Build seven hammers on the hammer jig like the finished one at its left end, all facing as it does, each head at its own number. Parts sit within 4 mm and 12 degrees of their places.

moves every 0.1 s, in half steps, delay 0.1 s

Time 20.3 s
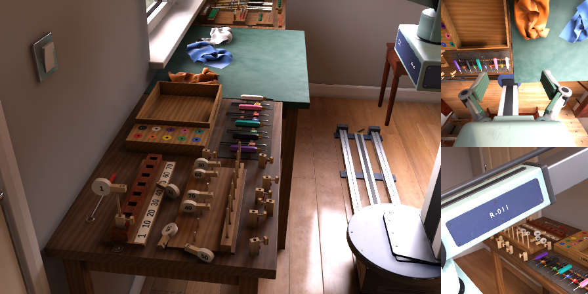C531 R493596659500600500512500599096e516545652

hold
B500503500
B500513500
B500525500
B500537500
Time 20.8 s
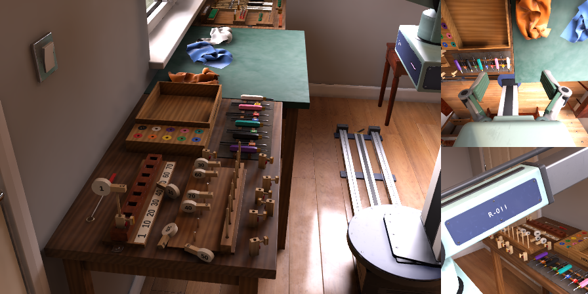C531 R492596656500600500512500599096e516545650

B500547500
B500555500
B499560500
B499563500
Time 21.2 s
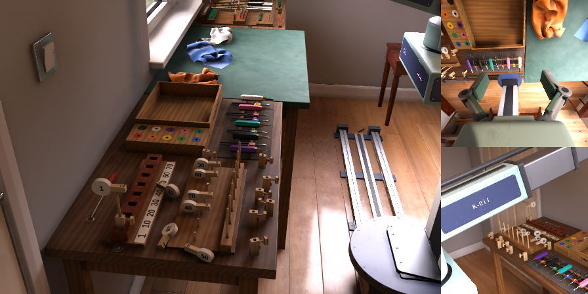C531 R489596634500600500512500599096e513545630

B500563499
B500560499
B500556500
B500549500
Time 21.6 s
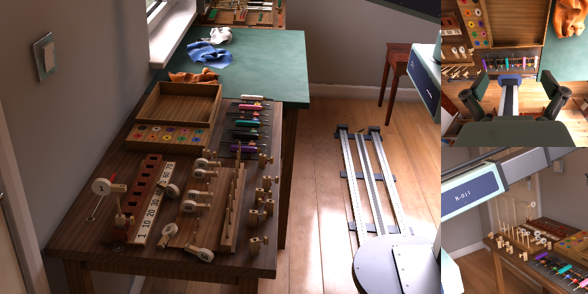C531 R486596607500600500513500599096e510545603

B500540500
B499529500
B499517500
hold
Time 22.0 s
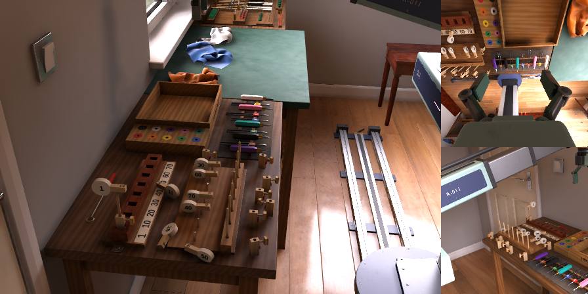C531 R485596590500600500513500599096e508545584

hold
hold
hold
hold
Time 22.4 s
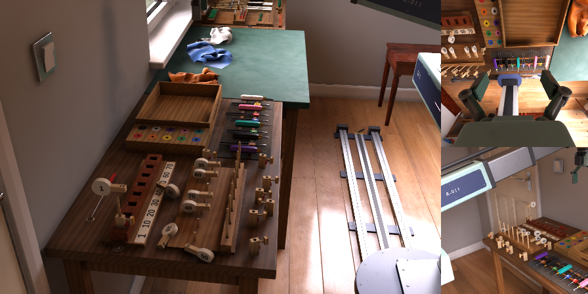C531 R485596590500600500513500599096e508545583

hold
R506504485500500500469
R513508466
R527518432
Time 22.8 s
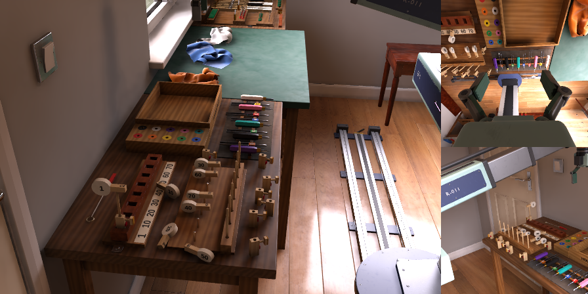C531 R485596589500600500513500599096e508545583

R540526403
R549538380
R555548371500498500500
R555560368
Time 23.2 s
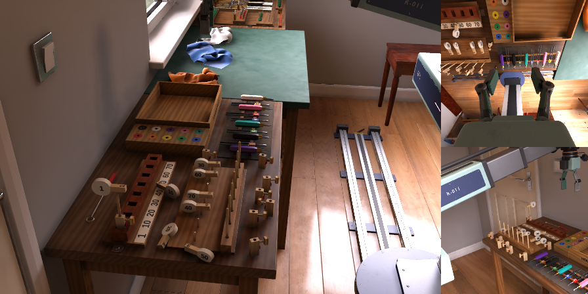C531 R491601573500600500512500599065e514549571

R553570372
R551582376
R549590383
R546598388
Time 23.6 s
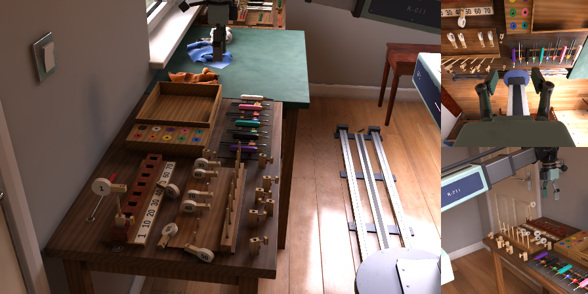C531 R500613552500600501512499599065e524559552

R544602392
R540600403
R536592414
R528572433
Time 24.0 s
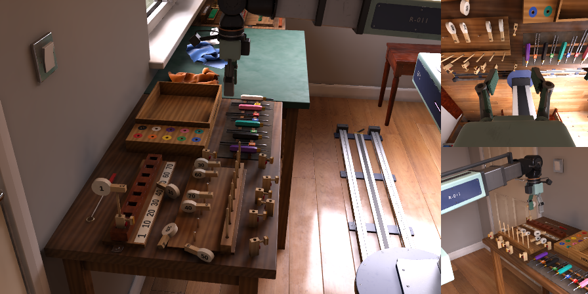C531 R507630535500600501512499599065e532573536

R521554450
R513534469
R508520481
R504510492
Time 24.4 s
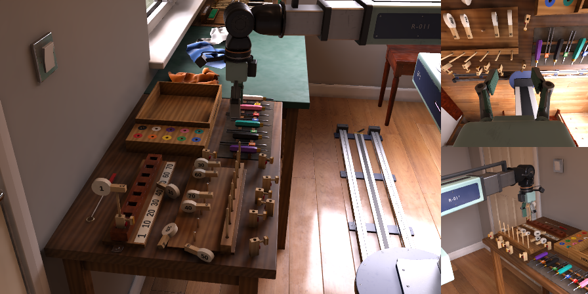C531 R511639527500600500512500599065e536582529

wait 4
R500500500500498500500
hold
hold
hold
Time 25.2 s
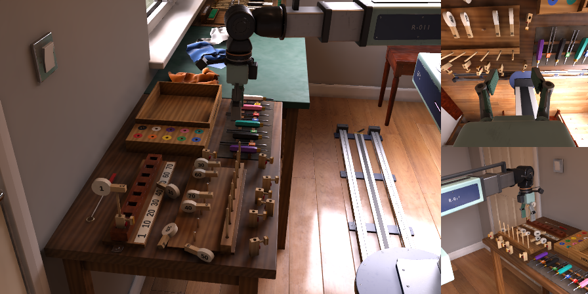C531 R511639526500600500511500599065e536583528

R505500491500512500500
R510500481500526500500
R520500461500550500500
R529500443500572500500
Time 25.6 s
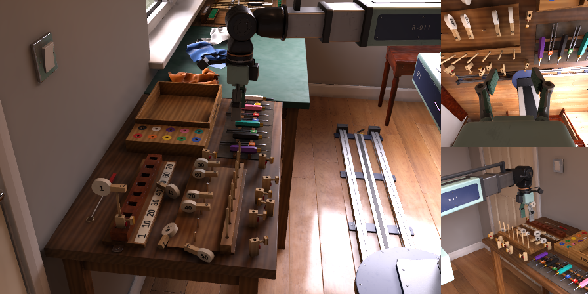C531 R512639524500600500519500598065e537583527

R537500428500592500500
R541502420500602500500
R542512419500606500500
R541530420498608501500
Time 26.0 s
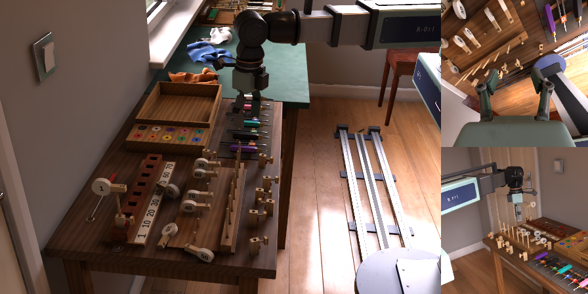C531 R518640513500600500565500576065e542583518

R538564426498606501500
R534598434498602501500
R532620441499596498500
R528628446499588498500
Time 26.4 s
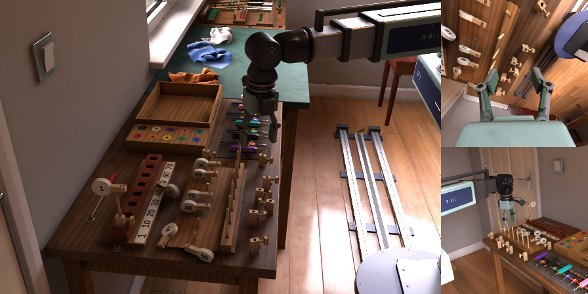C531 R524651501500600500596500527065e548590508

R522616457500574500500
R518596468498556501500
R512568480498536501500
R507542489498520501500
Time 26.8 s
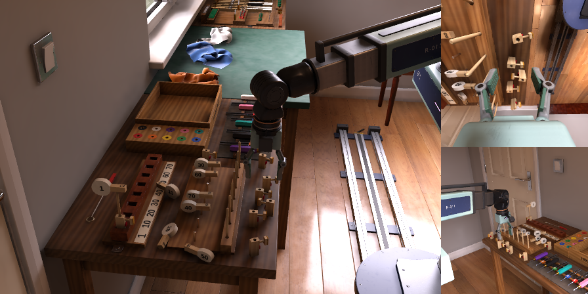C531 R528669494500600500599500487065e551606502

R502522496
hold
R500504500
hold
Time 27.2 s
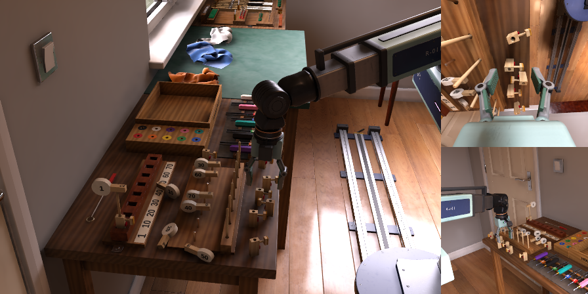C531 R528673493500600500598500481065e552611501

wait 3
R500512500
R499526498502502499500
R499536498
R499538498
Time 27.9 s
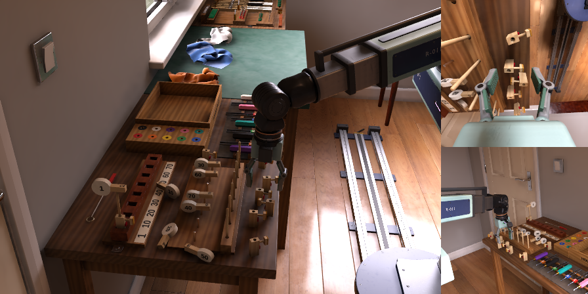C531 R528675493500600500598500481065e552612501

R500530500
R500522500500500500460
R500510500500500500460
R500504500500500500460
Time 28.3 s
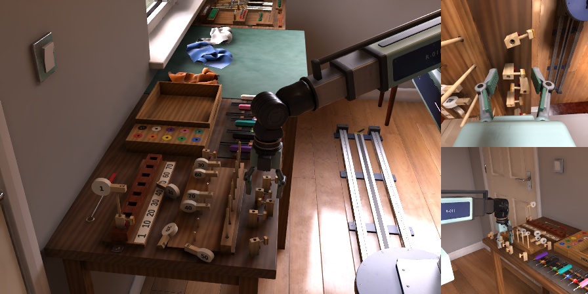C531 R528681493500600501598500480065e551617500

R500502500500500500460
R500502500500500500460
hold
hold
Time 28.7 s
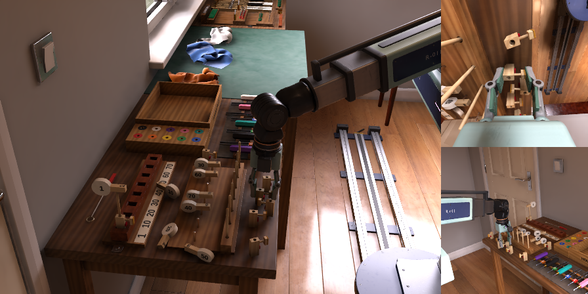C531 R528681493500600501598500480040e551617500

hold
R497484500
R494460499
R486422496
R477388493
R467362491500498500500
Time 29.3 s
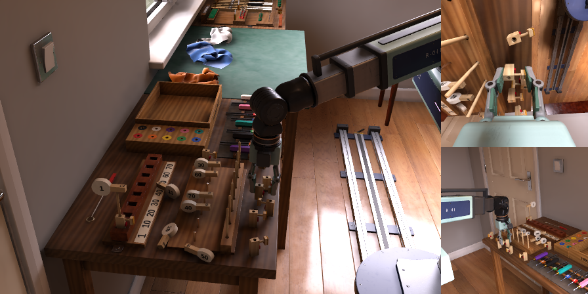C531 R527675492500600500598500480040e550613500

R457354488
R439368482500496500500
R416394476
R385432467500496500500
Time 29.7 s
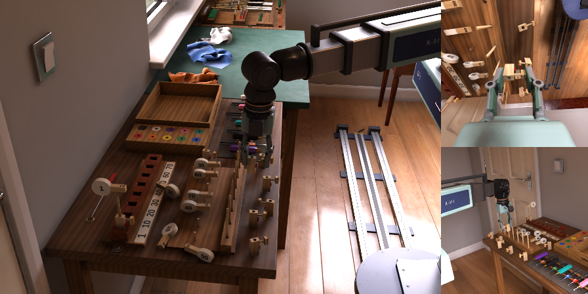C531 R521653490500600500598500481040e545594498

R360466461
R347488457500496500500
R341498457500496500500
R343504455500496500500
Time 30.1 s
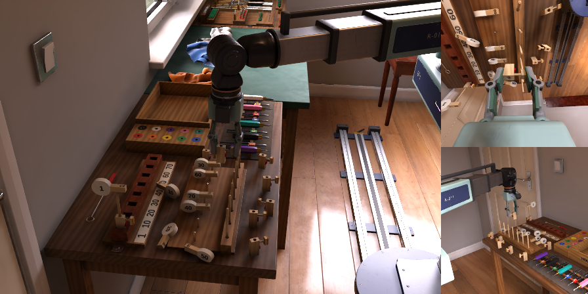C531 R500644484500600500599500483040e524587492

R343516455500496500500
R351538456500496500500
R359562460498496501500
R372584463498496501500
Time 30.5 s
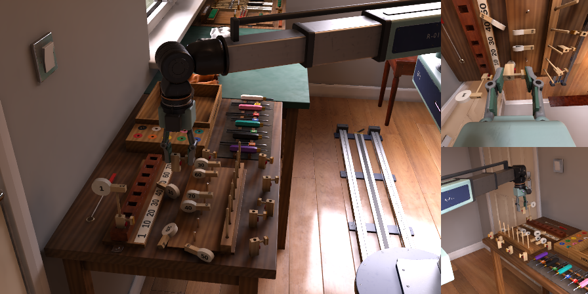C531 R474647477501600501599499485040e498589484

R383596467500496503500
R403592473
R425582478501498502500
R452560485500498500500
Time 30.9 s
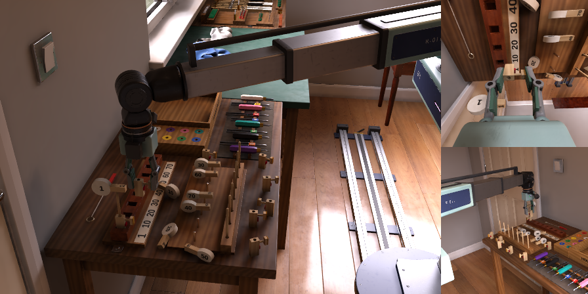C531 R454661471500600500599500487040e478602478

R474542493
R489522496
hold
hold
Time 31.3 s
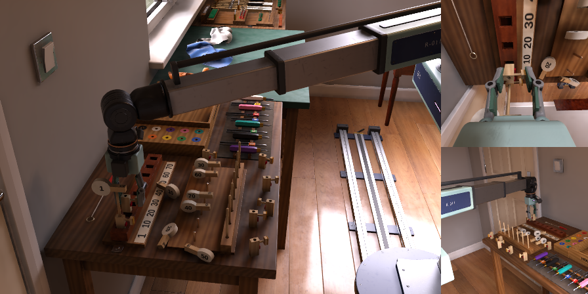C531 R448669469501600501599500488040e472609477

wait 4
R498502501
R498508501
R497512500
R497514500
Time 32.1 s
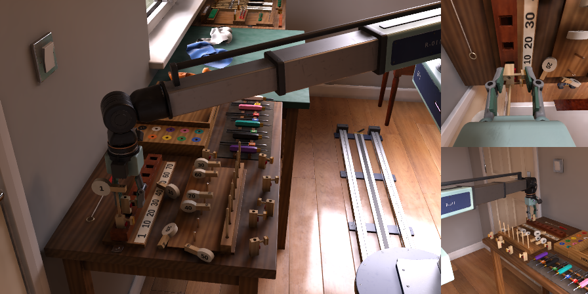C531 R448670469500600500599500488040e471610477

R499514498
R500514500
R500514500
R500516500498500501500
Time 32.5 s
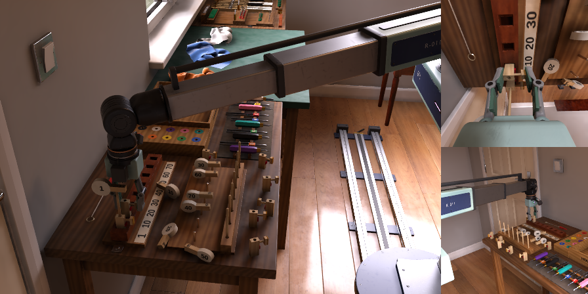C531 R448673469500600501599500488040e471612476

R498516501
R498514501
R497510500
hold
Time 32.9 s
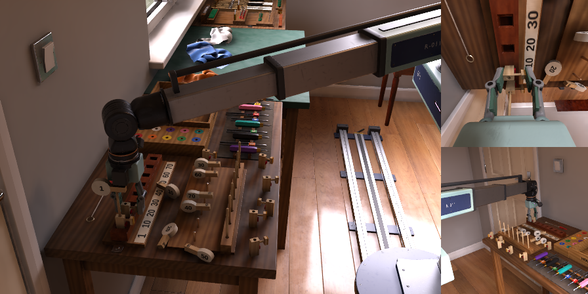C531 R448675469500600500599500488040e471614477

R499504498
hold
hold
R497504500501502502513
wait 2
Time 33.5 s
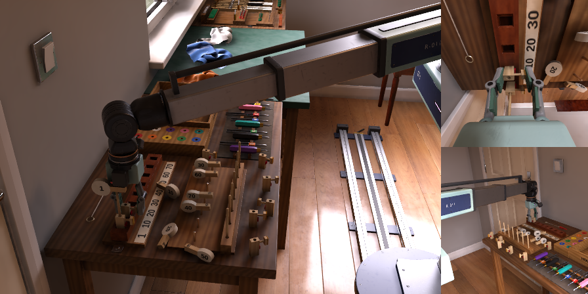C531 R448676469500600500599500488040e471615477

R497504500500500500500
R500500500
hold
R501492502
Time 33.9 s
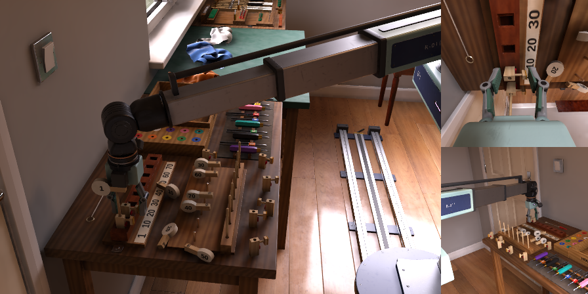C531 R447676469500600501599500488053e471615476

R501478502
R503460500500498500500
R507442499500496500500
R526428500500484500500
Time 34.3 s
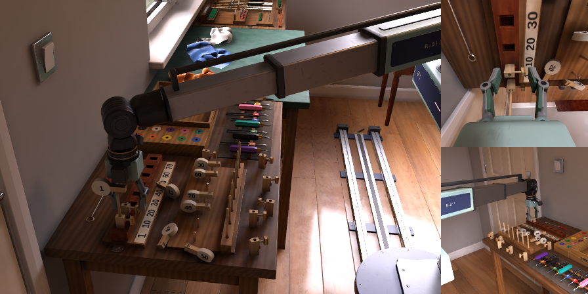C531 R447672469500600500599500488053e471613477

R554420500500468500500
R584418502500450500500
R605416502500436500500
R622426504500426500483
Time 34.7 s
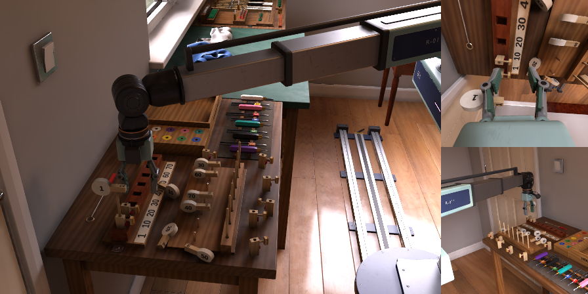C531 R457659469500600500600500508053e478602477

R632440504500420500500
R642460503499416498500
R648478501499412498500
R652490503502412499500
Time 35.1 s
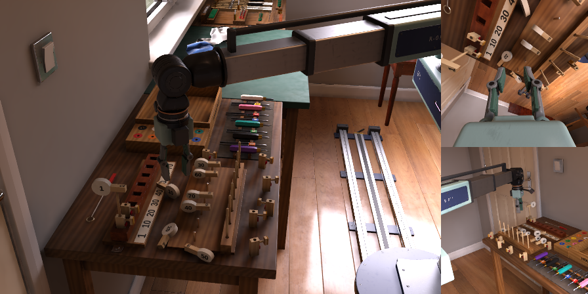C531 R479649470499600500586501551036e500592479

R652498503502410499500
R646512502502412499500
R635534504499416498500
R616562503499426498500
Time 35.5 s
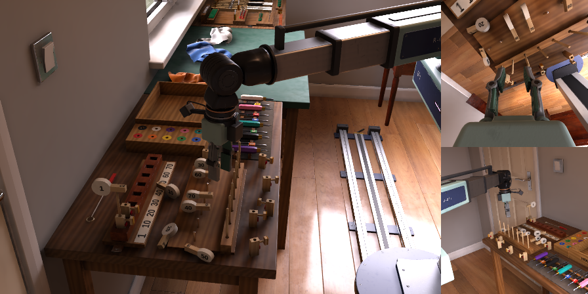C531 R503650471500600500550500586036e524591480

R589590502499438498500
R564604502500454500500
R541598500500466500500
R526580500500478500500
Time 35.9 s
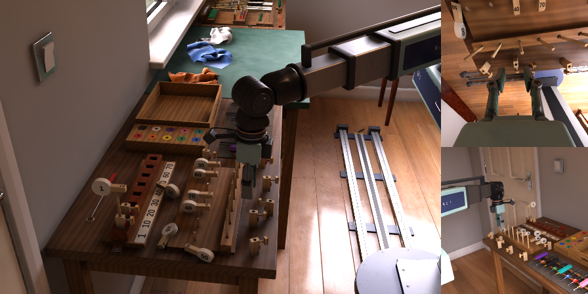C531 R518664471500600500518500598036e540602482

R514554499
R506532501
R503516500
hold
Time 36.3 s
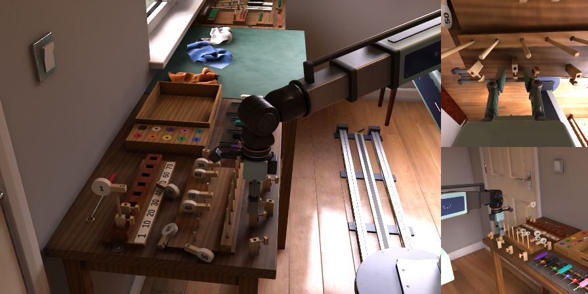C531 R520673471500600500511500599036e543611482

hold
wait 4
R500512500500498500500
R501526502
R500536500
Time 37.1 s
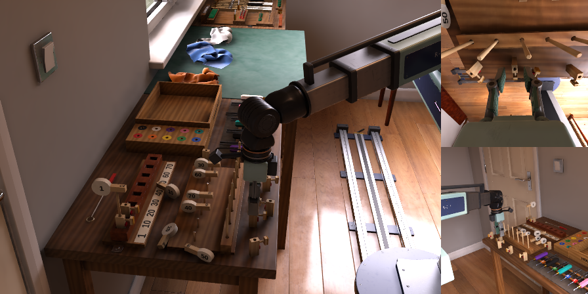C531 R521674471500600500511500599036e543612482

R500538500
R500530500
R500520500500500500464
R500510500
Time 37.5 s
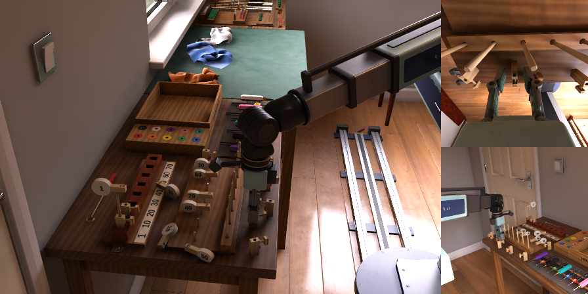C531 R521680471500600500510500599036e543617482

hold
hold
R500502500
hold
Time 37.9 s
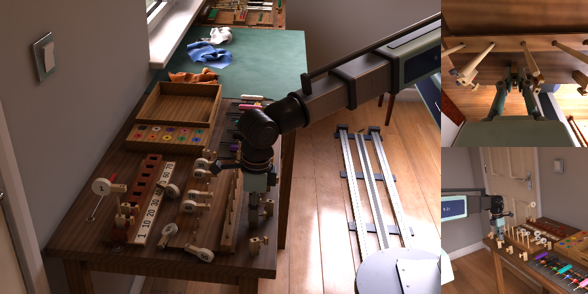C531 R521681471500600500510500599011e543618482

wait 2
R498486501
R496466501
R488428502
R481394502
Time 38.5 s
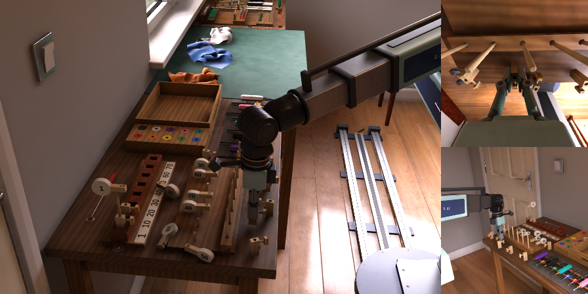C531 R520678471500600500510500599011e542616482

R474370503
R465360505
R448370506
R429388508
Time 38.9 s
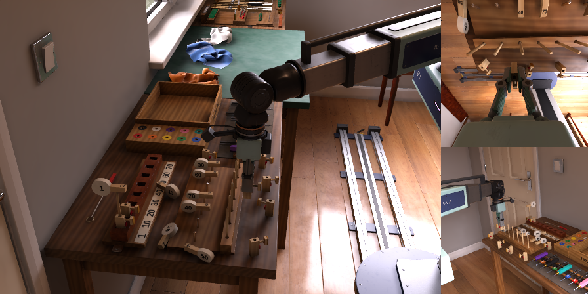C531 R516657472500600500510500599011e539600482

R399424512
R373456515
R355482518502502499500
R346494520
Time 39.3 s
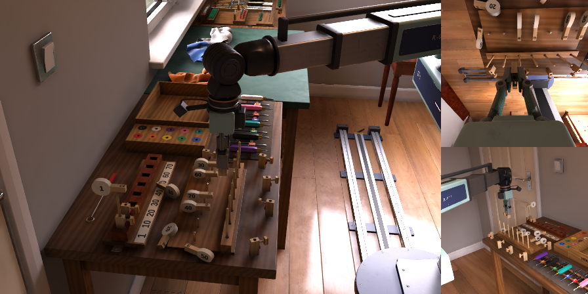C531 R499645474500600500510500599011e525588483

R346506520
R347518521
R356542519
R365566517
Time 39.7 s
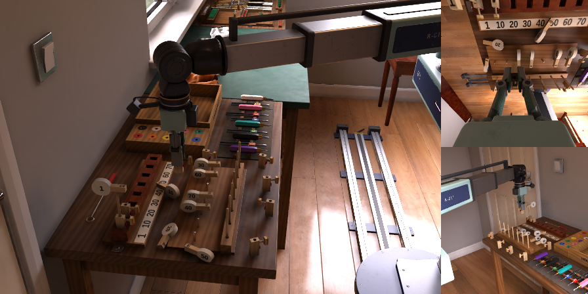C531 R474646477501600500511500599011e500588484

R380586515
R392596513500502503500
R414590511
R435578509
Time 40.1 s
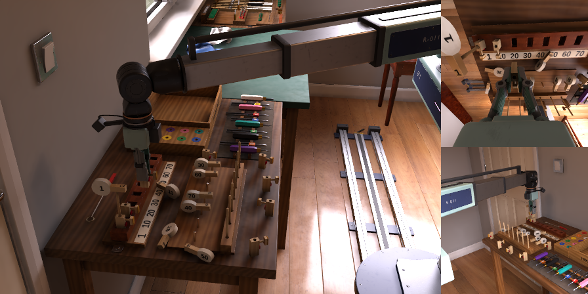C531 R454660479500600500512500599011e479599486

R458556506
R477538503
hold
R497510500
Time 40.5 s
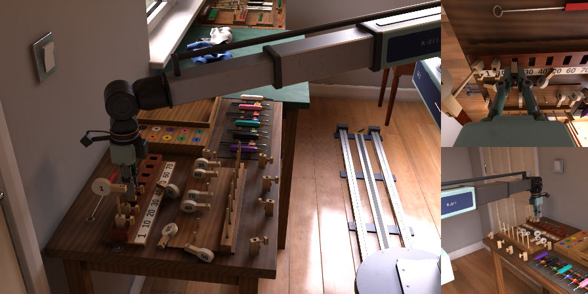C531 R447669480500600500512500599011e471608486

hold
hold
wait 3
R500502500
R500508500
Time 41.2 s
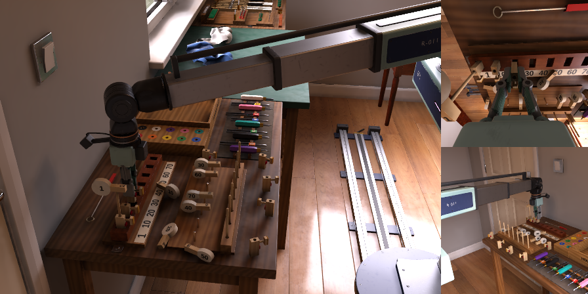C531 R446670480500600500512500599011e471610486

R500512500
R500514500
R500514500
R500514500
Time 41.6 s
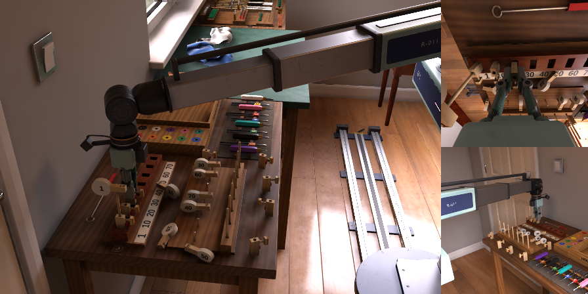C531 R446672480500600500512500599011e471611486

R497514500
R499516498
R497516500
R499514498
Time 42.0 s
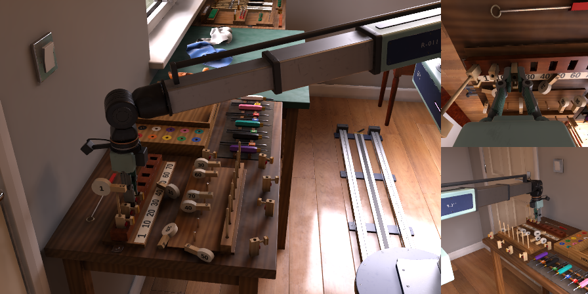C531 R446674480500600500512500599011e471613486

R500512500
hold
hold
R499504498500500500513
hold
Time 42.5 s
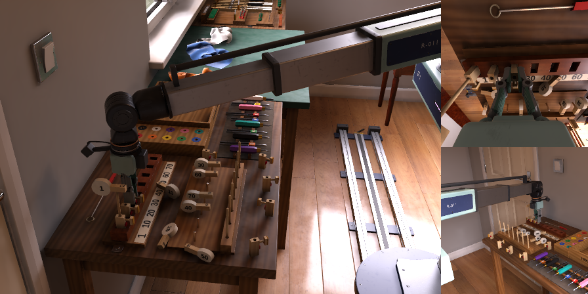C531 R446675480500600500512500599011e470615486

hold
R500502500
R501498502
R501484502
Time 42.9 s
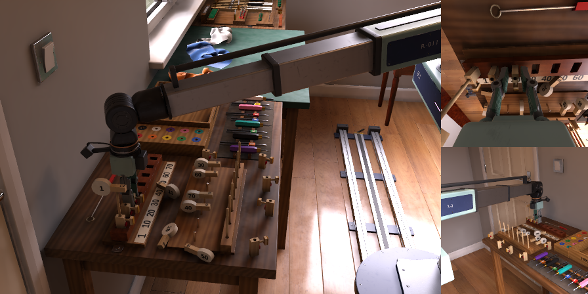C531 R446676480500600500512500599024e470615486

R500468500
R506448498
R513434494500498500500
R540428483500494500500
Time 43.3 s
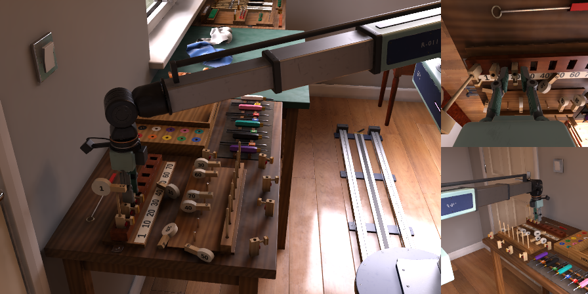C531 R446672480500600500512500599024e471611486

R569428467500488500500
R597428455500482500500
R614430446500480500512
R627442443499478498500
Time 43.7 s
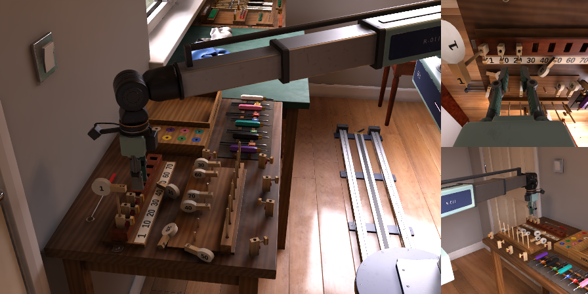C531 R456660475500600500506500600024e480601483

R633456438499478498500
R639476436500476497500
R640488435500476500500
R642496436500476500500
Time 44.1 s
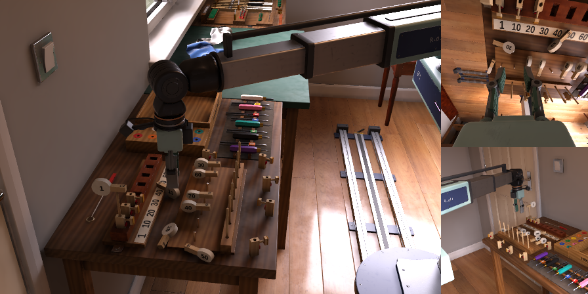C531 R477652466500600500494500600036e501593475

R642500436500476500500
R637514437500476500500
R631530440499476498500
R610560449499480498500
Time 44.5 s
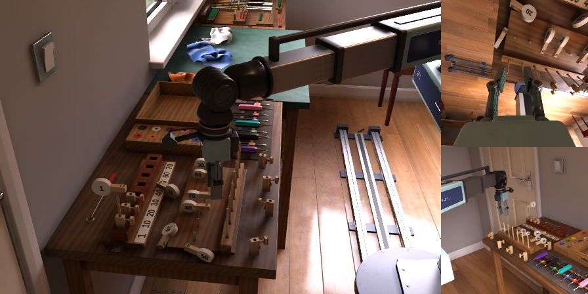C531 R501651455499600500480500598036e523593467

R589588461500484497500
R563598472500488500500
R542592482500490500500
R524568488
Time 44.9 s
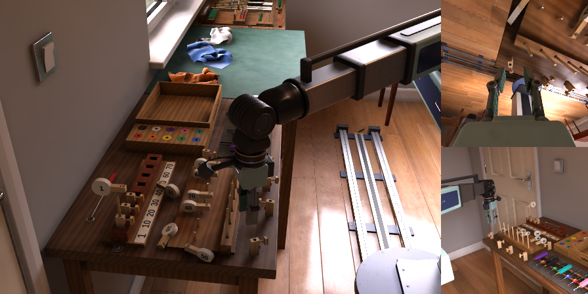C531 R517664448500600500470500595036e538604461

R511546494
R504524499
hold
R500504500
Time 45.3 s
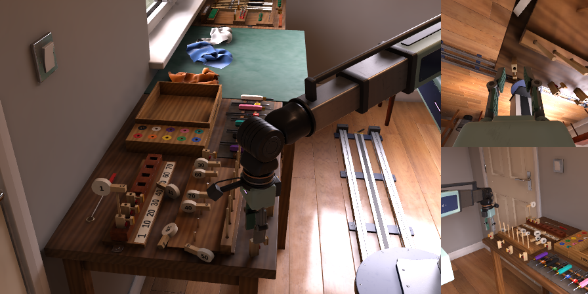C531 R520673447500600500467500595036e541611460

R500502500
hold
hold
hold
R500514500
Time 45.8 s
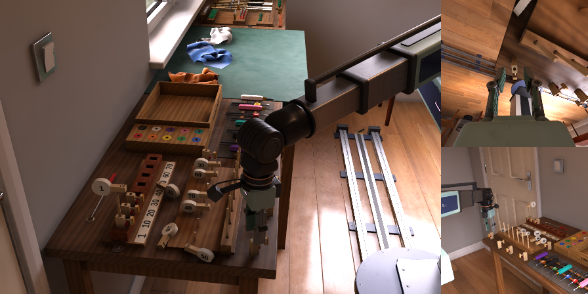C531 R520673447500600500467500595036e541612460

R500526500
R500536500
R500536500
R500530500
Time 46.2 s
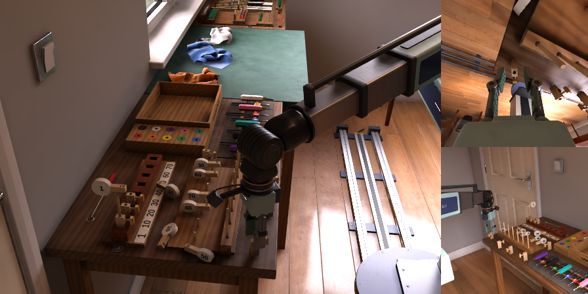C531 R520678447500600500467500595036e541615460

R500522500500500500464
hold
hold
hold
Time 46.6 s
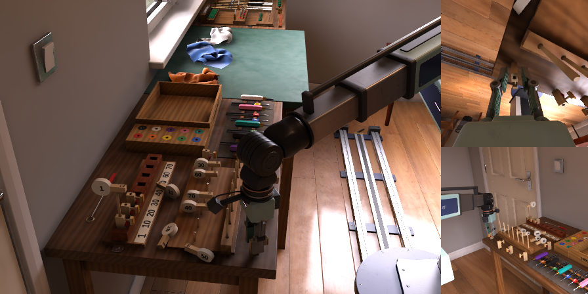C531 R520681447500600500467500595016e541618460

hold
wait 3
R498482501
R497460503
R488420507500502500500
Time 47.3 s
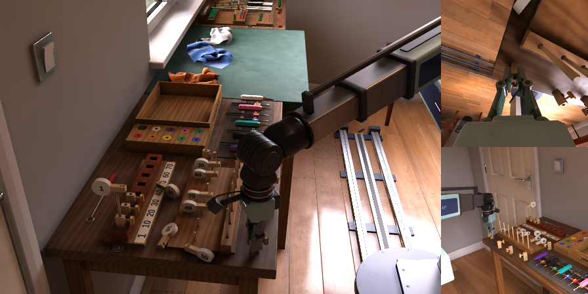C531 R520681447500600500467500595011e540618460

R479388515500506500500
R470362520500508500500
R462354523500510500500
R444370533500512500500
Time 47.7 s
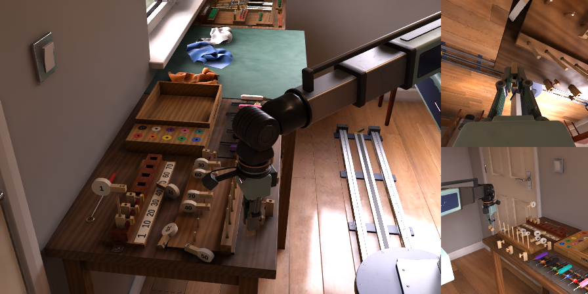C531 R517665449500600500470500595011e538604462

R423396547500516500500
R395434565502520499500
R376466575502522499500
R364488583500522500500
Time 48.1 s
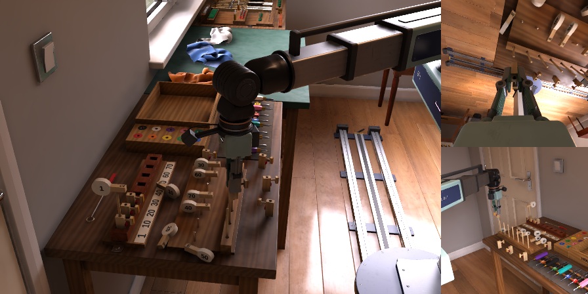C531 R506646455500600500478500598011e528588467

R360498585500524500500
R360506588500524500500
R362516587501524502500
R368540582501522502500
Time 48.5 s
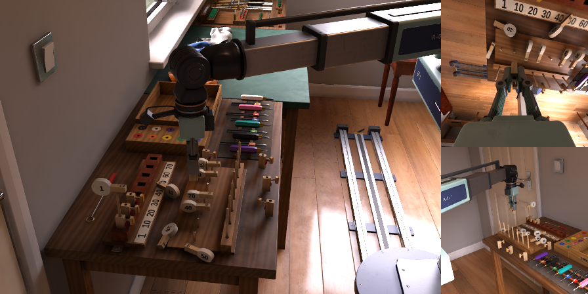C531 R483645469501600500491500600011e506587478

R375562578501520502500
R386584572501520502500
R395596565500518500500
R412592553500516500500
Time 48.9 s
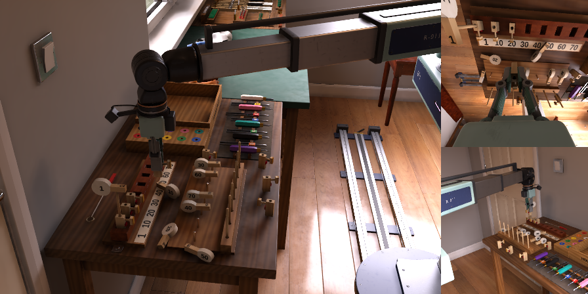C531 R462653482501600500503500600011e485595489

R432582543500512500500
R457560527
R477540516501504502500
R491522508
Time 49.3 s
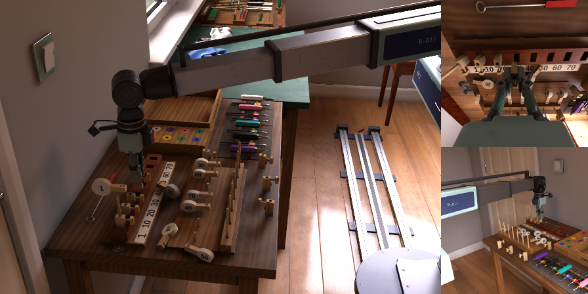C531 R449667490501600500511500599011e473607495

hold
hold
hold
hold
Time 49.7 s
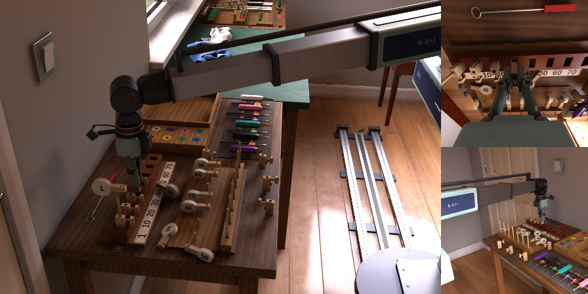C531 R448670491500600500512500599011e472610496

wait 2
R500502500
R499508498498500501500
R499512498
R499514498
R500514500
R500514500
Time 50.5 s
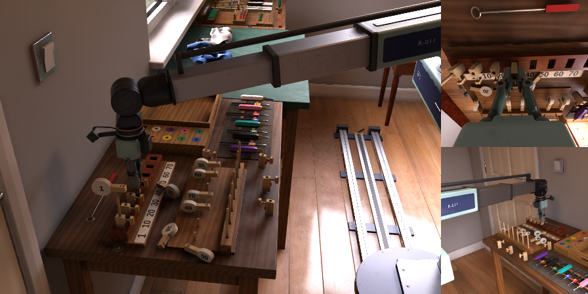C531 R448672490500600500512500599011e472611496

R498514501
R499516498
R497516500
R499514498
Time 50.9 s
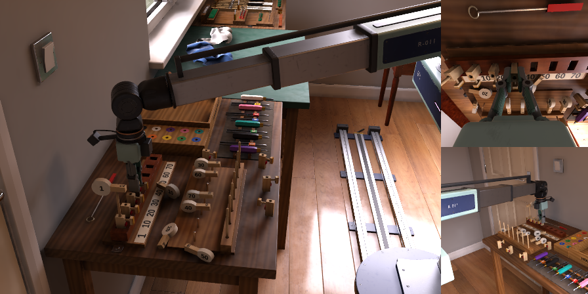C531 R447674490500600500512500599011e472613496

R497512500
hold
hold
R500500500
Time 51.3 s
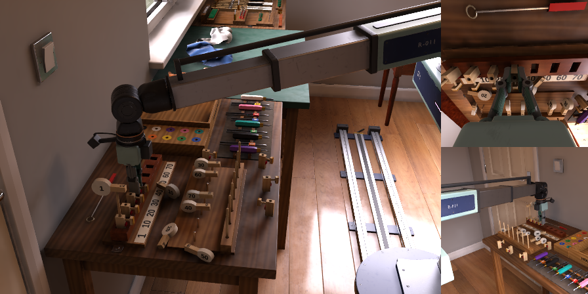C531 R447676490500600500512500599011e472615496

hold
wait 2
R500500500500500500513
hold
hold
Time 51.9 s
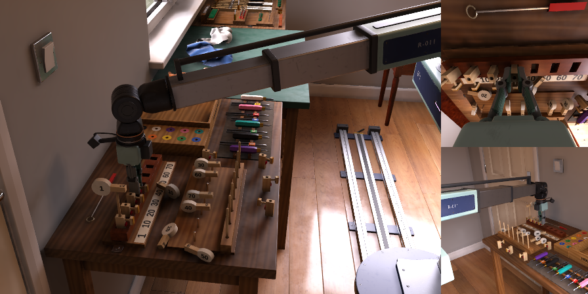C531 R447676490500600500512500599012e472615496

hold
hold
R500490500
R498476501
R498450501
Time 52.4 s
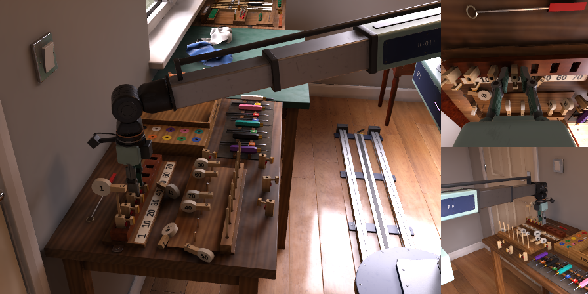C531 R447675490500600500512500599024e472615496

R500426500
R506412495
R518410488
R543428470
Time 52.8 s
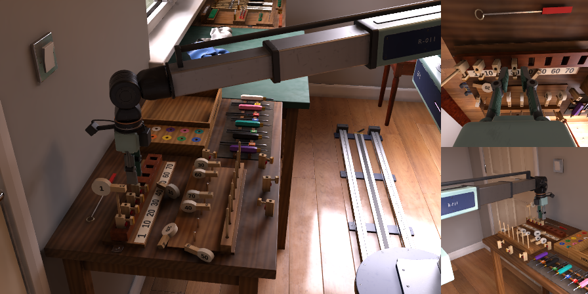C531 R448665490500600500512500599024e472606496

R575450452500500500504
R599472435
R614488425
R621496420
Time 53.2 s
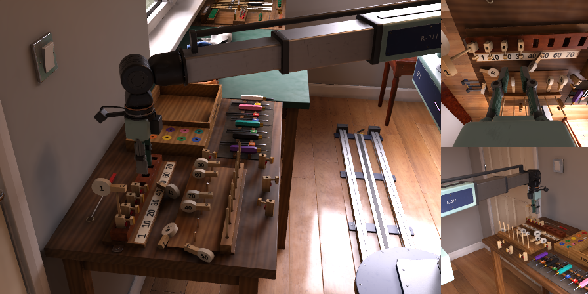C531 R458655484500600500512500599026e482597490

R625500419
R625500419
R625500419
R622500419
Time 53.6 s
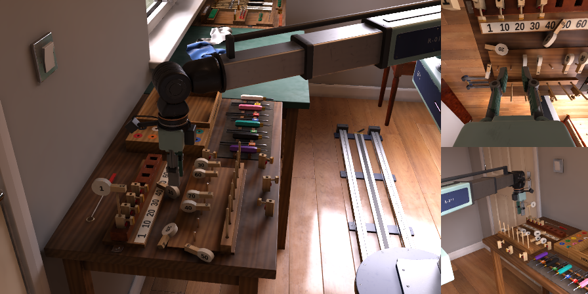C531 R478655471499600500512500599028e502596479

R617500423
R601504434
R582510446
R555514463
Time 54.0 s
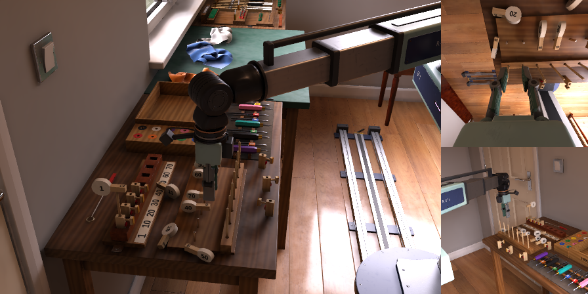C531 R497655458499600500512500599028e520596469

R534516478
R515512490
R505508496
hold
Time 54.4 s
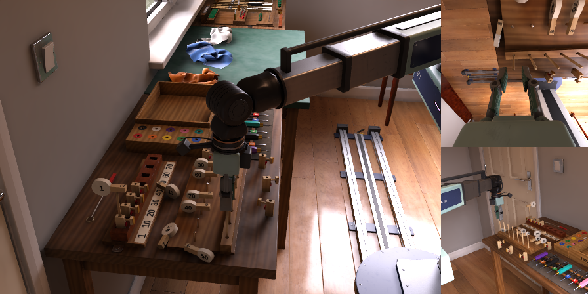C531 R505657453500600500512500599028e527598465

hold
hold
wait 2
R500516500
R502532499
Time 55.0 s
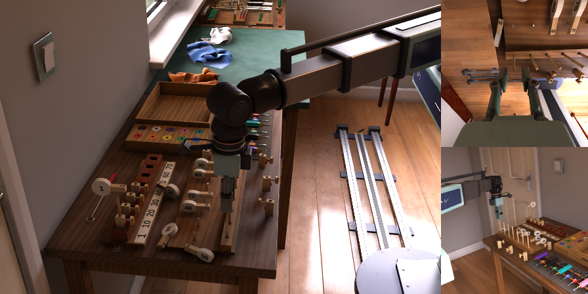C531 R505658453500600500512500599028e527598465

R502546499
R500548500
R500540500
R500528500502500499472
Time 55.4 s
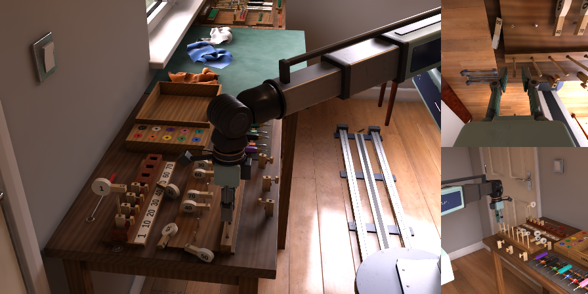C531 R505665453500600500512500599028e527604465

R500516500
R500506500
hold
hold
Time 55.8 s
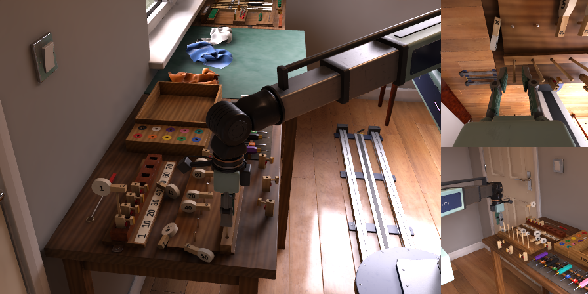C531 R505667453500600500512500599028e527607465

hold
hold
hold
hold
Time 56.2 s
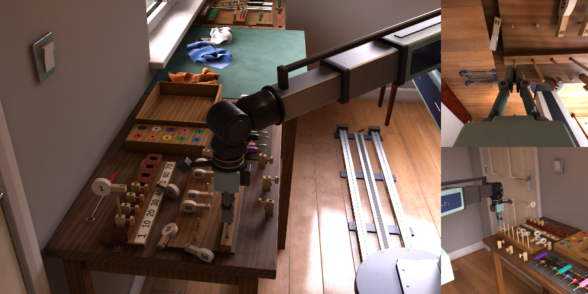C531 R505667453500600500512500599004e527607465

hold
R500484500
R500468500
R500444500
R496432501
R479440506
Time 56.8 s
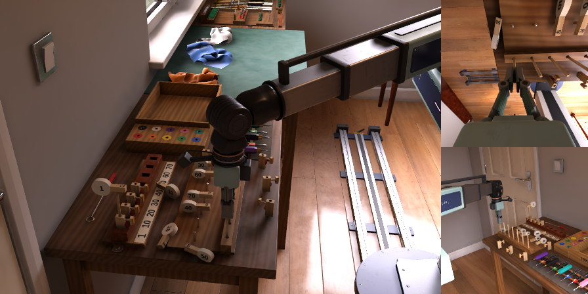C531 R505663453500600500512500599004e527603465

R457454514
R421472523
R390480530
R368486538
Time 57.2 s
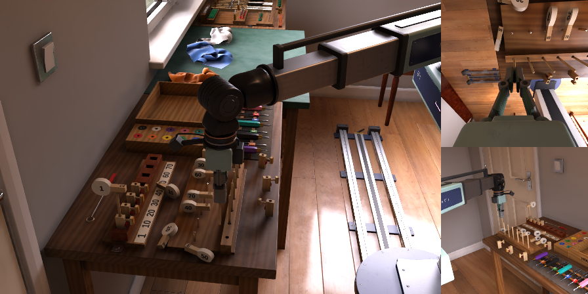C531 R499654455500600500512500599004e521596466

R358488541
R355486543
R355486543
R356486542498500501500
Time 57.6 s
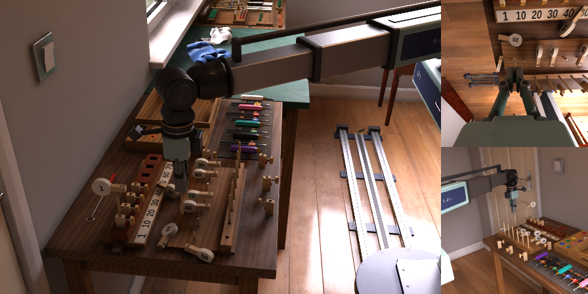C531 R476652461501600500512500599004e499594470

R362488540
R381494535
R405502529
R437510518
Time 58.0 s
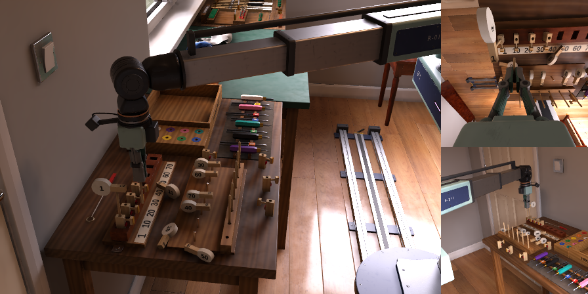C531 R454650467501600500512500599004e477592476

R463512512
R484510505
R494506502
hold
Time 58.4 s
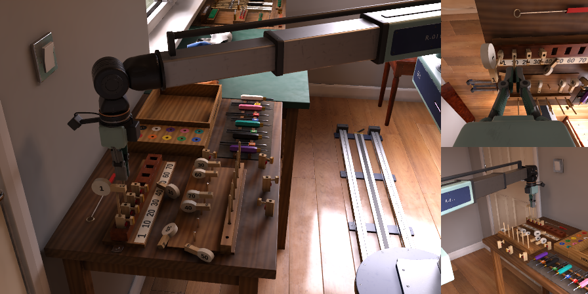C531 R445652470500600500512500599004e469594477

hold
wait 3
R500502500
R500508500
R500512500
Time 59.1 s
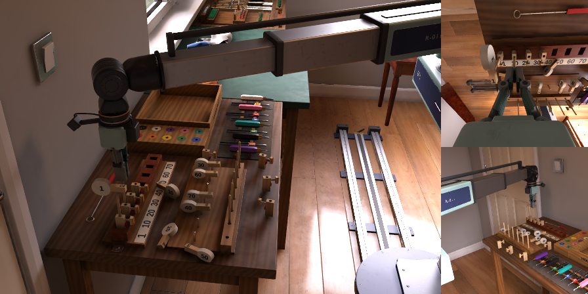C531 R445652470500600500512500599004e469594477

R499514498
R499514498502500499500
R499514498
R500516500
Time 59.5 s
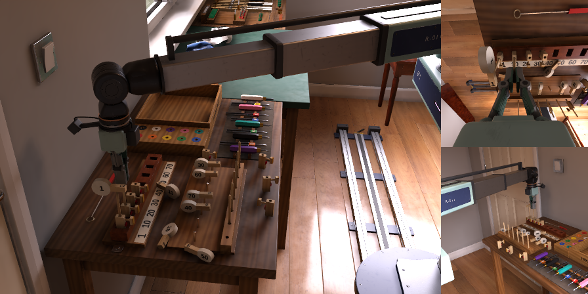C531 R445654470500600500512500599004e469596477

R500516500
R500516500
R500516500
R500514500
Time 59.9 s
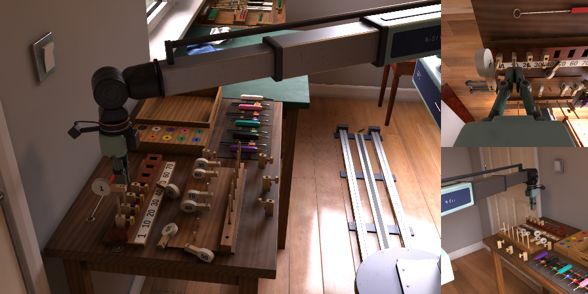C531 R445657470501600500512500599004e468598477

R500510500
hold
hold
R500504500499500498516
hold
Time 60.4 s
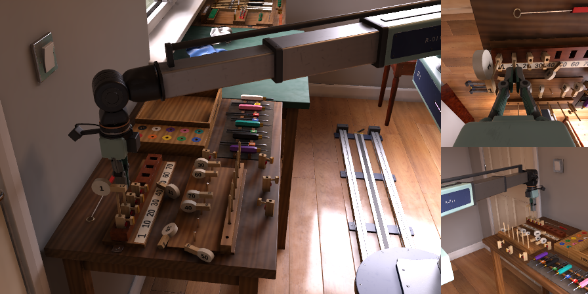C531 R445658470501600500512500599004e468600477

hold
hold
hold
hold
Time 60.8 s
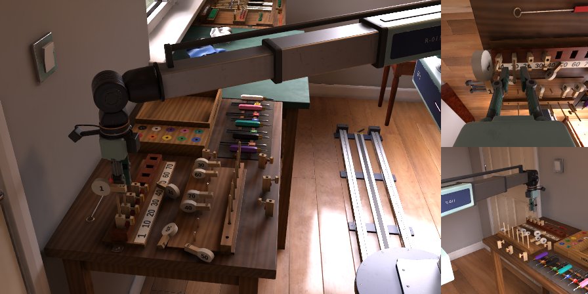C531 R445659470501600500512500599022e468600477

R500492500
R500476500
R500462500
R500452500
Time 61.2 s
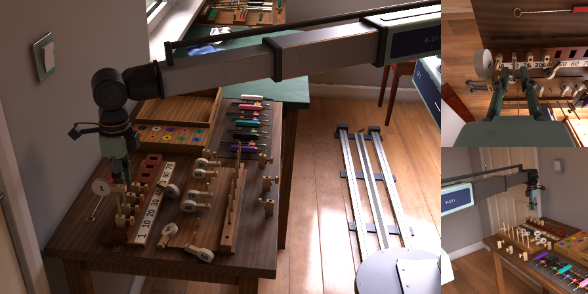C531 R445657470501600500512500599022e468599477

R500454500
R500464500
R500478500
R500490500
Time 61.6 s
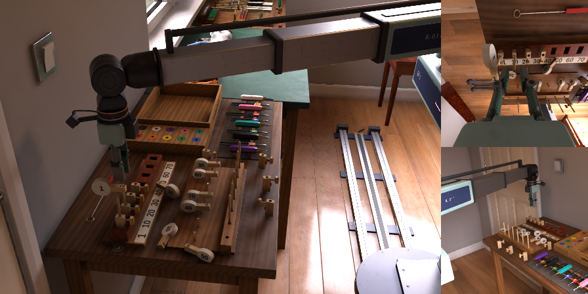C531 R445650470501600500512500599022e468592477

hold
hold
hold
hold
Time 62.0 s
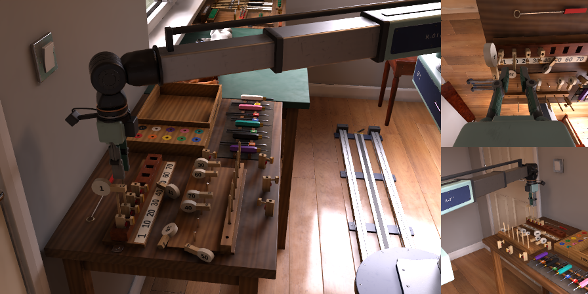C531 R445649470501600500512500599022e468591477

hold
hold
hold
R502496506501490502500
R506492513501476502500
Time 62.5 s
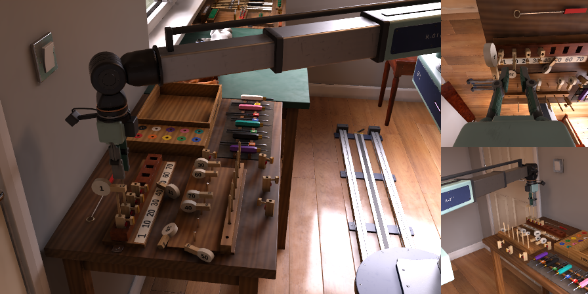C531 R445649470501600500512500599022e468591477

R512488524500452500500
R516486536500430500503
R521488545500414500500
R523492551500404500500
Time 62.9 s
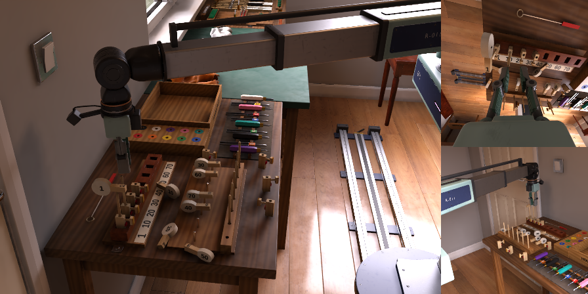C531 R447647474501600500483500599022e470590480

R526496554500398500500
R526498554500396500500
R526500554500396500500
R526500554500396500500
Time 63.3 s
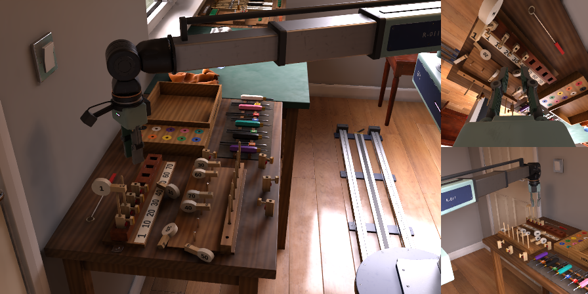C531 R451646483500600500432500574025e474589488

R526502554500394500500
R524508552500394500500
R523524551500394500500
R522542549500396500500
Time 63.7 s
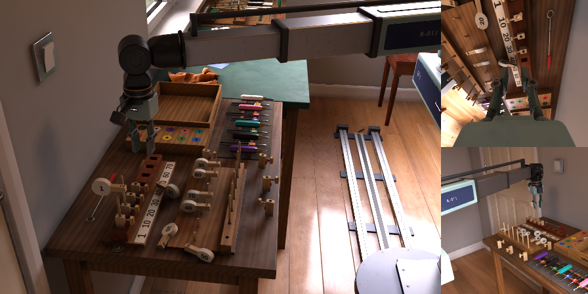C531 R455647491500600500403500523025e479589496

R522566546499396498500
R523584544499396498500
R518596542500398500500
R519598539500402500500
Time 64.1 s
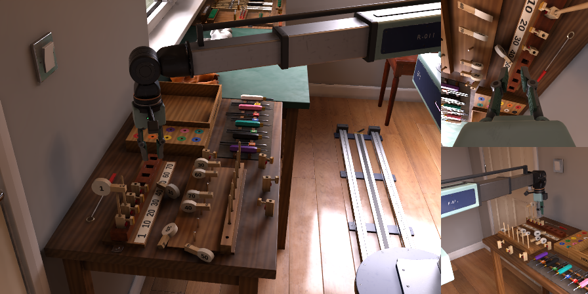C531 R459658499500600500407500464025e483597503

R517590533500416500500
R513578526500434500500
R508558516500456500500
R505538509500476500500
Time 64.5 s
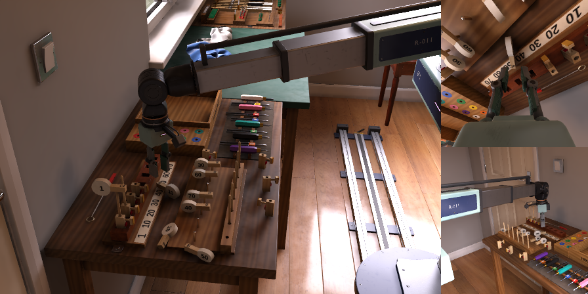C531 R461673504501600500432500427025e485611508

hold
R501510502
hold
hold
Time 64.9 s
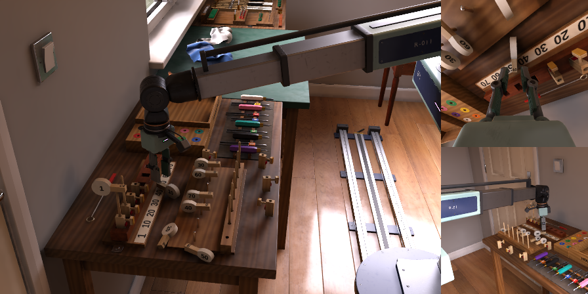C531 R462676505500600500438500422025e486615509

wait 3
R498512501
R498526501499500498500
R498536501
R500538500
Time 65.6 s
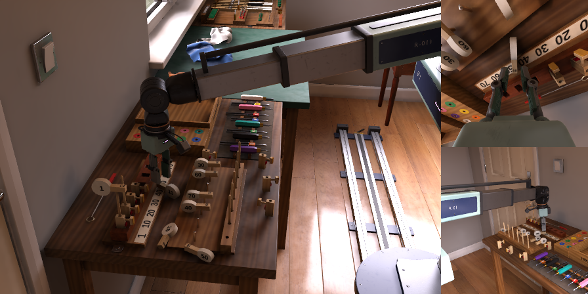C531 R461678505501600500437500422025e485617509

R500532500
R500524500500500500485
hold
hold
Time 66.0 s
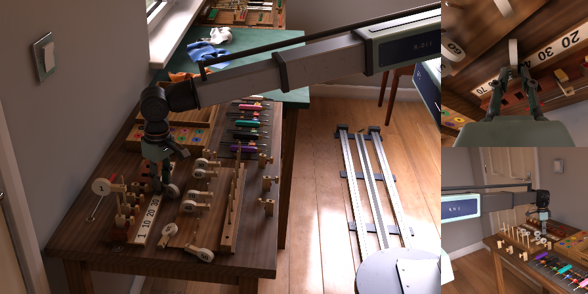C531 R461683505501600499437500422025e485621510

hold
hold
hold
R500484500
R500464500500506500500
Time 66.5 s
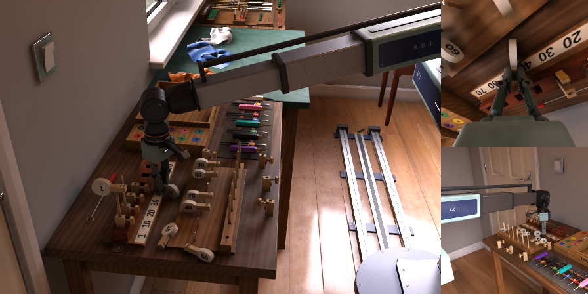C531 R461684505501600499437500422011e485622510

R500428500500518500500
R500396500500532500500
R502370499500544500500
R500356500500550500500
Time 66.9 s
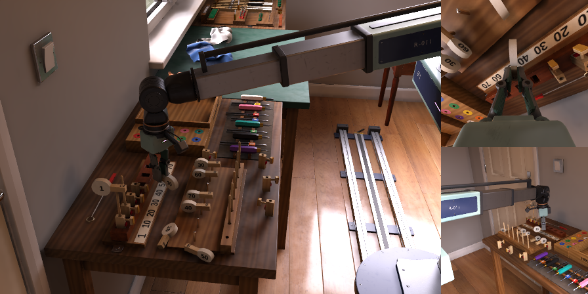C531 R461674505501600499431500427011e485613510

R500348500500554500500
R500348500500554500500
R500346500500554500500
R502348499500554500500
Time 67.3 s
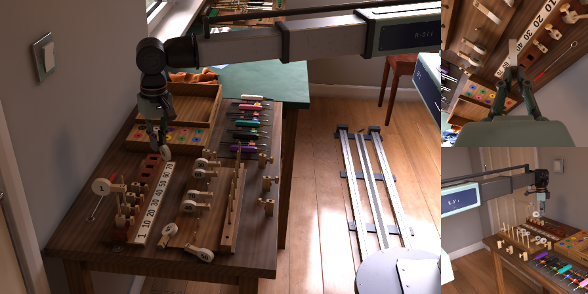C531 R461650505501600499413500451011e486592510

R500352497500556500500
R498360494500556500500
R491382479502564499500
R484408461502574499500
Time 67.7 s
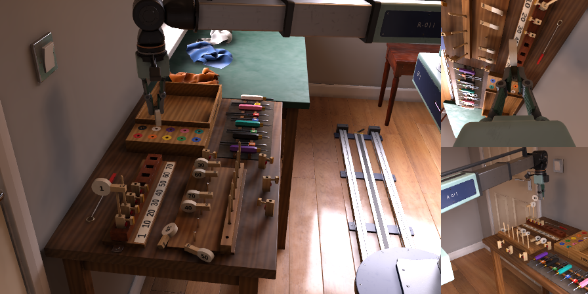C531 R461625505500600499402500480011e486570510

R474444439500586500500
R467472421500596500500
R462490409500602500500
R460498403500606500500
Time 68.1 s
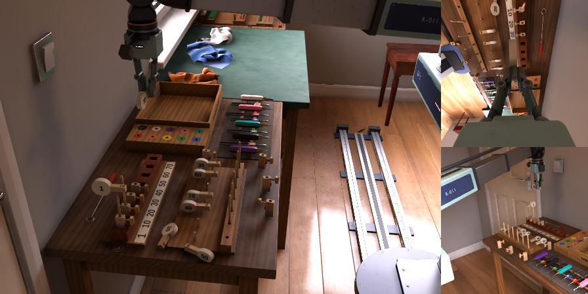C531 R458613497500600499403500526011e482560502

R462500402500606500500
R461502405500606500500
R464516411500602500500
R469536424500596500500
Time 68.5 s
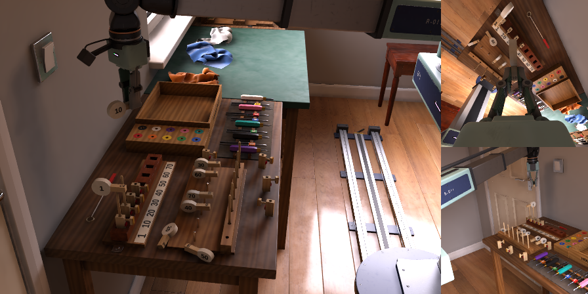C531 R452613481500600500435500576011e476559487

R479570445500584500500
R486602467500574500500
R492624484498564501500
R497632493498554501500
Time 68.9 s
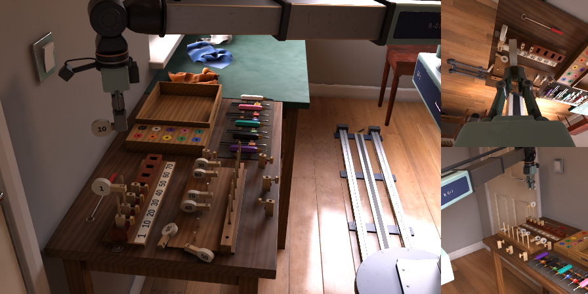C531 R447622470500600501480499598011e471568478

R500620497498542501500
R502598499500532500500
R502570499500520500500
R500544500500512500500
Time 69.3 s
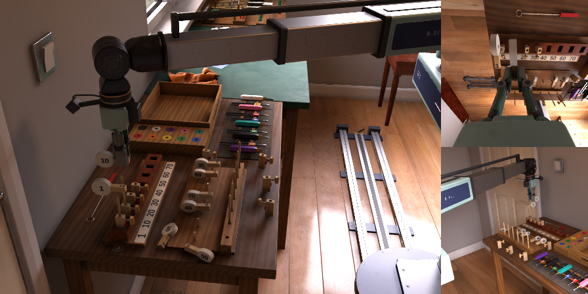C531 R447642469500600500507500600011e471585477

R500522500
hold
R500504500
hold
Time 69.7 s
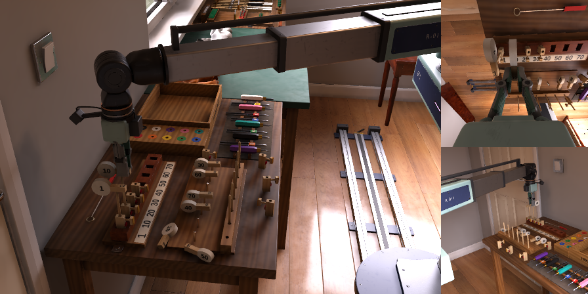C531 R447648469500600500512500599011e471590477

hold
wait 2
R500504500
R500506500498500501500
R500510500
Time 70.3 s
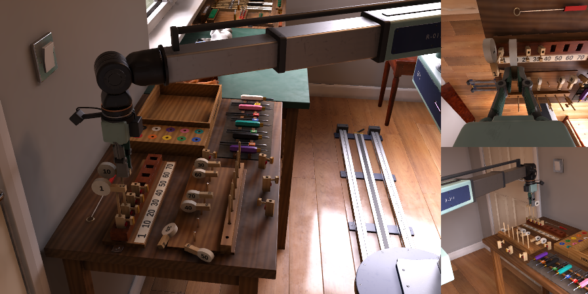C531 R447649469500600500512500599011e471591477

R501510502
R501512502
R500512500
hold
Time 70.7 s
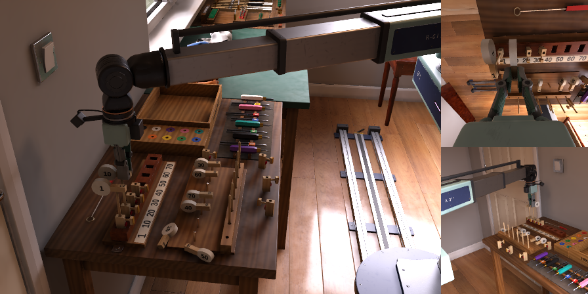C531 R447650470499600499512501599011e471592477

hold
hold
R500500500
R500502500
R498506501
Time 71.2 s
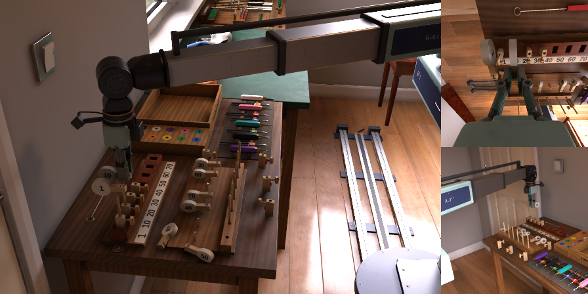C531 R447651469499600499512501599011e471593477

R497510500500500497500
R496510501
R497508500500500497500
hold
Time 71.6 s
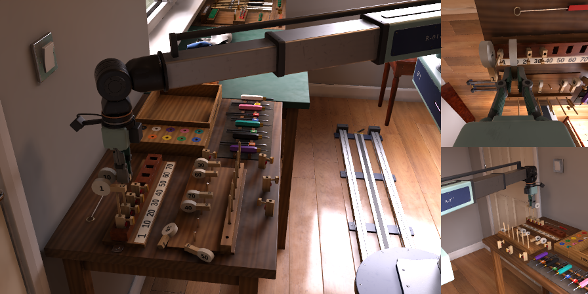C531 R447652469500600500512500599011e471594477

hold
R500502500500500500513
hold
hold
hold
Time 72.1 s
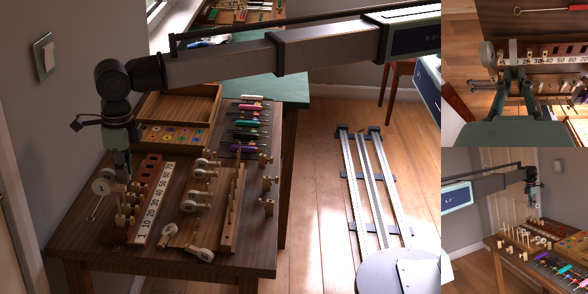C531 R447653469501600500512500599017e470595477

R500498500
R500484500
R500468500
R503450500
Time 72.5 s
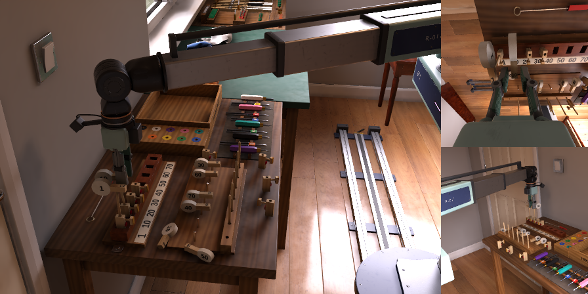C531 R447652469501600500512500599024e470594477

R508442504
R530454514500498500500
R557470526500496500500
R591486539500494500500
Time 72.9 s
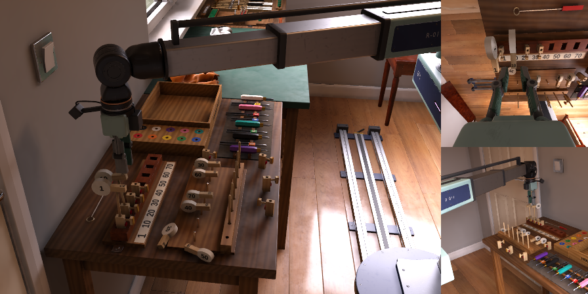C531 R448644470500600500512500599024e472587478

R617496552500492500500
R633500559500490500500
R640500561500490500512
R640500561502488499500
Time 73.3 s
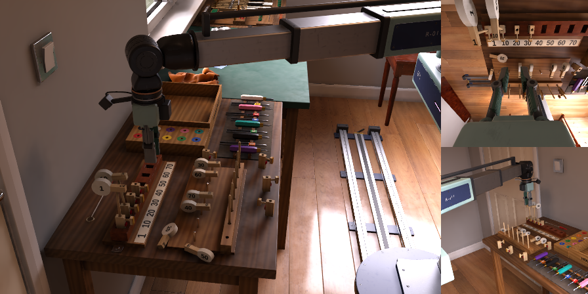C531 R465642478500600499508501600024e489585485

R640502561502490499500
R640506561502490499500
R639516560500490500500
R633536559500490500500
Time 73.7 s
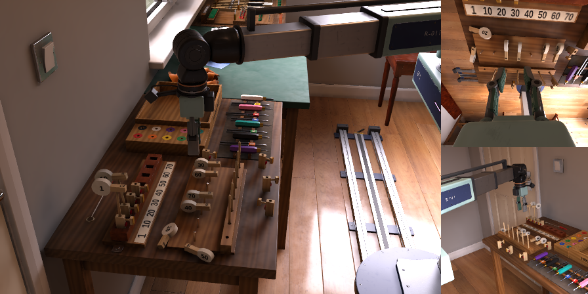C531 R488643488500600500502500600036e512586495

R625558556500490500500
R617578552500490500500
R612590548500492500500
R605594546500492500500
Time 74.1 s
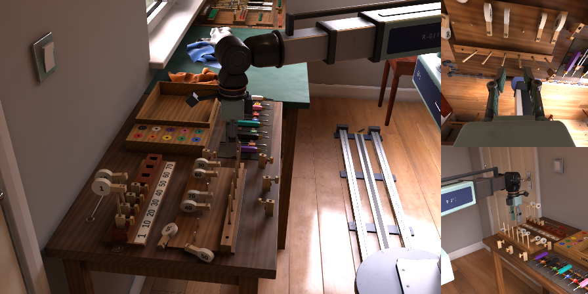C531 R509651498500600500496500600036e534592504

R599592543500492500500
R583582536
R564570528502496499500
R539552517
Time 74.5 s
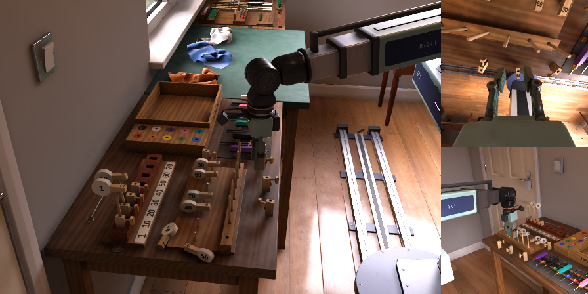C531 R526666505500600500491500600036e550605511

R522536511
R508520504500498500500
hold
hold
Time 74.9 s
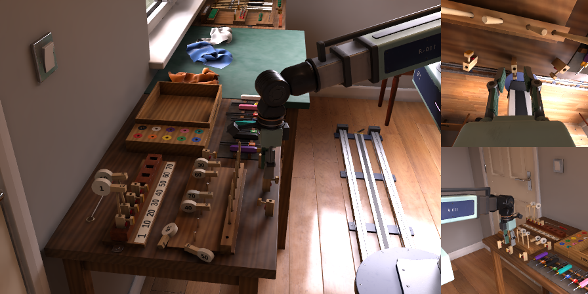C531 R531673507500600500490500600036e555611513

hold
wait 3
R501512502
R501524502
R500536500
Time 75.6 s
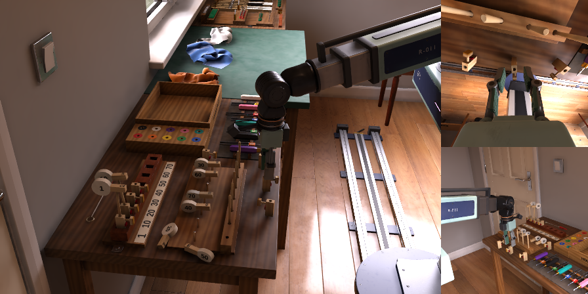C531 R531674507500600500490500599036e555611513

R500538500
R500530500
R500520500500500500464
hold
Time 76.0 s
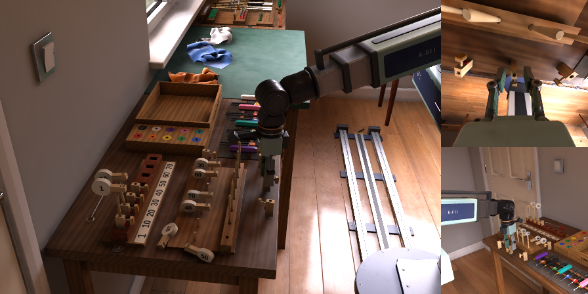C531 R531680507500600500490500599036e555616513

R500506500
hold
hold
hold
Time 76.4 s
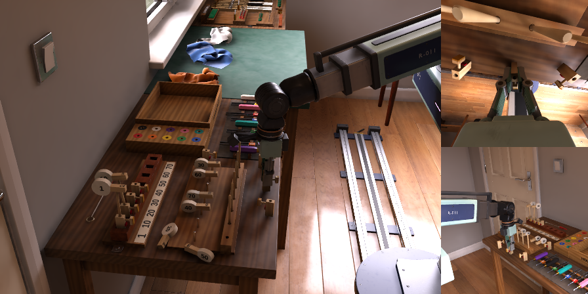C531 R531681507500600500490500599011e555617513

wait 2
R497484500
R494462499
R483422498500502500500
R467390498500504500500
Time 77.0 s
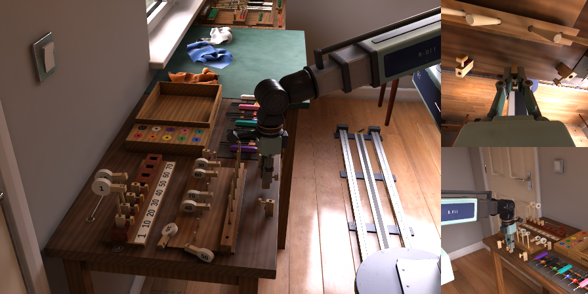C531 R531677507500600500490500599011e554615513

R448372496500506500500
R429374496500508500500
R398402492500508500500
R372436491500510500500
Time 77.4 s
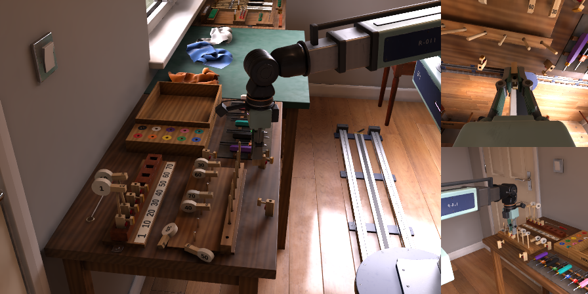C531 R522658507500600500493500600011e548600512

R349468489500512500500
R338488488500512500500
R335498487500512500500
R333504488501512502500
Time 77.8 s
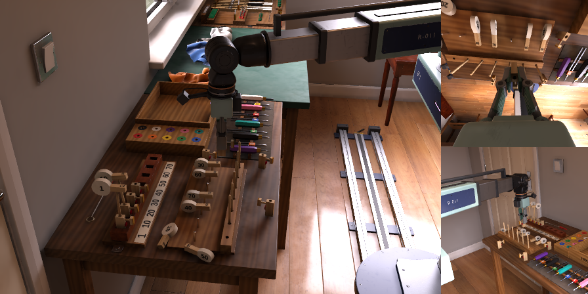C531 R498652505501600500500500600011e525593510

R336516489501512502500
R342532489501512502500
R350552490498510501500
R360566490498510501500
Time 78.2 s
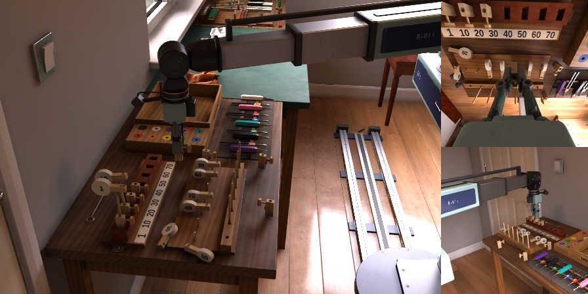C531 R471655503500600500506499600011e498595507

R382570491498508501500
R407566493500508500500
R439552495
R466536499
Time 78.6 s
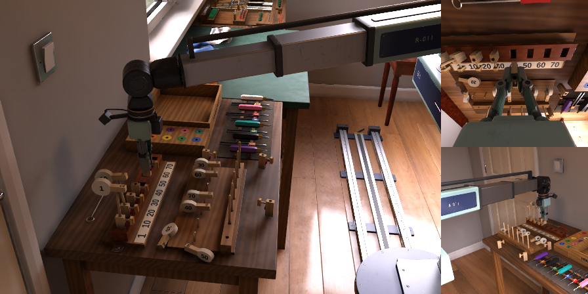C531 R452666501501600500511500599011e478605506

R484520500
hold
hold
hold
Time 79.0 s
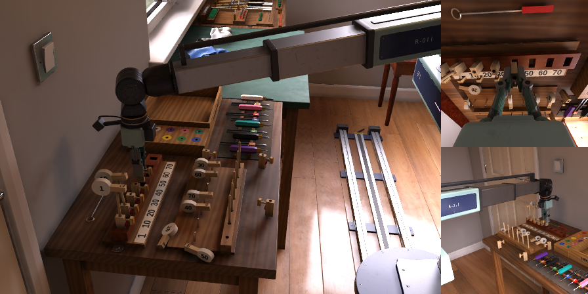C531 R449670501500600500512500599011e473609505

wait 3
R500502500
R500508500
R500512500
R500514500
R500514500
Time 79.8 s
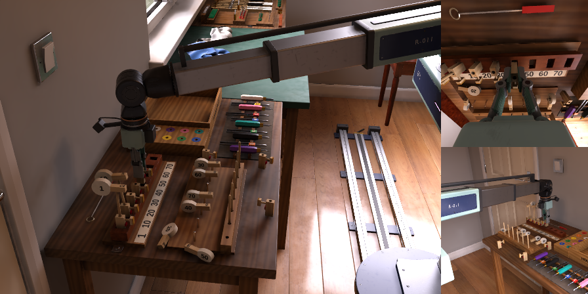C531 R449671501500600500512500599011e473610505

R499514498
R499516498
R499516498
R500514500
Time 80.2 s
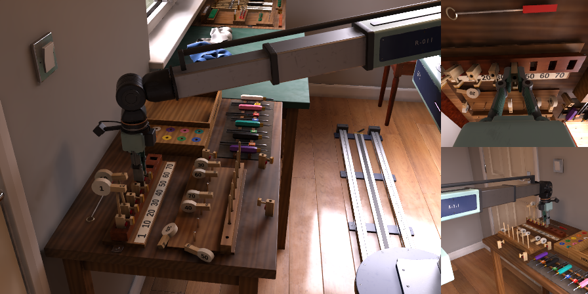C531 R449673501501600500512500599011e473613505

R500514500
R498512501
hold
hold
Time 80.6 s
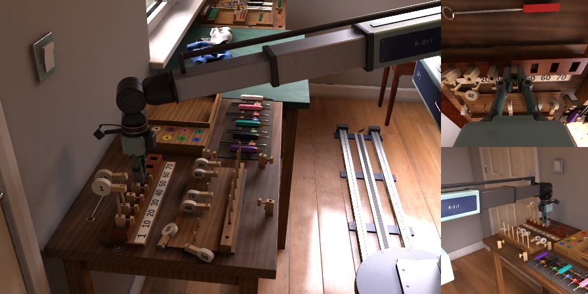C531 R449675501501600500512500599011e473615505

R498504501500500503513
hold
hold
hold
R500500500
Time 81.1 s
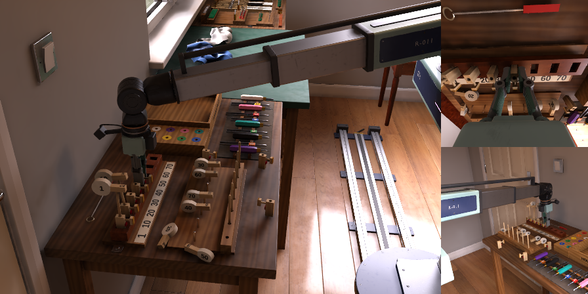C531 R448676501500600500512500599023e473615505

hold
R502498499
R502486499
R502470499
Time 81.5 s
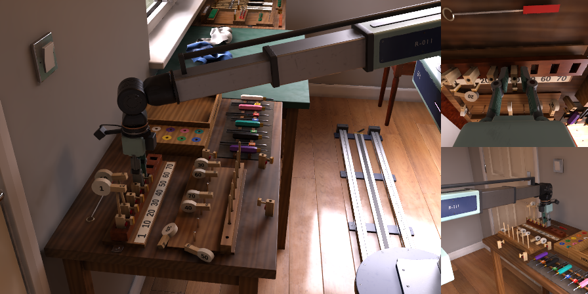C531 R449676501499600500512500599024e473615505

R504450502
R512436506500502500500
R537428517500506500500
R567426528502508499500
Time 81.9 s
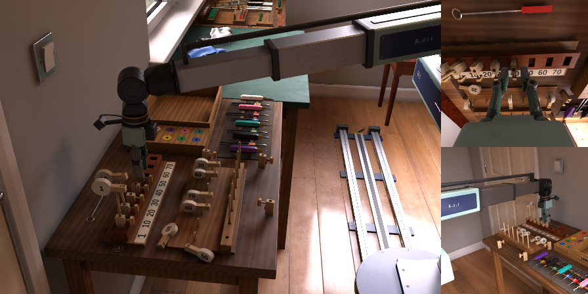C531 R450668501499600500512500599024e474609505

R593424538500510500500
R611422544500512500512
R623432550500514500500
R630444552500514500500
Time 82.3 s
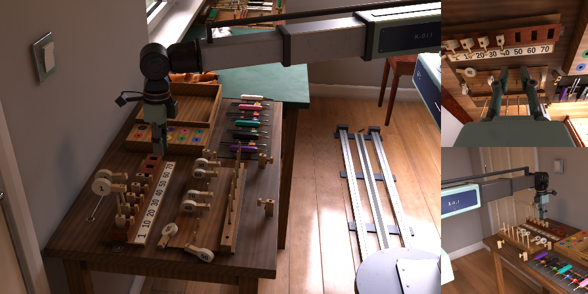C531 R465655508499600500518500598024e487598511

R635464555499514498500
R638480555499516498500
R639492557502516499500
R642498557502516499500
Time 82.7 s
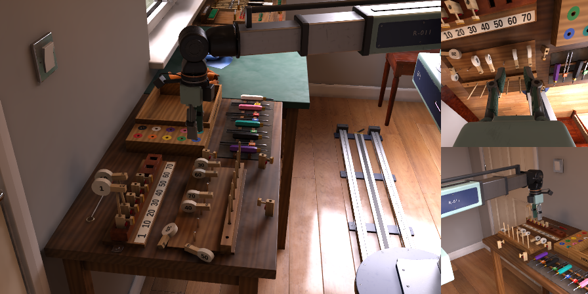C531 R487649517499600499527501596036e509591519

R642500557502516499500
R642504557500516500500
R634522554500514500500
R623544550500514500500
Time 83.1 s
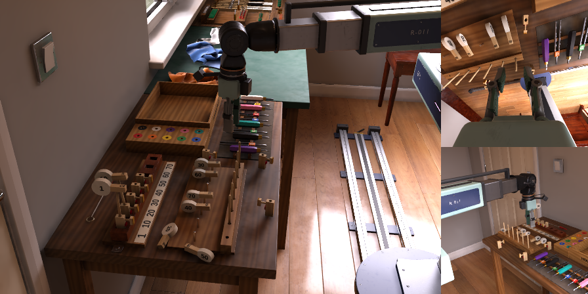C531 R510649527499600500536500593036e533591528

R601576542502512499500
R578600532500510497500
R553604521
R535592515500506500500
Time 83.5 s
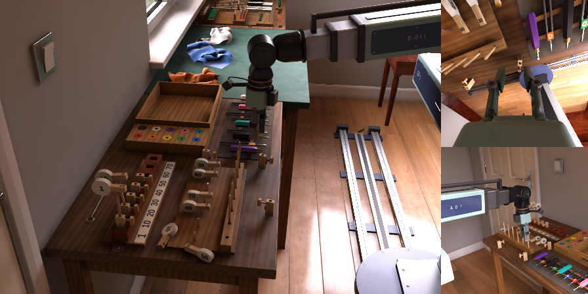C531 R527662533500600500542500591036e550599534

R522566508
R514544504
hold
R501510502
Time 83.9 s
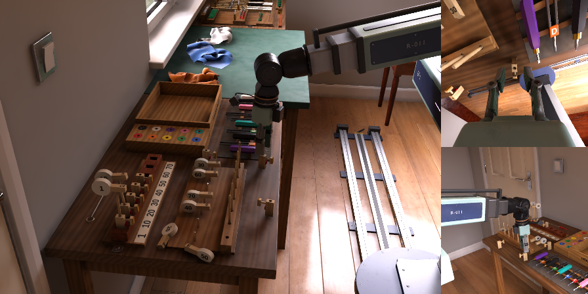C531 R530673535500600500543500590036e555610535

hold
R500502500
hold
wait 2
R500512500
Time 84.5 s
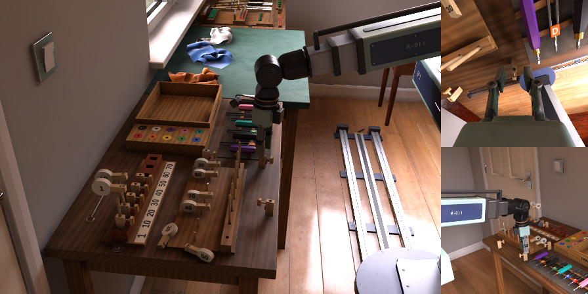C531 R530674535500600500543500590036e555611536

R499524498
R499534498
R500538500
R500530500
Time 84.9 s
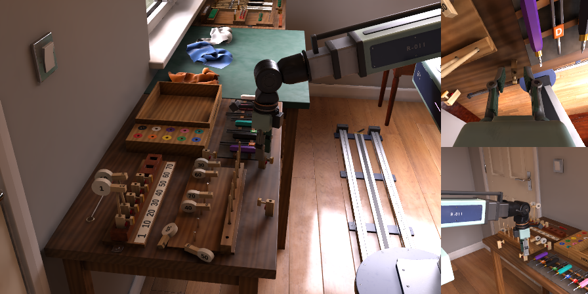C531 R530678535500600500543500590036e555613535

R500522500500500500464
hold
hold
hold
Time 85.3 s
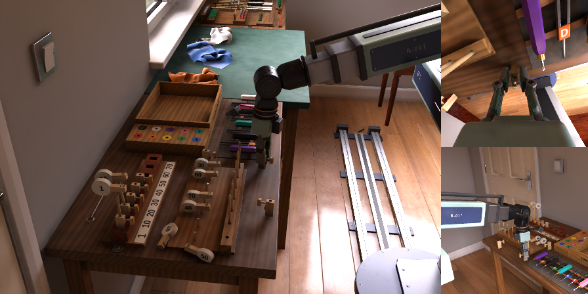C531 R530681535500600500543500590012e555617535

hold
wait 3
R497484500
R494464499
R486430496500498500500
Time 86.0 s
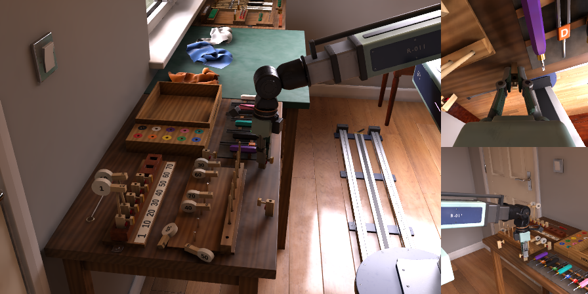C531 R530681535500600500543500590011e555617535

R477400493500496500500
R463376489500494500500
R450370486500492500500
R427388480500490500500
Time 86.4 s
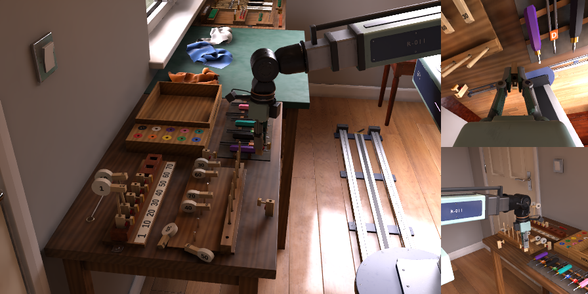C531 R527666534499600500542500591011e552605535

R403414473500488500500
R379448465500486500500
R362474460500484500500
R353492459500484500500
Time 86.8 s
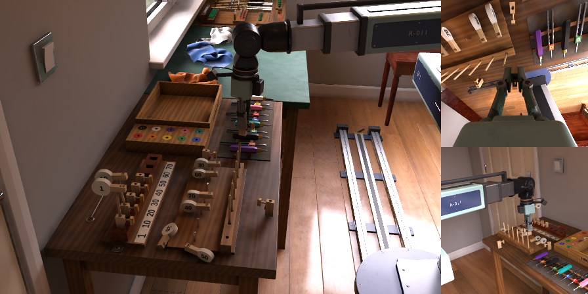C531 R513650530499600500536500593011e538592531

R349500457500484500500
R349506457500484500500
R352512458500484500500
R356530460498484501500
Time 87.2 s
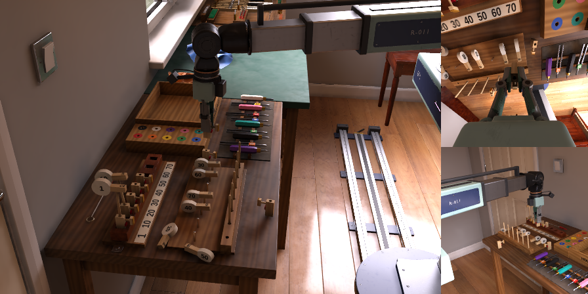C531 R488650523500600500527500596011e513592525

R362548460498484501500
R372566463498484501500
R383576467500486500500
R403574473500488500500
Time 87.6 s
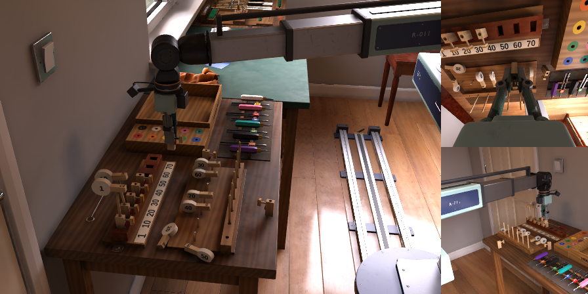C531 R465656516500600500518500598011e490598519

R425564478
R453550487500494503500
R475534492
R489520496
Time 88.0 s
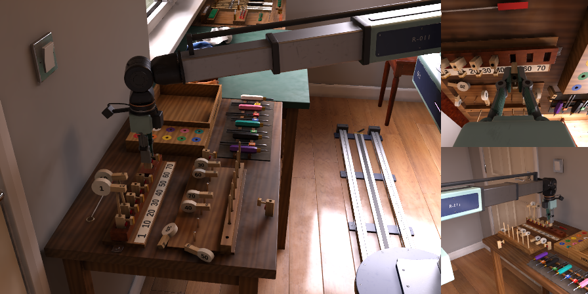C531 R451667512500600500513500599011e476607515

R496508498500500500500
hold
R500500500
hold
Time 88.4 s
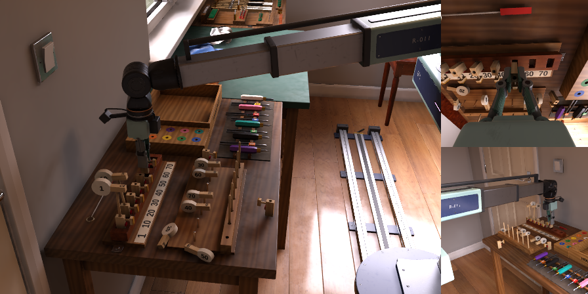C531 R450670511500600500512500599011e475610514

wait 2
R500502500
R500508500
R500512500
R500514500
R500514500
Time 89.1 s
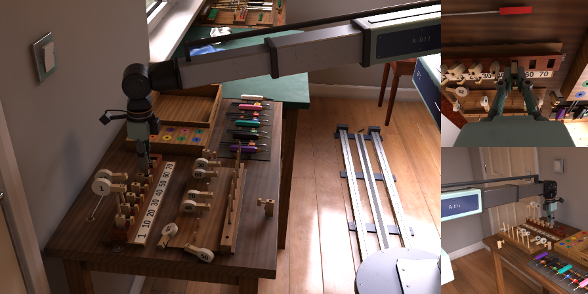C531 R450671511500600500512500599011e475611514

R499514498
R497516500
R497516500
R498516501
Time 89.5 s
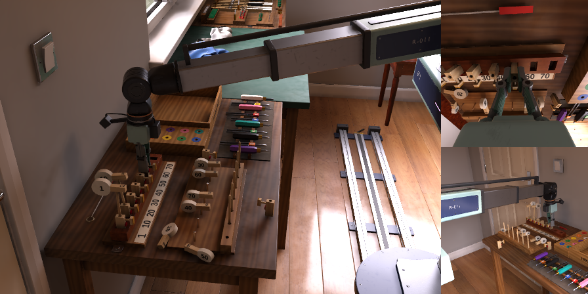C531 R450674511500600500512500599011e475613514

R498514501
R498512501
hold
hold
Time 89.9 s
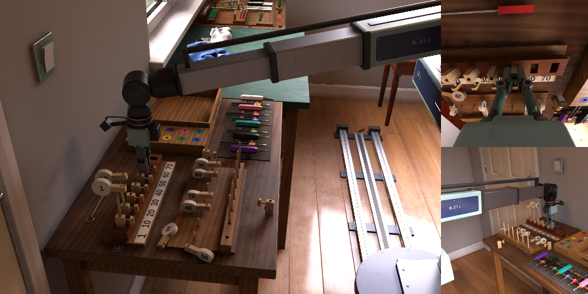C531 R450676511500600500512500599011e475615514

R499504498500500500513
hold
hold
hold
hold
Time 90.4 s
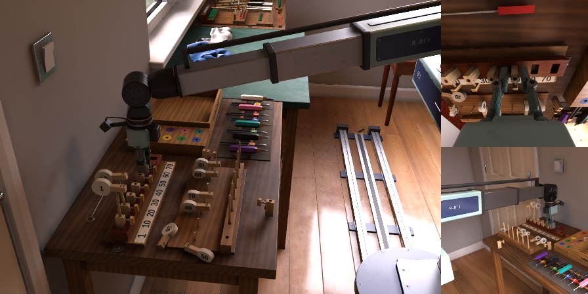C531 R450676511500600500512500599024e474615514

hold
R501498502
R501486502
R501470502
R500454500
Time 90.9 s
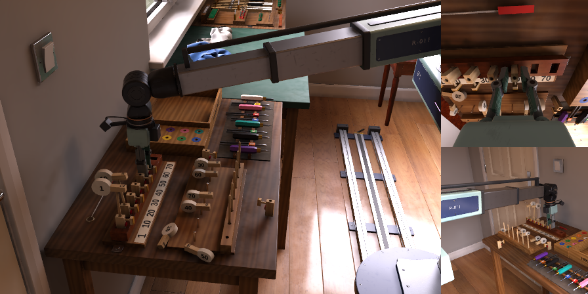C531 R450675511500600500512500599024e475615514

R501444502500502500500
R519448513500504500500
R540460530500508500500
R571478553500512500500
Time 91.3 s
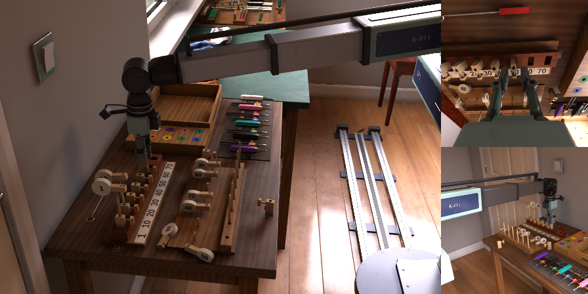C531 R451667512500600500513500599024e475608515

R596488571500516500512
R614496583500518500500
R623502588500520500500
R622514587500518500500
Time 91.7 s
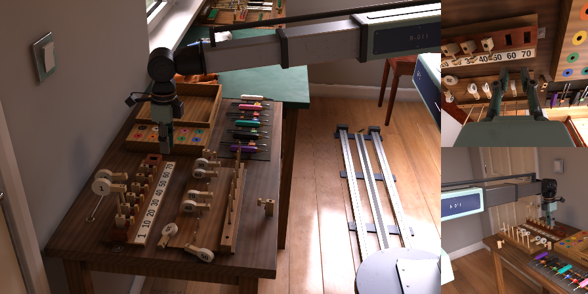C531 R467665524500600500522500598030e489605524

R617526583502518499500
R598536570502516499500
R575540555502512499500
R549536535500508500500
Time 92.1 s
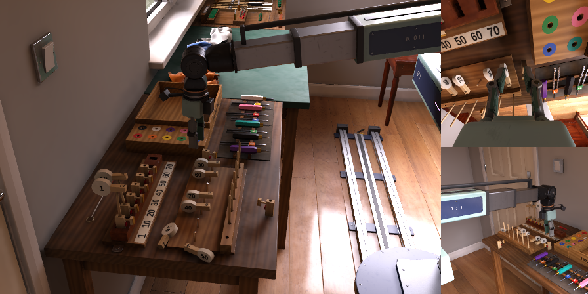C531 R485669537500600500532500595036e508607536

R526530520
R512518508
hold
hold
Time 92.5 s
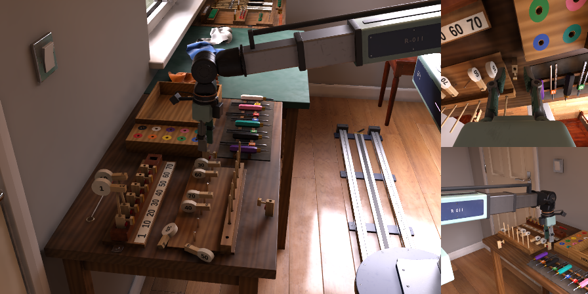C531 R490673541500600500534500594036e515612540

hold
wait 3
R500512500
R500526500500502500500
R500536500
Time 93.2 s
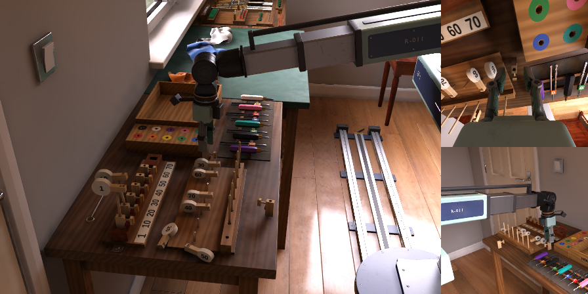C531 R490674541500600500534500594036e515612540

R500538500
R500530500
R500520500500500500464
hold
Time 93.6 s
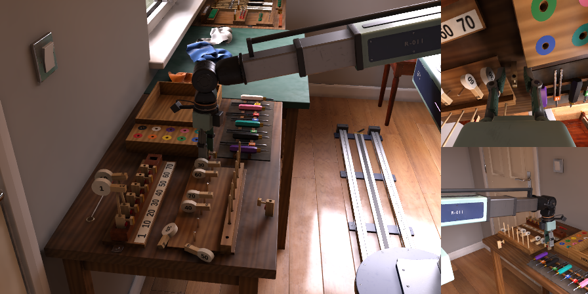C531 R490680541500600500535500594036e515617540

hold
R500502500
hold
hold
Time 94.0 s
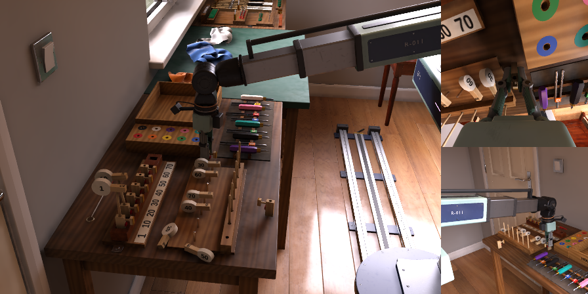C531 R490681541500600500535500594011e514618540

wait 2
R495486497
R487470493500498500500
R461448480500492500500
R432436467500486500500
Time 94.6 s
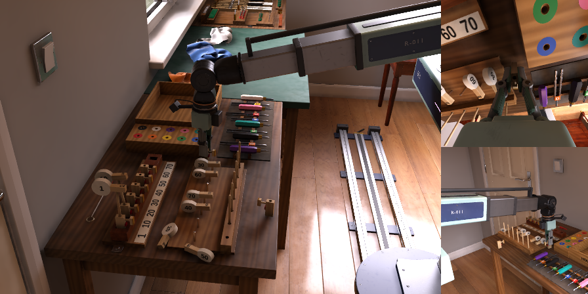C531 R489678540500600500534500594011e514617540

R401436451500482500500
R382446444500480500500
R370464438500478500500
R369482437500478500500
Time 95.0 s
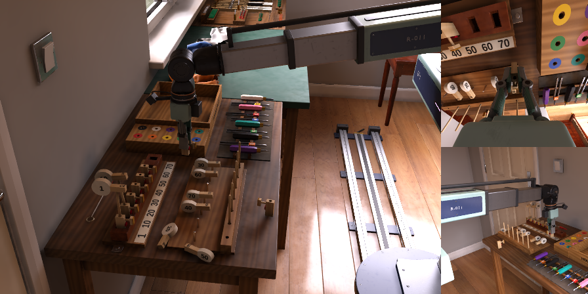C531 R473668533500600500525500597011e500609534

R384498442500480500500
R407508455500484500500
R439516470
R465518482498494501500
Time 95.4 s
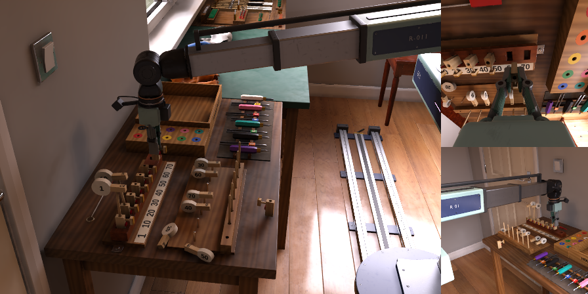C531 R454668523500600500514500599011e481607526

hold
hold
hold
hold
hold
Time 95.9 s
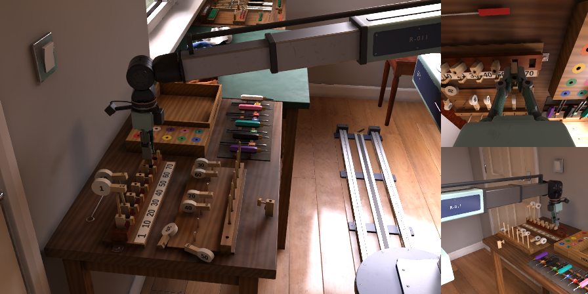C531 R451670522500600500512500599011e476610524

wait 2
R498504501
R498508501
R500512500
R500514500502500499500
R499514498
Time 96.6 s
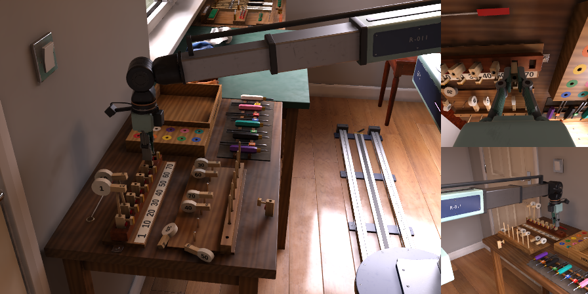C531 R451671522500600500512500599011e476610524

R499514498
R499516498
R500516500
R498516501
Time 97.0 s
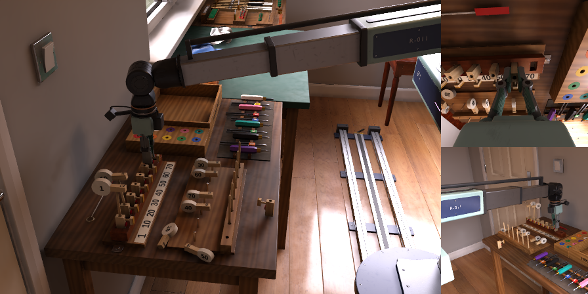C531 R451674522500600500512500599011e476613523

R498514501
R498512501
hold
hold
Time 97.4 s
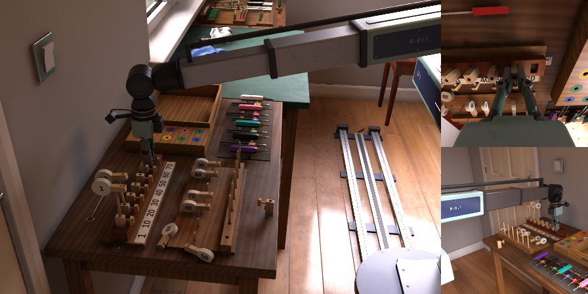C531 R451675522501600500512500599011e476615523

R500504500500500500513
hold
hold
hold
R500498500
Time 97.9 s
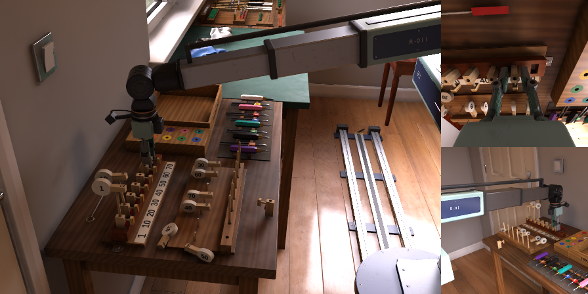C531 R451676522501600500512500599024e476615524

R500486500
R500470500
R503448497500496500500
R511434494500488500500
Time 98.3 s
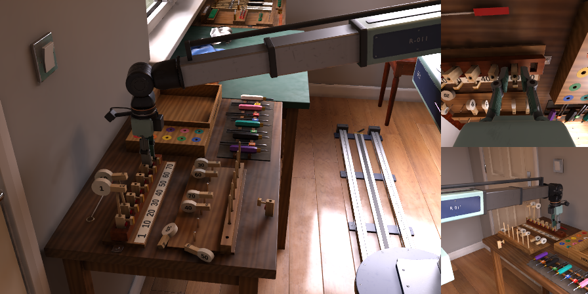C531 R451673522501600500512500599024e476613524

R532428482500468500500
R554428471500444500500
R577428461500422500500
R591424454500406500512
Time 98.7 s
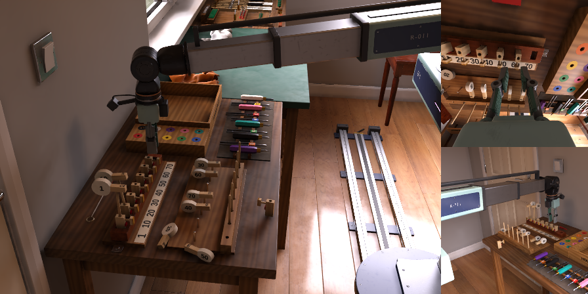C531 R457662519500600500492500600024e480604522

R599426450500398500500
R600432449500396500500
R602448448500394500500
R602466448499394498500
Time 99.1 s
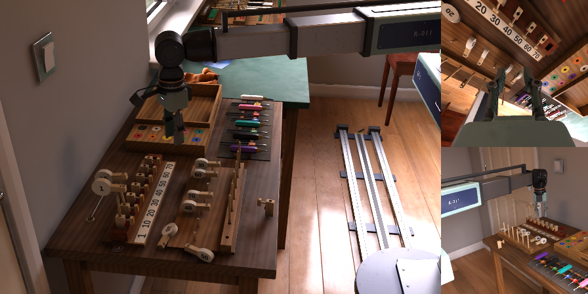C531 R473650511500600501439499579036e496593515

R604482447499394498500
R605494448499394498500
R604498447500394500500
R605500448500394500500
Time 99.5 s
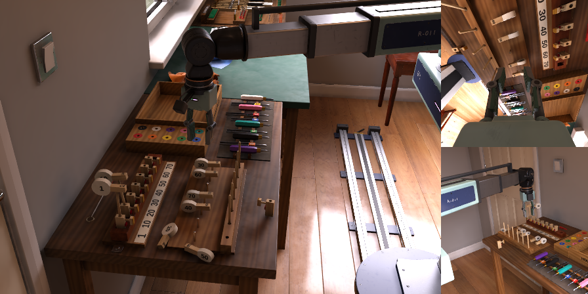C531 R490646502500600500405500530036e513589508

R604500447500394500500
R605500448499394498500
R604502447499394498500
R604508447502394499500
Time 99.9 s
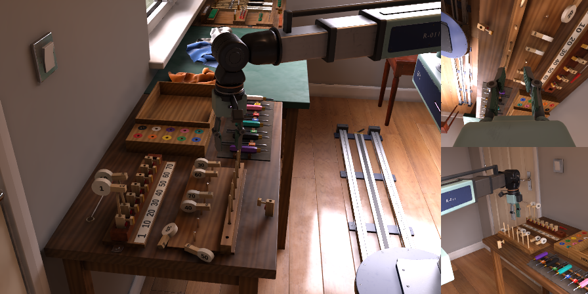C531 R507646494500600500404500470036e530589501

R597530452500398500500
R590556455500404500500
R573588464499414498500
R558608470499426498500
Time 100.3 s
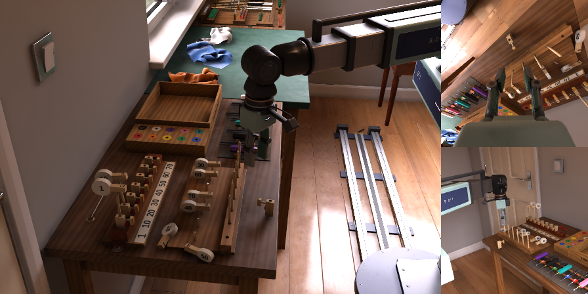C531 R523652486500600500436500423036e545592495

R542608479499442498500
R531594485500458500500
R518568490500474500500
R511544494500486500500
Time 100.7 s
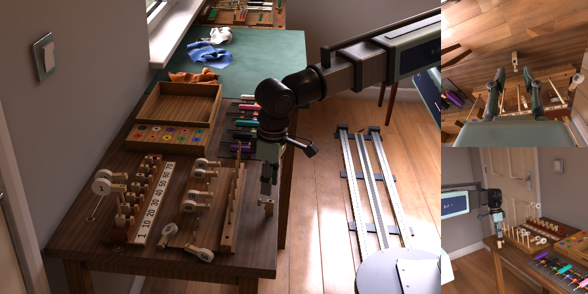C531 R530669482500600500464500407036e553606492

R504524499
hold
R500504500
R500502500
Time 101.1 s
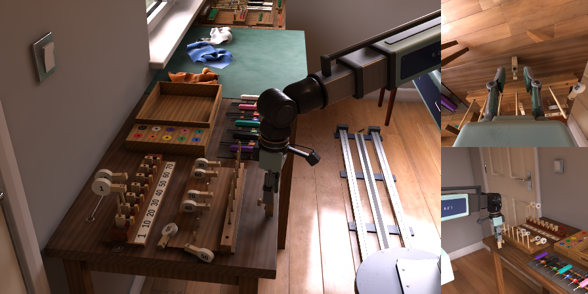C531 R531673482500600500468500405036e554611491

hold
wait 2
R500512500
R500524500
R500536500
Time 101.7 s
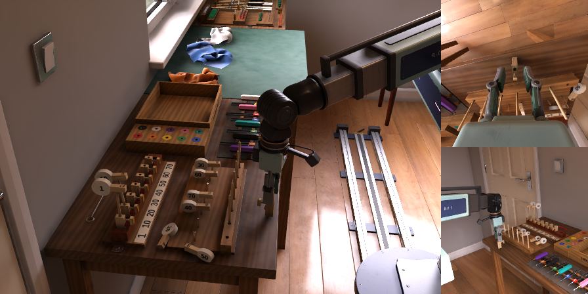C531 R531675482500600500468500405036e554612491

R500536500
R500530500
R500522500500500500464
hold
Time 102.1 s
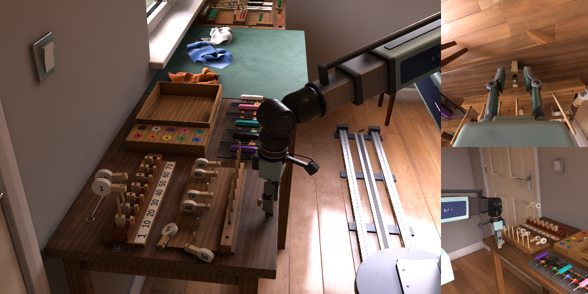C531 R531680482500600500468500405036e553616491

hold
hold
hold
hold
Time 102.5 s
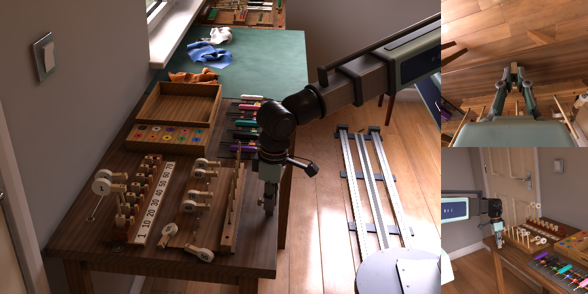C531 R531681482500600500468500405011e553617491

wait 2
R498484501500502500500
R496464501500506500500
R486430509500520500500
R476400515500536500500
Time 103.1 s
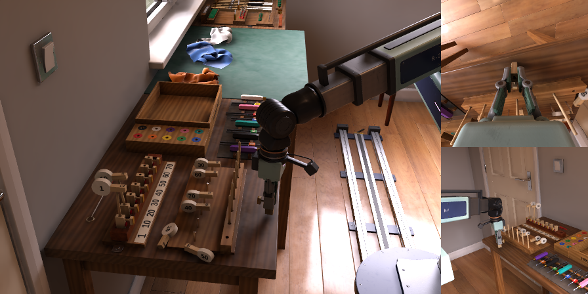C531 R531679482500600500467500406011e553616491

R465376523500552500500
R457370530500562500500
R443388538500574500500
R428414548500584500500
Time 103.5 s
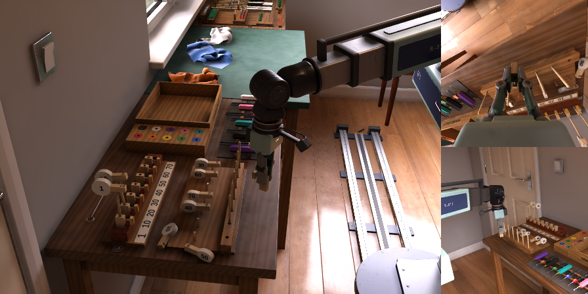C531 R526661485500600500444500417011e549601494

R412448556500596500500
R402474564500602500500
R397492566500606500500
R395498567501606502500
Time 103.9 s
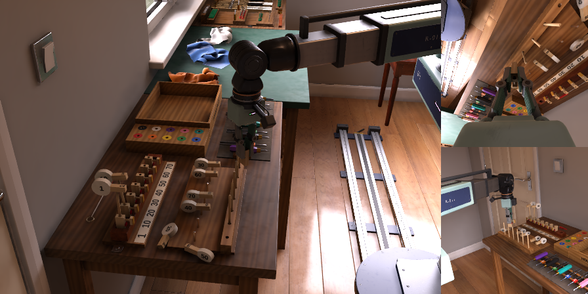C531 R513650493500600499411500455011e537591501

R395500567503606500500
R396500569503606500500
R396500569500608500500
R396502569500608500500
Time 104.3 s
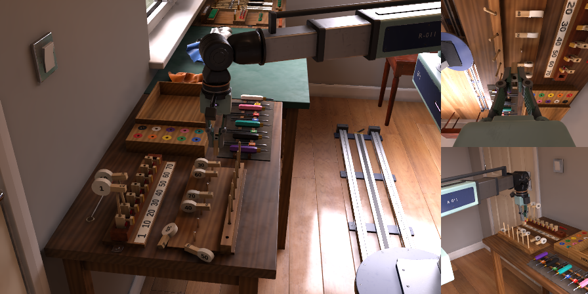C531 R496649504500600500401500514011e520591509

R398510568500608500500
R398520568501606502500
R398538568501606502500
R398552568501606502500
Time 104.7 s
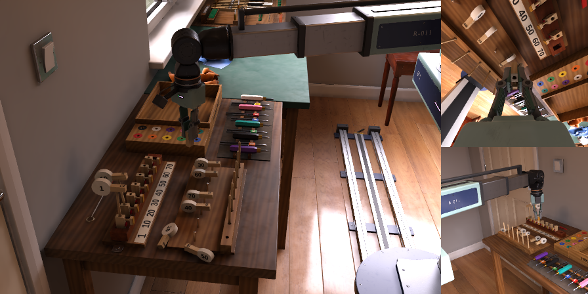C531 R478651515500600500427500569011e503593519

R401564565500604500500
R406570561500600500500
R419566553500586500500
R434560543501570502500
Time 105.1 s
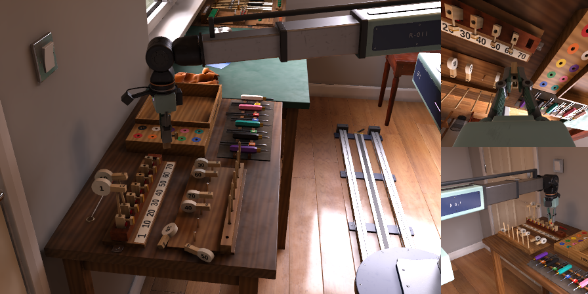C531 R462660526500600500478500598011e487601528

R459546528501546502500
R477532516501526502500
hold
R497510503
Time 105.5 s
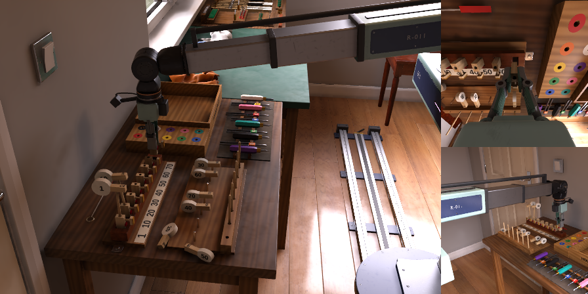C531 R453669532500600500510500599011e478609532

hold
hold
hold
hold
hold
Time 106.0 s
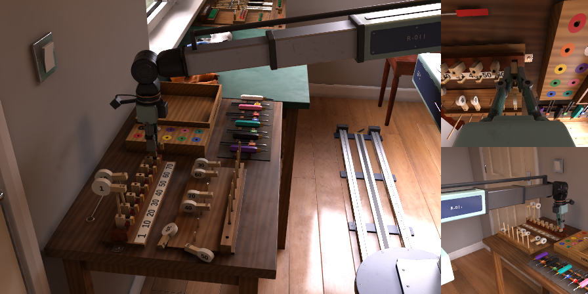C531 R453670532500600500512500599011e478610533

R499502498
R499506498
R499512498500502500500
R500514500
R500514500
R498514501
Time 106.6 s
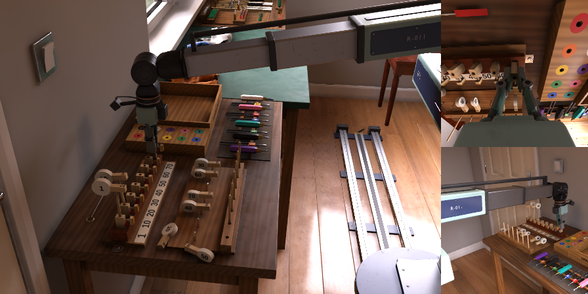C531 R453671532500600500512500599011e478611532

R498514501
R498516501
R500516500
R497514500
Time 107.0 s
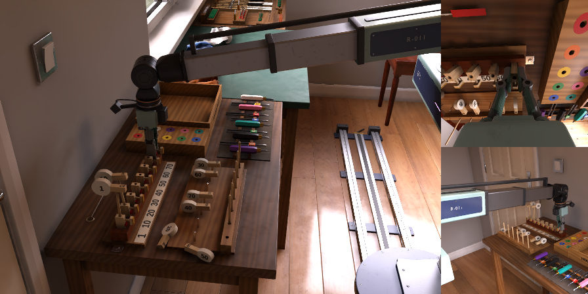C531 R453674532500600500513500599011e477613533

R497512500
hold
hold
hold
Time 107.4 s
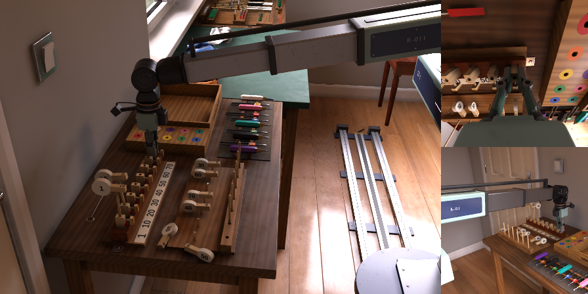C531 R452676532500600500512500599011e477615533

R500500500
hold
hold
hold
R500500500500500500513
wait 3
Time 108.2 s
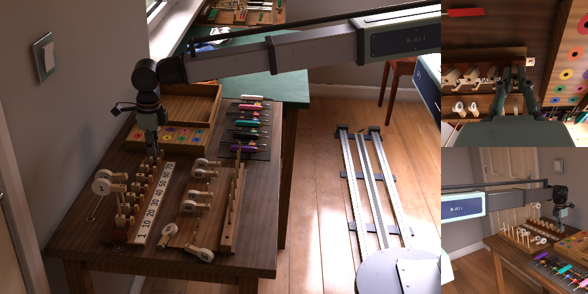C531 R452676532500600500513500599021e477615533

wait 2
R500496500
R500482500
R500464500
R507448499
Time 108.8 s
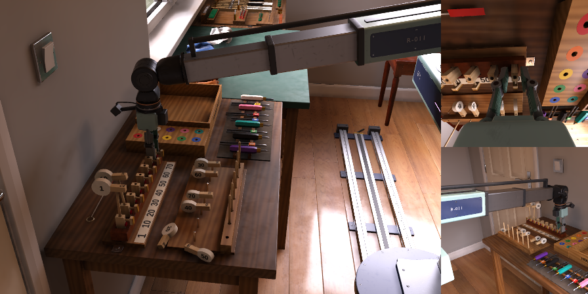C531 R452675532500600500513500599024e477614533

R526444497
R562450491
R600462486
R630468482
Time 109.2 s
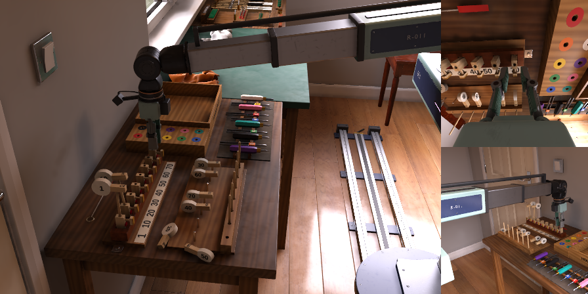C531 R456666532500600500513500599024e481606532

R649470480500500500504
R657470481
R659470479
R657470478
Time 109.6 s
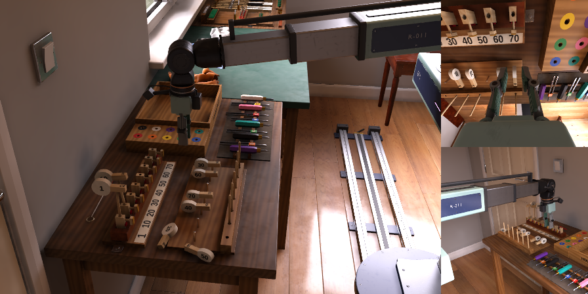C531 R479661529500600500512500599028e504602530

R650472479
R633480482
R605492487
R569504490
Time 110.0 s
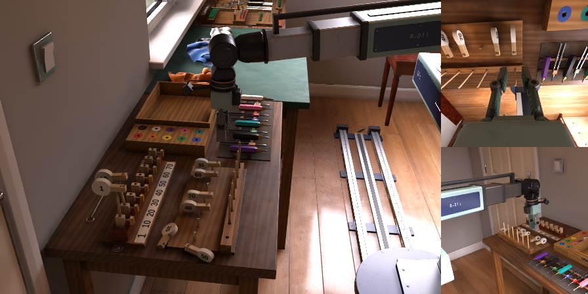C531 R504657525499600501512500599028e529597527

R539510494499498498500
hold
hold
hold
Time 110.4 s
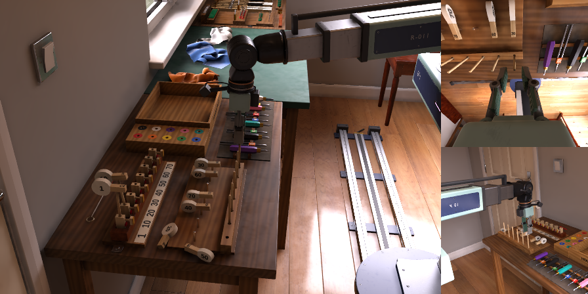C531 R513657524500600500512500599028e538598527

hold
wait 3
R502516499
R502532499
R500546500
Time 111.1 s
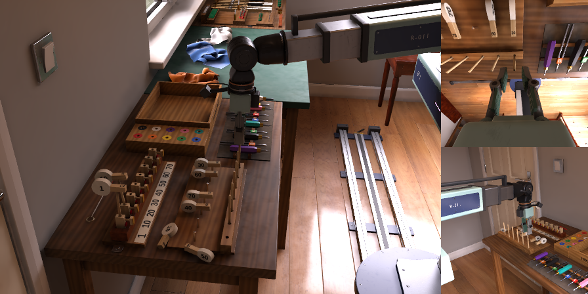C531 R513659524500600500512500599028e538598527

R500550500
R500542500
R500528500500502500472
hold
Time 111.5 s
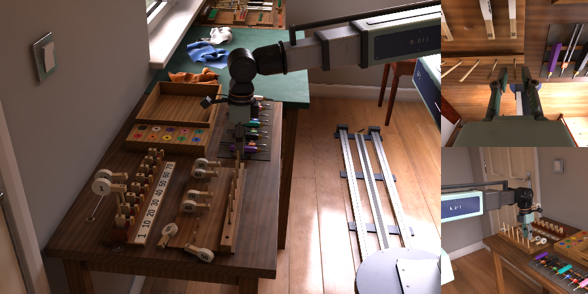C531 R513666524500600500512500599028e538605527

R500506500
hold
hold
hold
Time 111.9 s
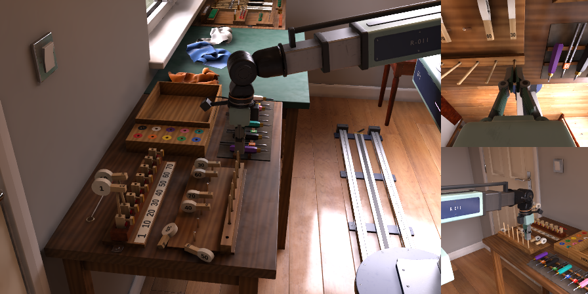C531 R513667524500600500513500599004e538606527

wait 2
R500486500
R500468500
R500446500
R498434501
R480440504
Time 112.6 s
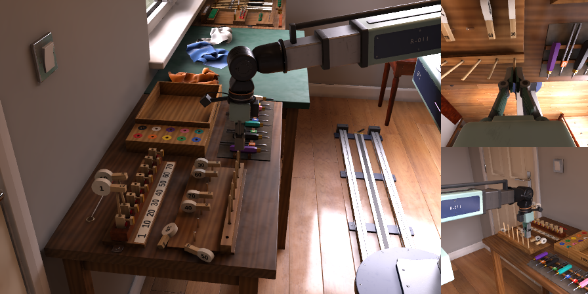C531 R513663524500600500513500599004e538602527

R458454506
R421470510
R389480516
R366484519
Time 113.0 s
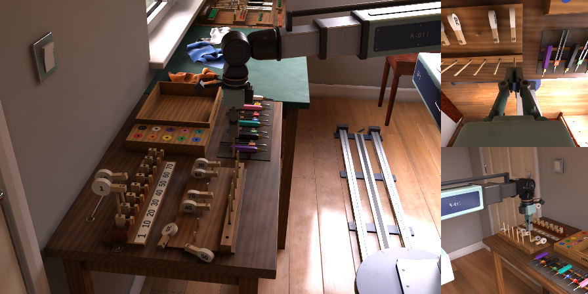C531 R508654525500600500512500599004e532595527

R354486521
R350486521
R350486521
R354486521
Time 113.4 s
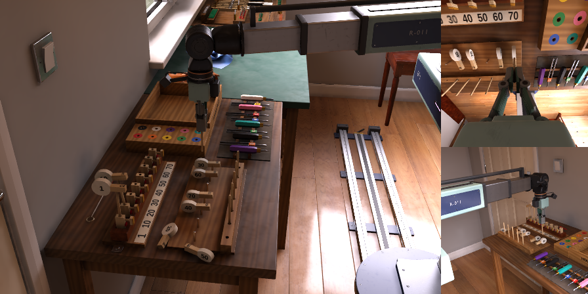C531 R485652528501600500513500599004e509593529

R361488520
R380494517
R402502513
R435508509
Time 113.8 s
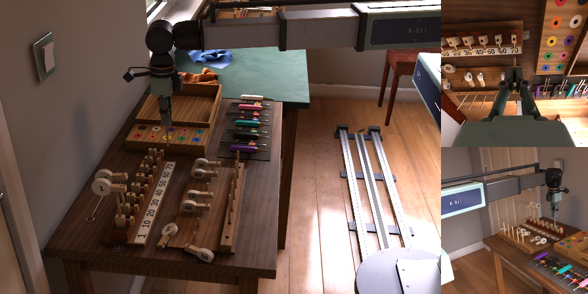C531 R461650531501600500513500599004e486592532

R463512505
R484510503
hold
hold
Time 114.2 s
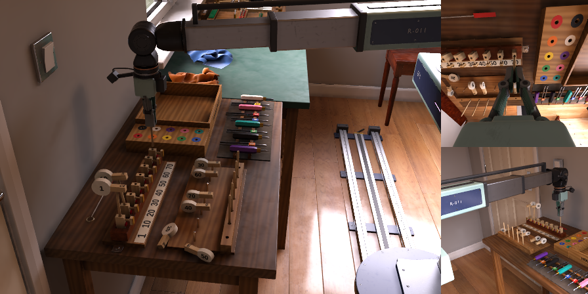C531 R453651532500600500513500599004e478593533

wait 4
R500502500
R500508500
R500512500
R497514500
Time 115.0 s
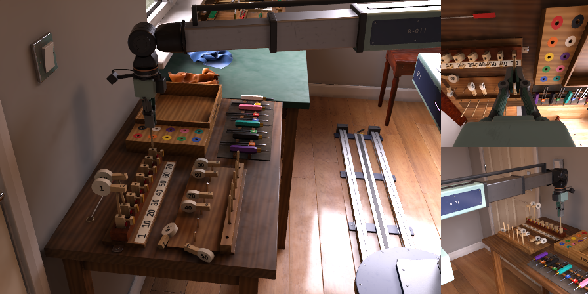C531 R453652532500600500513500599004e478594533

R497514500
R498516501
R500516500
R500516500
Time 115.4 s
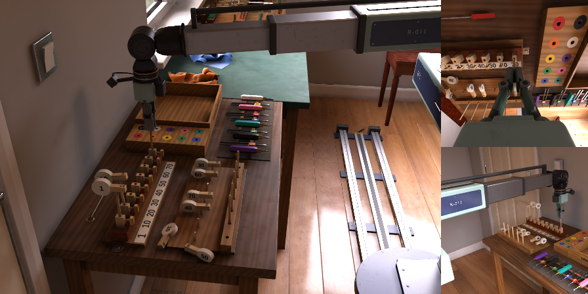C531 R452655532500600500513500599004e477596533

R500514500
R500514500
R500514500
R500510500
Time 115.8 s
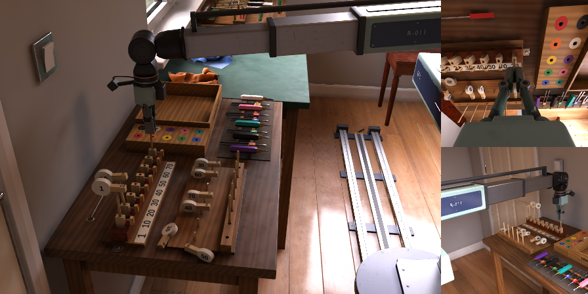C531 R452657532500600500513500599004e477598533

R500506500
hold
hold
R500504500500500500516
hold
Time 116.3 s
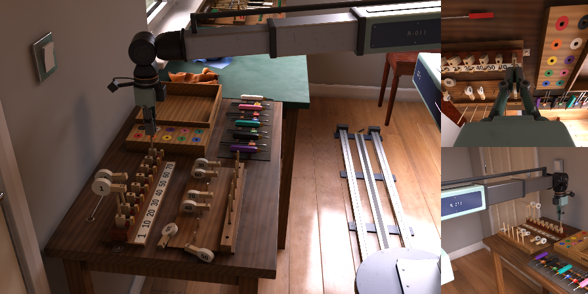C531 R452658532500600500513500599004e477599533

hold
hold
R500492500
R500478500
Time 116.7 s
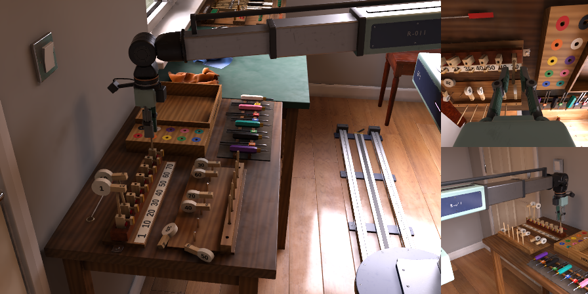C531 R452658532500600500513500599022e477600533

R500458500
R502438499
R510432497
R530444489
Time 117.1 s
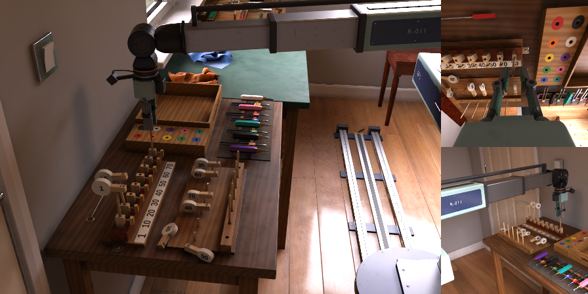C531 R453651532500600500513500599022e477595533

R560460479
R597476467
R625482457
R641486452
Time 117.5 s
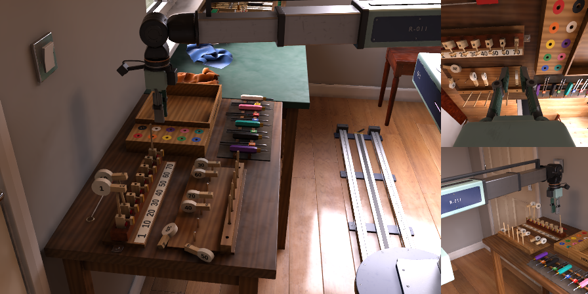C531 R463645529500600500512500599022e486588530

R647496450500500500506
R647510450
R646526451
R637542453
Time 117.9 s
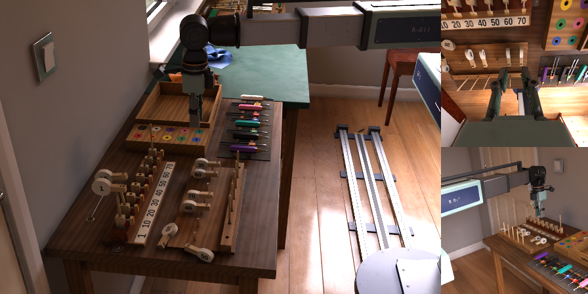C531 R487645521500600500513500599028e510587524

R624554459
R603558465
R577552474
R549540484
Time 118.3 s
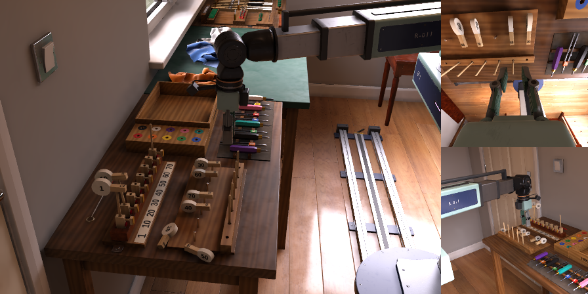C531 R507653514500600500513500599028e531593518

R524526491
R510516497
hold
hold
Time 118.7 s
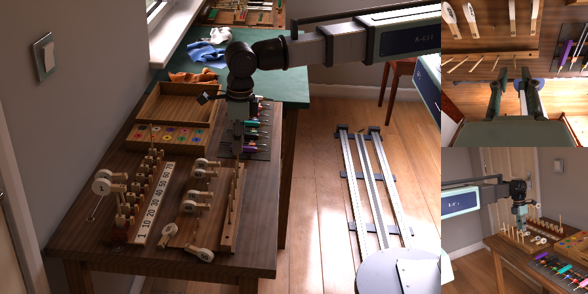C531 R512658512500600500512500599028e536598517

hold
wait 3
R500514500
R500530500
R500544500
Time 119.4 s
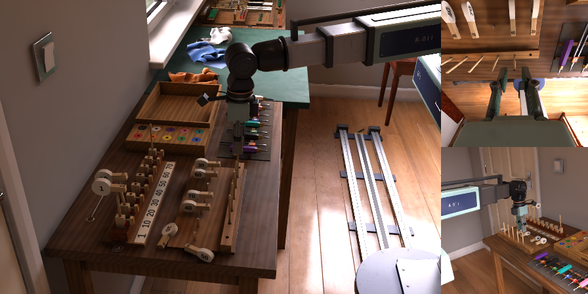C531 R512659512500600500512500599028e537598517

R500550500
R500542500
R500528500500498500472
R500514500
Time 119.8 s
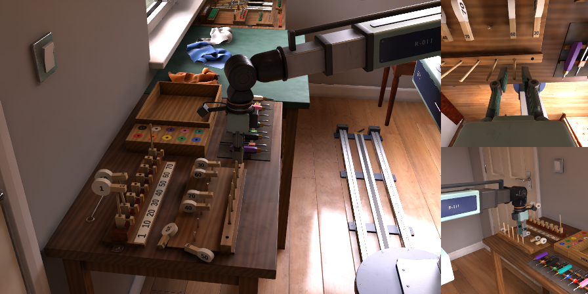C531 R512666512500600500512500599028e536605516

R500506500
hold
hold
hold
R500486500
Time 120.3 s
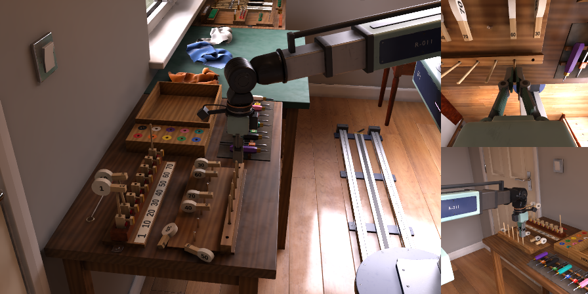C531 R512667512500600500512500599004e536606516

R500470500
R500446500
R496434501
R480438504
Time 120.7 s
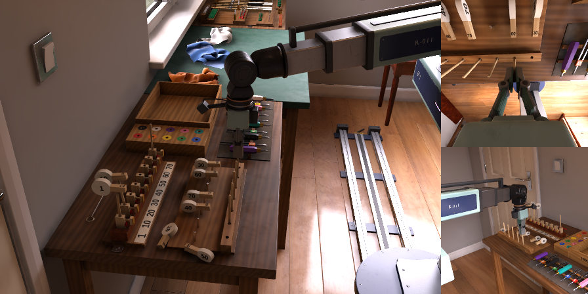C531 R512662512500600500512500599004e536603516

R458454508
R422470512
R390480517
R367484520
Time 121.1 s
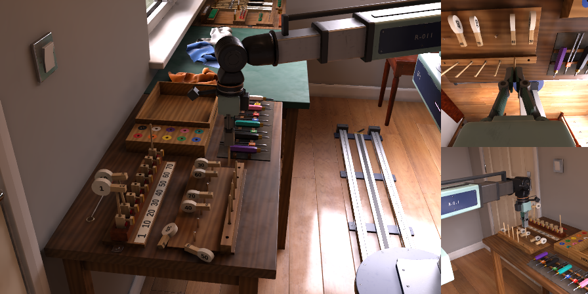C531 R504654514500600500512500599004e531595517

R356484522
R350486524
R350486524
R354486523
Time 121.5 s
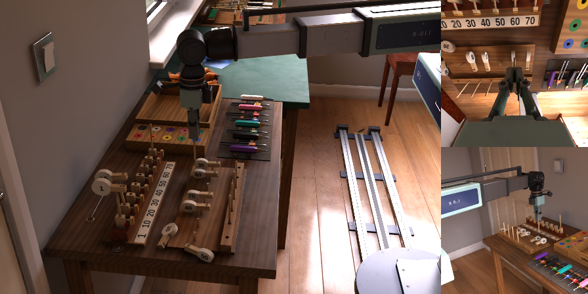C531 R480651517501600500512500599004e508593520

R362488524
R381494522
R403502517
R435508509
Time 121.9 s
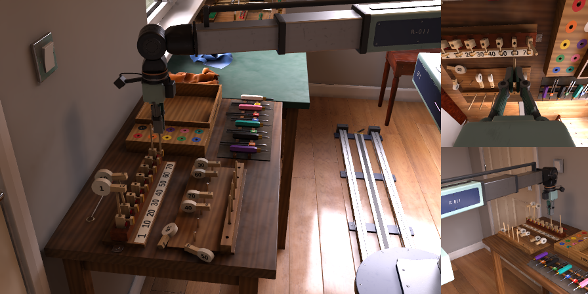C531 R458650521501600500512500599004e485592523

R463512505
hold
hold
R498502501
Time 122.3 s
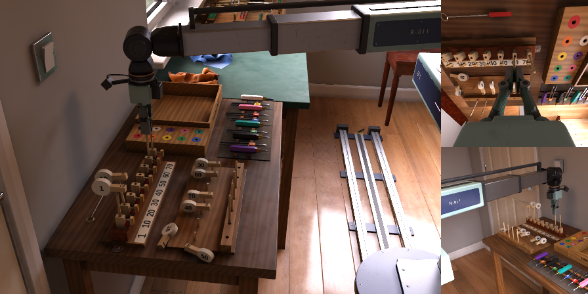C531 R452651522500600500512500599004e477593523

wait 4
R500502500
R500508500
R498512501
R498514501
R498514501
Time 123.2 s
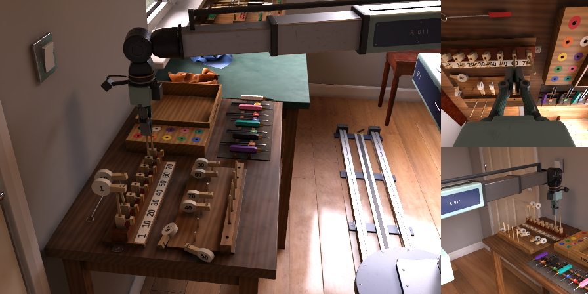C531 R451652522500600500512500599004e476594524

R500516500
R500516500
R500516500
R500516500
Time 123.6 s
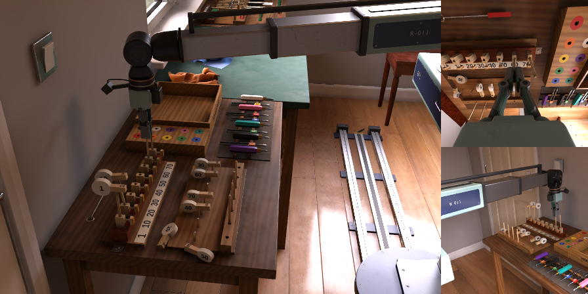C531 R451655522500600500512500599004e476596524

R500514500
R500514500
R500510500
hold
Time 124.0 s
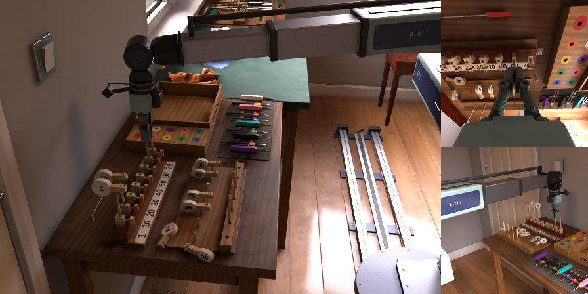C531 R451657522500600500512500599004e476599524

hold
R498502501500500500516
hold
hold
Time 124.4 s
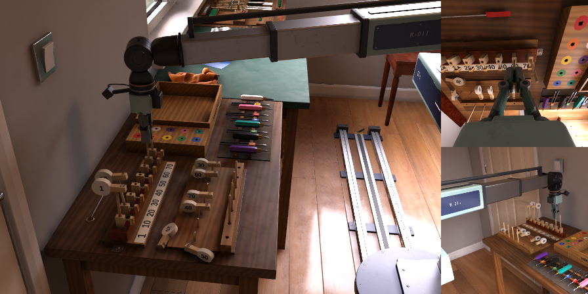C531 R451658522500600500512500599009e476599524

R500500500
R500492500
R500478500
R502458499
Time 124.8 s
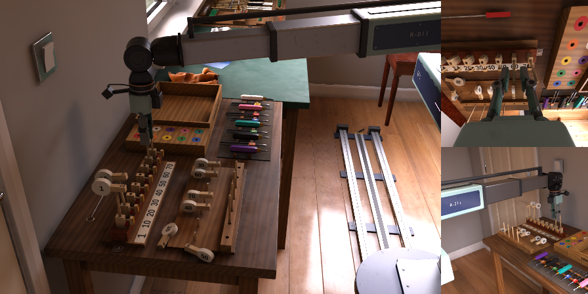C531 R451658522500600500512500599022e476599524

R502438499
R510438497
R526454491
R556476480
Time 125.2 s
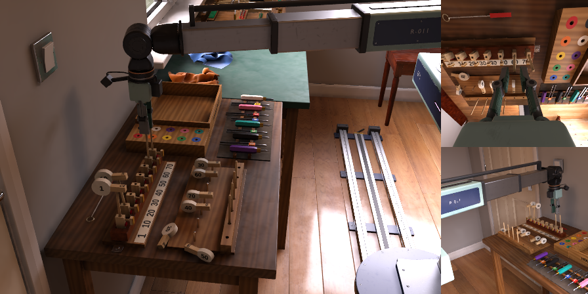C531 R452648522500600500512500599022e477592524

R590498465
R618512455
R636520449
R643522448500500500506
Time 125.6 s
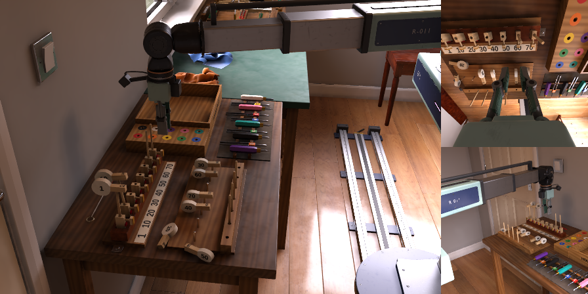C531 R467648516500600500512500599022e489590520

R645522447
R645522447
R640522448
R630522454
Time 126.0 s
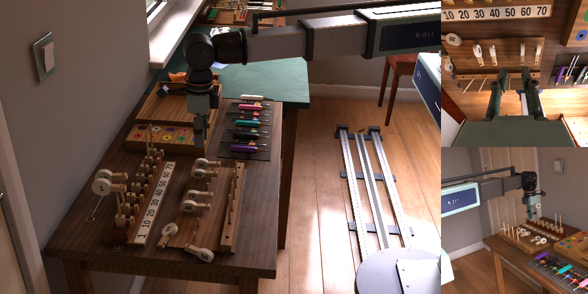C531 R491652508500600500512500599028e513593513

R611524459
R583524472
R552524481
R525518490
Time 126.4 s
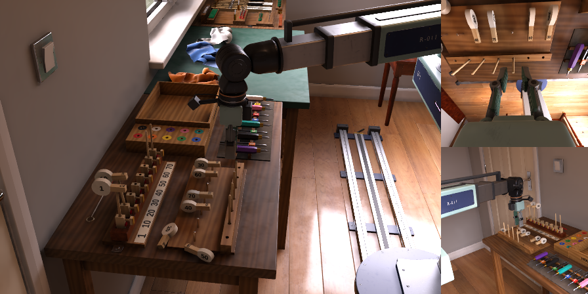C531 R508656501500600500512500599028e532596507

R511512494
hold
hold
hold
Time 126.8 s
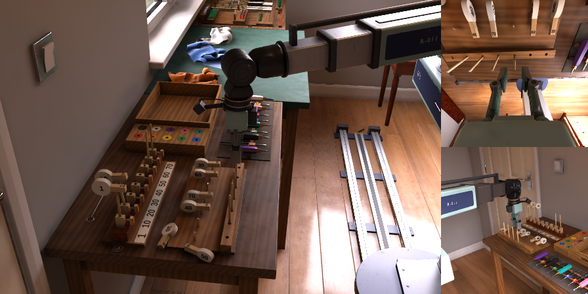C531 R510658500500600500512500599028e535598506

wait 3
R501516502
R501532502500502500500
R501546502
R500548500
R500540500
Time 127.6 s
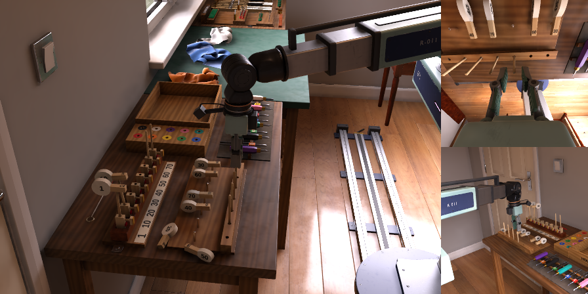C531 R511662501500600500512500599028e535601506

R500528500500500500472
hold
R500508500
hold
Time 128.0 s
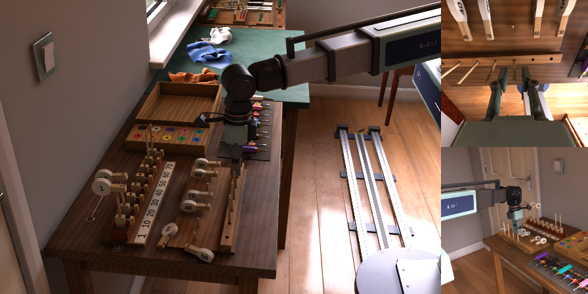C531 R511667501500600500512500599026e535606506

hold
hold
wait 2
R500486500
R500468500
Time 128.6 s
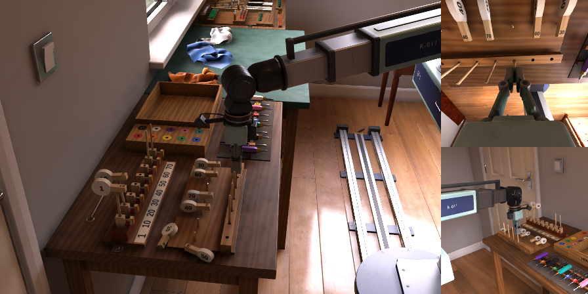C531 R511667501500600500512500599004e535606506

R500444500
R497432500
R480438504
R458454508
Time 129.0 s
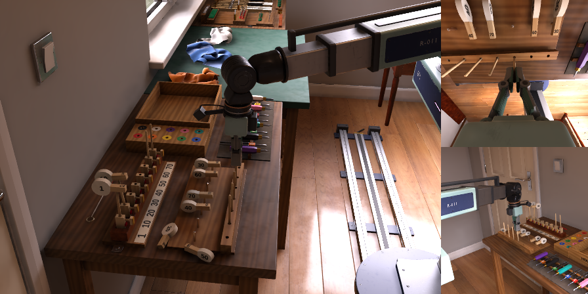C531 R510660501500600500512500599004e535600506

R422470515
R390482520
R365484524
R355486528
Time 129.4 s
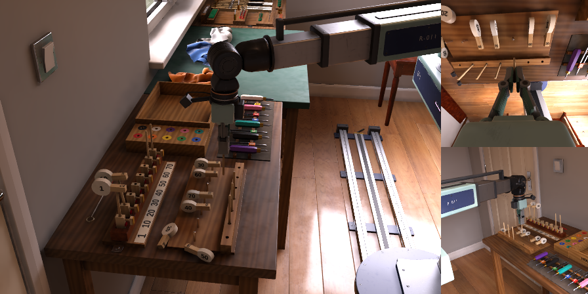C531 R500654502500600500512500599004e524595508

R351486529
R351486529
R355486528
R362488527
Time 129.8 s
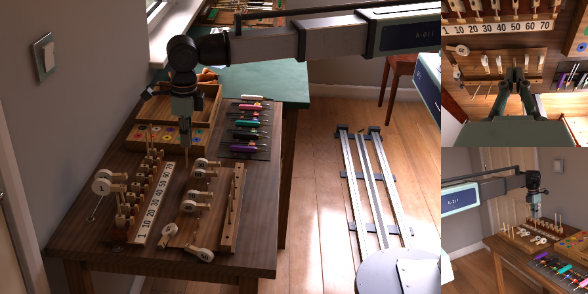C531 R476651507500600500512500599004e500593511

R381494522
R403502517
R435508512
R464512509
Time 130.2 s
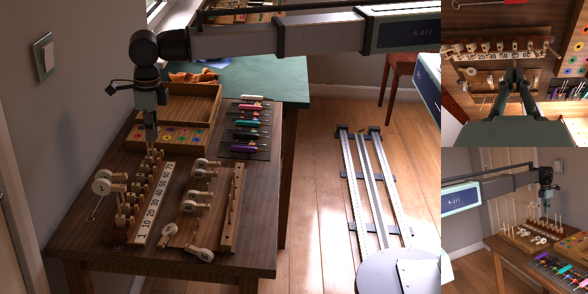C531 R455650510500600500512500599004e480592514

R485510504
R494506502
hold
hold
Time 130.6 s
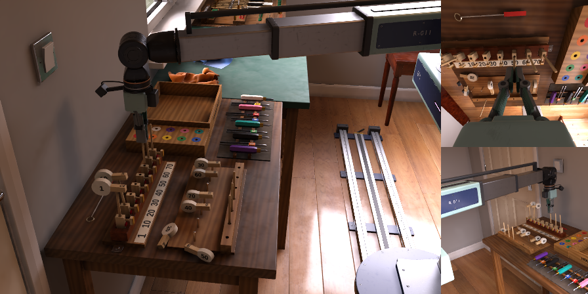C531 R450652511500600500512500599004e475594514

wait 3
R500504500
R500508500
R500512500
R499514498
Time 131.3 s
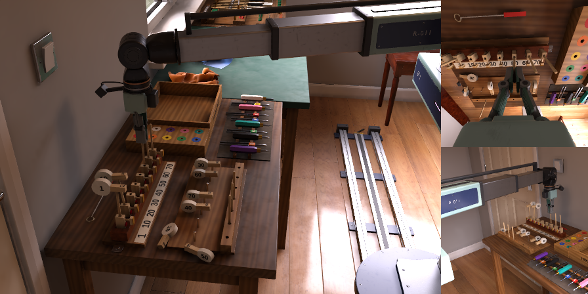C531 R450652512500600500512500599004e475594515

R499514498
R500516500
R500516500
R498516501
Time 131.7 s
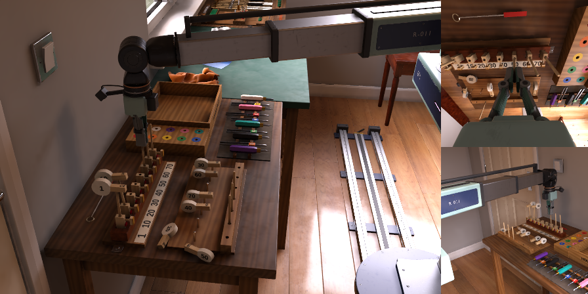C531 R450654511500600500512500599004e475596514

R498514501
R500514500
R500514500
R500512500
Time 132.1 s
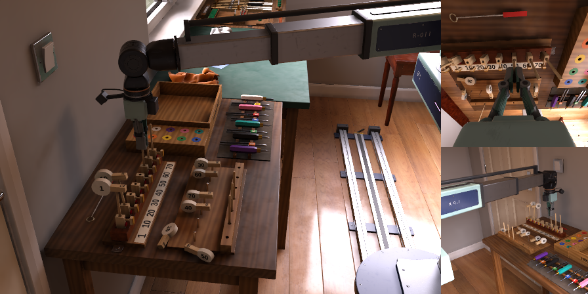C531 R450657512500600500512500599004e475598515

hold
hold
R500504500499500498516
hold
hold
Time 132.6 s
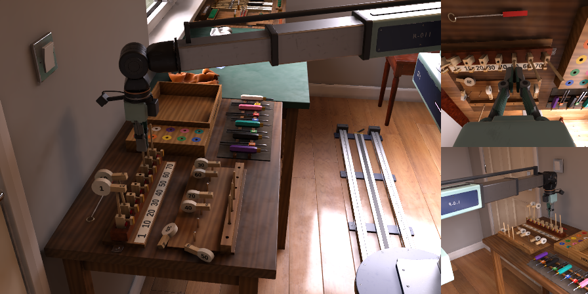C531 R450658512500600500512500599004e475599515

hold
hold
R500498500
R500492500
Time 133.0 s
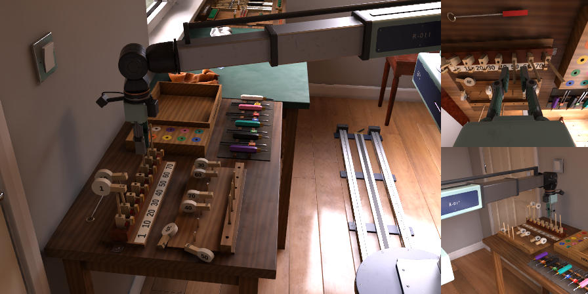C531 R450659512501600500512500599022e474600515

R500476500
R500456500
R500438500
R506432498
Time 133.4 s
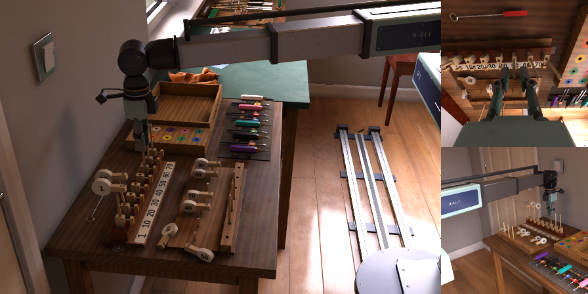C531 R450655512501600500512500599022e474597515

R521440491
R547456482
R586476466
R619488453
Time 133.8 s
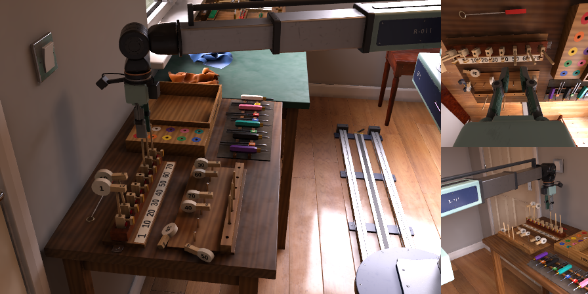C531 R453645510501600499512500599022e477588514

R641494445
R650500440501500502506
R651508442
R651518442
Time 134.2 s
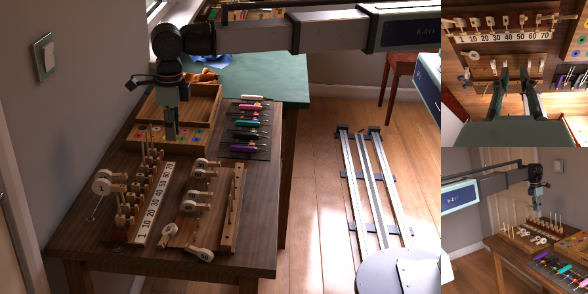C531 R474644502500600500512500599022e498587507

R645536444
R630550448
R608558459
R580556468
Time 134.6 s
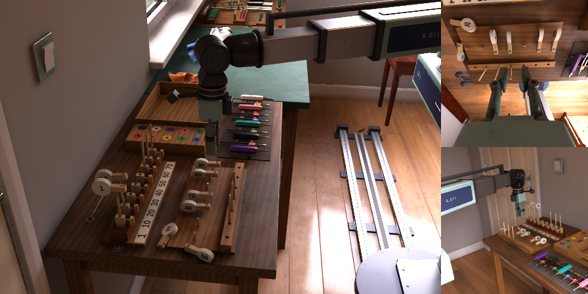C531 R498649493499600500512500599028e523591499

R549544481
R525530490
R512516496
R504508499
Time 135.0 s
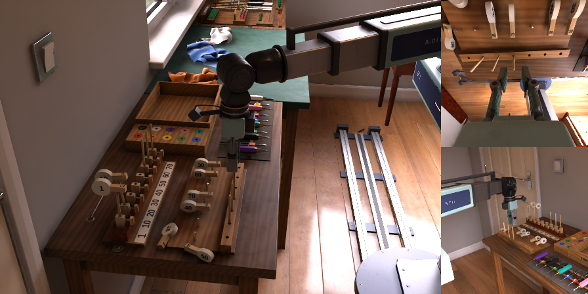C531 R509657489500600500512500599028e533597496

hold
hold
hold
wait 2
R500516500
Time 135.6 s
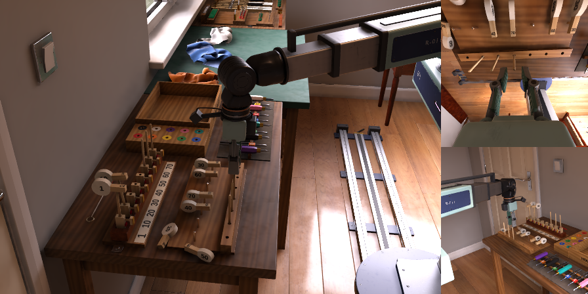C531 R509658489500600500512500599028e533598496

R500532500
R500546500
R500548500
R500540500
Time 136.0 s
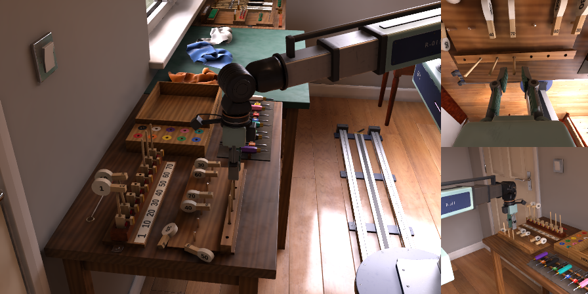C531 R509663489500600500512500599028e533602496

R500528500500500500472
hold
hold
hold
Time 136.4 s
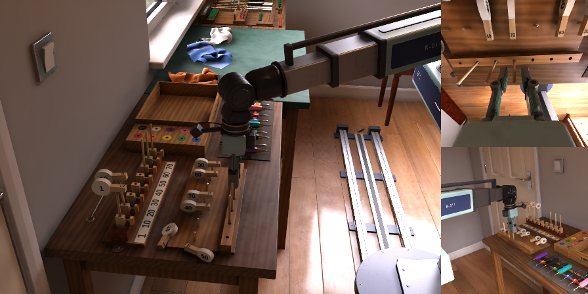C531 R509667489500600500512500599020e533606496

hold
hold
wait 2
R502486499
R500468500
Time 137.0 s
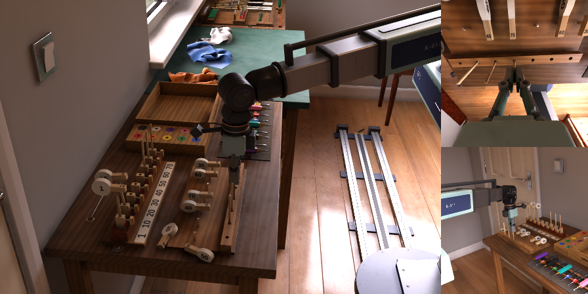C531 R509667489500600500512500599004e533606496

R500446500
R496432501
R480438504
R458454508
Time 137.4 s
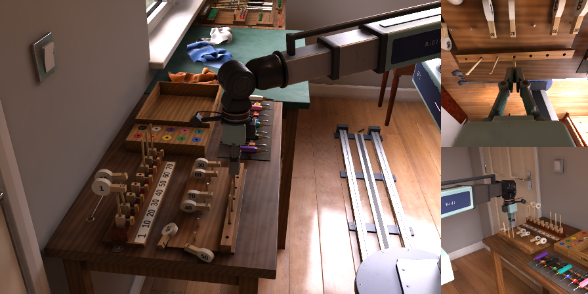C531 R509659489500600500512500599004e533600496

R423472516
R390480523
R366484529
R355486530
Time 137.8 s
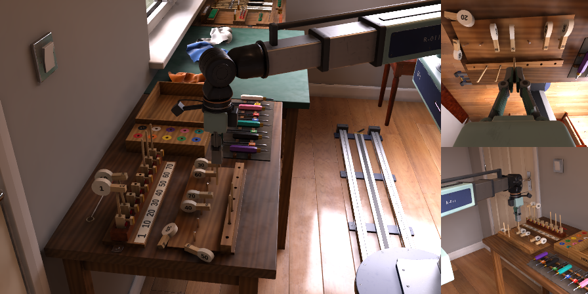C531 R496653491500600500512500599004e523595498

R352486530
R350486531
R355486530
R362488530
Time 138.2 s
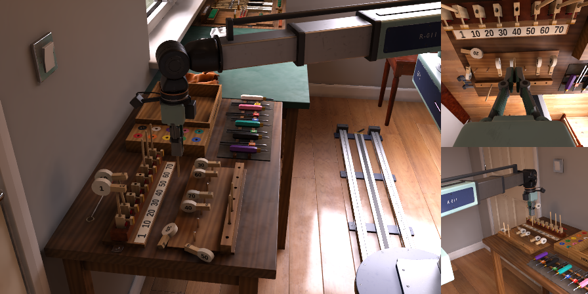C531 R471651496500600500512500599004e499593501

R381494525
R404502521
R437508515
R464512509
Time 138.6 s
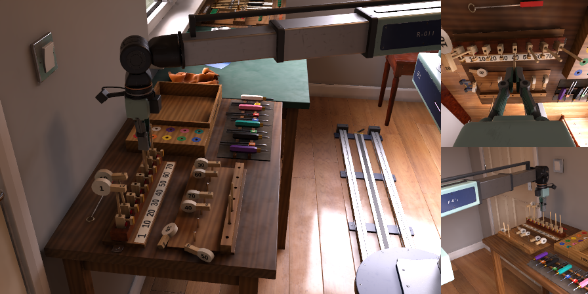C531 R452650500500600500512500599004e478592504

R484510503
R493506501
hold
hold
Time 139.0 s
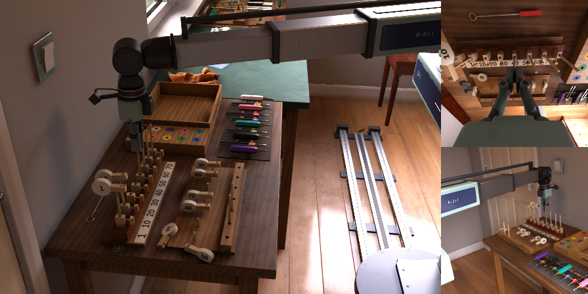C531 R449652501500600500512500599004e474594505

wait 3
R500504500
R500508500
R498512501
R498514501
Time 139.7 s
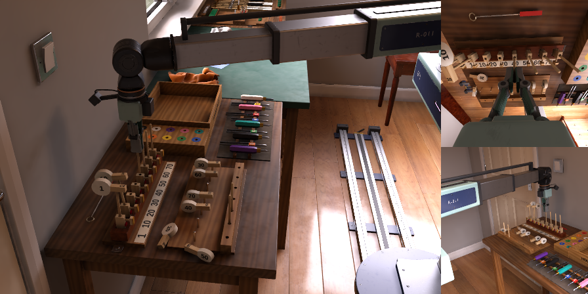C531 R449652501500600500512500599004e474594505

R498514501
R500514500
R500516500
R500516500
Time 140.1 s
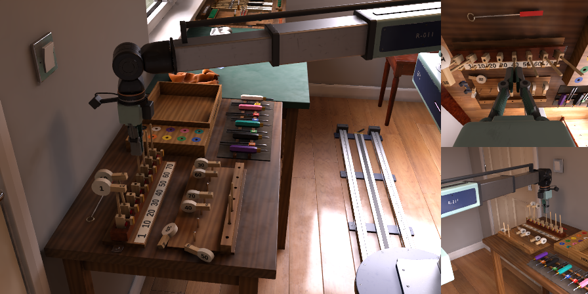C531 R449655501500600500512500599004e473596505

R500516500
R500514500
R500514500
R500510500
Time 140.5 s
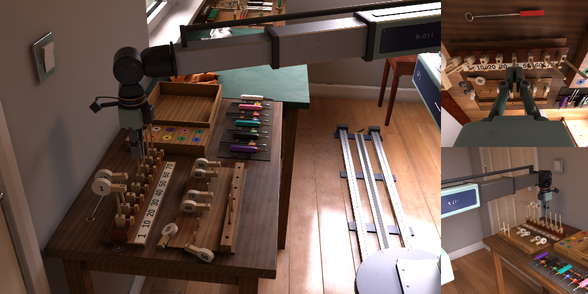C531 R449657501500600500512500599004e473598505

R500506500
hold
hold
R500504500499500498516
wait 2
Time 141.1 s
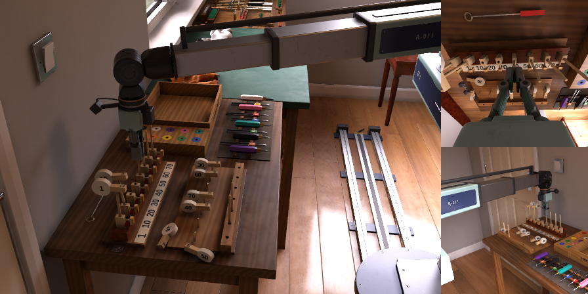C531 R449658501500600500512500599004e473599505

hold
R500492500
R500480500
R500462500
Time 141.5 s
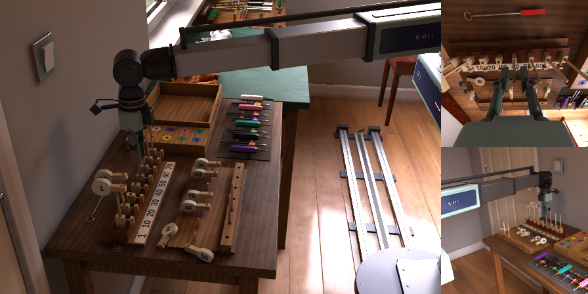C531 R449658501501600500512500599022e473600505

R500444500
R502434499
R507440497
R527452489
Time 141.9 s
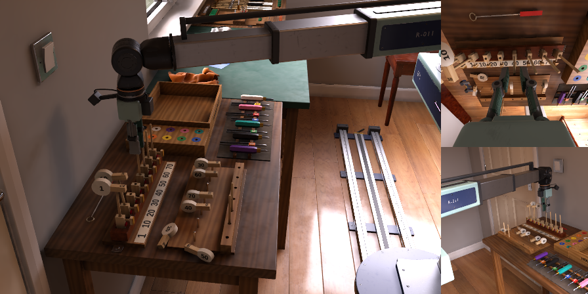C531 R449651501500600500512500599022e473593505

R558470476
R591482462
R616492452
R629496447500500500506
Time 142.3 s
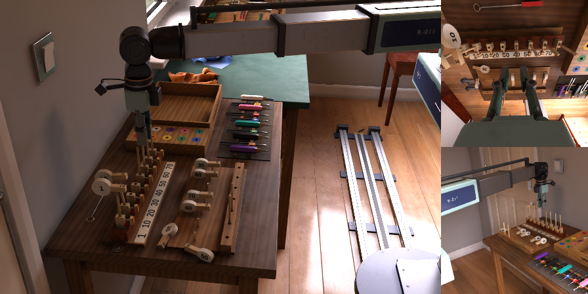C531 R456644498501600500512500599022e481587503

R635500444
R637504443
R637514443500500500500
R632528444
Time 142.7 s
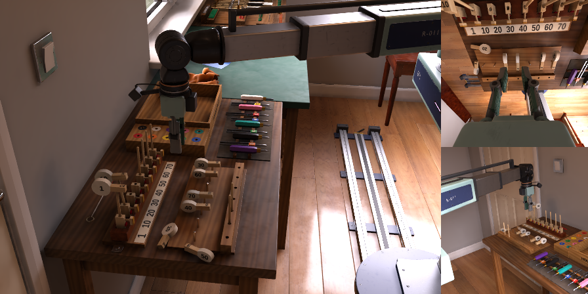C531 R478644489500600500512500599028e502587495

R625542447
R608552456
R587556465
R564548474
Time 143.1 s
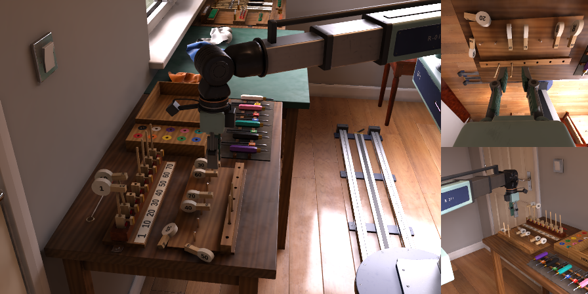C531 R499650480500600500512500599028e523592489

R539538484
R519526492
R507514497
R502506499500498500500
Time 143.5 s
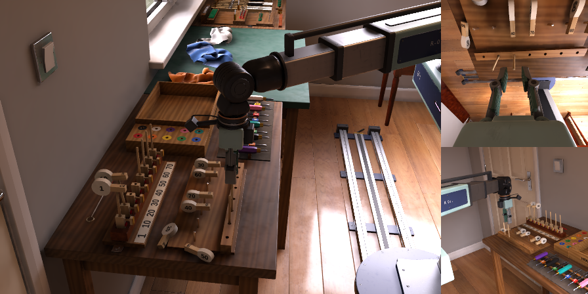C531 R507657477500600500512500599028e531598486

R502502499
hold
hold
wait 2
R500516500
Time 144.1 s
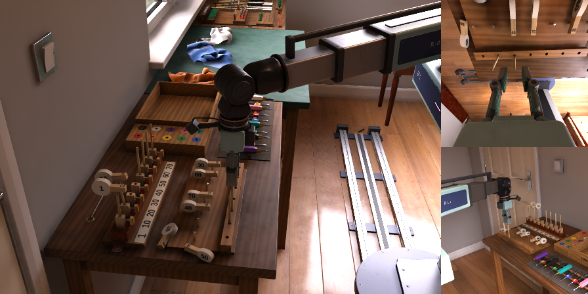C531 R508658477500600500512500599028e531598486

R498532501
R498546501
R500548500
R500540500
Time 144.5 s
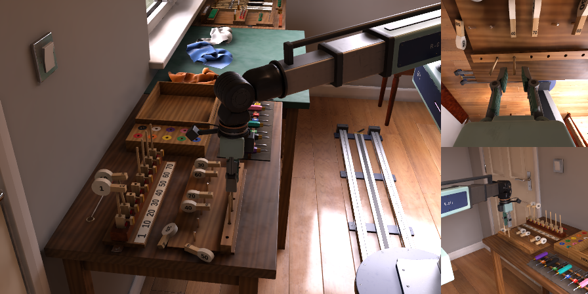C531 R508663477500600500512500599028e531602486

R500528500500502500472
R500514500
hold
hold
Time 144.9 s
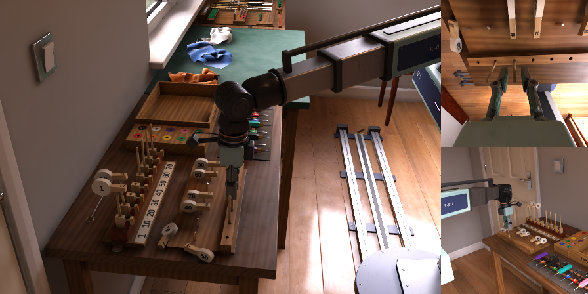C531 R508667477500600500512500599019e531606486

hold
hold
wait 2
R500486500
R500468500
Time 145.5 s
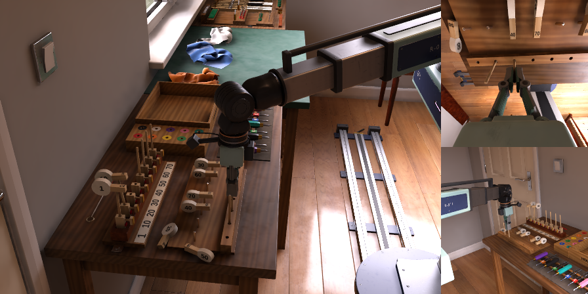C531 R508667477500600500512500599004e531607486

R500446500
R496432501
R481438505
R456454510
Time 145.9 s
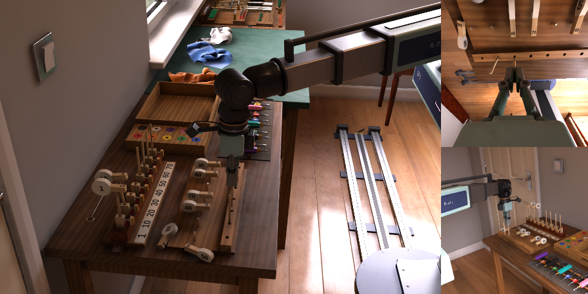C531 R507659477500600500512500599004e531600486

R421470517
R389480526
R367484530
R357486534
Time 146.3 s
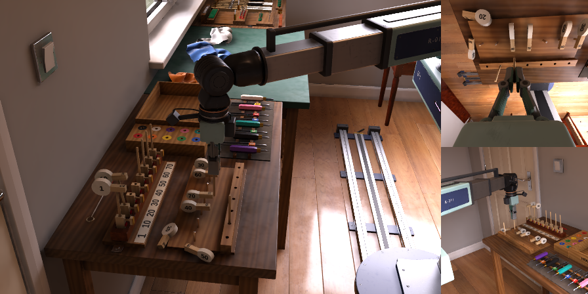C531 R494653480500600500512500599004e520595488

R353486535
R351486536
R354486536
R363488534
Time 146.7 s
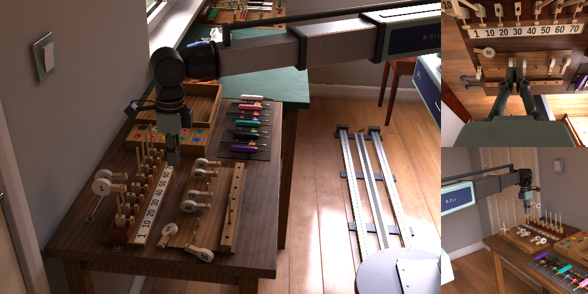C531 R470651485500600500512500599004e497593491

R382494529
R405502523
R437510515
R464512509
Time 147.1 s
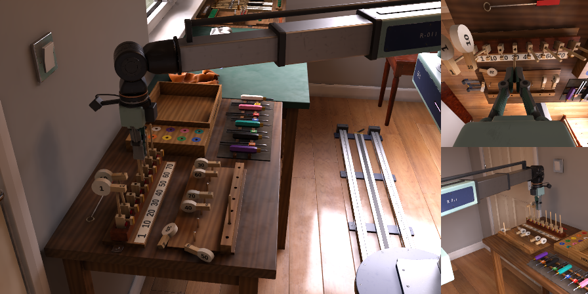C531 R451650490500600500512500599004e477592495

R484510505
hold
hold
hold
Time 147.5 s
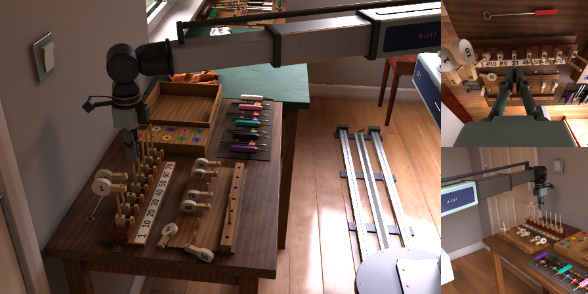C531 R448652491500600500512500599004e472594496

hold
R499500498
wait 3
R500502500
R500506500
R500510500
R500512500
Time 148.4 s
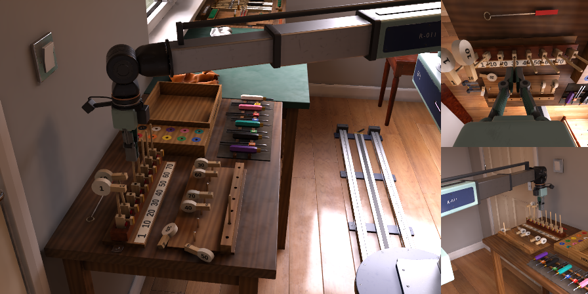C531 R448652490500600500512500599004e472594496

R499514498
R499516498
R499516498
R500516500
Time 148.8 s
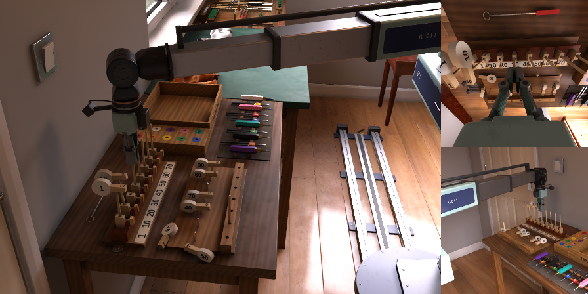C531 R447655490500600500512500599004e472596496

R500514500
R500514500
R500514500
R500514500
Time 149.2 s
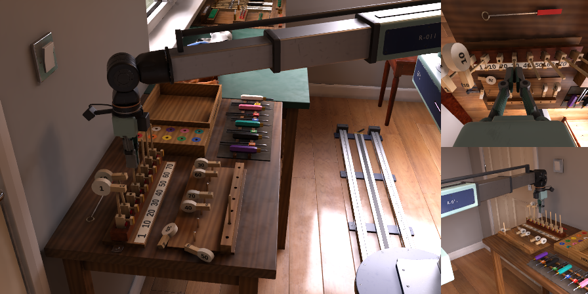C531 R447657490500600500512500599004e472598496

hold
hold
hold
R500504500500500500516
hold
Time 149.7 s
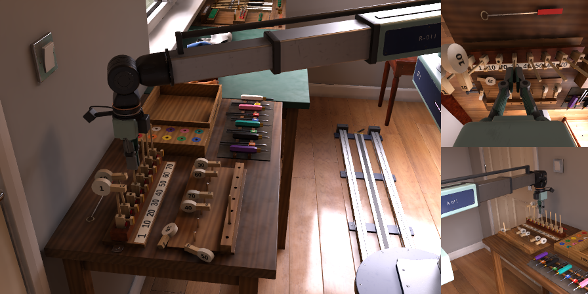C531 R447658490500600500512500599004e472599496

hold
hold
R500492500
R498480501
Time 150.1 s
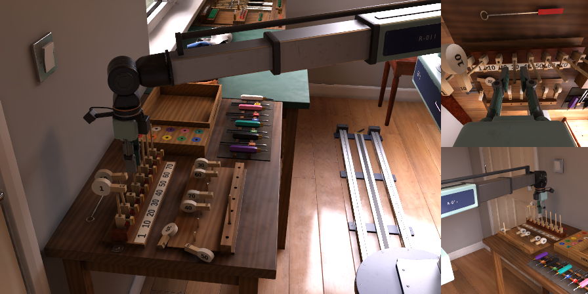C531 R447659490500600500512500599022e472600496

R500462500
R500442500
R503434497
R509440495
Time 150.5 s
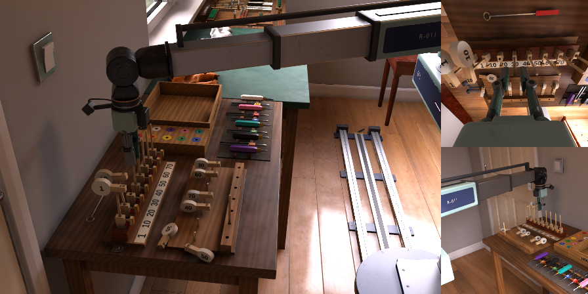C531 R447652490500600500512500599022e472595496

R527454489
R558472476
R589482461
R616490449
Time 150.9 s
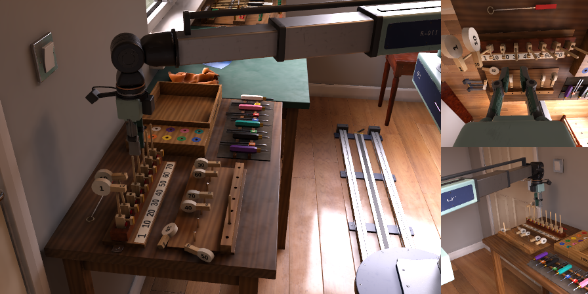C531 R453645488500600500512500599022e476588494

R628496442500500500506
R634500440
R635504441
R635514441
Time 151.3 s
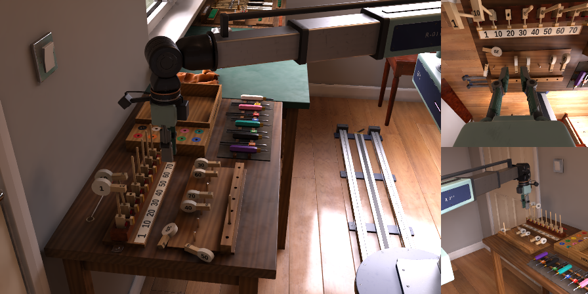C531 R474644479500600500512500599028e495587487

R631528442
R624542446
R609552453
R588554462
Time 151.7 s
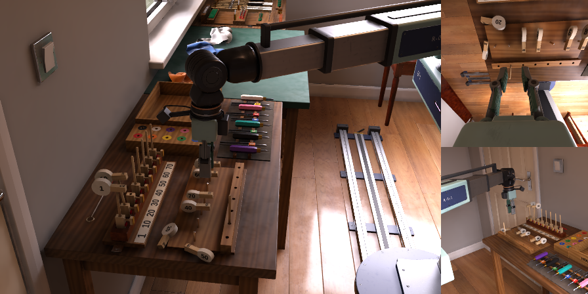C531 R495649469500600500512500599028e517590480

R563550472
R537538483
R521526491
hold
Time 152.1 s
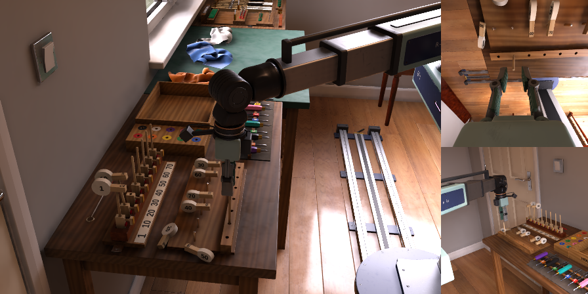C531 R506656465500600500512500599028e528597476

hold
R500502500
R500502500
hold
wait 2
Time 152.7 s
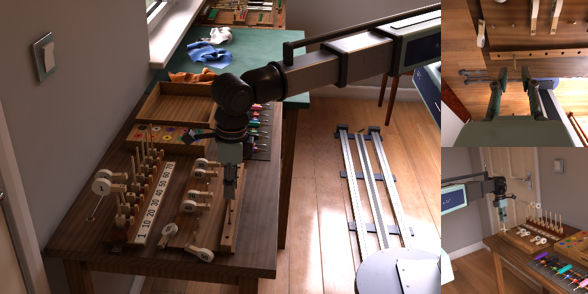C531 R506658465500600500512500599028e529598475

R500516500
R500532500
R500544500
R500548500
R500540500
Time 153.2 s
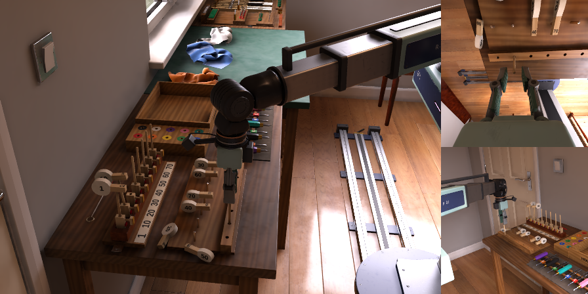C531 R506662465500600500512500599028e529602475

R500528500500498500472
R500514500
R500506500
hold
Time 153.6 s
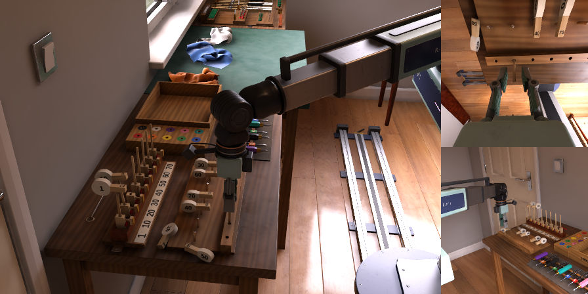C531 R506667465500600500512500599025e529606475

hold
hold
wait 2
R500486500
R500468500
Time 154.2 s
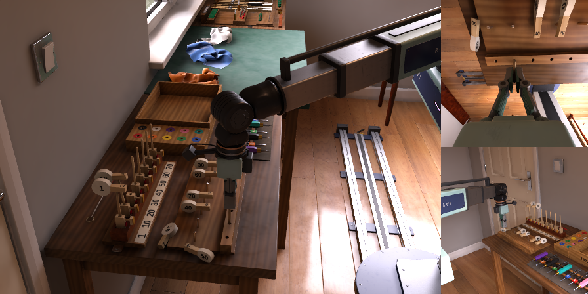C531 R506667465500600500511500599004e529607475

R500444500
R496432501
R481440505
R458454511
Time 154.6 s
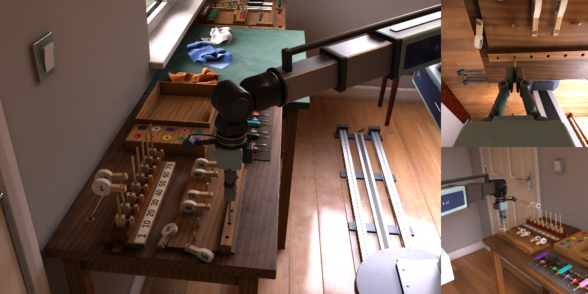C531 R506660465500600500512500599004e529600475

R421470520
R389480528
R368484535
R358486538
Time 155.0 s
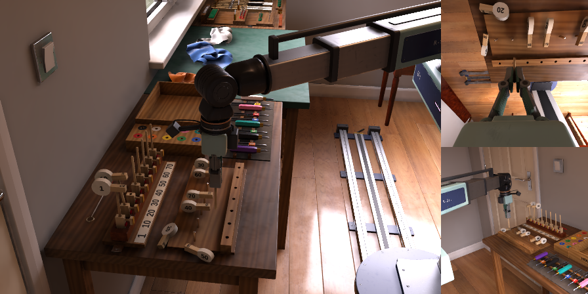C531 R496654467500600500511500599004e519595477

R354486539
R353486537
R355488538
R363488537
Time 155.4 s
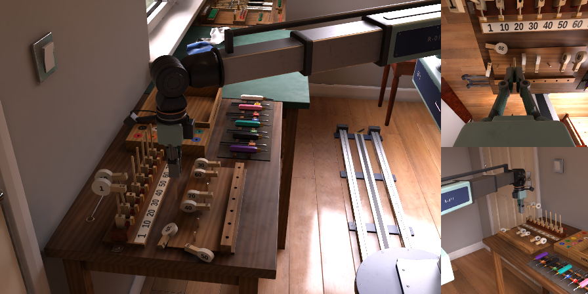C531 R472651474500600500512500599004e495593482

R382494532
R405502526
R437508518
R464512509
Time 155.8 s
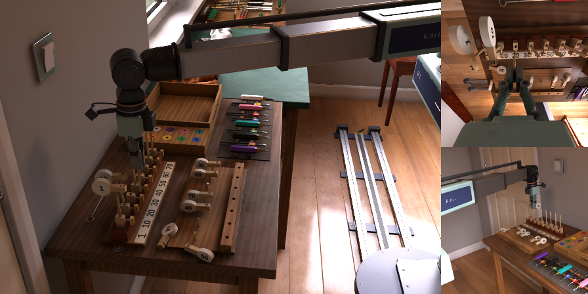C531 R451650479500600500512500599004e475592486

R484510505
hold
hold
hold
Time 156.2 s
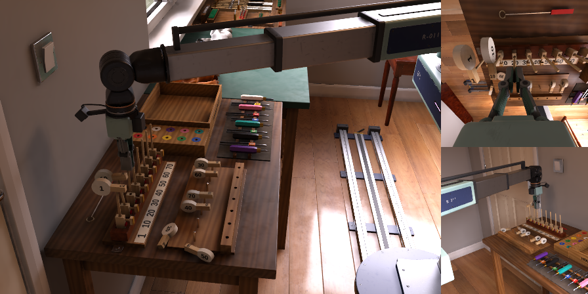C531 R447652480500600500511500599004e471594486

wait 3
R499502498
R499508498
R500512500
R498514501
R498514501
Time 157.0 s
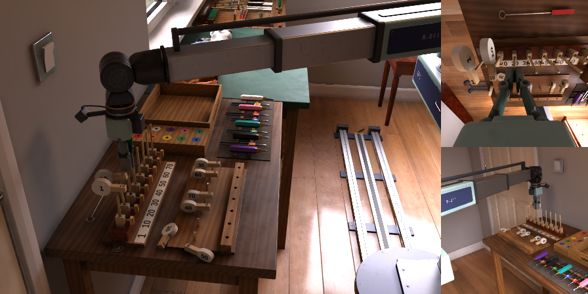C531 R446653480500600500512500599004e471595486

R498516501
R500516500
R500516500
R500516500
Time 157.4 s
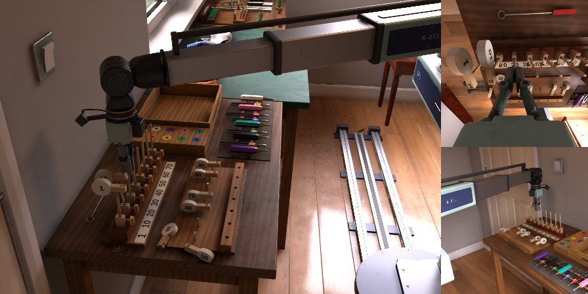C531 R446655480500600500512500599004e470597487

R500516500
R500514500
R500510500
hold
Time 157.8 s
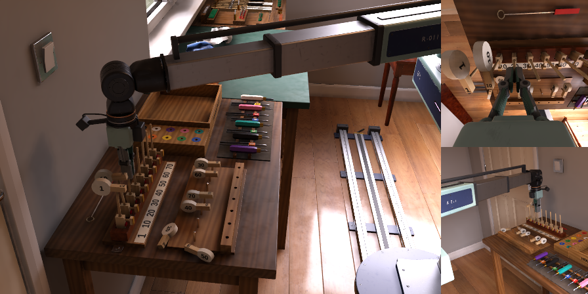C531 R446658480500600500512500599004e470599487

hold
R500504500499500498516
hold
hold
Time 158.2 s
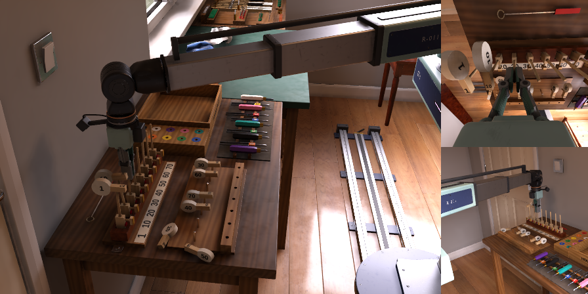C531 R446658480500600500512500599005e470599487

hold
R500498500
hold
R500494500
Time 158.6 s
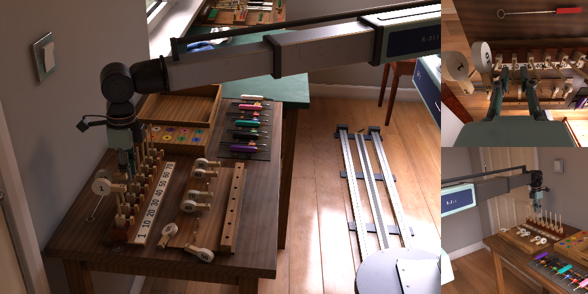C531 R446659480501600499511500599022e470600487

R500478500
R500462500
R500452500
R500454500
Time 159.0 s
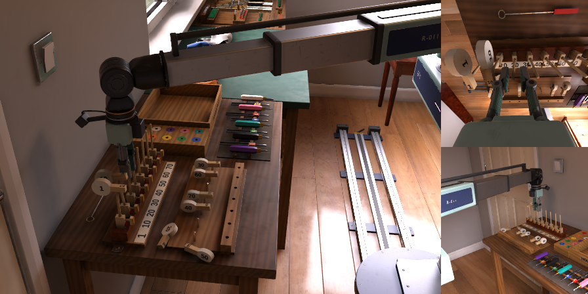C531 R446655480501600499512500599022e470597487

R500464500
R500476500
hold
hold
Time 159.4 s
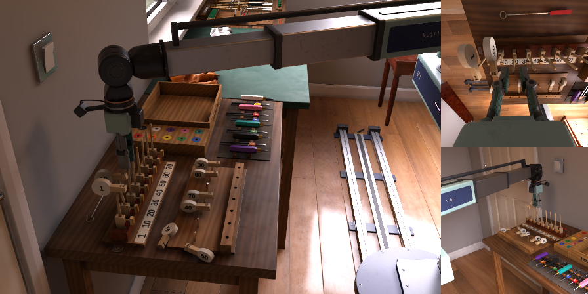C531 R446649480501600499512500599022e470591487

hold
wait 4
R508490494502502506500
R519478482506504513540
R543470457511508530540
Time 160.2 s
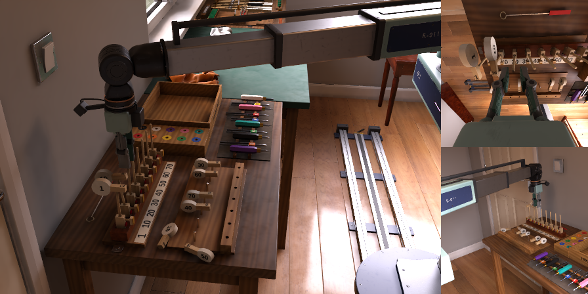C531 R447648480499600500512500599022e471591487

R566474436515512544540
R579498423519514552540
R582528423519514555540
R568570434519512549540
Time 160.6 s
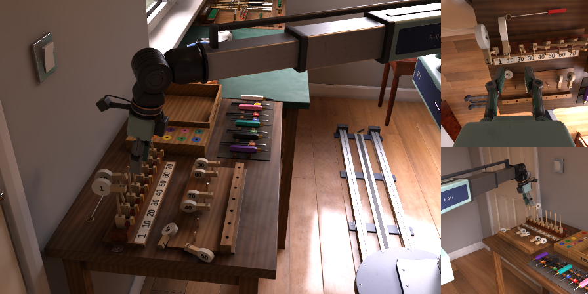C531 R457645470476597510519495598052e490589475

R554604449516510541524
R540624460513510536500
R532630469511508530500
R525616477510506522500
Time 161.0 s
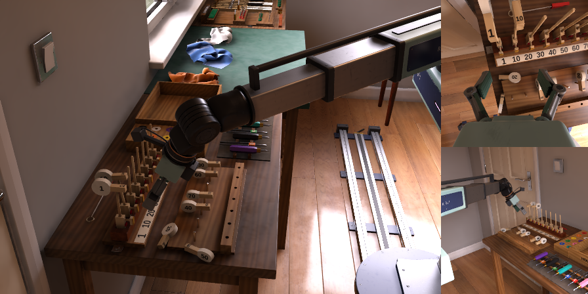C531 R466662461455587520527492596087e512606462

R520596484508504516500
R512568490
R506542495502502506500
R502522499
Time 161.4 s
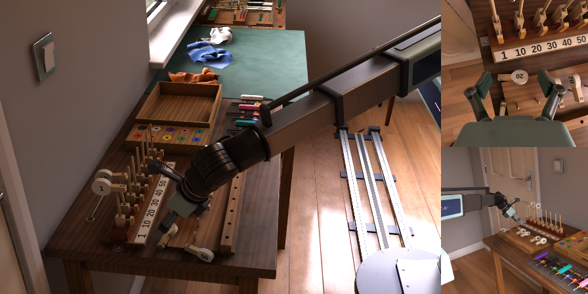C531 R469677459448581525530490595087e520624457

R502510499
hold
hold
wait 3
R500512500499500498500
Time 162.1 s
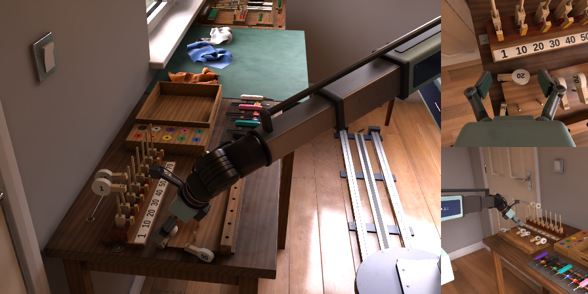C531 R469679458447581526531490595087e520627456

R500522500496500495500
R500530500
R500530500
R500524500
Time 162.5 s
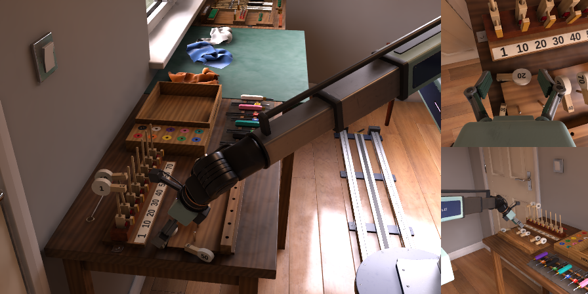C531 R469683459449582524531491595087e520629457

R500516500500500500484
R500510500
hold
hold
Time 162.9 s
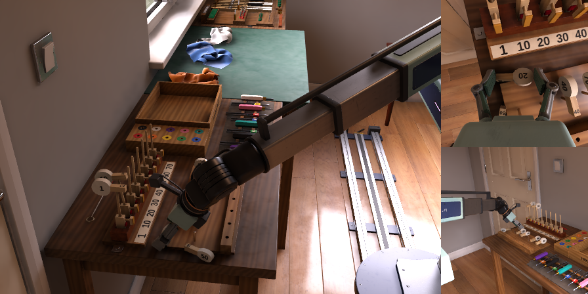C531 R469685458449582524531491595073e519631457

hold
hold
R498486501500498497500
R494466502499490493500
R487428506501470479500
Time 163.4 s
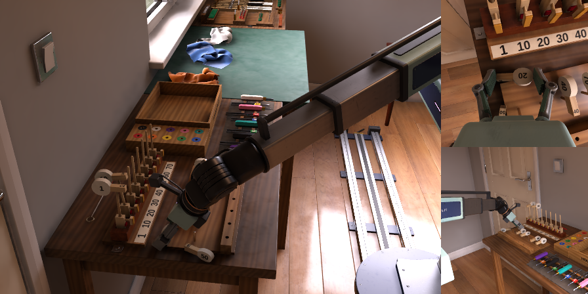C531 R469684458449583524530491595072e519631457

R478394510499448464500
R471370516499430452500
R467358517500420446500
R465358518502414442500
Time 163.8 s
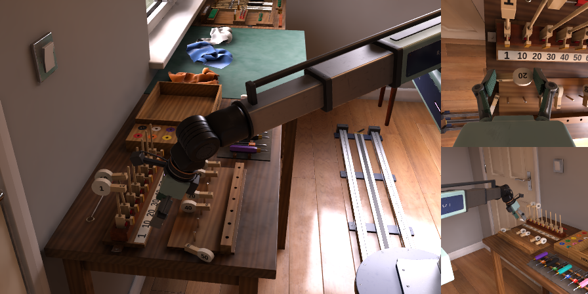C531 R466667460462592512500487599071e512615463

R461366519506410441500
R456394523513408440500
R452426526520408442500
R447462533530410448500
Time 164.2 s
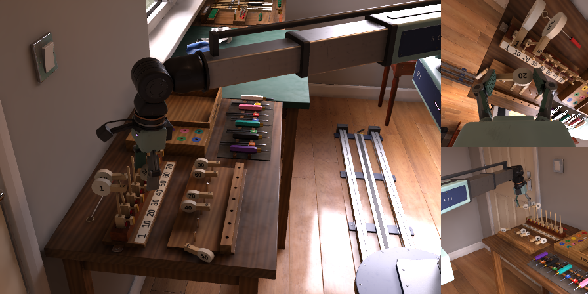C531 R459647464491599504448492585072e491591470

R441486535539410453500
R441500538545412461500
R441508535548414467500
R448514532544426475500
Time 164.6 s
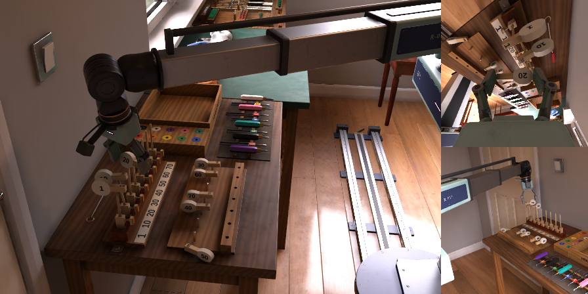C531 R450644470509596526412495547072e470588465

R456518525538438480500
R471522518526458487500
R483520511515474493500
R491514505
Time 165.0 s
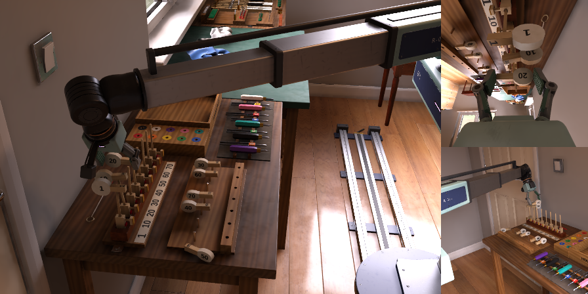C531 R443647473507588547401500515072e462595456

hold
R498504501503498500500
hold
hold
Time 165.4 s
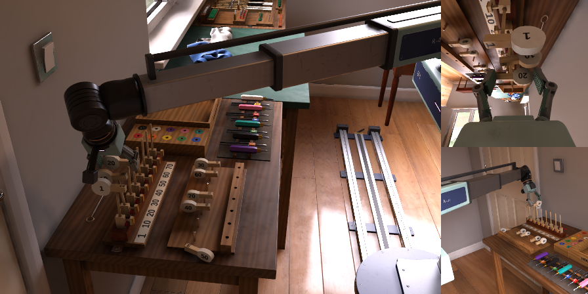C531 R442648474506587549401500511072e462597455

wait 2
R501506507
R504510515500502500500
R504512517502502499500
R503510516
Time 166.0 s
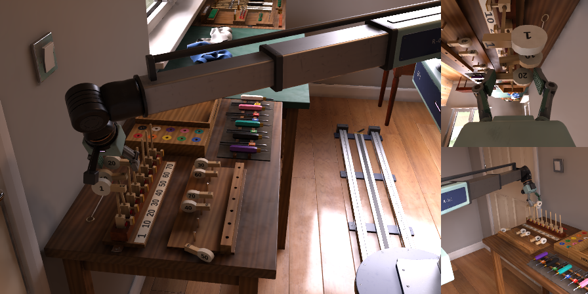C531 R442649475506586550401500511072e462598456

hold
R501506504
R501508502
R501510502
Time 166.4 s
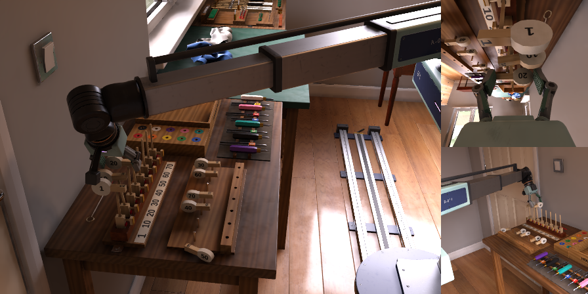C531 R443650477507586550401501512072e462600458

R500510500
R500510500
R500508500
hold
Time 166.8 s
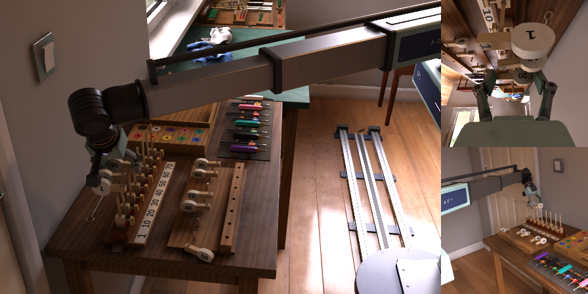C531 R443652477507586550401500512072e462601458

hold
hold
R497504503500500497500
R494506505499500496500
R492508506499500493500
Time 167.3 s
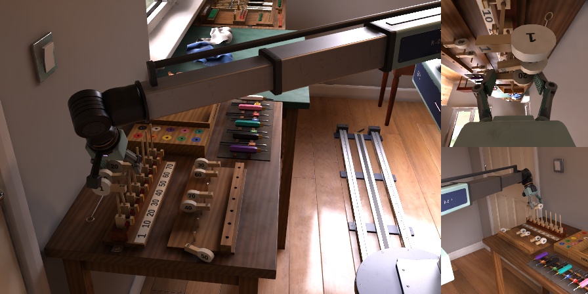C531 R443653477507586550401501512072e462602458

R492510506499500493500
hold
hold
hold
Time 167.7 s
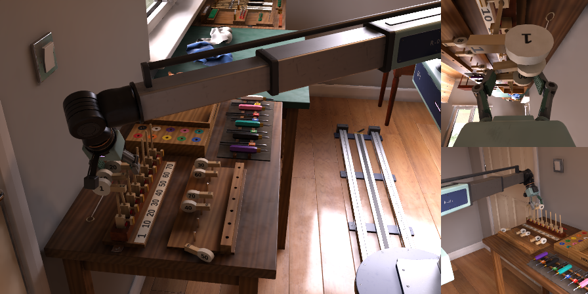C531 R442654478510586550401504512072e459603459

hold
R500500500500500500522
hold
hold
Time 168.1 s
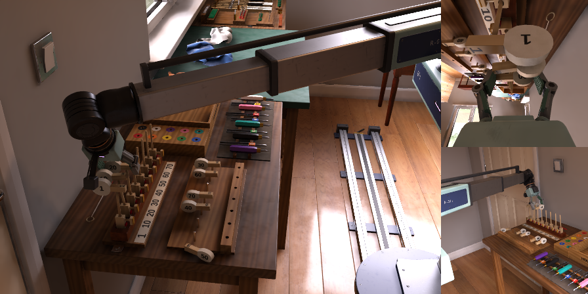C531 R441654478510586550401505512075e459603459

hold
hold
hold
R500492500
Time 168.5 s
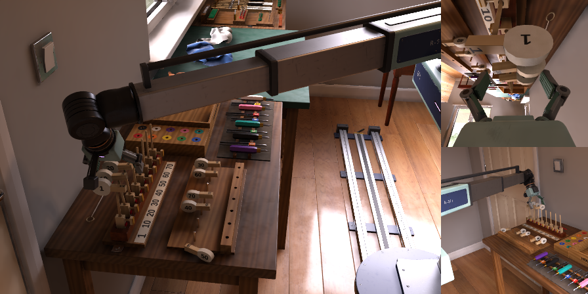C531 R441654478510586550401505512094e459603459

R500478500
R502462499
R504446499497500500500
R521448501493500501500
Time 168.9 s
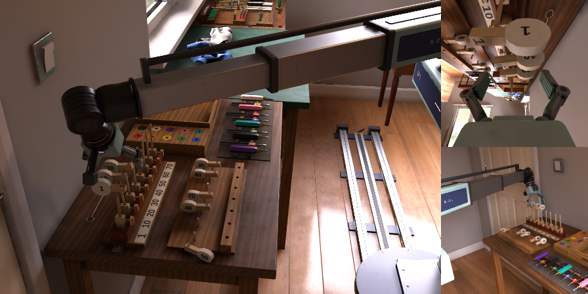C531 R442650478510586550401505512094e459601459

R548464502486502501500
R581484501476502502500
R609494501467502504500
R623506503463502505500
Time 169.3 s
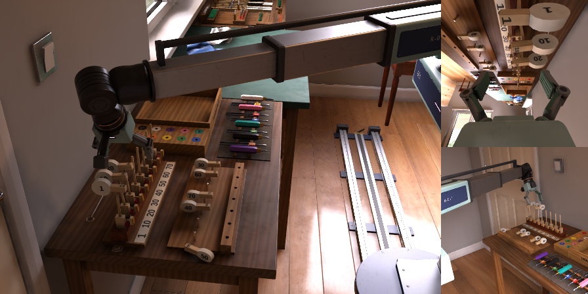C531 R450645478510590542401505512094e466593462

R625518504463502505500
R613544503464502503492
R599576502467502504500
R587602502470502504500
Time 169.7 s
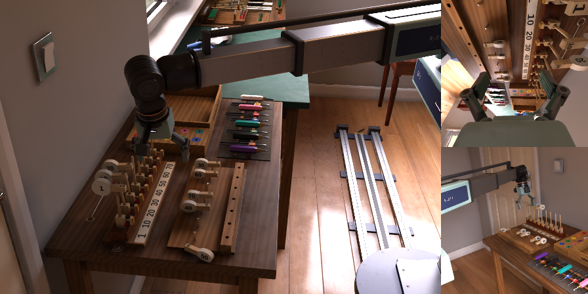C531 R470649479508597522401505512093e487592474

R575614501473502504500
R562610501476502502500
R548596499481502502500
R534572501487500500500
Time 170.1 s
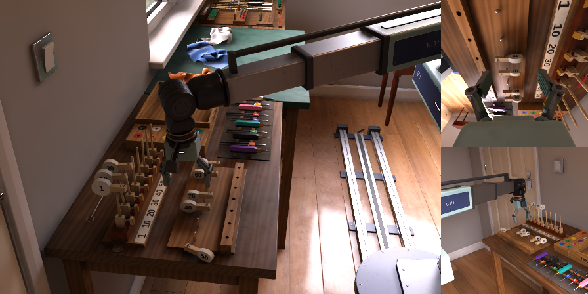C531 R482667479506600507401505512086e501605482

R520550502493500501500
R508530501
R503514500
hold
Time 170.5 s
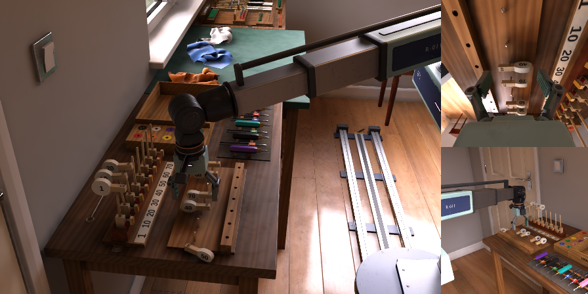C531 R485675479506600503401505512086e506614486

hold
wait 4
R500514500498500501500
R500528500496500501500
R500540500
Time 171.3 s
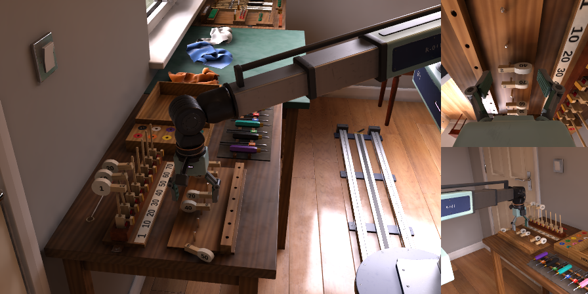C531 R486677479505600502401505512086e506615486

R500544500
R500536500
R500524500500500500483
R500514500
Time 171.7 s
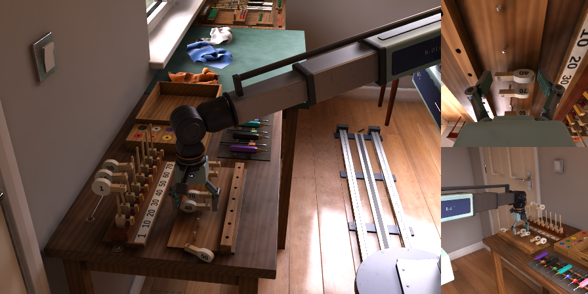C531 R485683479505600501401505512086e506620486

hold
hold
R500502500500500500497
hold
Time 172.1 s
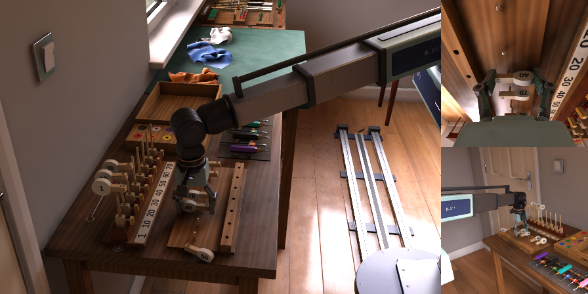C531 R486684479505600501401505512069e506622486

hold
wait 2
R500494500
R500486500
R500480500
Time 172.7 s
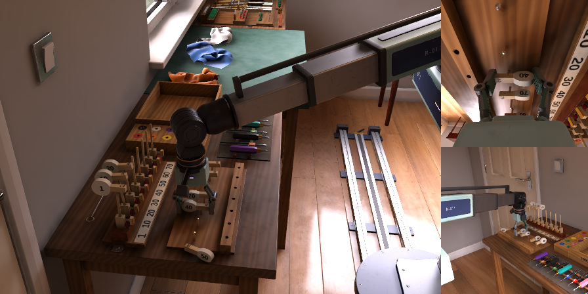C531 R486684479505600501401505512067e506622486

R500478500
hold
hold
hold
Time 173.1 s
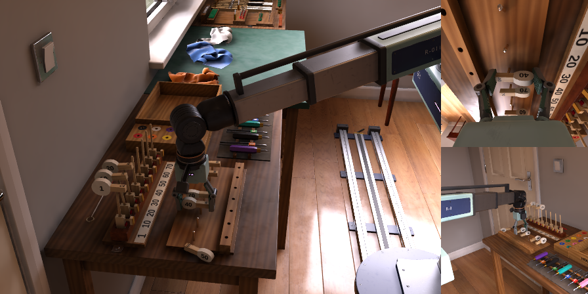C531 R486682479505600501401505512067e506619486

hold
R500500500
R500506500
R500512500
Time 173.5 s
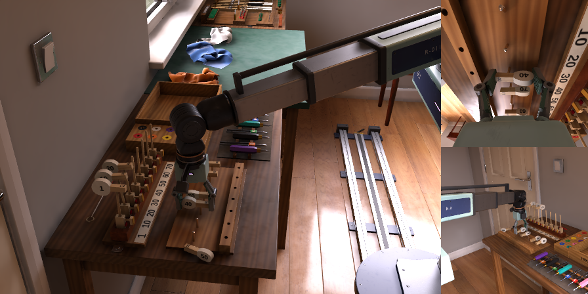C531 R486681479505600501401505512067e506619486

R500516500
R502516499
R502514499
hold
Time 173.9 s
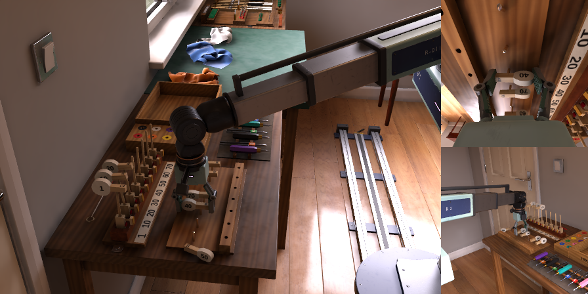C531 R485683479505600501401505512068e506621486

hold
hold
R500504500500500500511
hold
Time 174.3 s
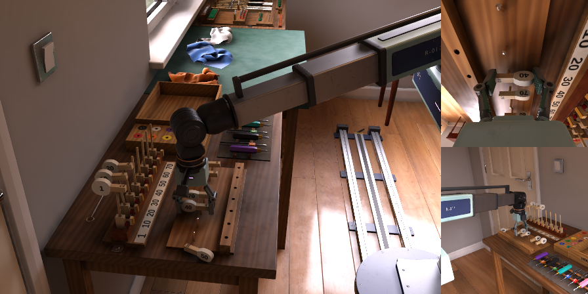C531 R485684479505600501401505512068e506622486

hold
R500502500
hold
hold
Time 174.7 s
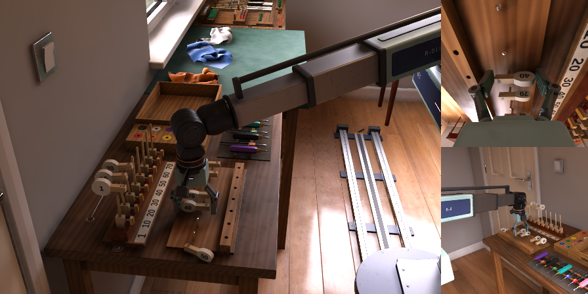C531 R486684479505600501401505512079e506622486

hold
hold
R500500500500500503500
R499500498500500503490
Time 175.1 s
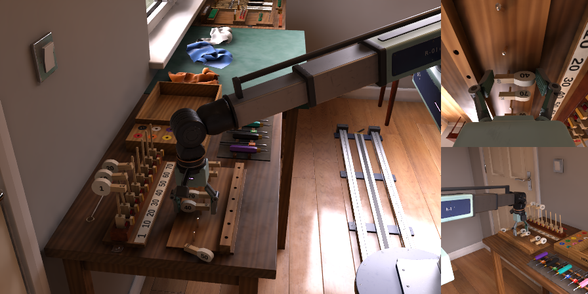C531 R486684479505600501401505512079e506622486

hold
hold
R500500500
hold
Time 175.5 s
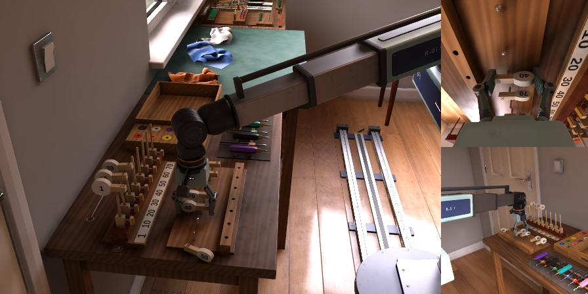C531 R485684479504600501401504512069e506622486

hold
R500492500
R500484500
R500480500
R500482500
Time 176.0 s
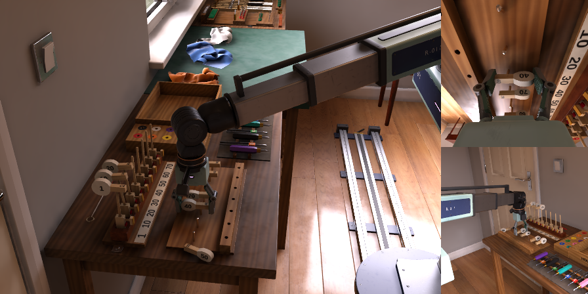C531 R485683479504600501401504512069e506621486

hold
hold
hold
hold
R497484503
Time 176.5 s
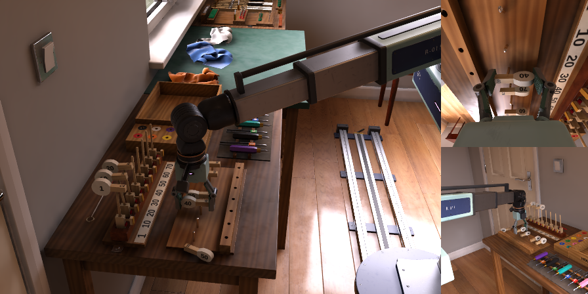C531 R485681479504600501401504512069e506619486

R493466503
R479436512498500501500
R464412519
R452390526500500503500
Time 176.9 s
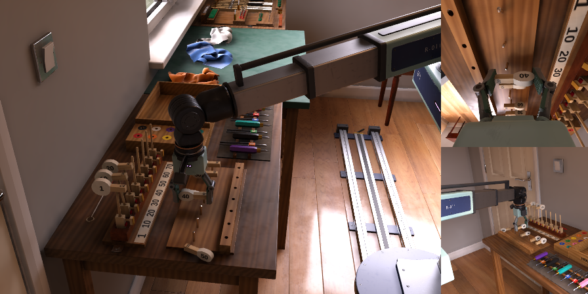C531 R483674480504600500401504512069e505615487

R444378530
R438380535
R429390540
R417420547500500503500
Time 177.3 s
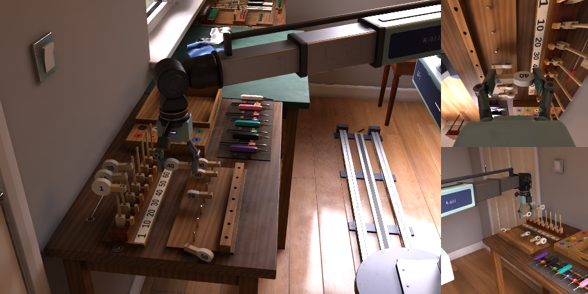C531 R474655485503600500401502512069e498598491

R406452553
R396478559
R391494560500500503500
R402504554
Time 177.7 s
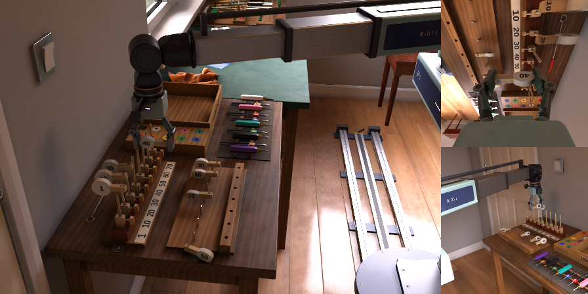C531 R458647494501600500401501512069e484589498

R422510543
R449516529
R471516516
R488512507
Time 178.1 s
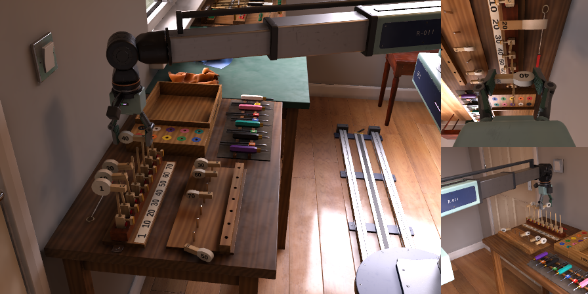C531 R446648500501600500401501512069e471590504

R495506504501500502500
R498504501
hold
hold
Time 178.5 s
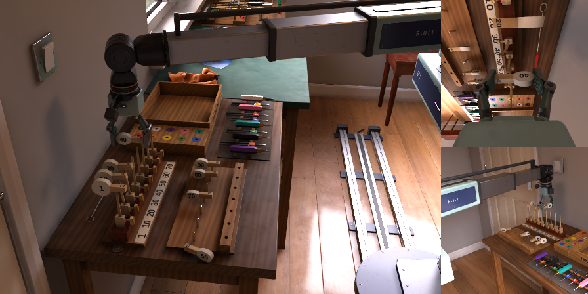C531 R445650501500600500401500512069e470592505

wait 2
R501506502
R501512504
R499516506
R499514506
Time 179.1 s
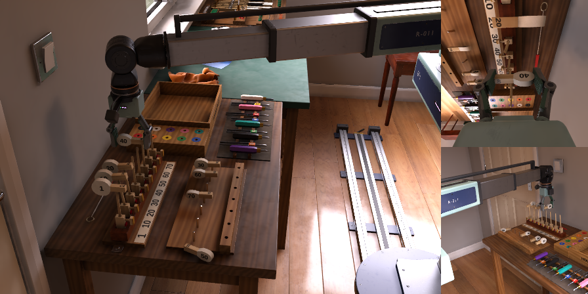C531 R445651501500600500401500512069e470593505

R500510503
R500506500
R500506497
R499508496
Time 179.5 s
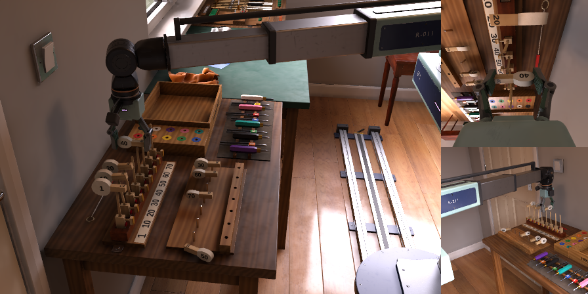C531 R445653502500600500401500512069e470594506

R499512496
R498512494
R499510496
hold
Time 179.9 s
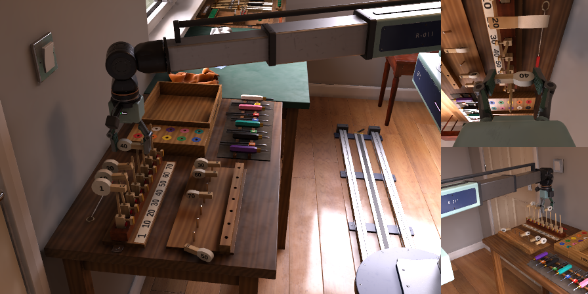C531 R445654501500600500401500512069e470596505

hold
hold
R500504500499500496500
R500508503499498493500
R498510504500498490500
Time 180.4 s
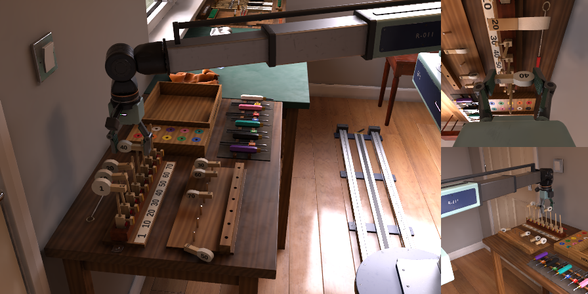C531 R445655501501600500401501512069e469596505

R498510504
R500506503501500494500
hold
hold
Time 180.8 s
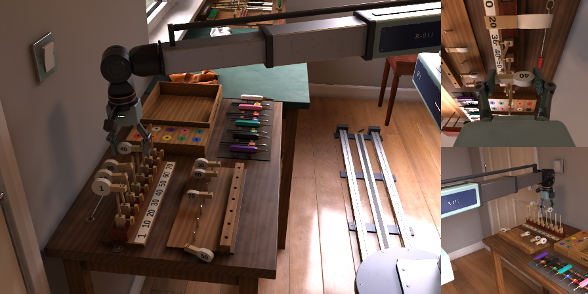C531 R445656501505600500401505511069e467598505

hold
R500502500500500500522
hold
hold
hold
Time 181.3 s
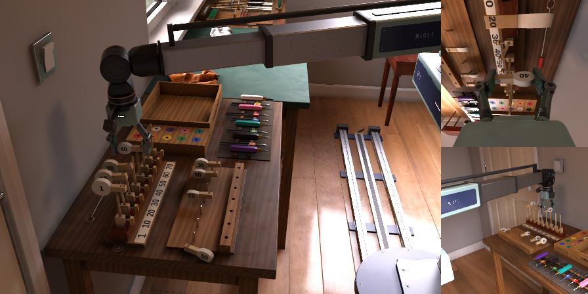C531 R445656501506600500401506511073e466598505

hold
hold
R500498500
R500484500
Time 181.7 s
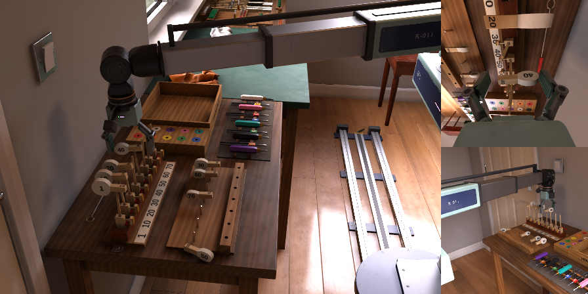C531 R445657501506600500401505511091e466598505

R500468500
R501450502
R507442502
R530452509
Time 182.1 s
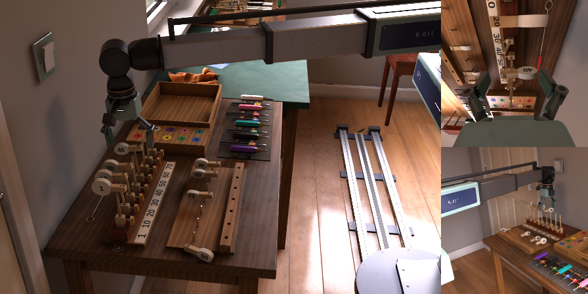C531 R445651501506600500401505511091e466594505

R557470516
R592486528
R617496533
R628506537501500502500
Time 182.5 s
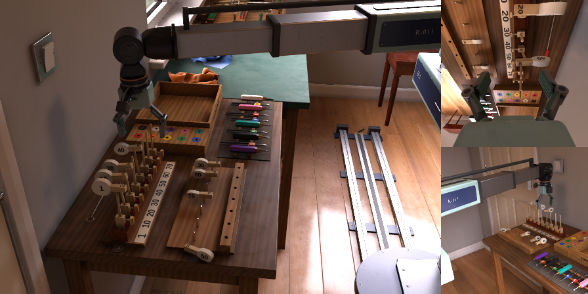C531 R455646504505600500401505511091e474589507

R624522536501500502492
R613552532
R601584529
R587606525
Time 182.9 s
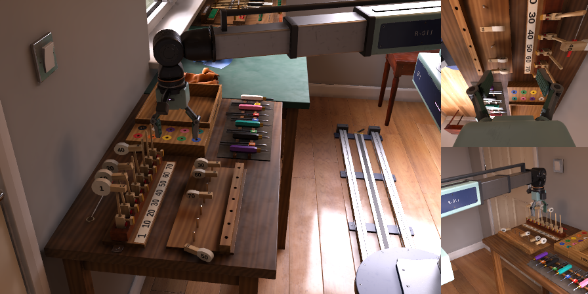C531 R475651510505600501401504511083e495591513

R577612522
R561602518501502502500
R545586515
R528562509
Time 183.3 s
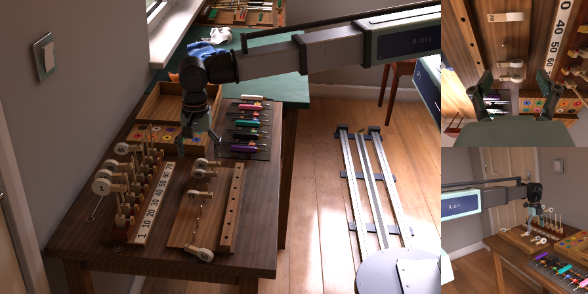C531 R487669514504600501401504512083e508607517

R517540505500500500500
R507520502
hold
R500504500
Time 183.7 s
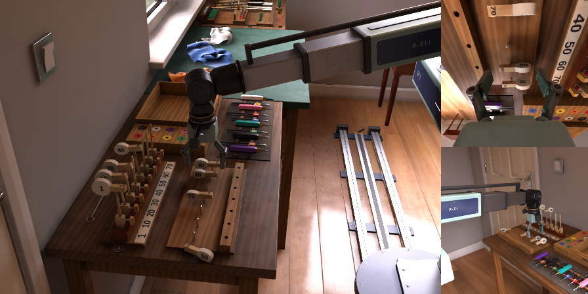C531 R490675515504600501401504512083e512614517

hold
hold
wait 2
R500514500
R500528500
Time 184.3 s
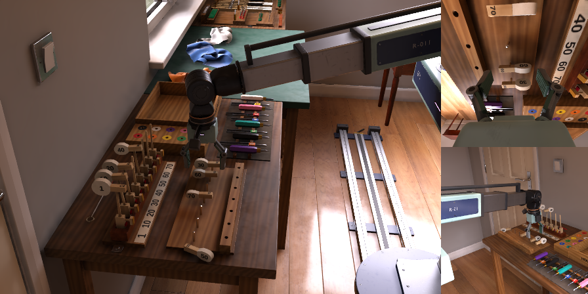C531 R490676515504600501401504512083e512614517

R500540500
R500540500
R500534500
R500524500500500500483
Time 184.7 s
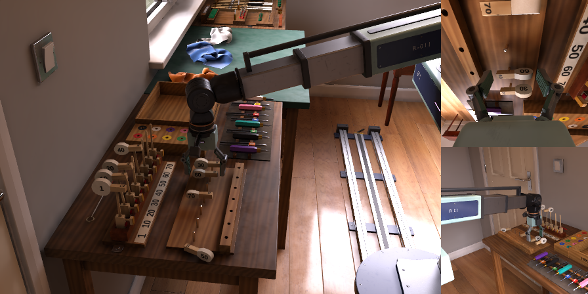C531 R490682515504600501401504512083e512619517

hold
hold
R500502500
hold
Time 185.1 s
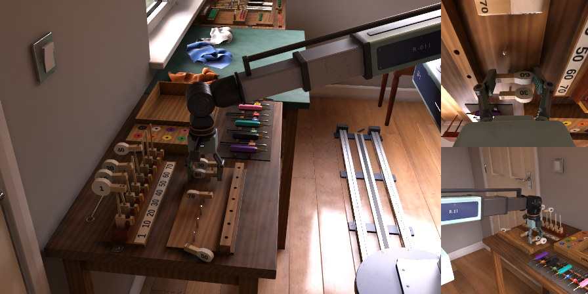C531 R490684515504600501401504512067e512621517

hold
R500494500
R500486500
R500480500
R500480500
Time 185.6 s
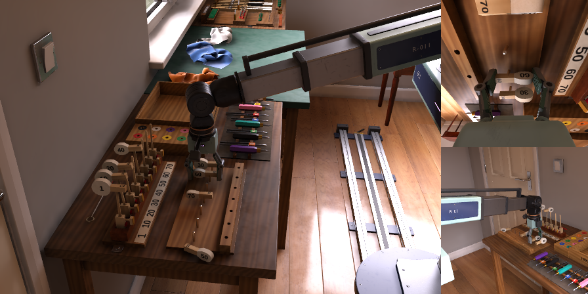C531 R490683515504600501401504512067e512621517

hold
hold
R500498500
hold
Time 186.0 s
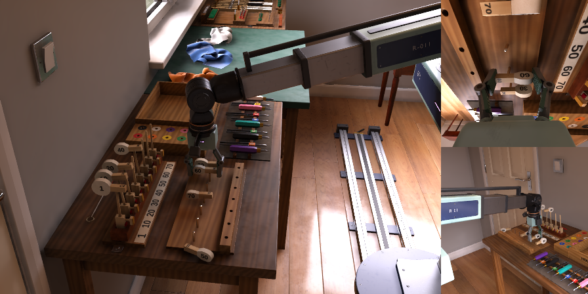C531 R490681515504600501401504512067e512618517

hold
R498486501
R493470501
R478440505
R464412506
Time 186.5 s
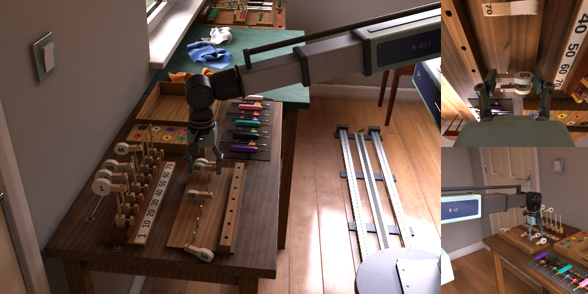C531 R489678515504600501401504512067e512617518

R451390509
R444378510498500501500
R435378512500500503500
R428388512
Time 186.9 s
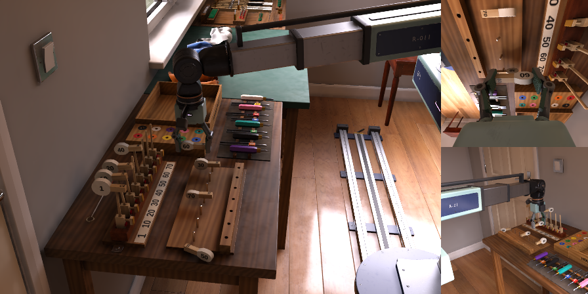C531 R481660516504600501401504512067e505603519

R416418514500500503500
R403450517500500503500
R390476520498500504500
R384492519
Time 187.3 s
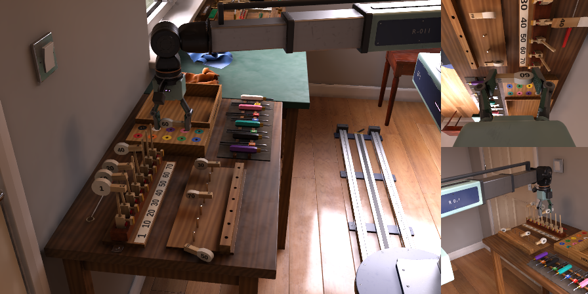C531 R467647519502600501401502512067e493590520

R394504519500500503500
R413512514500500503500
R444516510
R471516506
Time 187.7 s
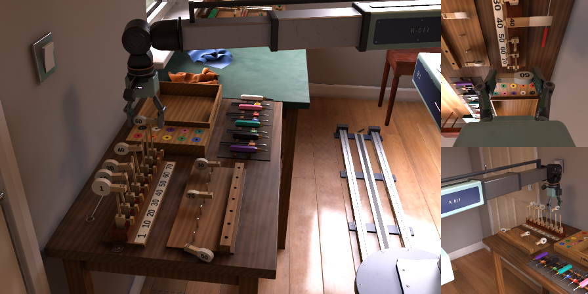C531 R450647521501600500401501512067e476589523

R487512503
hold
hold
hold
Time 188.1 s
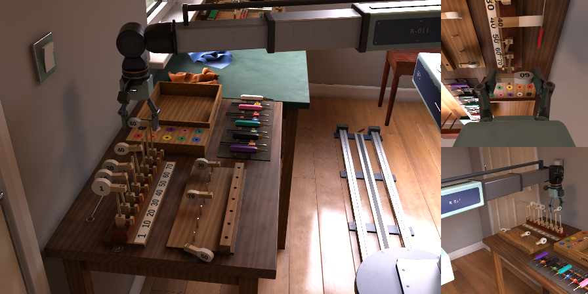C531 R448649522500600500401500512067e473591524

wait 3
R501508502
R501514504
R502516506
R499514506500502500500
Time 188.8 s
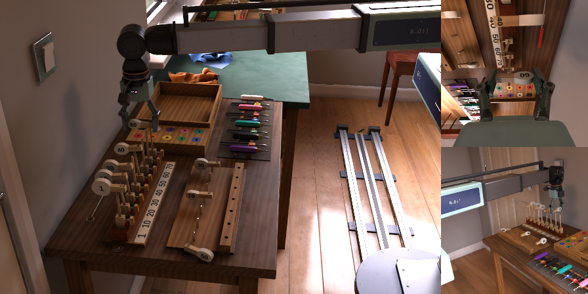C531 R448651522500600500401500512067e473592524

R500510503
R500508500
R500508497
R500508497
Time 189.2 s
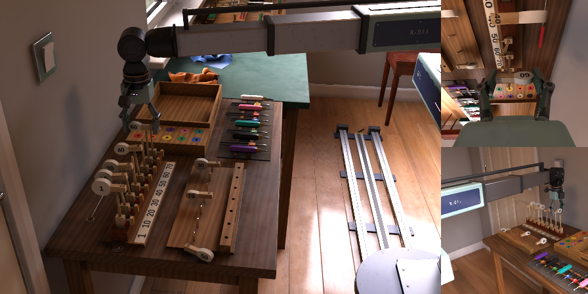C531 R448652523500600500401500513067e473594525

R499510496
R499512496
hold
hold
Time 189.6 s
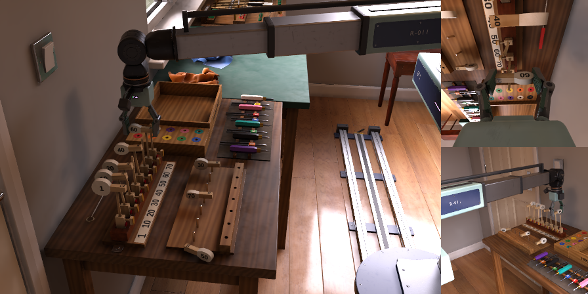C531 R448654522500600500401500513067e473595524

hold
hold
R498506501500500497500
R498508501501498494500
R497510503499498493500
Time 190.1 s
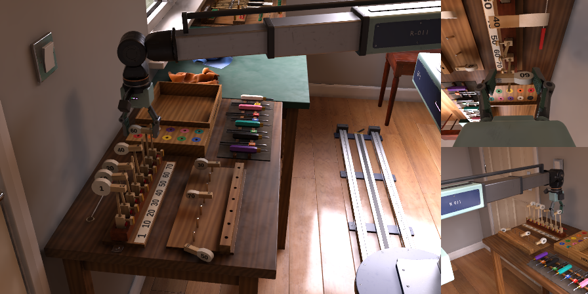C531 R448655522501600500401501513067e473596524

R498510501499498493500
hold
R500504500
hold
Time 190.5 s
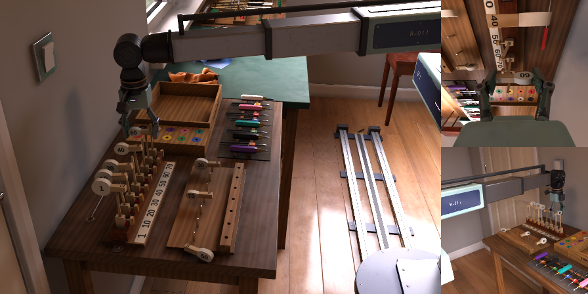C531 R448656522504600500401504512067e470597524

hold
R498502501500500500522
hold
hold
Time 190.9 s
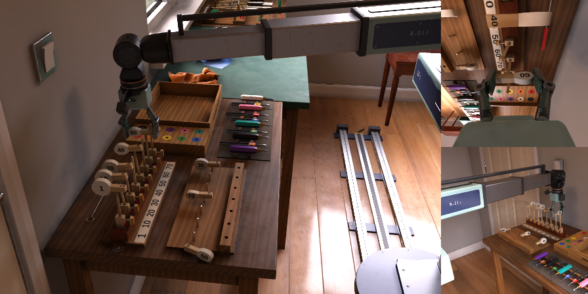C531 R448656522505600500401505512072e470598524

R500500500
hold
hold
R500492500
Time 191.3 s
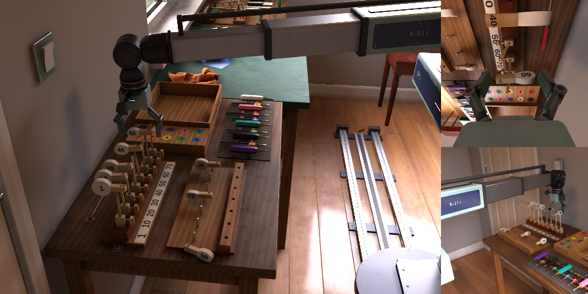C531 R447656522504600500401504512089e470598524

R500478500
R502460499
R503444500
R518444500
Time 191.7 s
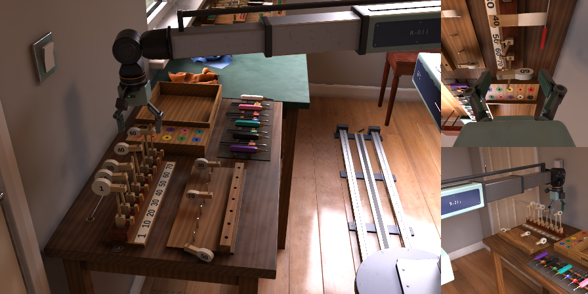C531 R448652522504600500401504512089e470595524

R542458504
R576478508
R607492511
R621502512
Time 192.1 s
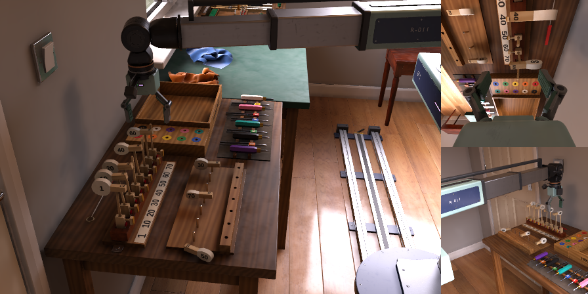C531 R455646523504600500401504512089e476589525

R624514513
R613540512501500502497
R601574510
R589600508
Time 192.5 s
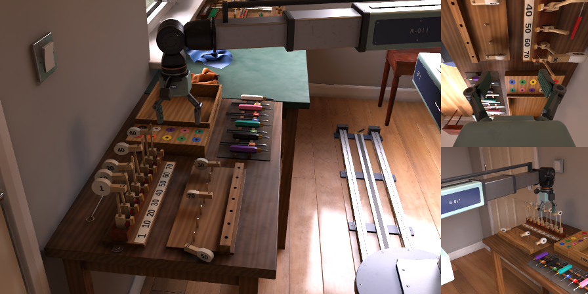C531 R475649525504600500401504512086e496590527

R578614507502500499500
R565610507
R551596505
R534572503
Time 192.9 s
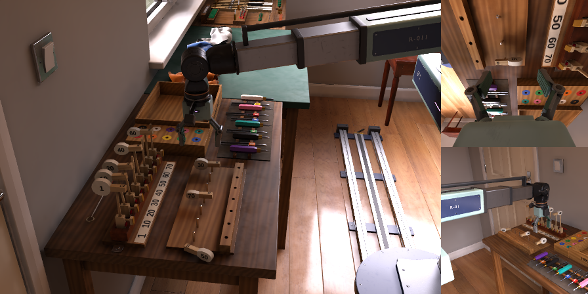C531 R488667526504600501401504512086e509605528

R520548502
R508528501
hold
hold
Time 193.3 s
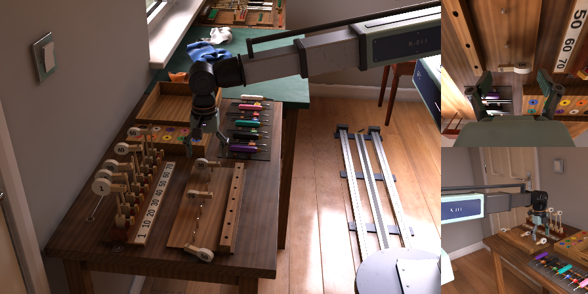C531 R491675527504600501401504512086e513613528

R500502500
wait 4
R500514500
R500528500497500500500
R500540500
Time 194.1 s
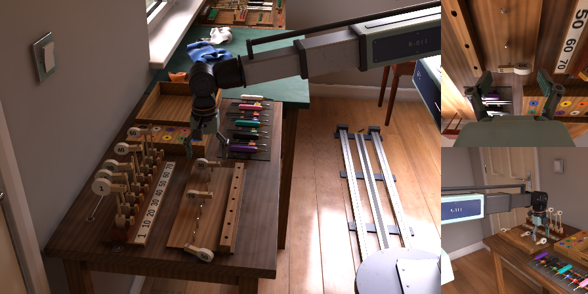C531 R491676527504600501401504512086e513615528

R500542500
R500534500
R500524500500500500484
R500512500
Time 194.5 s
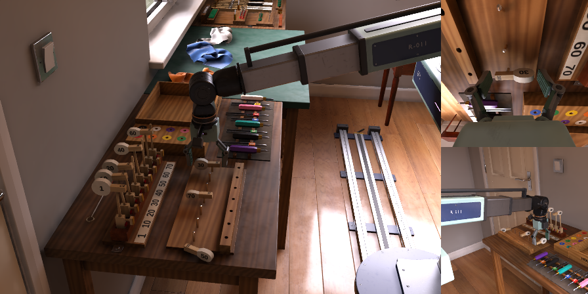C531 R491683527504600500401504512086e513620529

R500506500
hold
hold
hold
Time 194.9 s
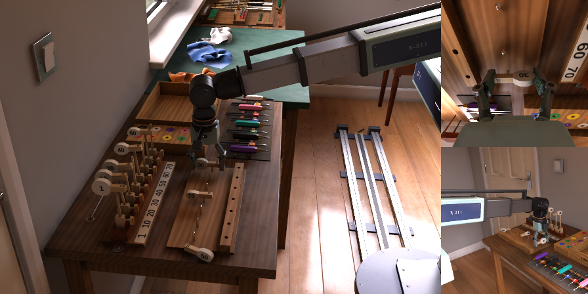C531 R491684527504600500401504512070e513621529

R500494500
R500486500
R500480500
R500482500
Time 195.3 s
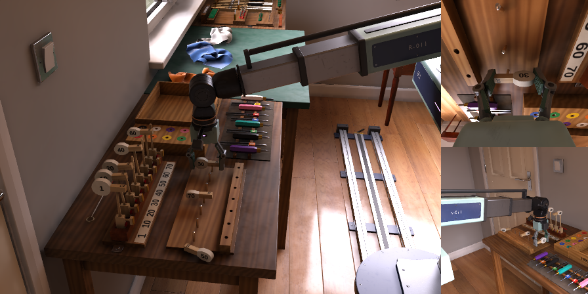C531 R491683527504600500401504512070e513621529

R500488500
hold
hold
hold
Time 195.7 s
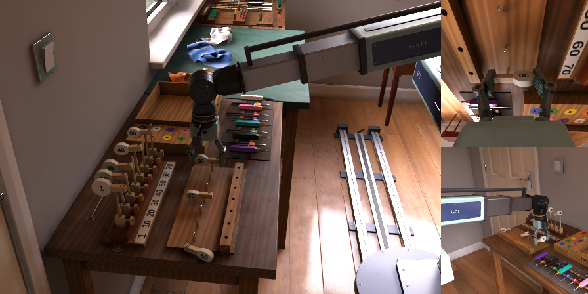C531 R491681527504600500401504512070e513619529

R495484497
R490464490
R472432479
R457404466501500502500
R441382455
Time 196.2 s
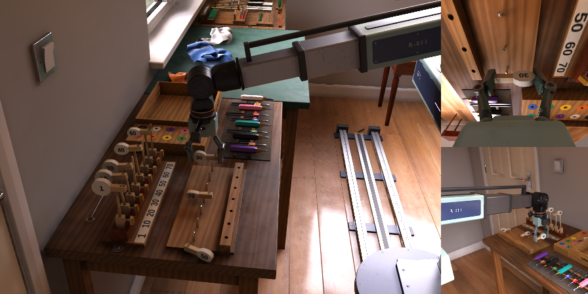C531 R489676525504600500401504512070e512614527

R433374449500500503500
R422378442
R412394433
R397426421500500503500
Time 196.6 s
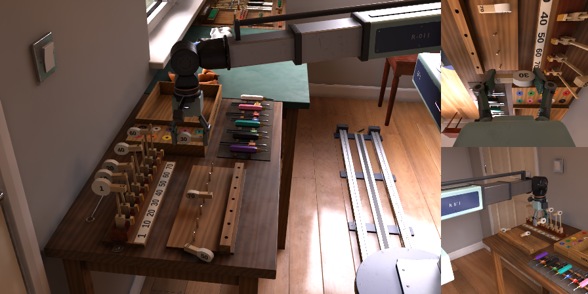C531 R479656518503600500401503512070e502597520

R385458413
R379482408500500503500
R379496408500500503500
R393504419
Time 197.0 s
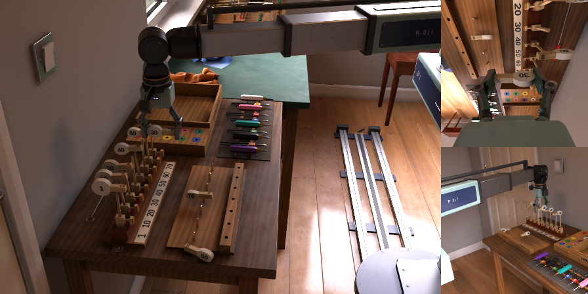C531 R461647504502600500401502512070e485589508

R413510434500500503500
R443516456
R467518475
R486514489
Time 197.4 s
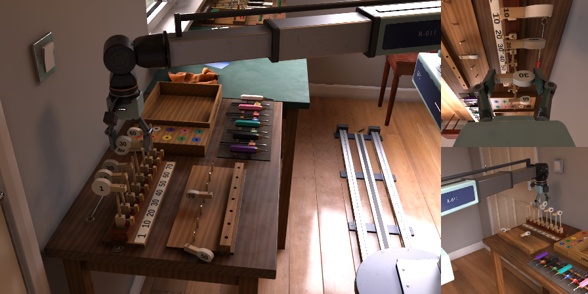C531 R446648492501600500401501512070e470590497

hold
hold
hold
hold
hold
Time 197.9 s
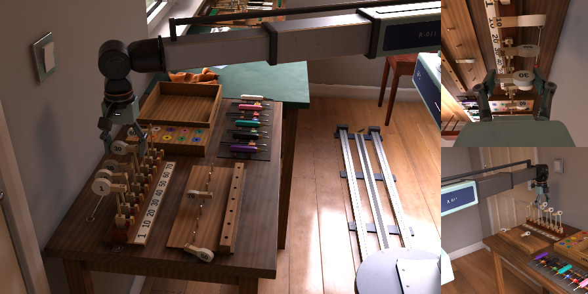C531 R444650491500600500401500512070e468592496

hold
R500508503
R500514503
R501516504
R501514504
R500510503
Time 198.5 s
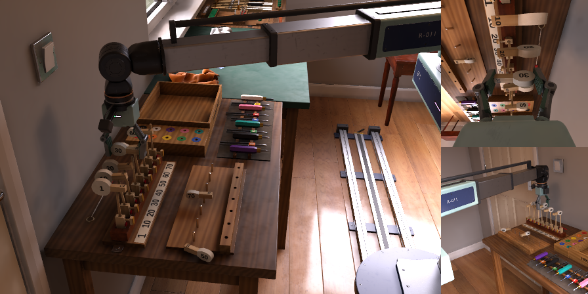C531 R444651491500600500401500512070e468593496

R500508500
R500508497
R499508496
R499510496
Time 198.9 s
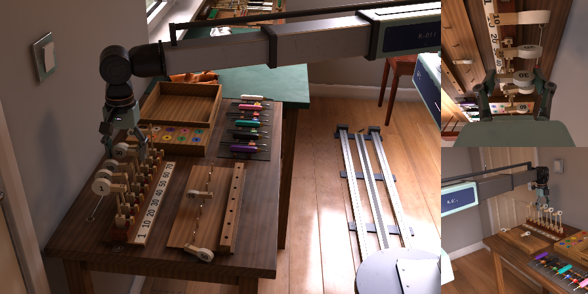C531 R444653491500600500401500512070e468595496

R498512494
hold
hold
hold
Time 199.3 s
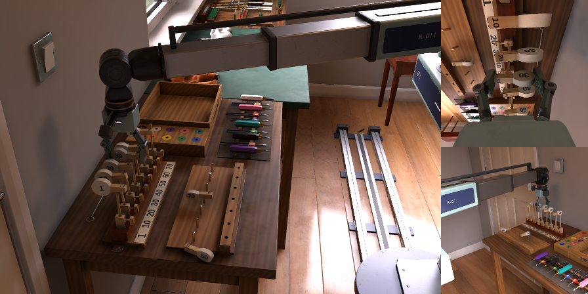C531 R444655490500600500401500512070e468596496

hold
R501506502500500497500
R500510503501500494500
R498512504499500493500
R498510504499500493500
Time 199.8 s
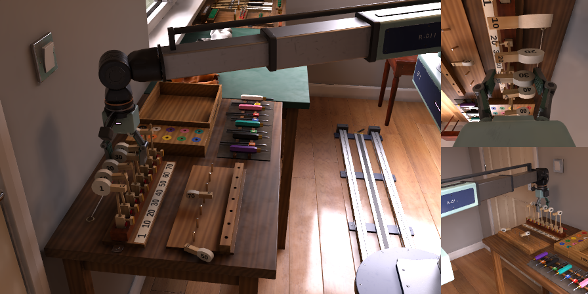C531 R444655490501600500401501512070e467597496

hold
hold
R498504501
hold
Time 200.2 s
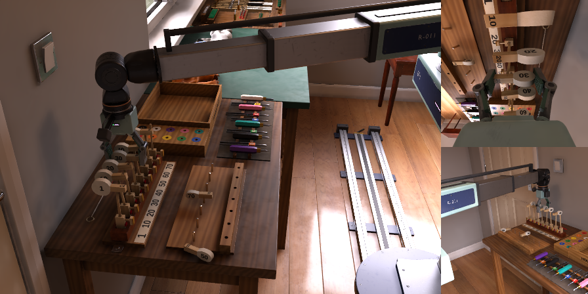C531 R443656491505600500401505512070e465598496

hold
R500502500500500500522
R500502500
hold
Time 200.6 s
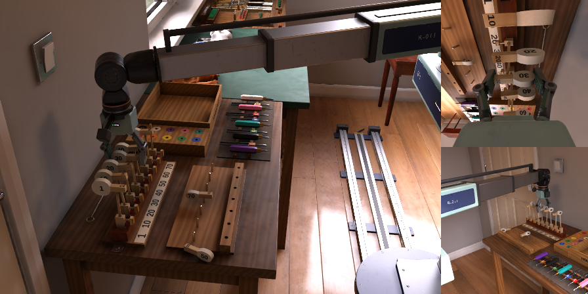C531 R443657491505600500401505512071e465598496

hold
R500492500
R500478500
R500460500
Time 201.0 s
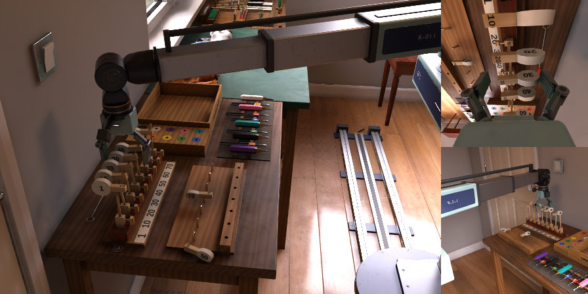C531 R443657491505600500401505512092e465598496

R503444500
R518444500
R541458500
R574478499
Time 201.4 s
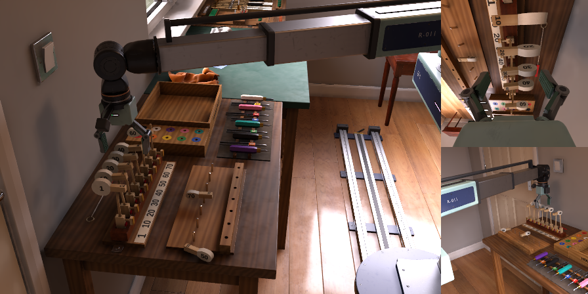C531 R444649491505600500401505512092e466591496

R604492498
R622502498
R624512500
R614536500501502502489
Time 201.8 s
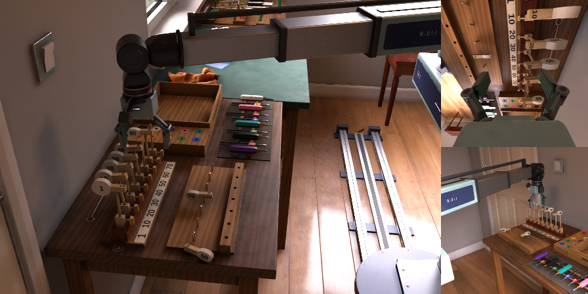C531 R459646491504600500401504512092e481589497

R602570499
R591598498
R580612500
R566608498
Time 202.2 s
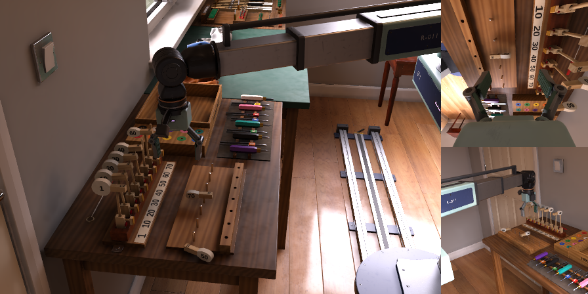C531 R477656491504600500401504513082e499597497

R551594500
R534572501
R518548500
R510528500
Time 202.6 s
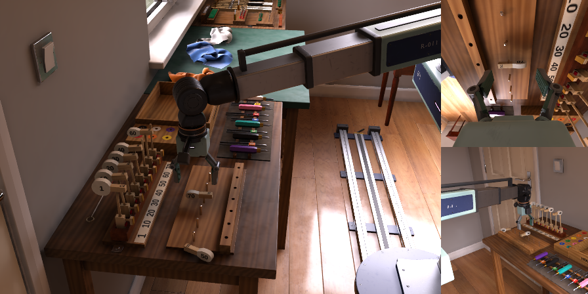C531 R486672491504600500401504513081e508611497

hold
hold
R500502500
hold
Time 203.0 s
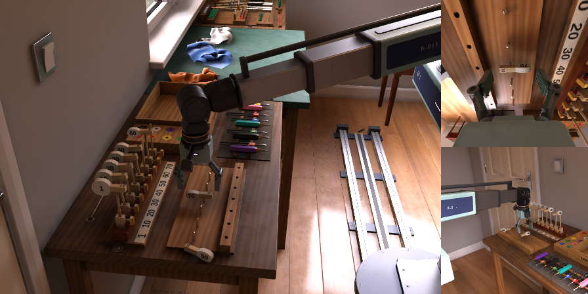C531 R487676491504600500401504513081e509614497

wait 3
R500514500502500499500
R498528501
R498540501
R498542501
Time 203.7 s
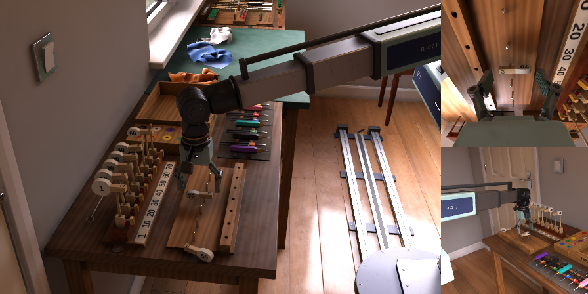C531 R487677491504600501401504513081e509616497

R500534500
R500524500500500500484
hold
hold
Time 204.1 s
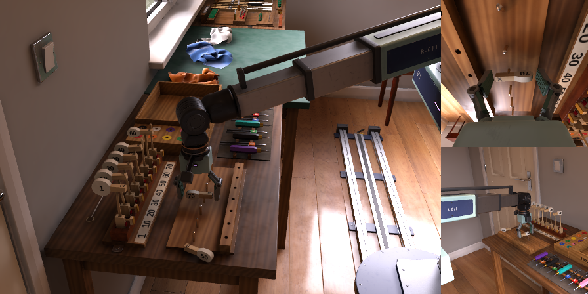C531 R487683491504600501401504513081e508621497

hold
hold
R500500500500500500497
hold
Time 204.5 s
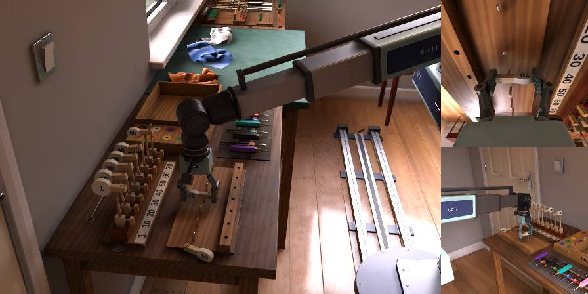C531 R487684491504600501401504513066e508622497

hold
hold
R500502500499500498509
hold
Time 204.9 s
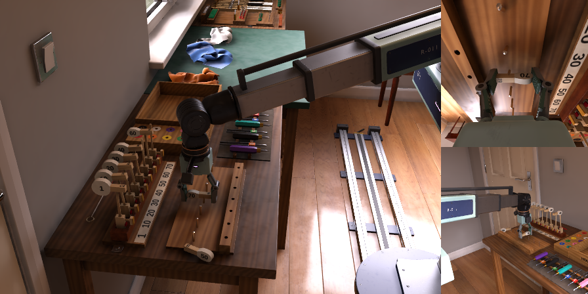C531 R487684491504600501401504513064e508621497

hold
R500500500
R500500500500500500493
hold
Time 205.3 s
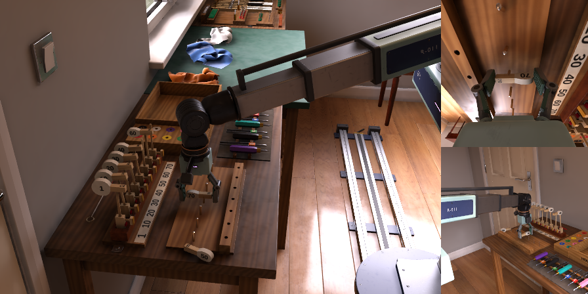C531 R487684491505600500401505513073e508622497

hold
hold
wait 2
R500492500
R500484500
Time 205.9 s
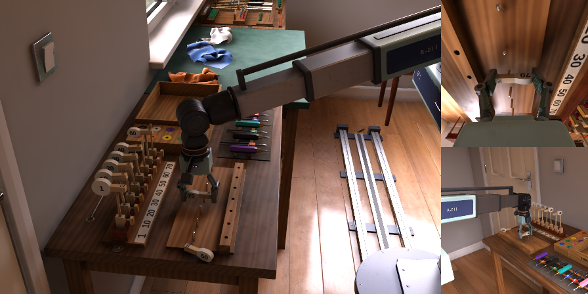C531 R487684491505600500401505513066e508622497

R500480500
R500482500
R500488500
hold
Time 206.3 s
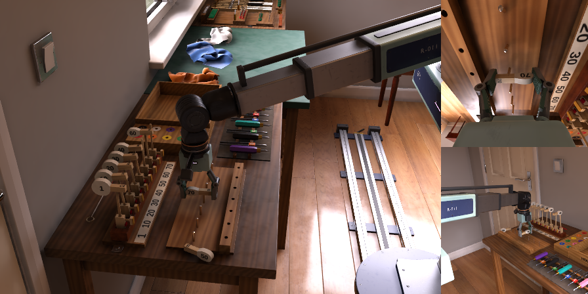C531 R487681491505600500401505513066e508619497

hold
hold
R498484504
R492464509
R479430522501500502500
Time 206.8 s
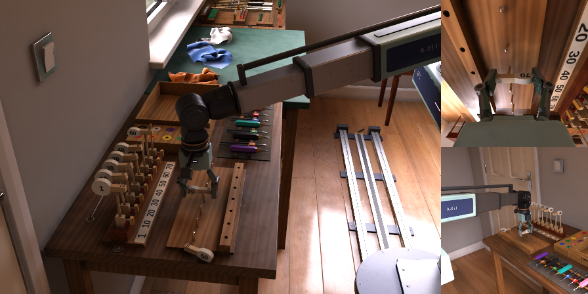C531 R487680491505600500401505513066e508618497

R465402536
R457380548
R449370554500500503500
R442372562
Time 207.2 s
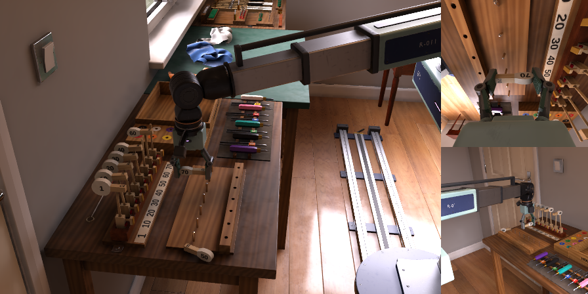C531 R482666496504600501401504513066e504606501

R434384571
R423418586500500503500
R412454598
R404486607500498503500
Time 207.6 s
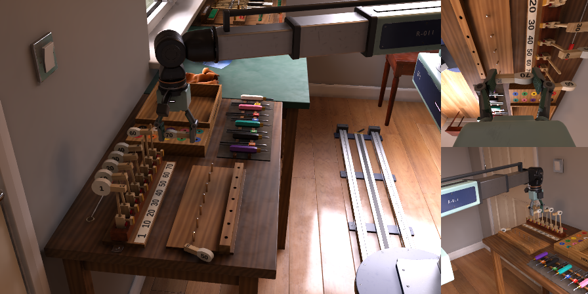C531 R472647507503600500401503513066e495589511

R401502606500498503500
R412514595
R429522578501500504500
R455524552
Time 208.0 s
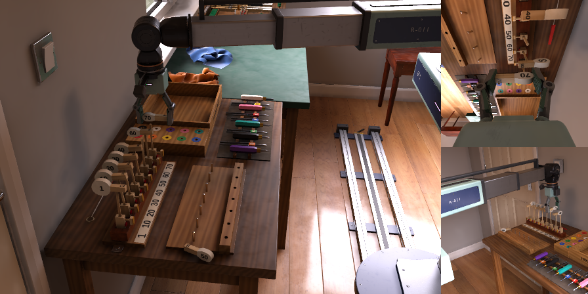C531 R456646524502600500401502512066e480588526

R476522530500500503500
R489514514
hold
hold
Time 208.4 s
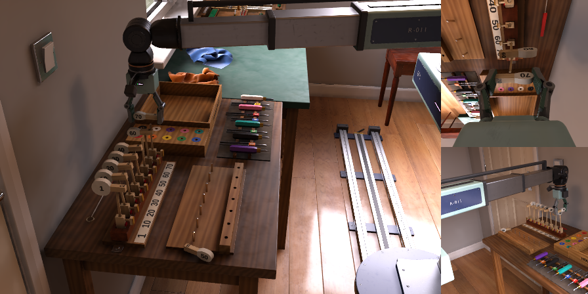C531 R450649531500600500401500512066e475591532

hold
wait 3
R501508502
R501514504502502499500
R501516504
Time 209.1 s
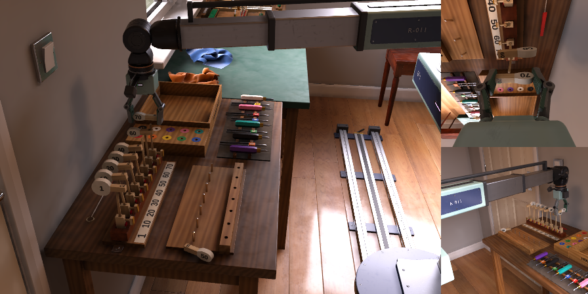C531 R450650531500600500401500512066e475592532

R498514504
R500510503
R500508500
R500508497
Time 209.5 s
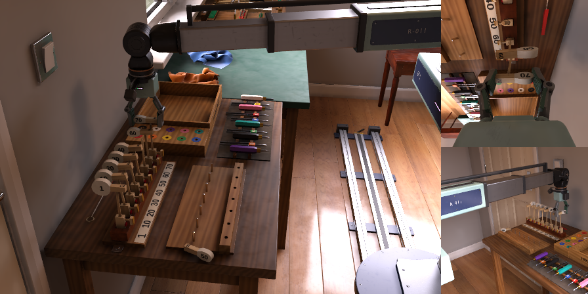C531 R450652532500600500401500513066e475594532

R499508496
R499510496
R499512496
hold
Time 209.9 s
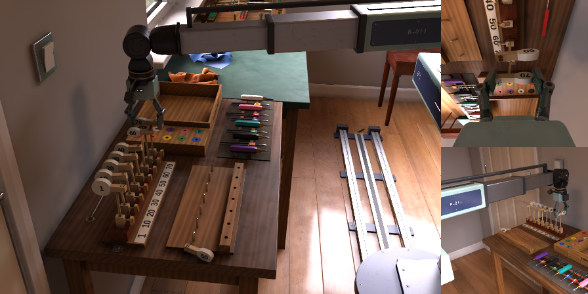C531 R450654531500600501401500513066e475595532

hold
hold
R500502500
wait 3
R498504504499500498500
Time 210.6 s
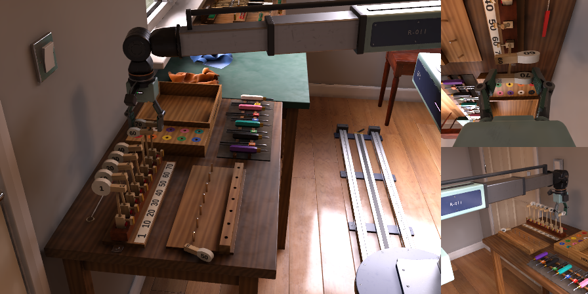C531 R450655531500600501401500513066e475596532

R495508507499500496500
R495510509498500494500
R496510508499500493500
hold
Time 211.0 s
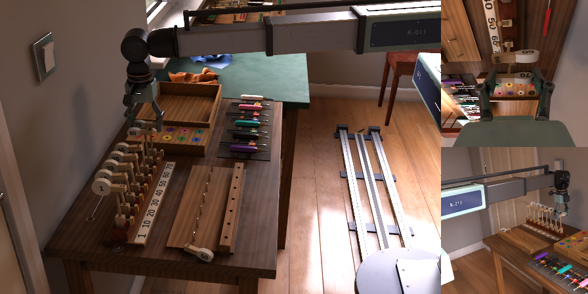C531 R449656532503600500401503513066e473597533

hold
R498502501
hold
hold
hold
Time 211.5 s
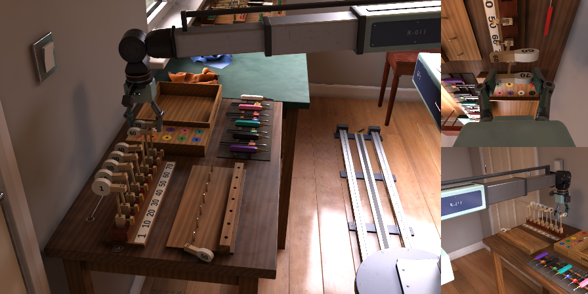C531 R449656533504600500401504513066e472598533

R500502500500500500521
hold
hold
hold
hold
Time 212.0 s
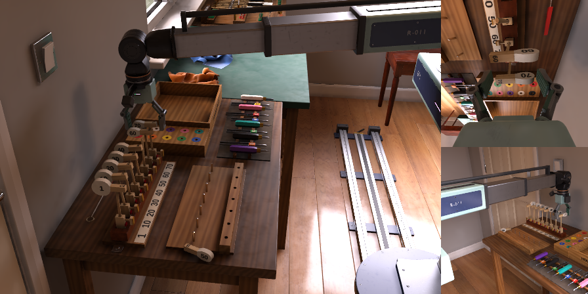C531 R449657533505600500401504513088e471598533

hold
R500490500
R500474500
R500456497
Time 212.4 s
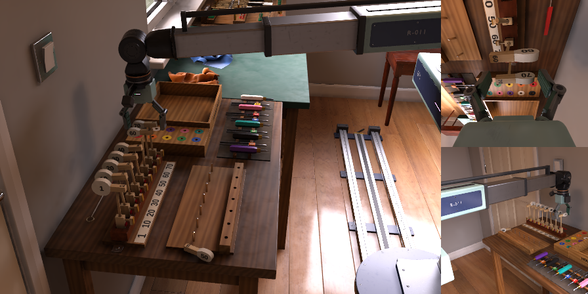C531 R449656533504600500401504513087e471598533

R503442495
R510446477500502500500
R522462451498504501500
R537482416500508503500
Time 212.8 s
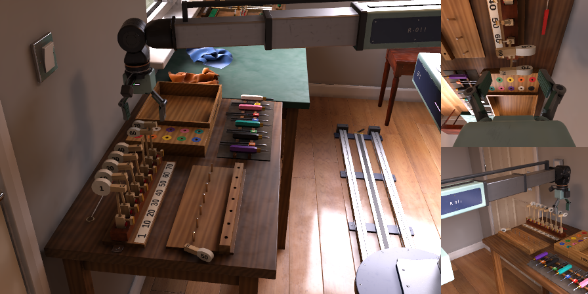C531 R449648532504600500401504513087e472591532

R550494387501512502500
R559498367501514502497
R563500359501516502500
R566500356500516503500
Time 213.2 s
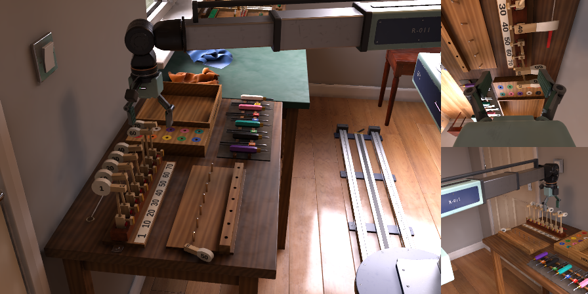C531 R457646515503600500402503519087e480589518

R565500355498516501500
R565504355498516501500
R565512355500516500500
R564530360501516502500
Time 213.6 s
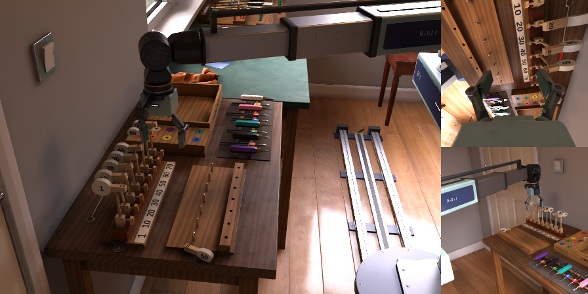C531 R467646491502600500404502528084e491589497

R561554368501514502500
R555578378498514501500
R552596386498512501500
R548604391498512501500
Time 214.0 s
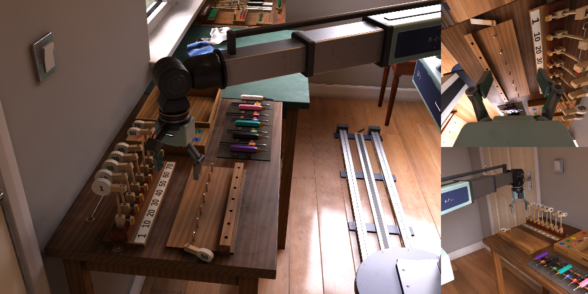C531 R478654469501600501407501536084e501595477

R546606395500512500500
R541598408500510500500
R533586424500508500500
R524568447498506501500
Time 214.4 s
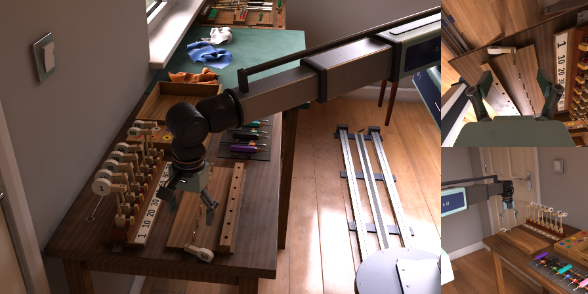C531 R486671452501600501409500542084e507610462

R515550467
R509530485
hold
R503506497500500500500
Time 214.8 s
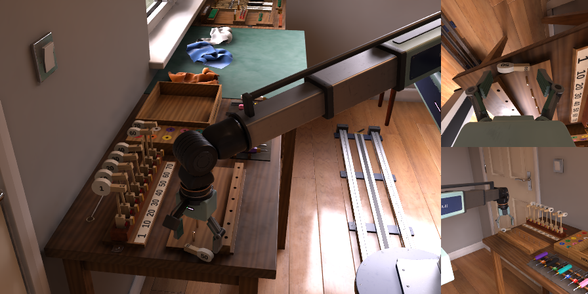C531 R489680445500600500410500545084e510618456

hold
hold
hold
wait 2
R499510498
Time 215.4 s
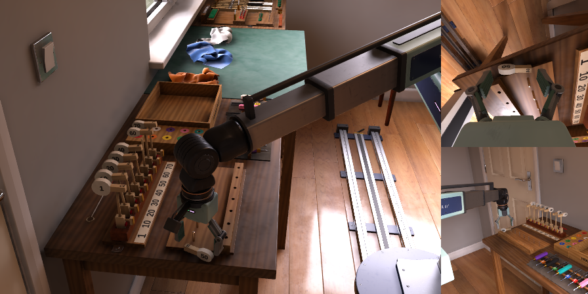C531 R489681444500600500410500545084e511619456

R499518498
R499526498
R500526500
R500520500
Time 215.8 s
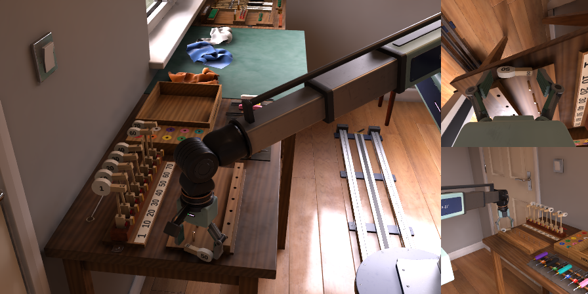C531 R489684444500600500410500545084e510621456

R500514500500500500483
R500508500
hold
hold
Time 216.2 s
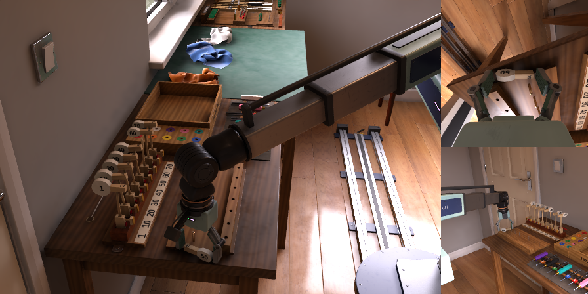C531 R489686444500600500410500545072e510624456

hold
hold
R498488504500504500500
R495468509500512500500
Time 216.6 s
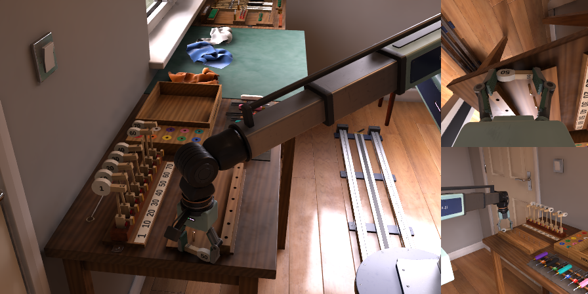C531 R489686444500600500411500545068e510624456

R483438527500534500500
R473412546499556498500
R462392562499576498500
R457382571499588498500
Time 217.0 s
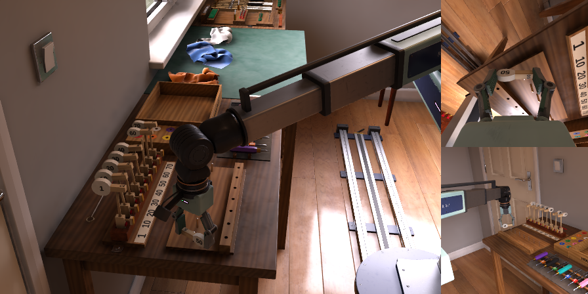C531 R486676449500600500422500562068e509616459

R456376572500594500500
R454376576500596500500
R452386578500598500500
R450402582500602500500
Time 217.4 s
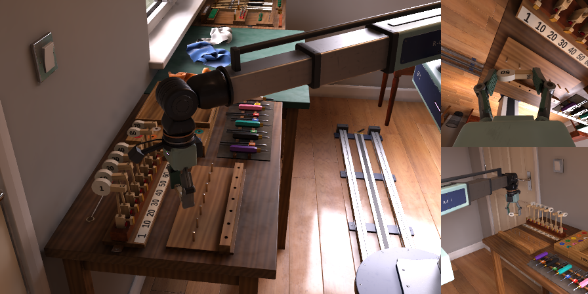C531 R478655461500600499464501593068e502599470

R449430586500604500500
R445456588500606500500
R444480592500606500500
R444492592500606500500
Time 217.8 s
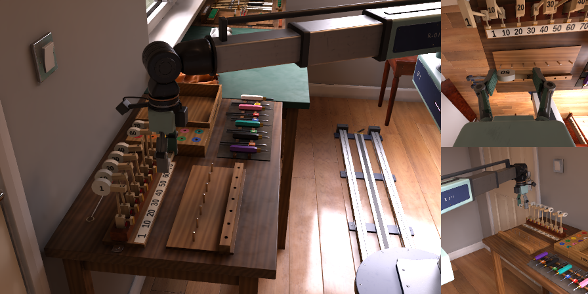C531 R470644475500600499523501597068e495587482

R444498592501604502500
R444500592501604502500
R444500592501606502500
R444500592501606502500
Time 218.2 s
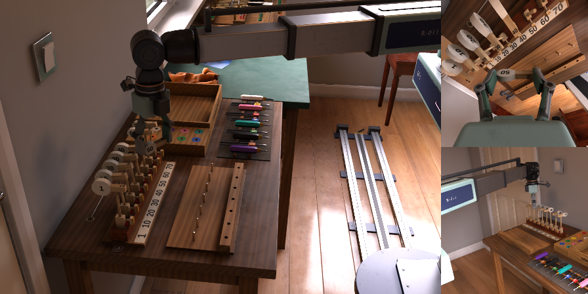C531 R460643490499600499574501567068e486586495

R445500591500602503500
R449502586500598503500
R455506575498584501500
R464510560500570500500
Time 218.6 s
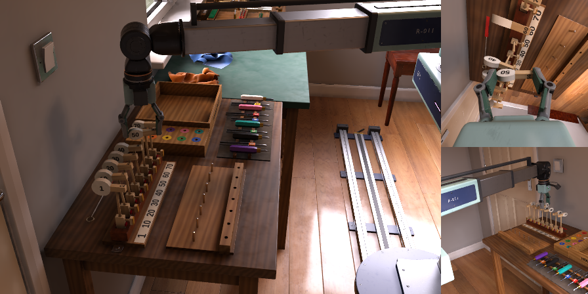C531 R451644505498600500599502516068e478586507

R476514540500548500500
R486516524500528500500
R493512511
hold
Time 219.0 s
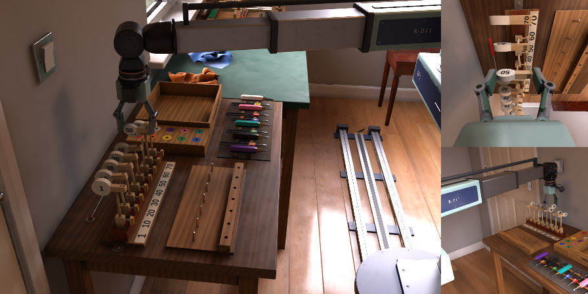C531 R447646512498600500599502489068e473588514

hold
R500502500
hold
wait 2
R499508498502502499500
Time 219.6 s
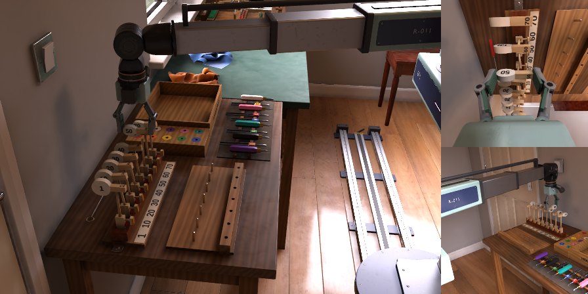C531 R447647512498600500599502488068e473589515

R499514496
R498518494500504497500
R499516496
R499512498
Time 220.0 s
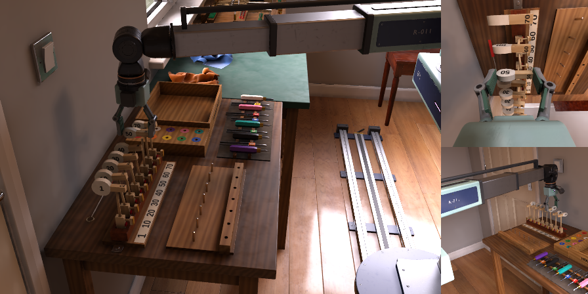C531 R447649511499600501599501487068e473591514

R500508500
R500508503
R501510504
R499512506
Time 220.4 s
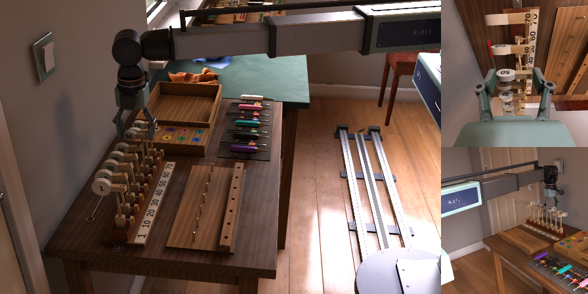C531 R447650511499600500599501486068e472592514

R501512504
hold
hold
hold
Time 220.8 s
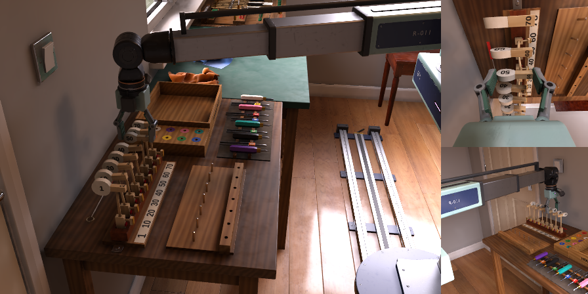C531 R447652512499600500599501486068e472594515

hold
R497504500499500498500
R496508501497500497500
R494510499496500495500
R494510499496500495500
hold
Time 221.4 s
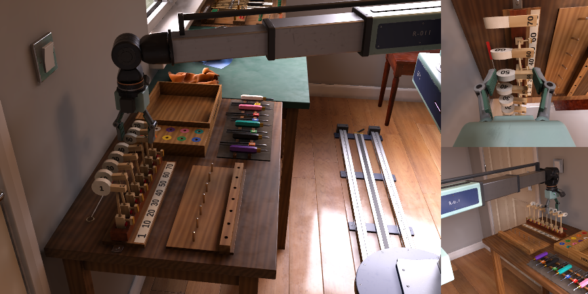C531 R446653512501600499599499486068e471595515

hold
hold
R500502500500500500522
hold
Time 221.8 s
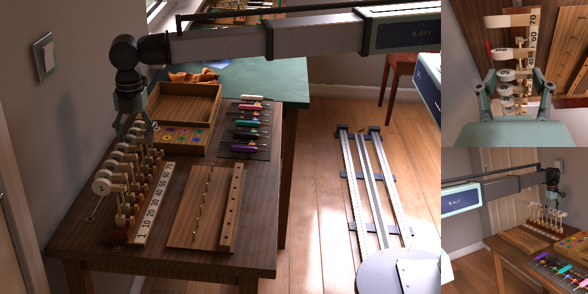C531 R446654512502600498599498486068e470595516

hold
hold
R500498500
R500486500
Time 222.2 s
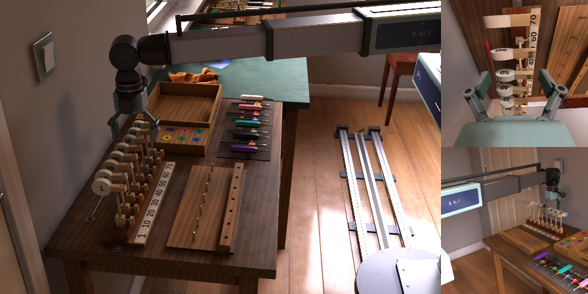C531 R446654512502600498599498486090e470595516

R503468500
R516450497
R535438492
R567430484
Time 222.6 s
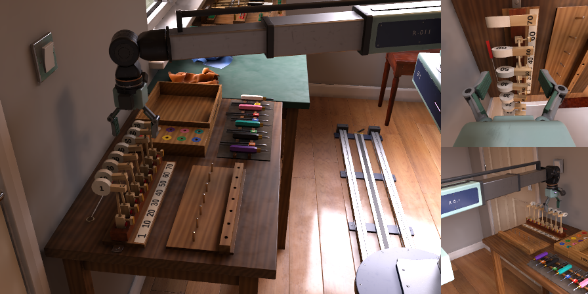C531 R446650512502600498599498486090e470592516

R595424477
R611420474
R615424473
R602436476
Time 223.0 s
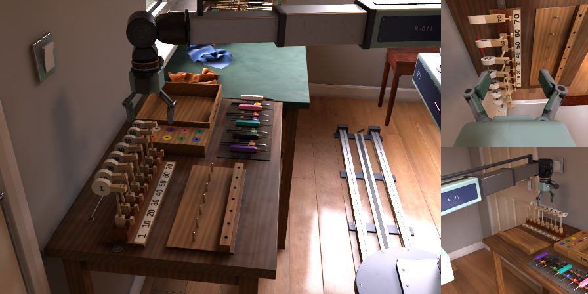C531 R460637509502600498599498486090e484581513

R586452479
R560472485
R536492491
R517502496
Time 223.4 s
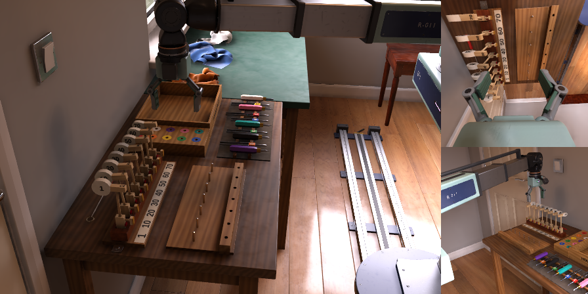C531 R475628505501600498599498486090e499573510

hold
R503502500
hold
hold
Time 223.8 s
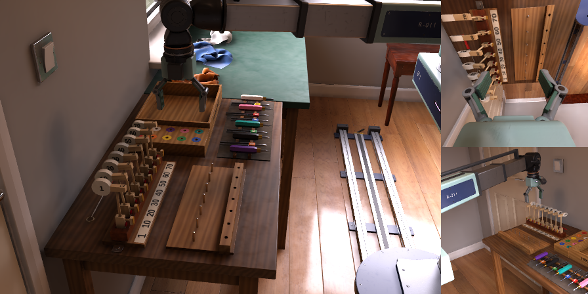C531 R477629505502600498599498486090e501573510

hold
hold
hold
hold
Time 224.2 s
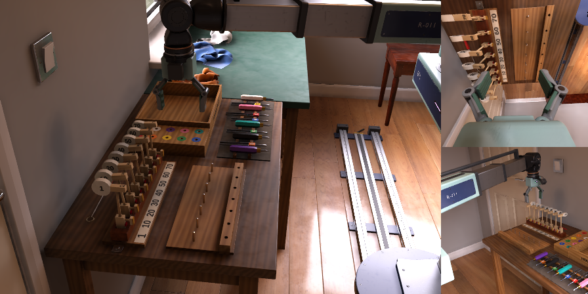C531 R477629505502600498599498486090e501573510

hold
hold
hold
hold
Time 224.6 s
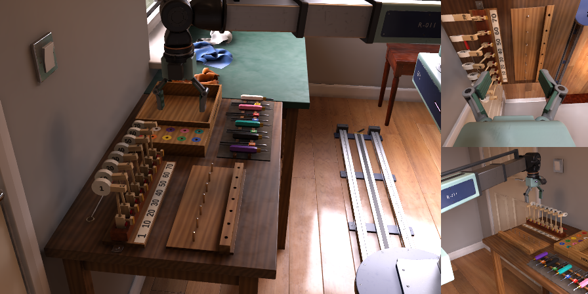C531 R477629505502600498599498486090e501573510

done
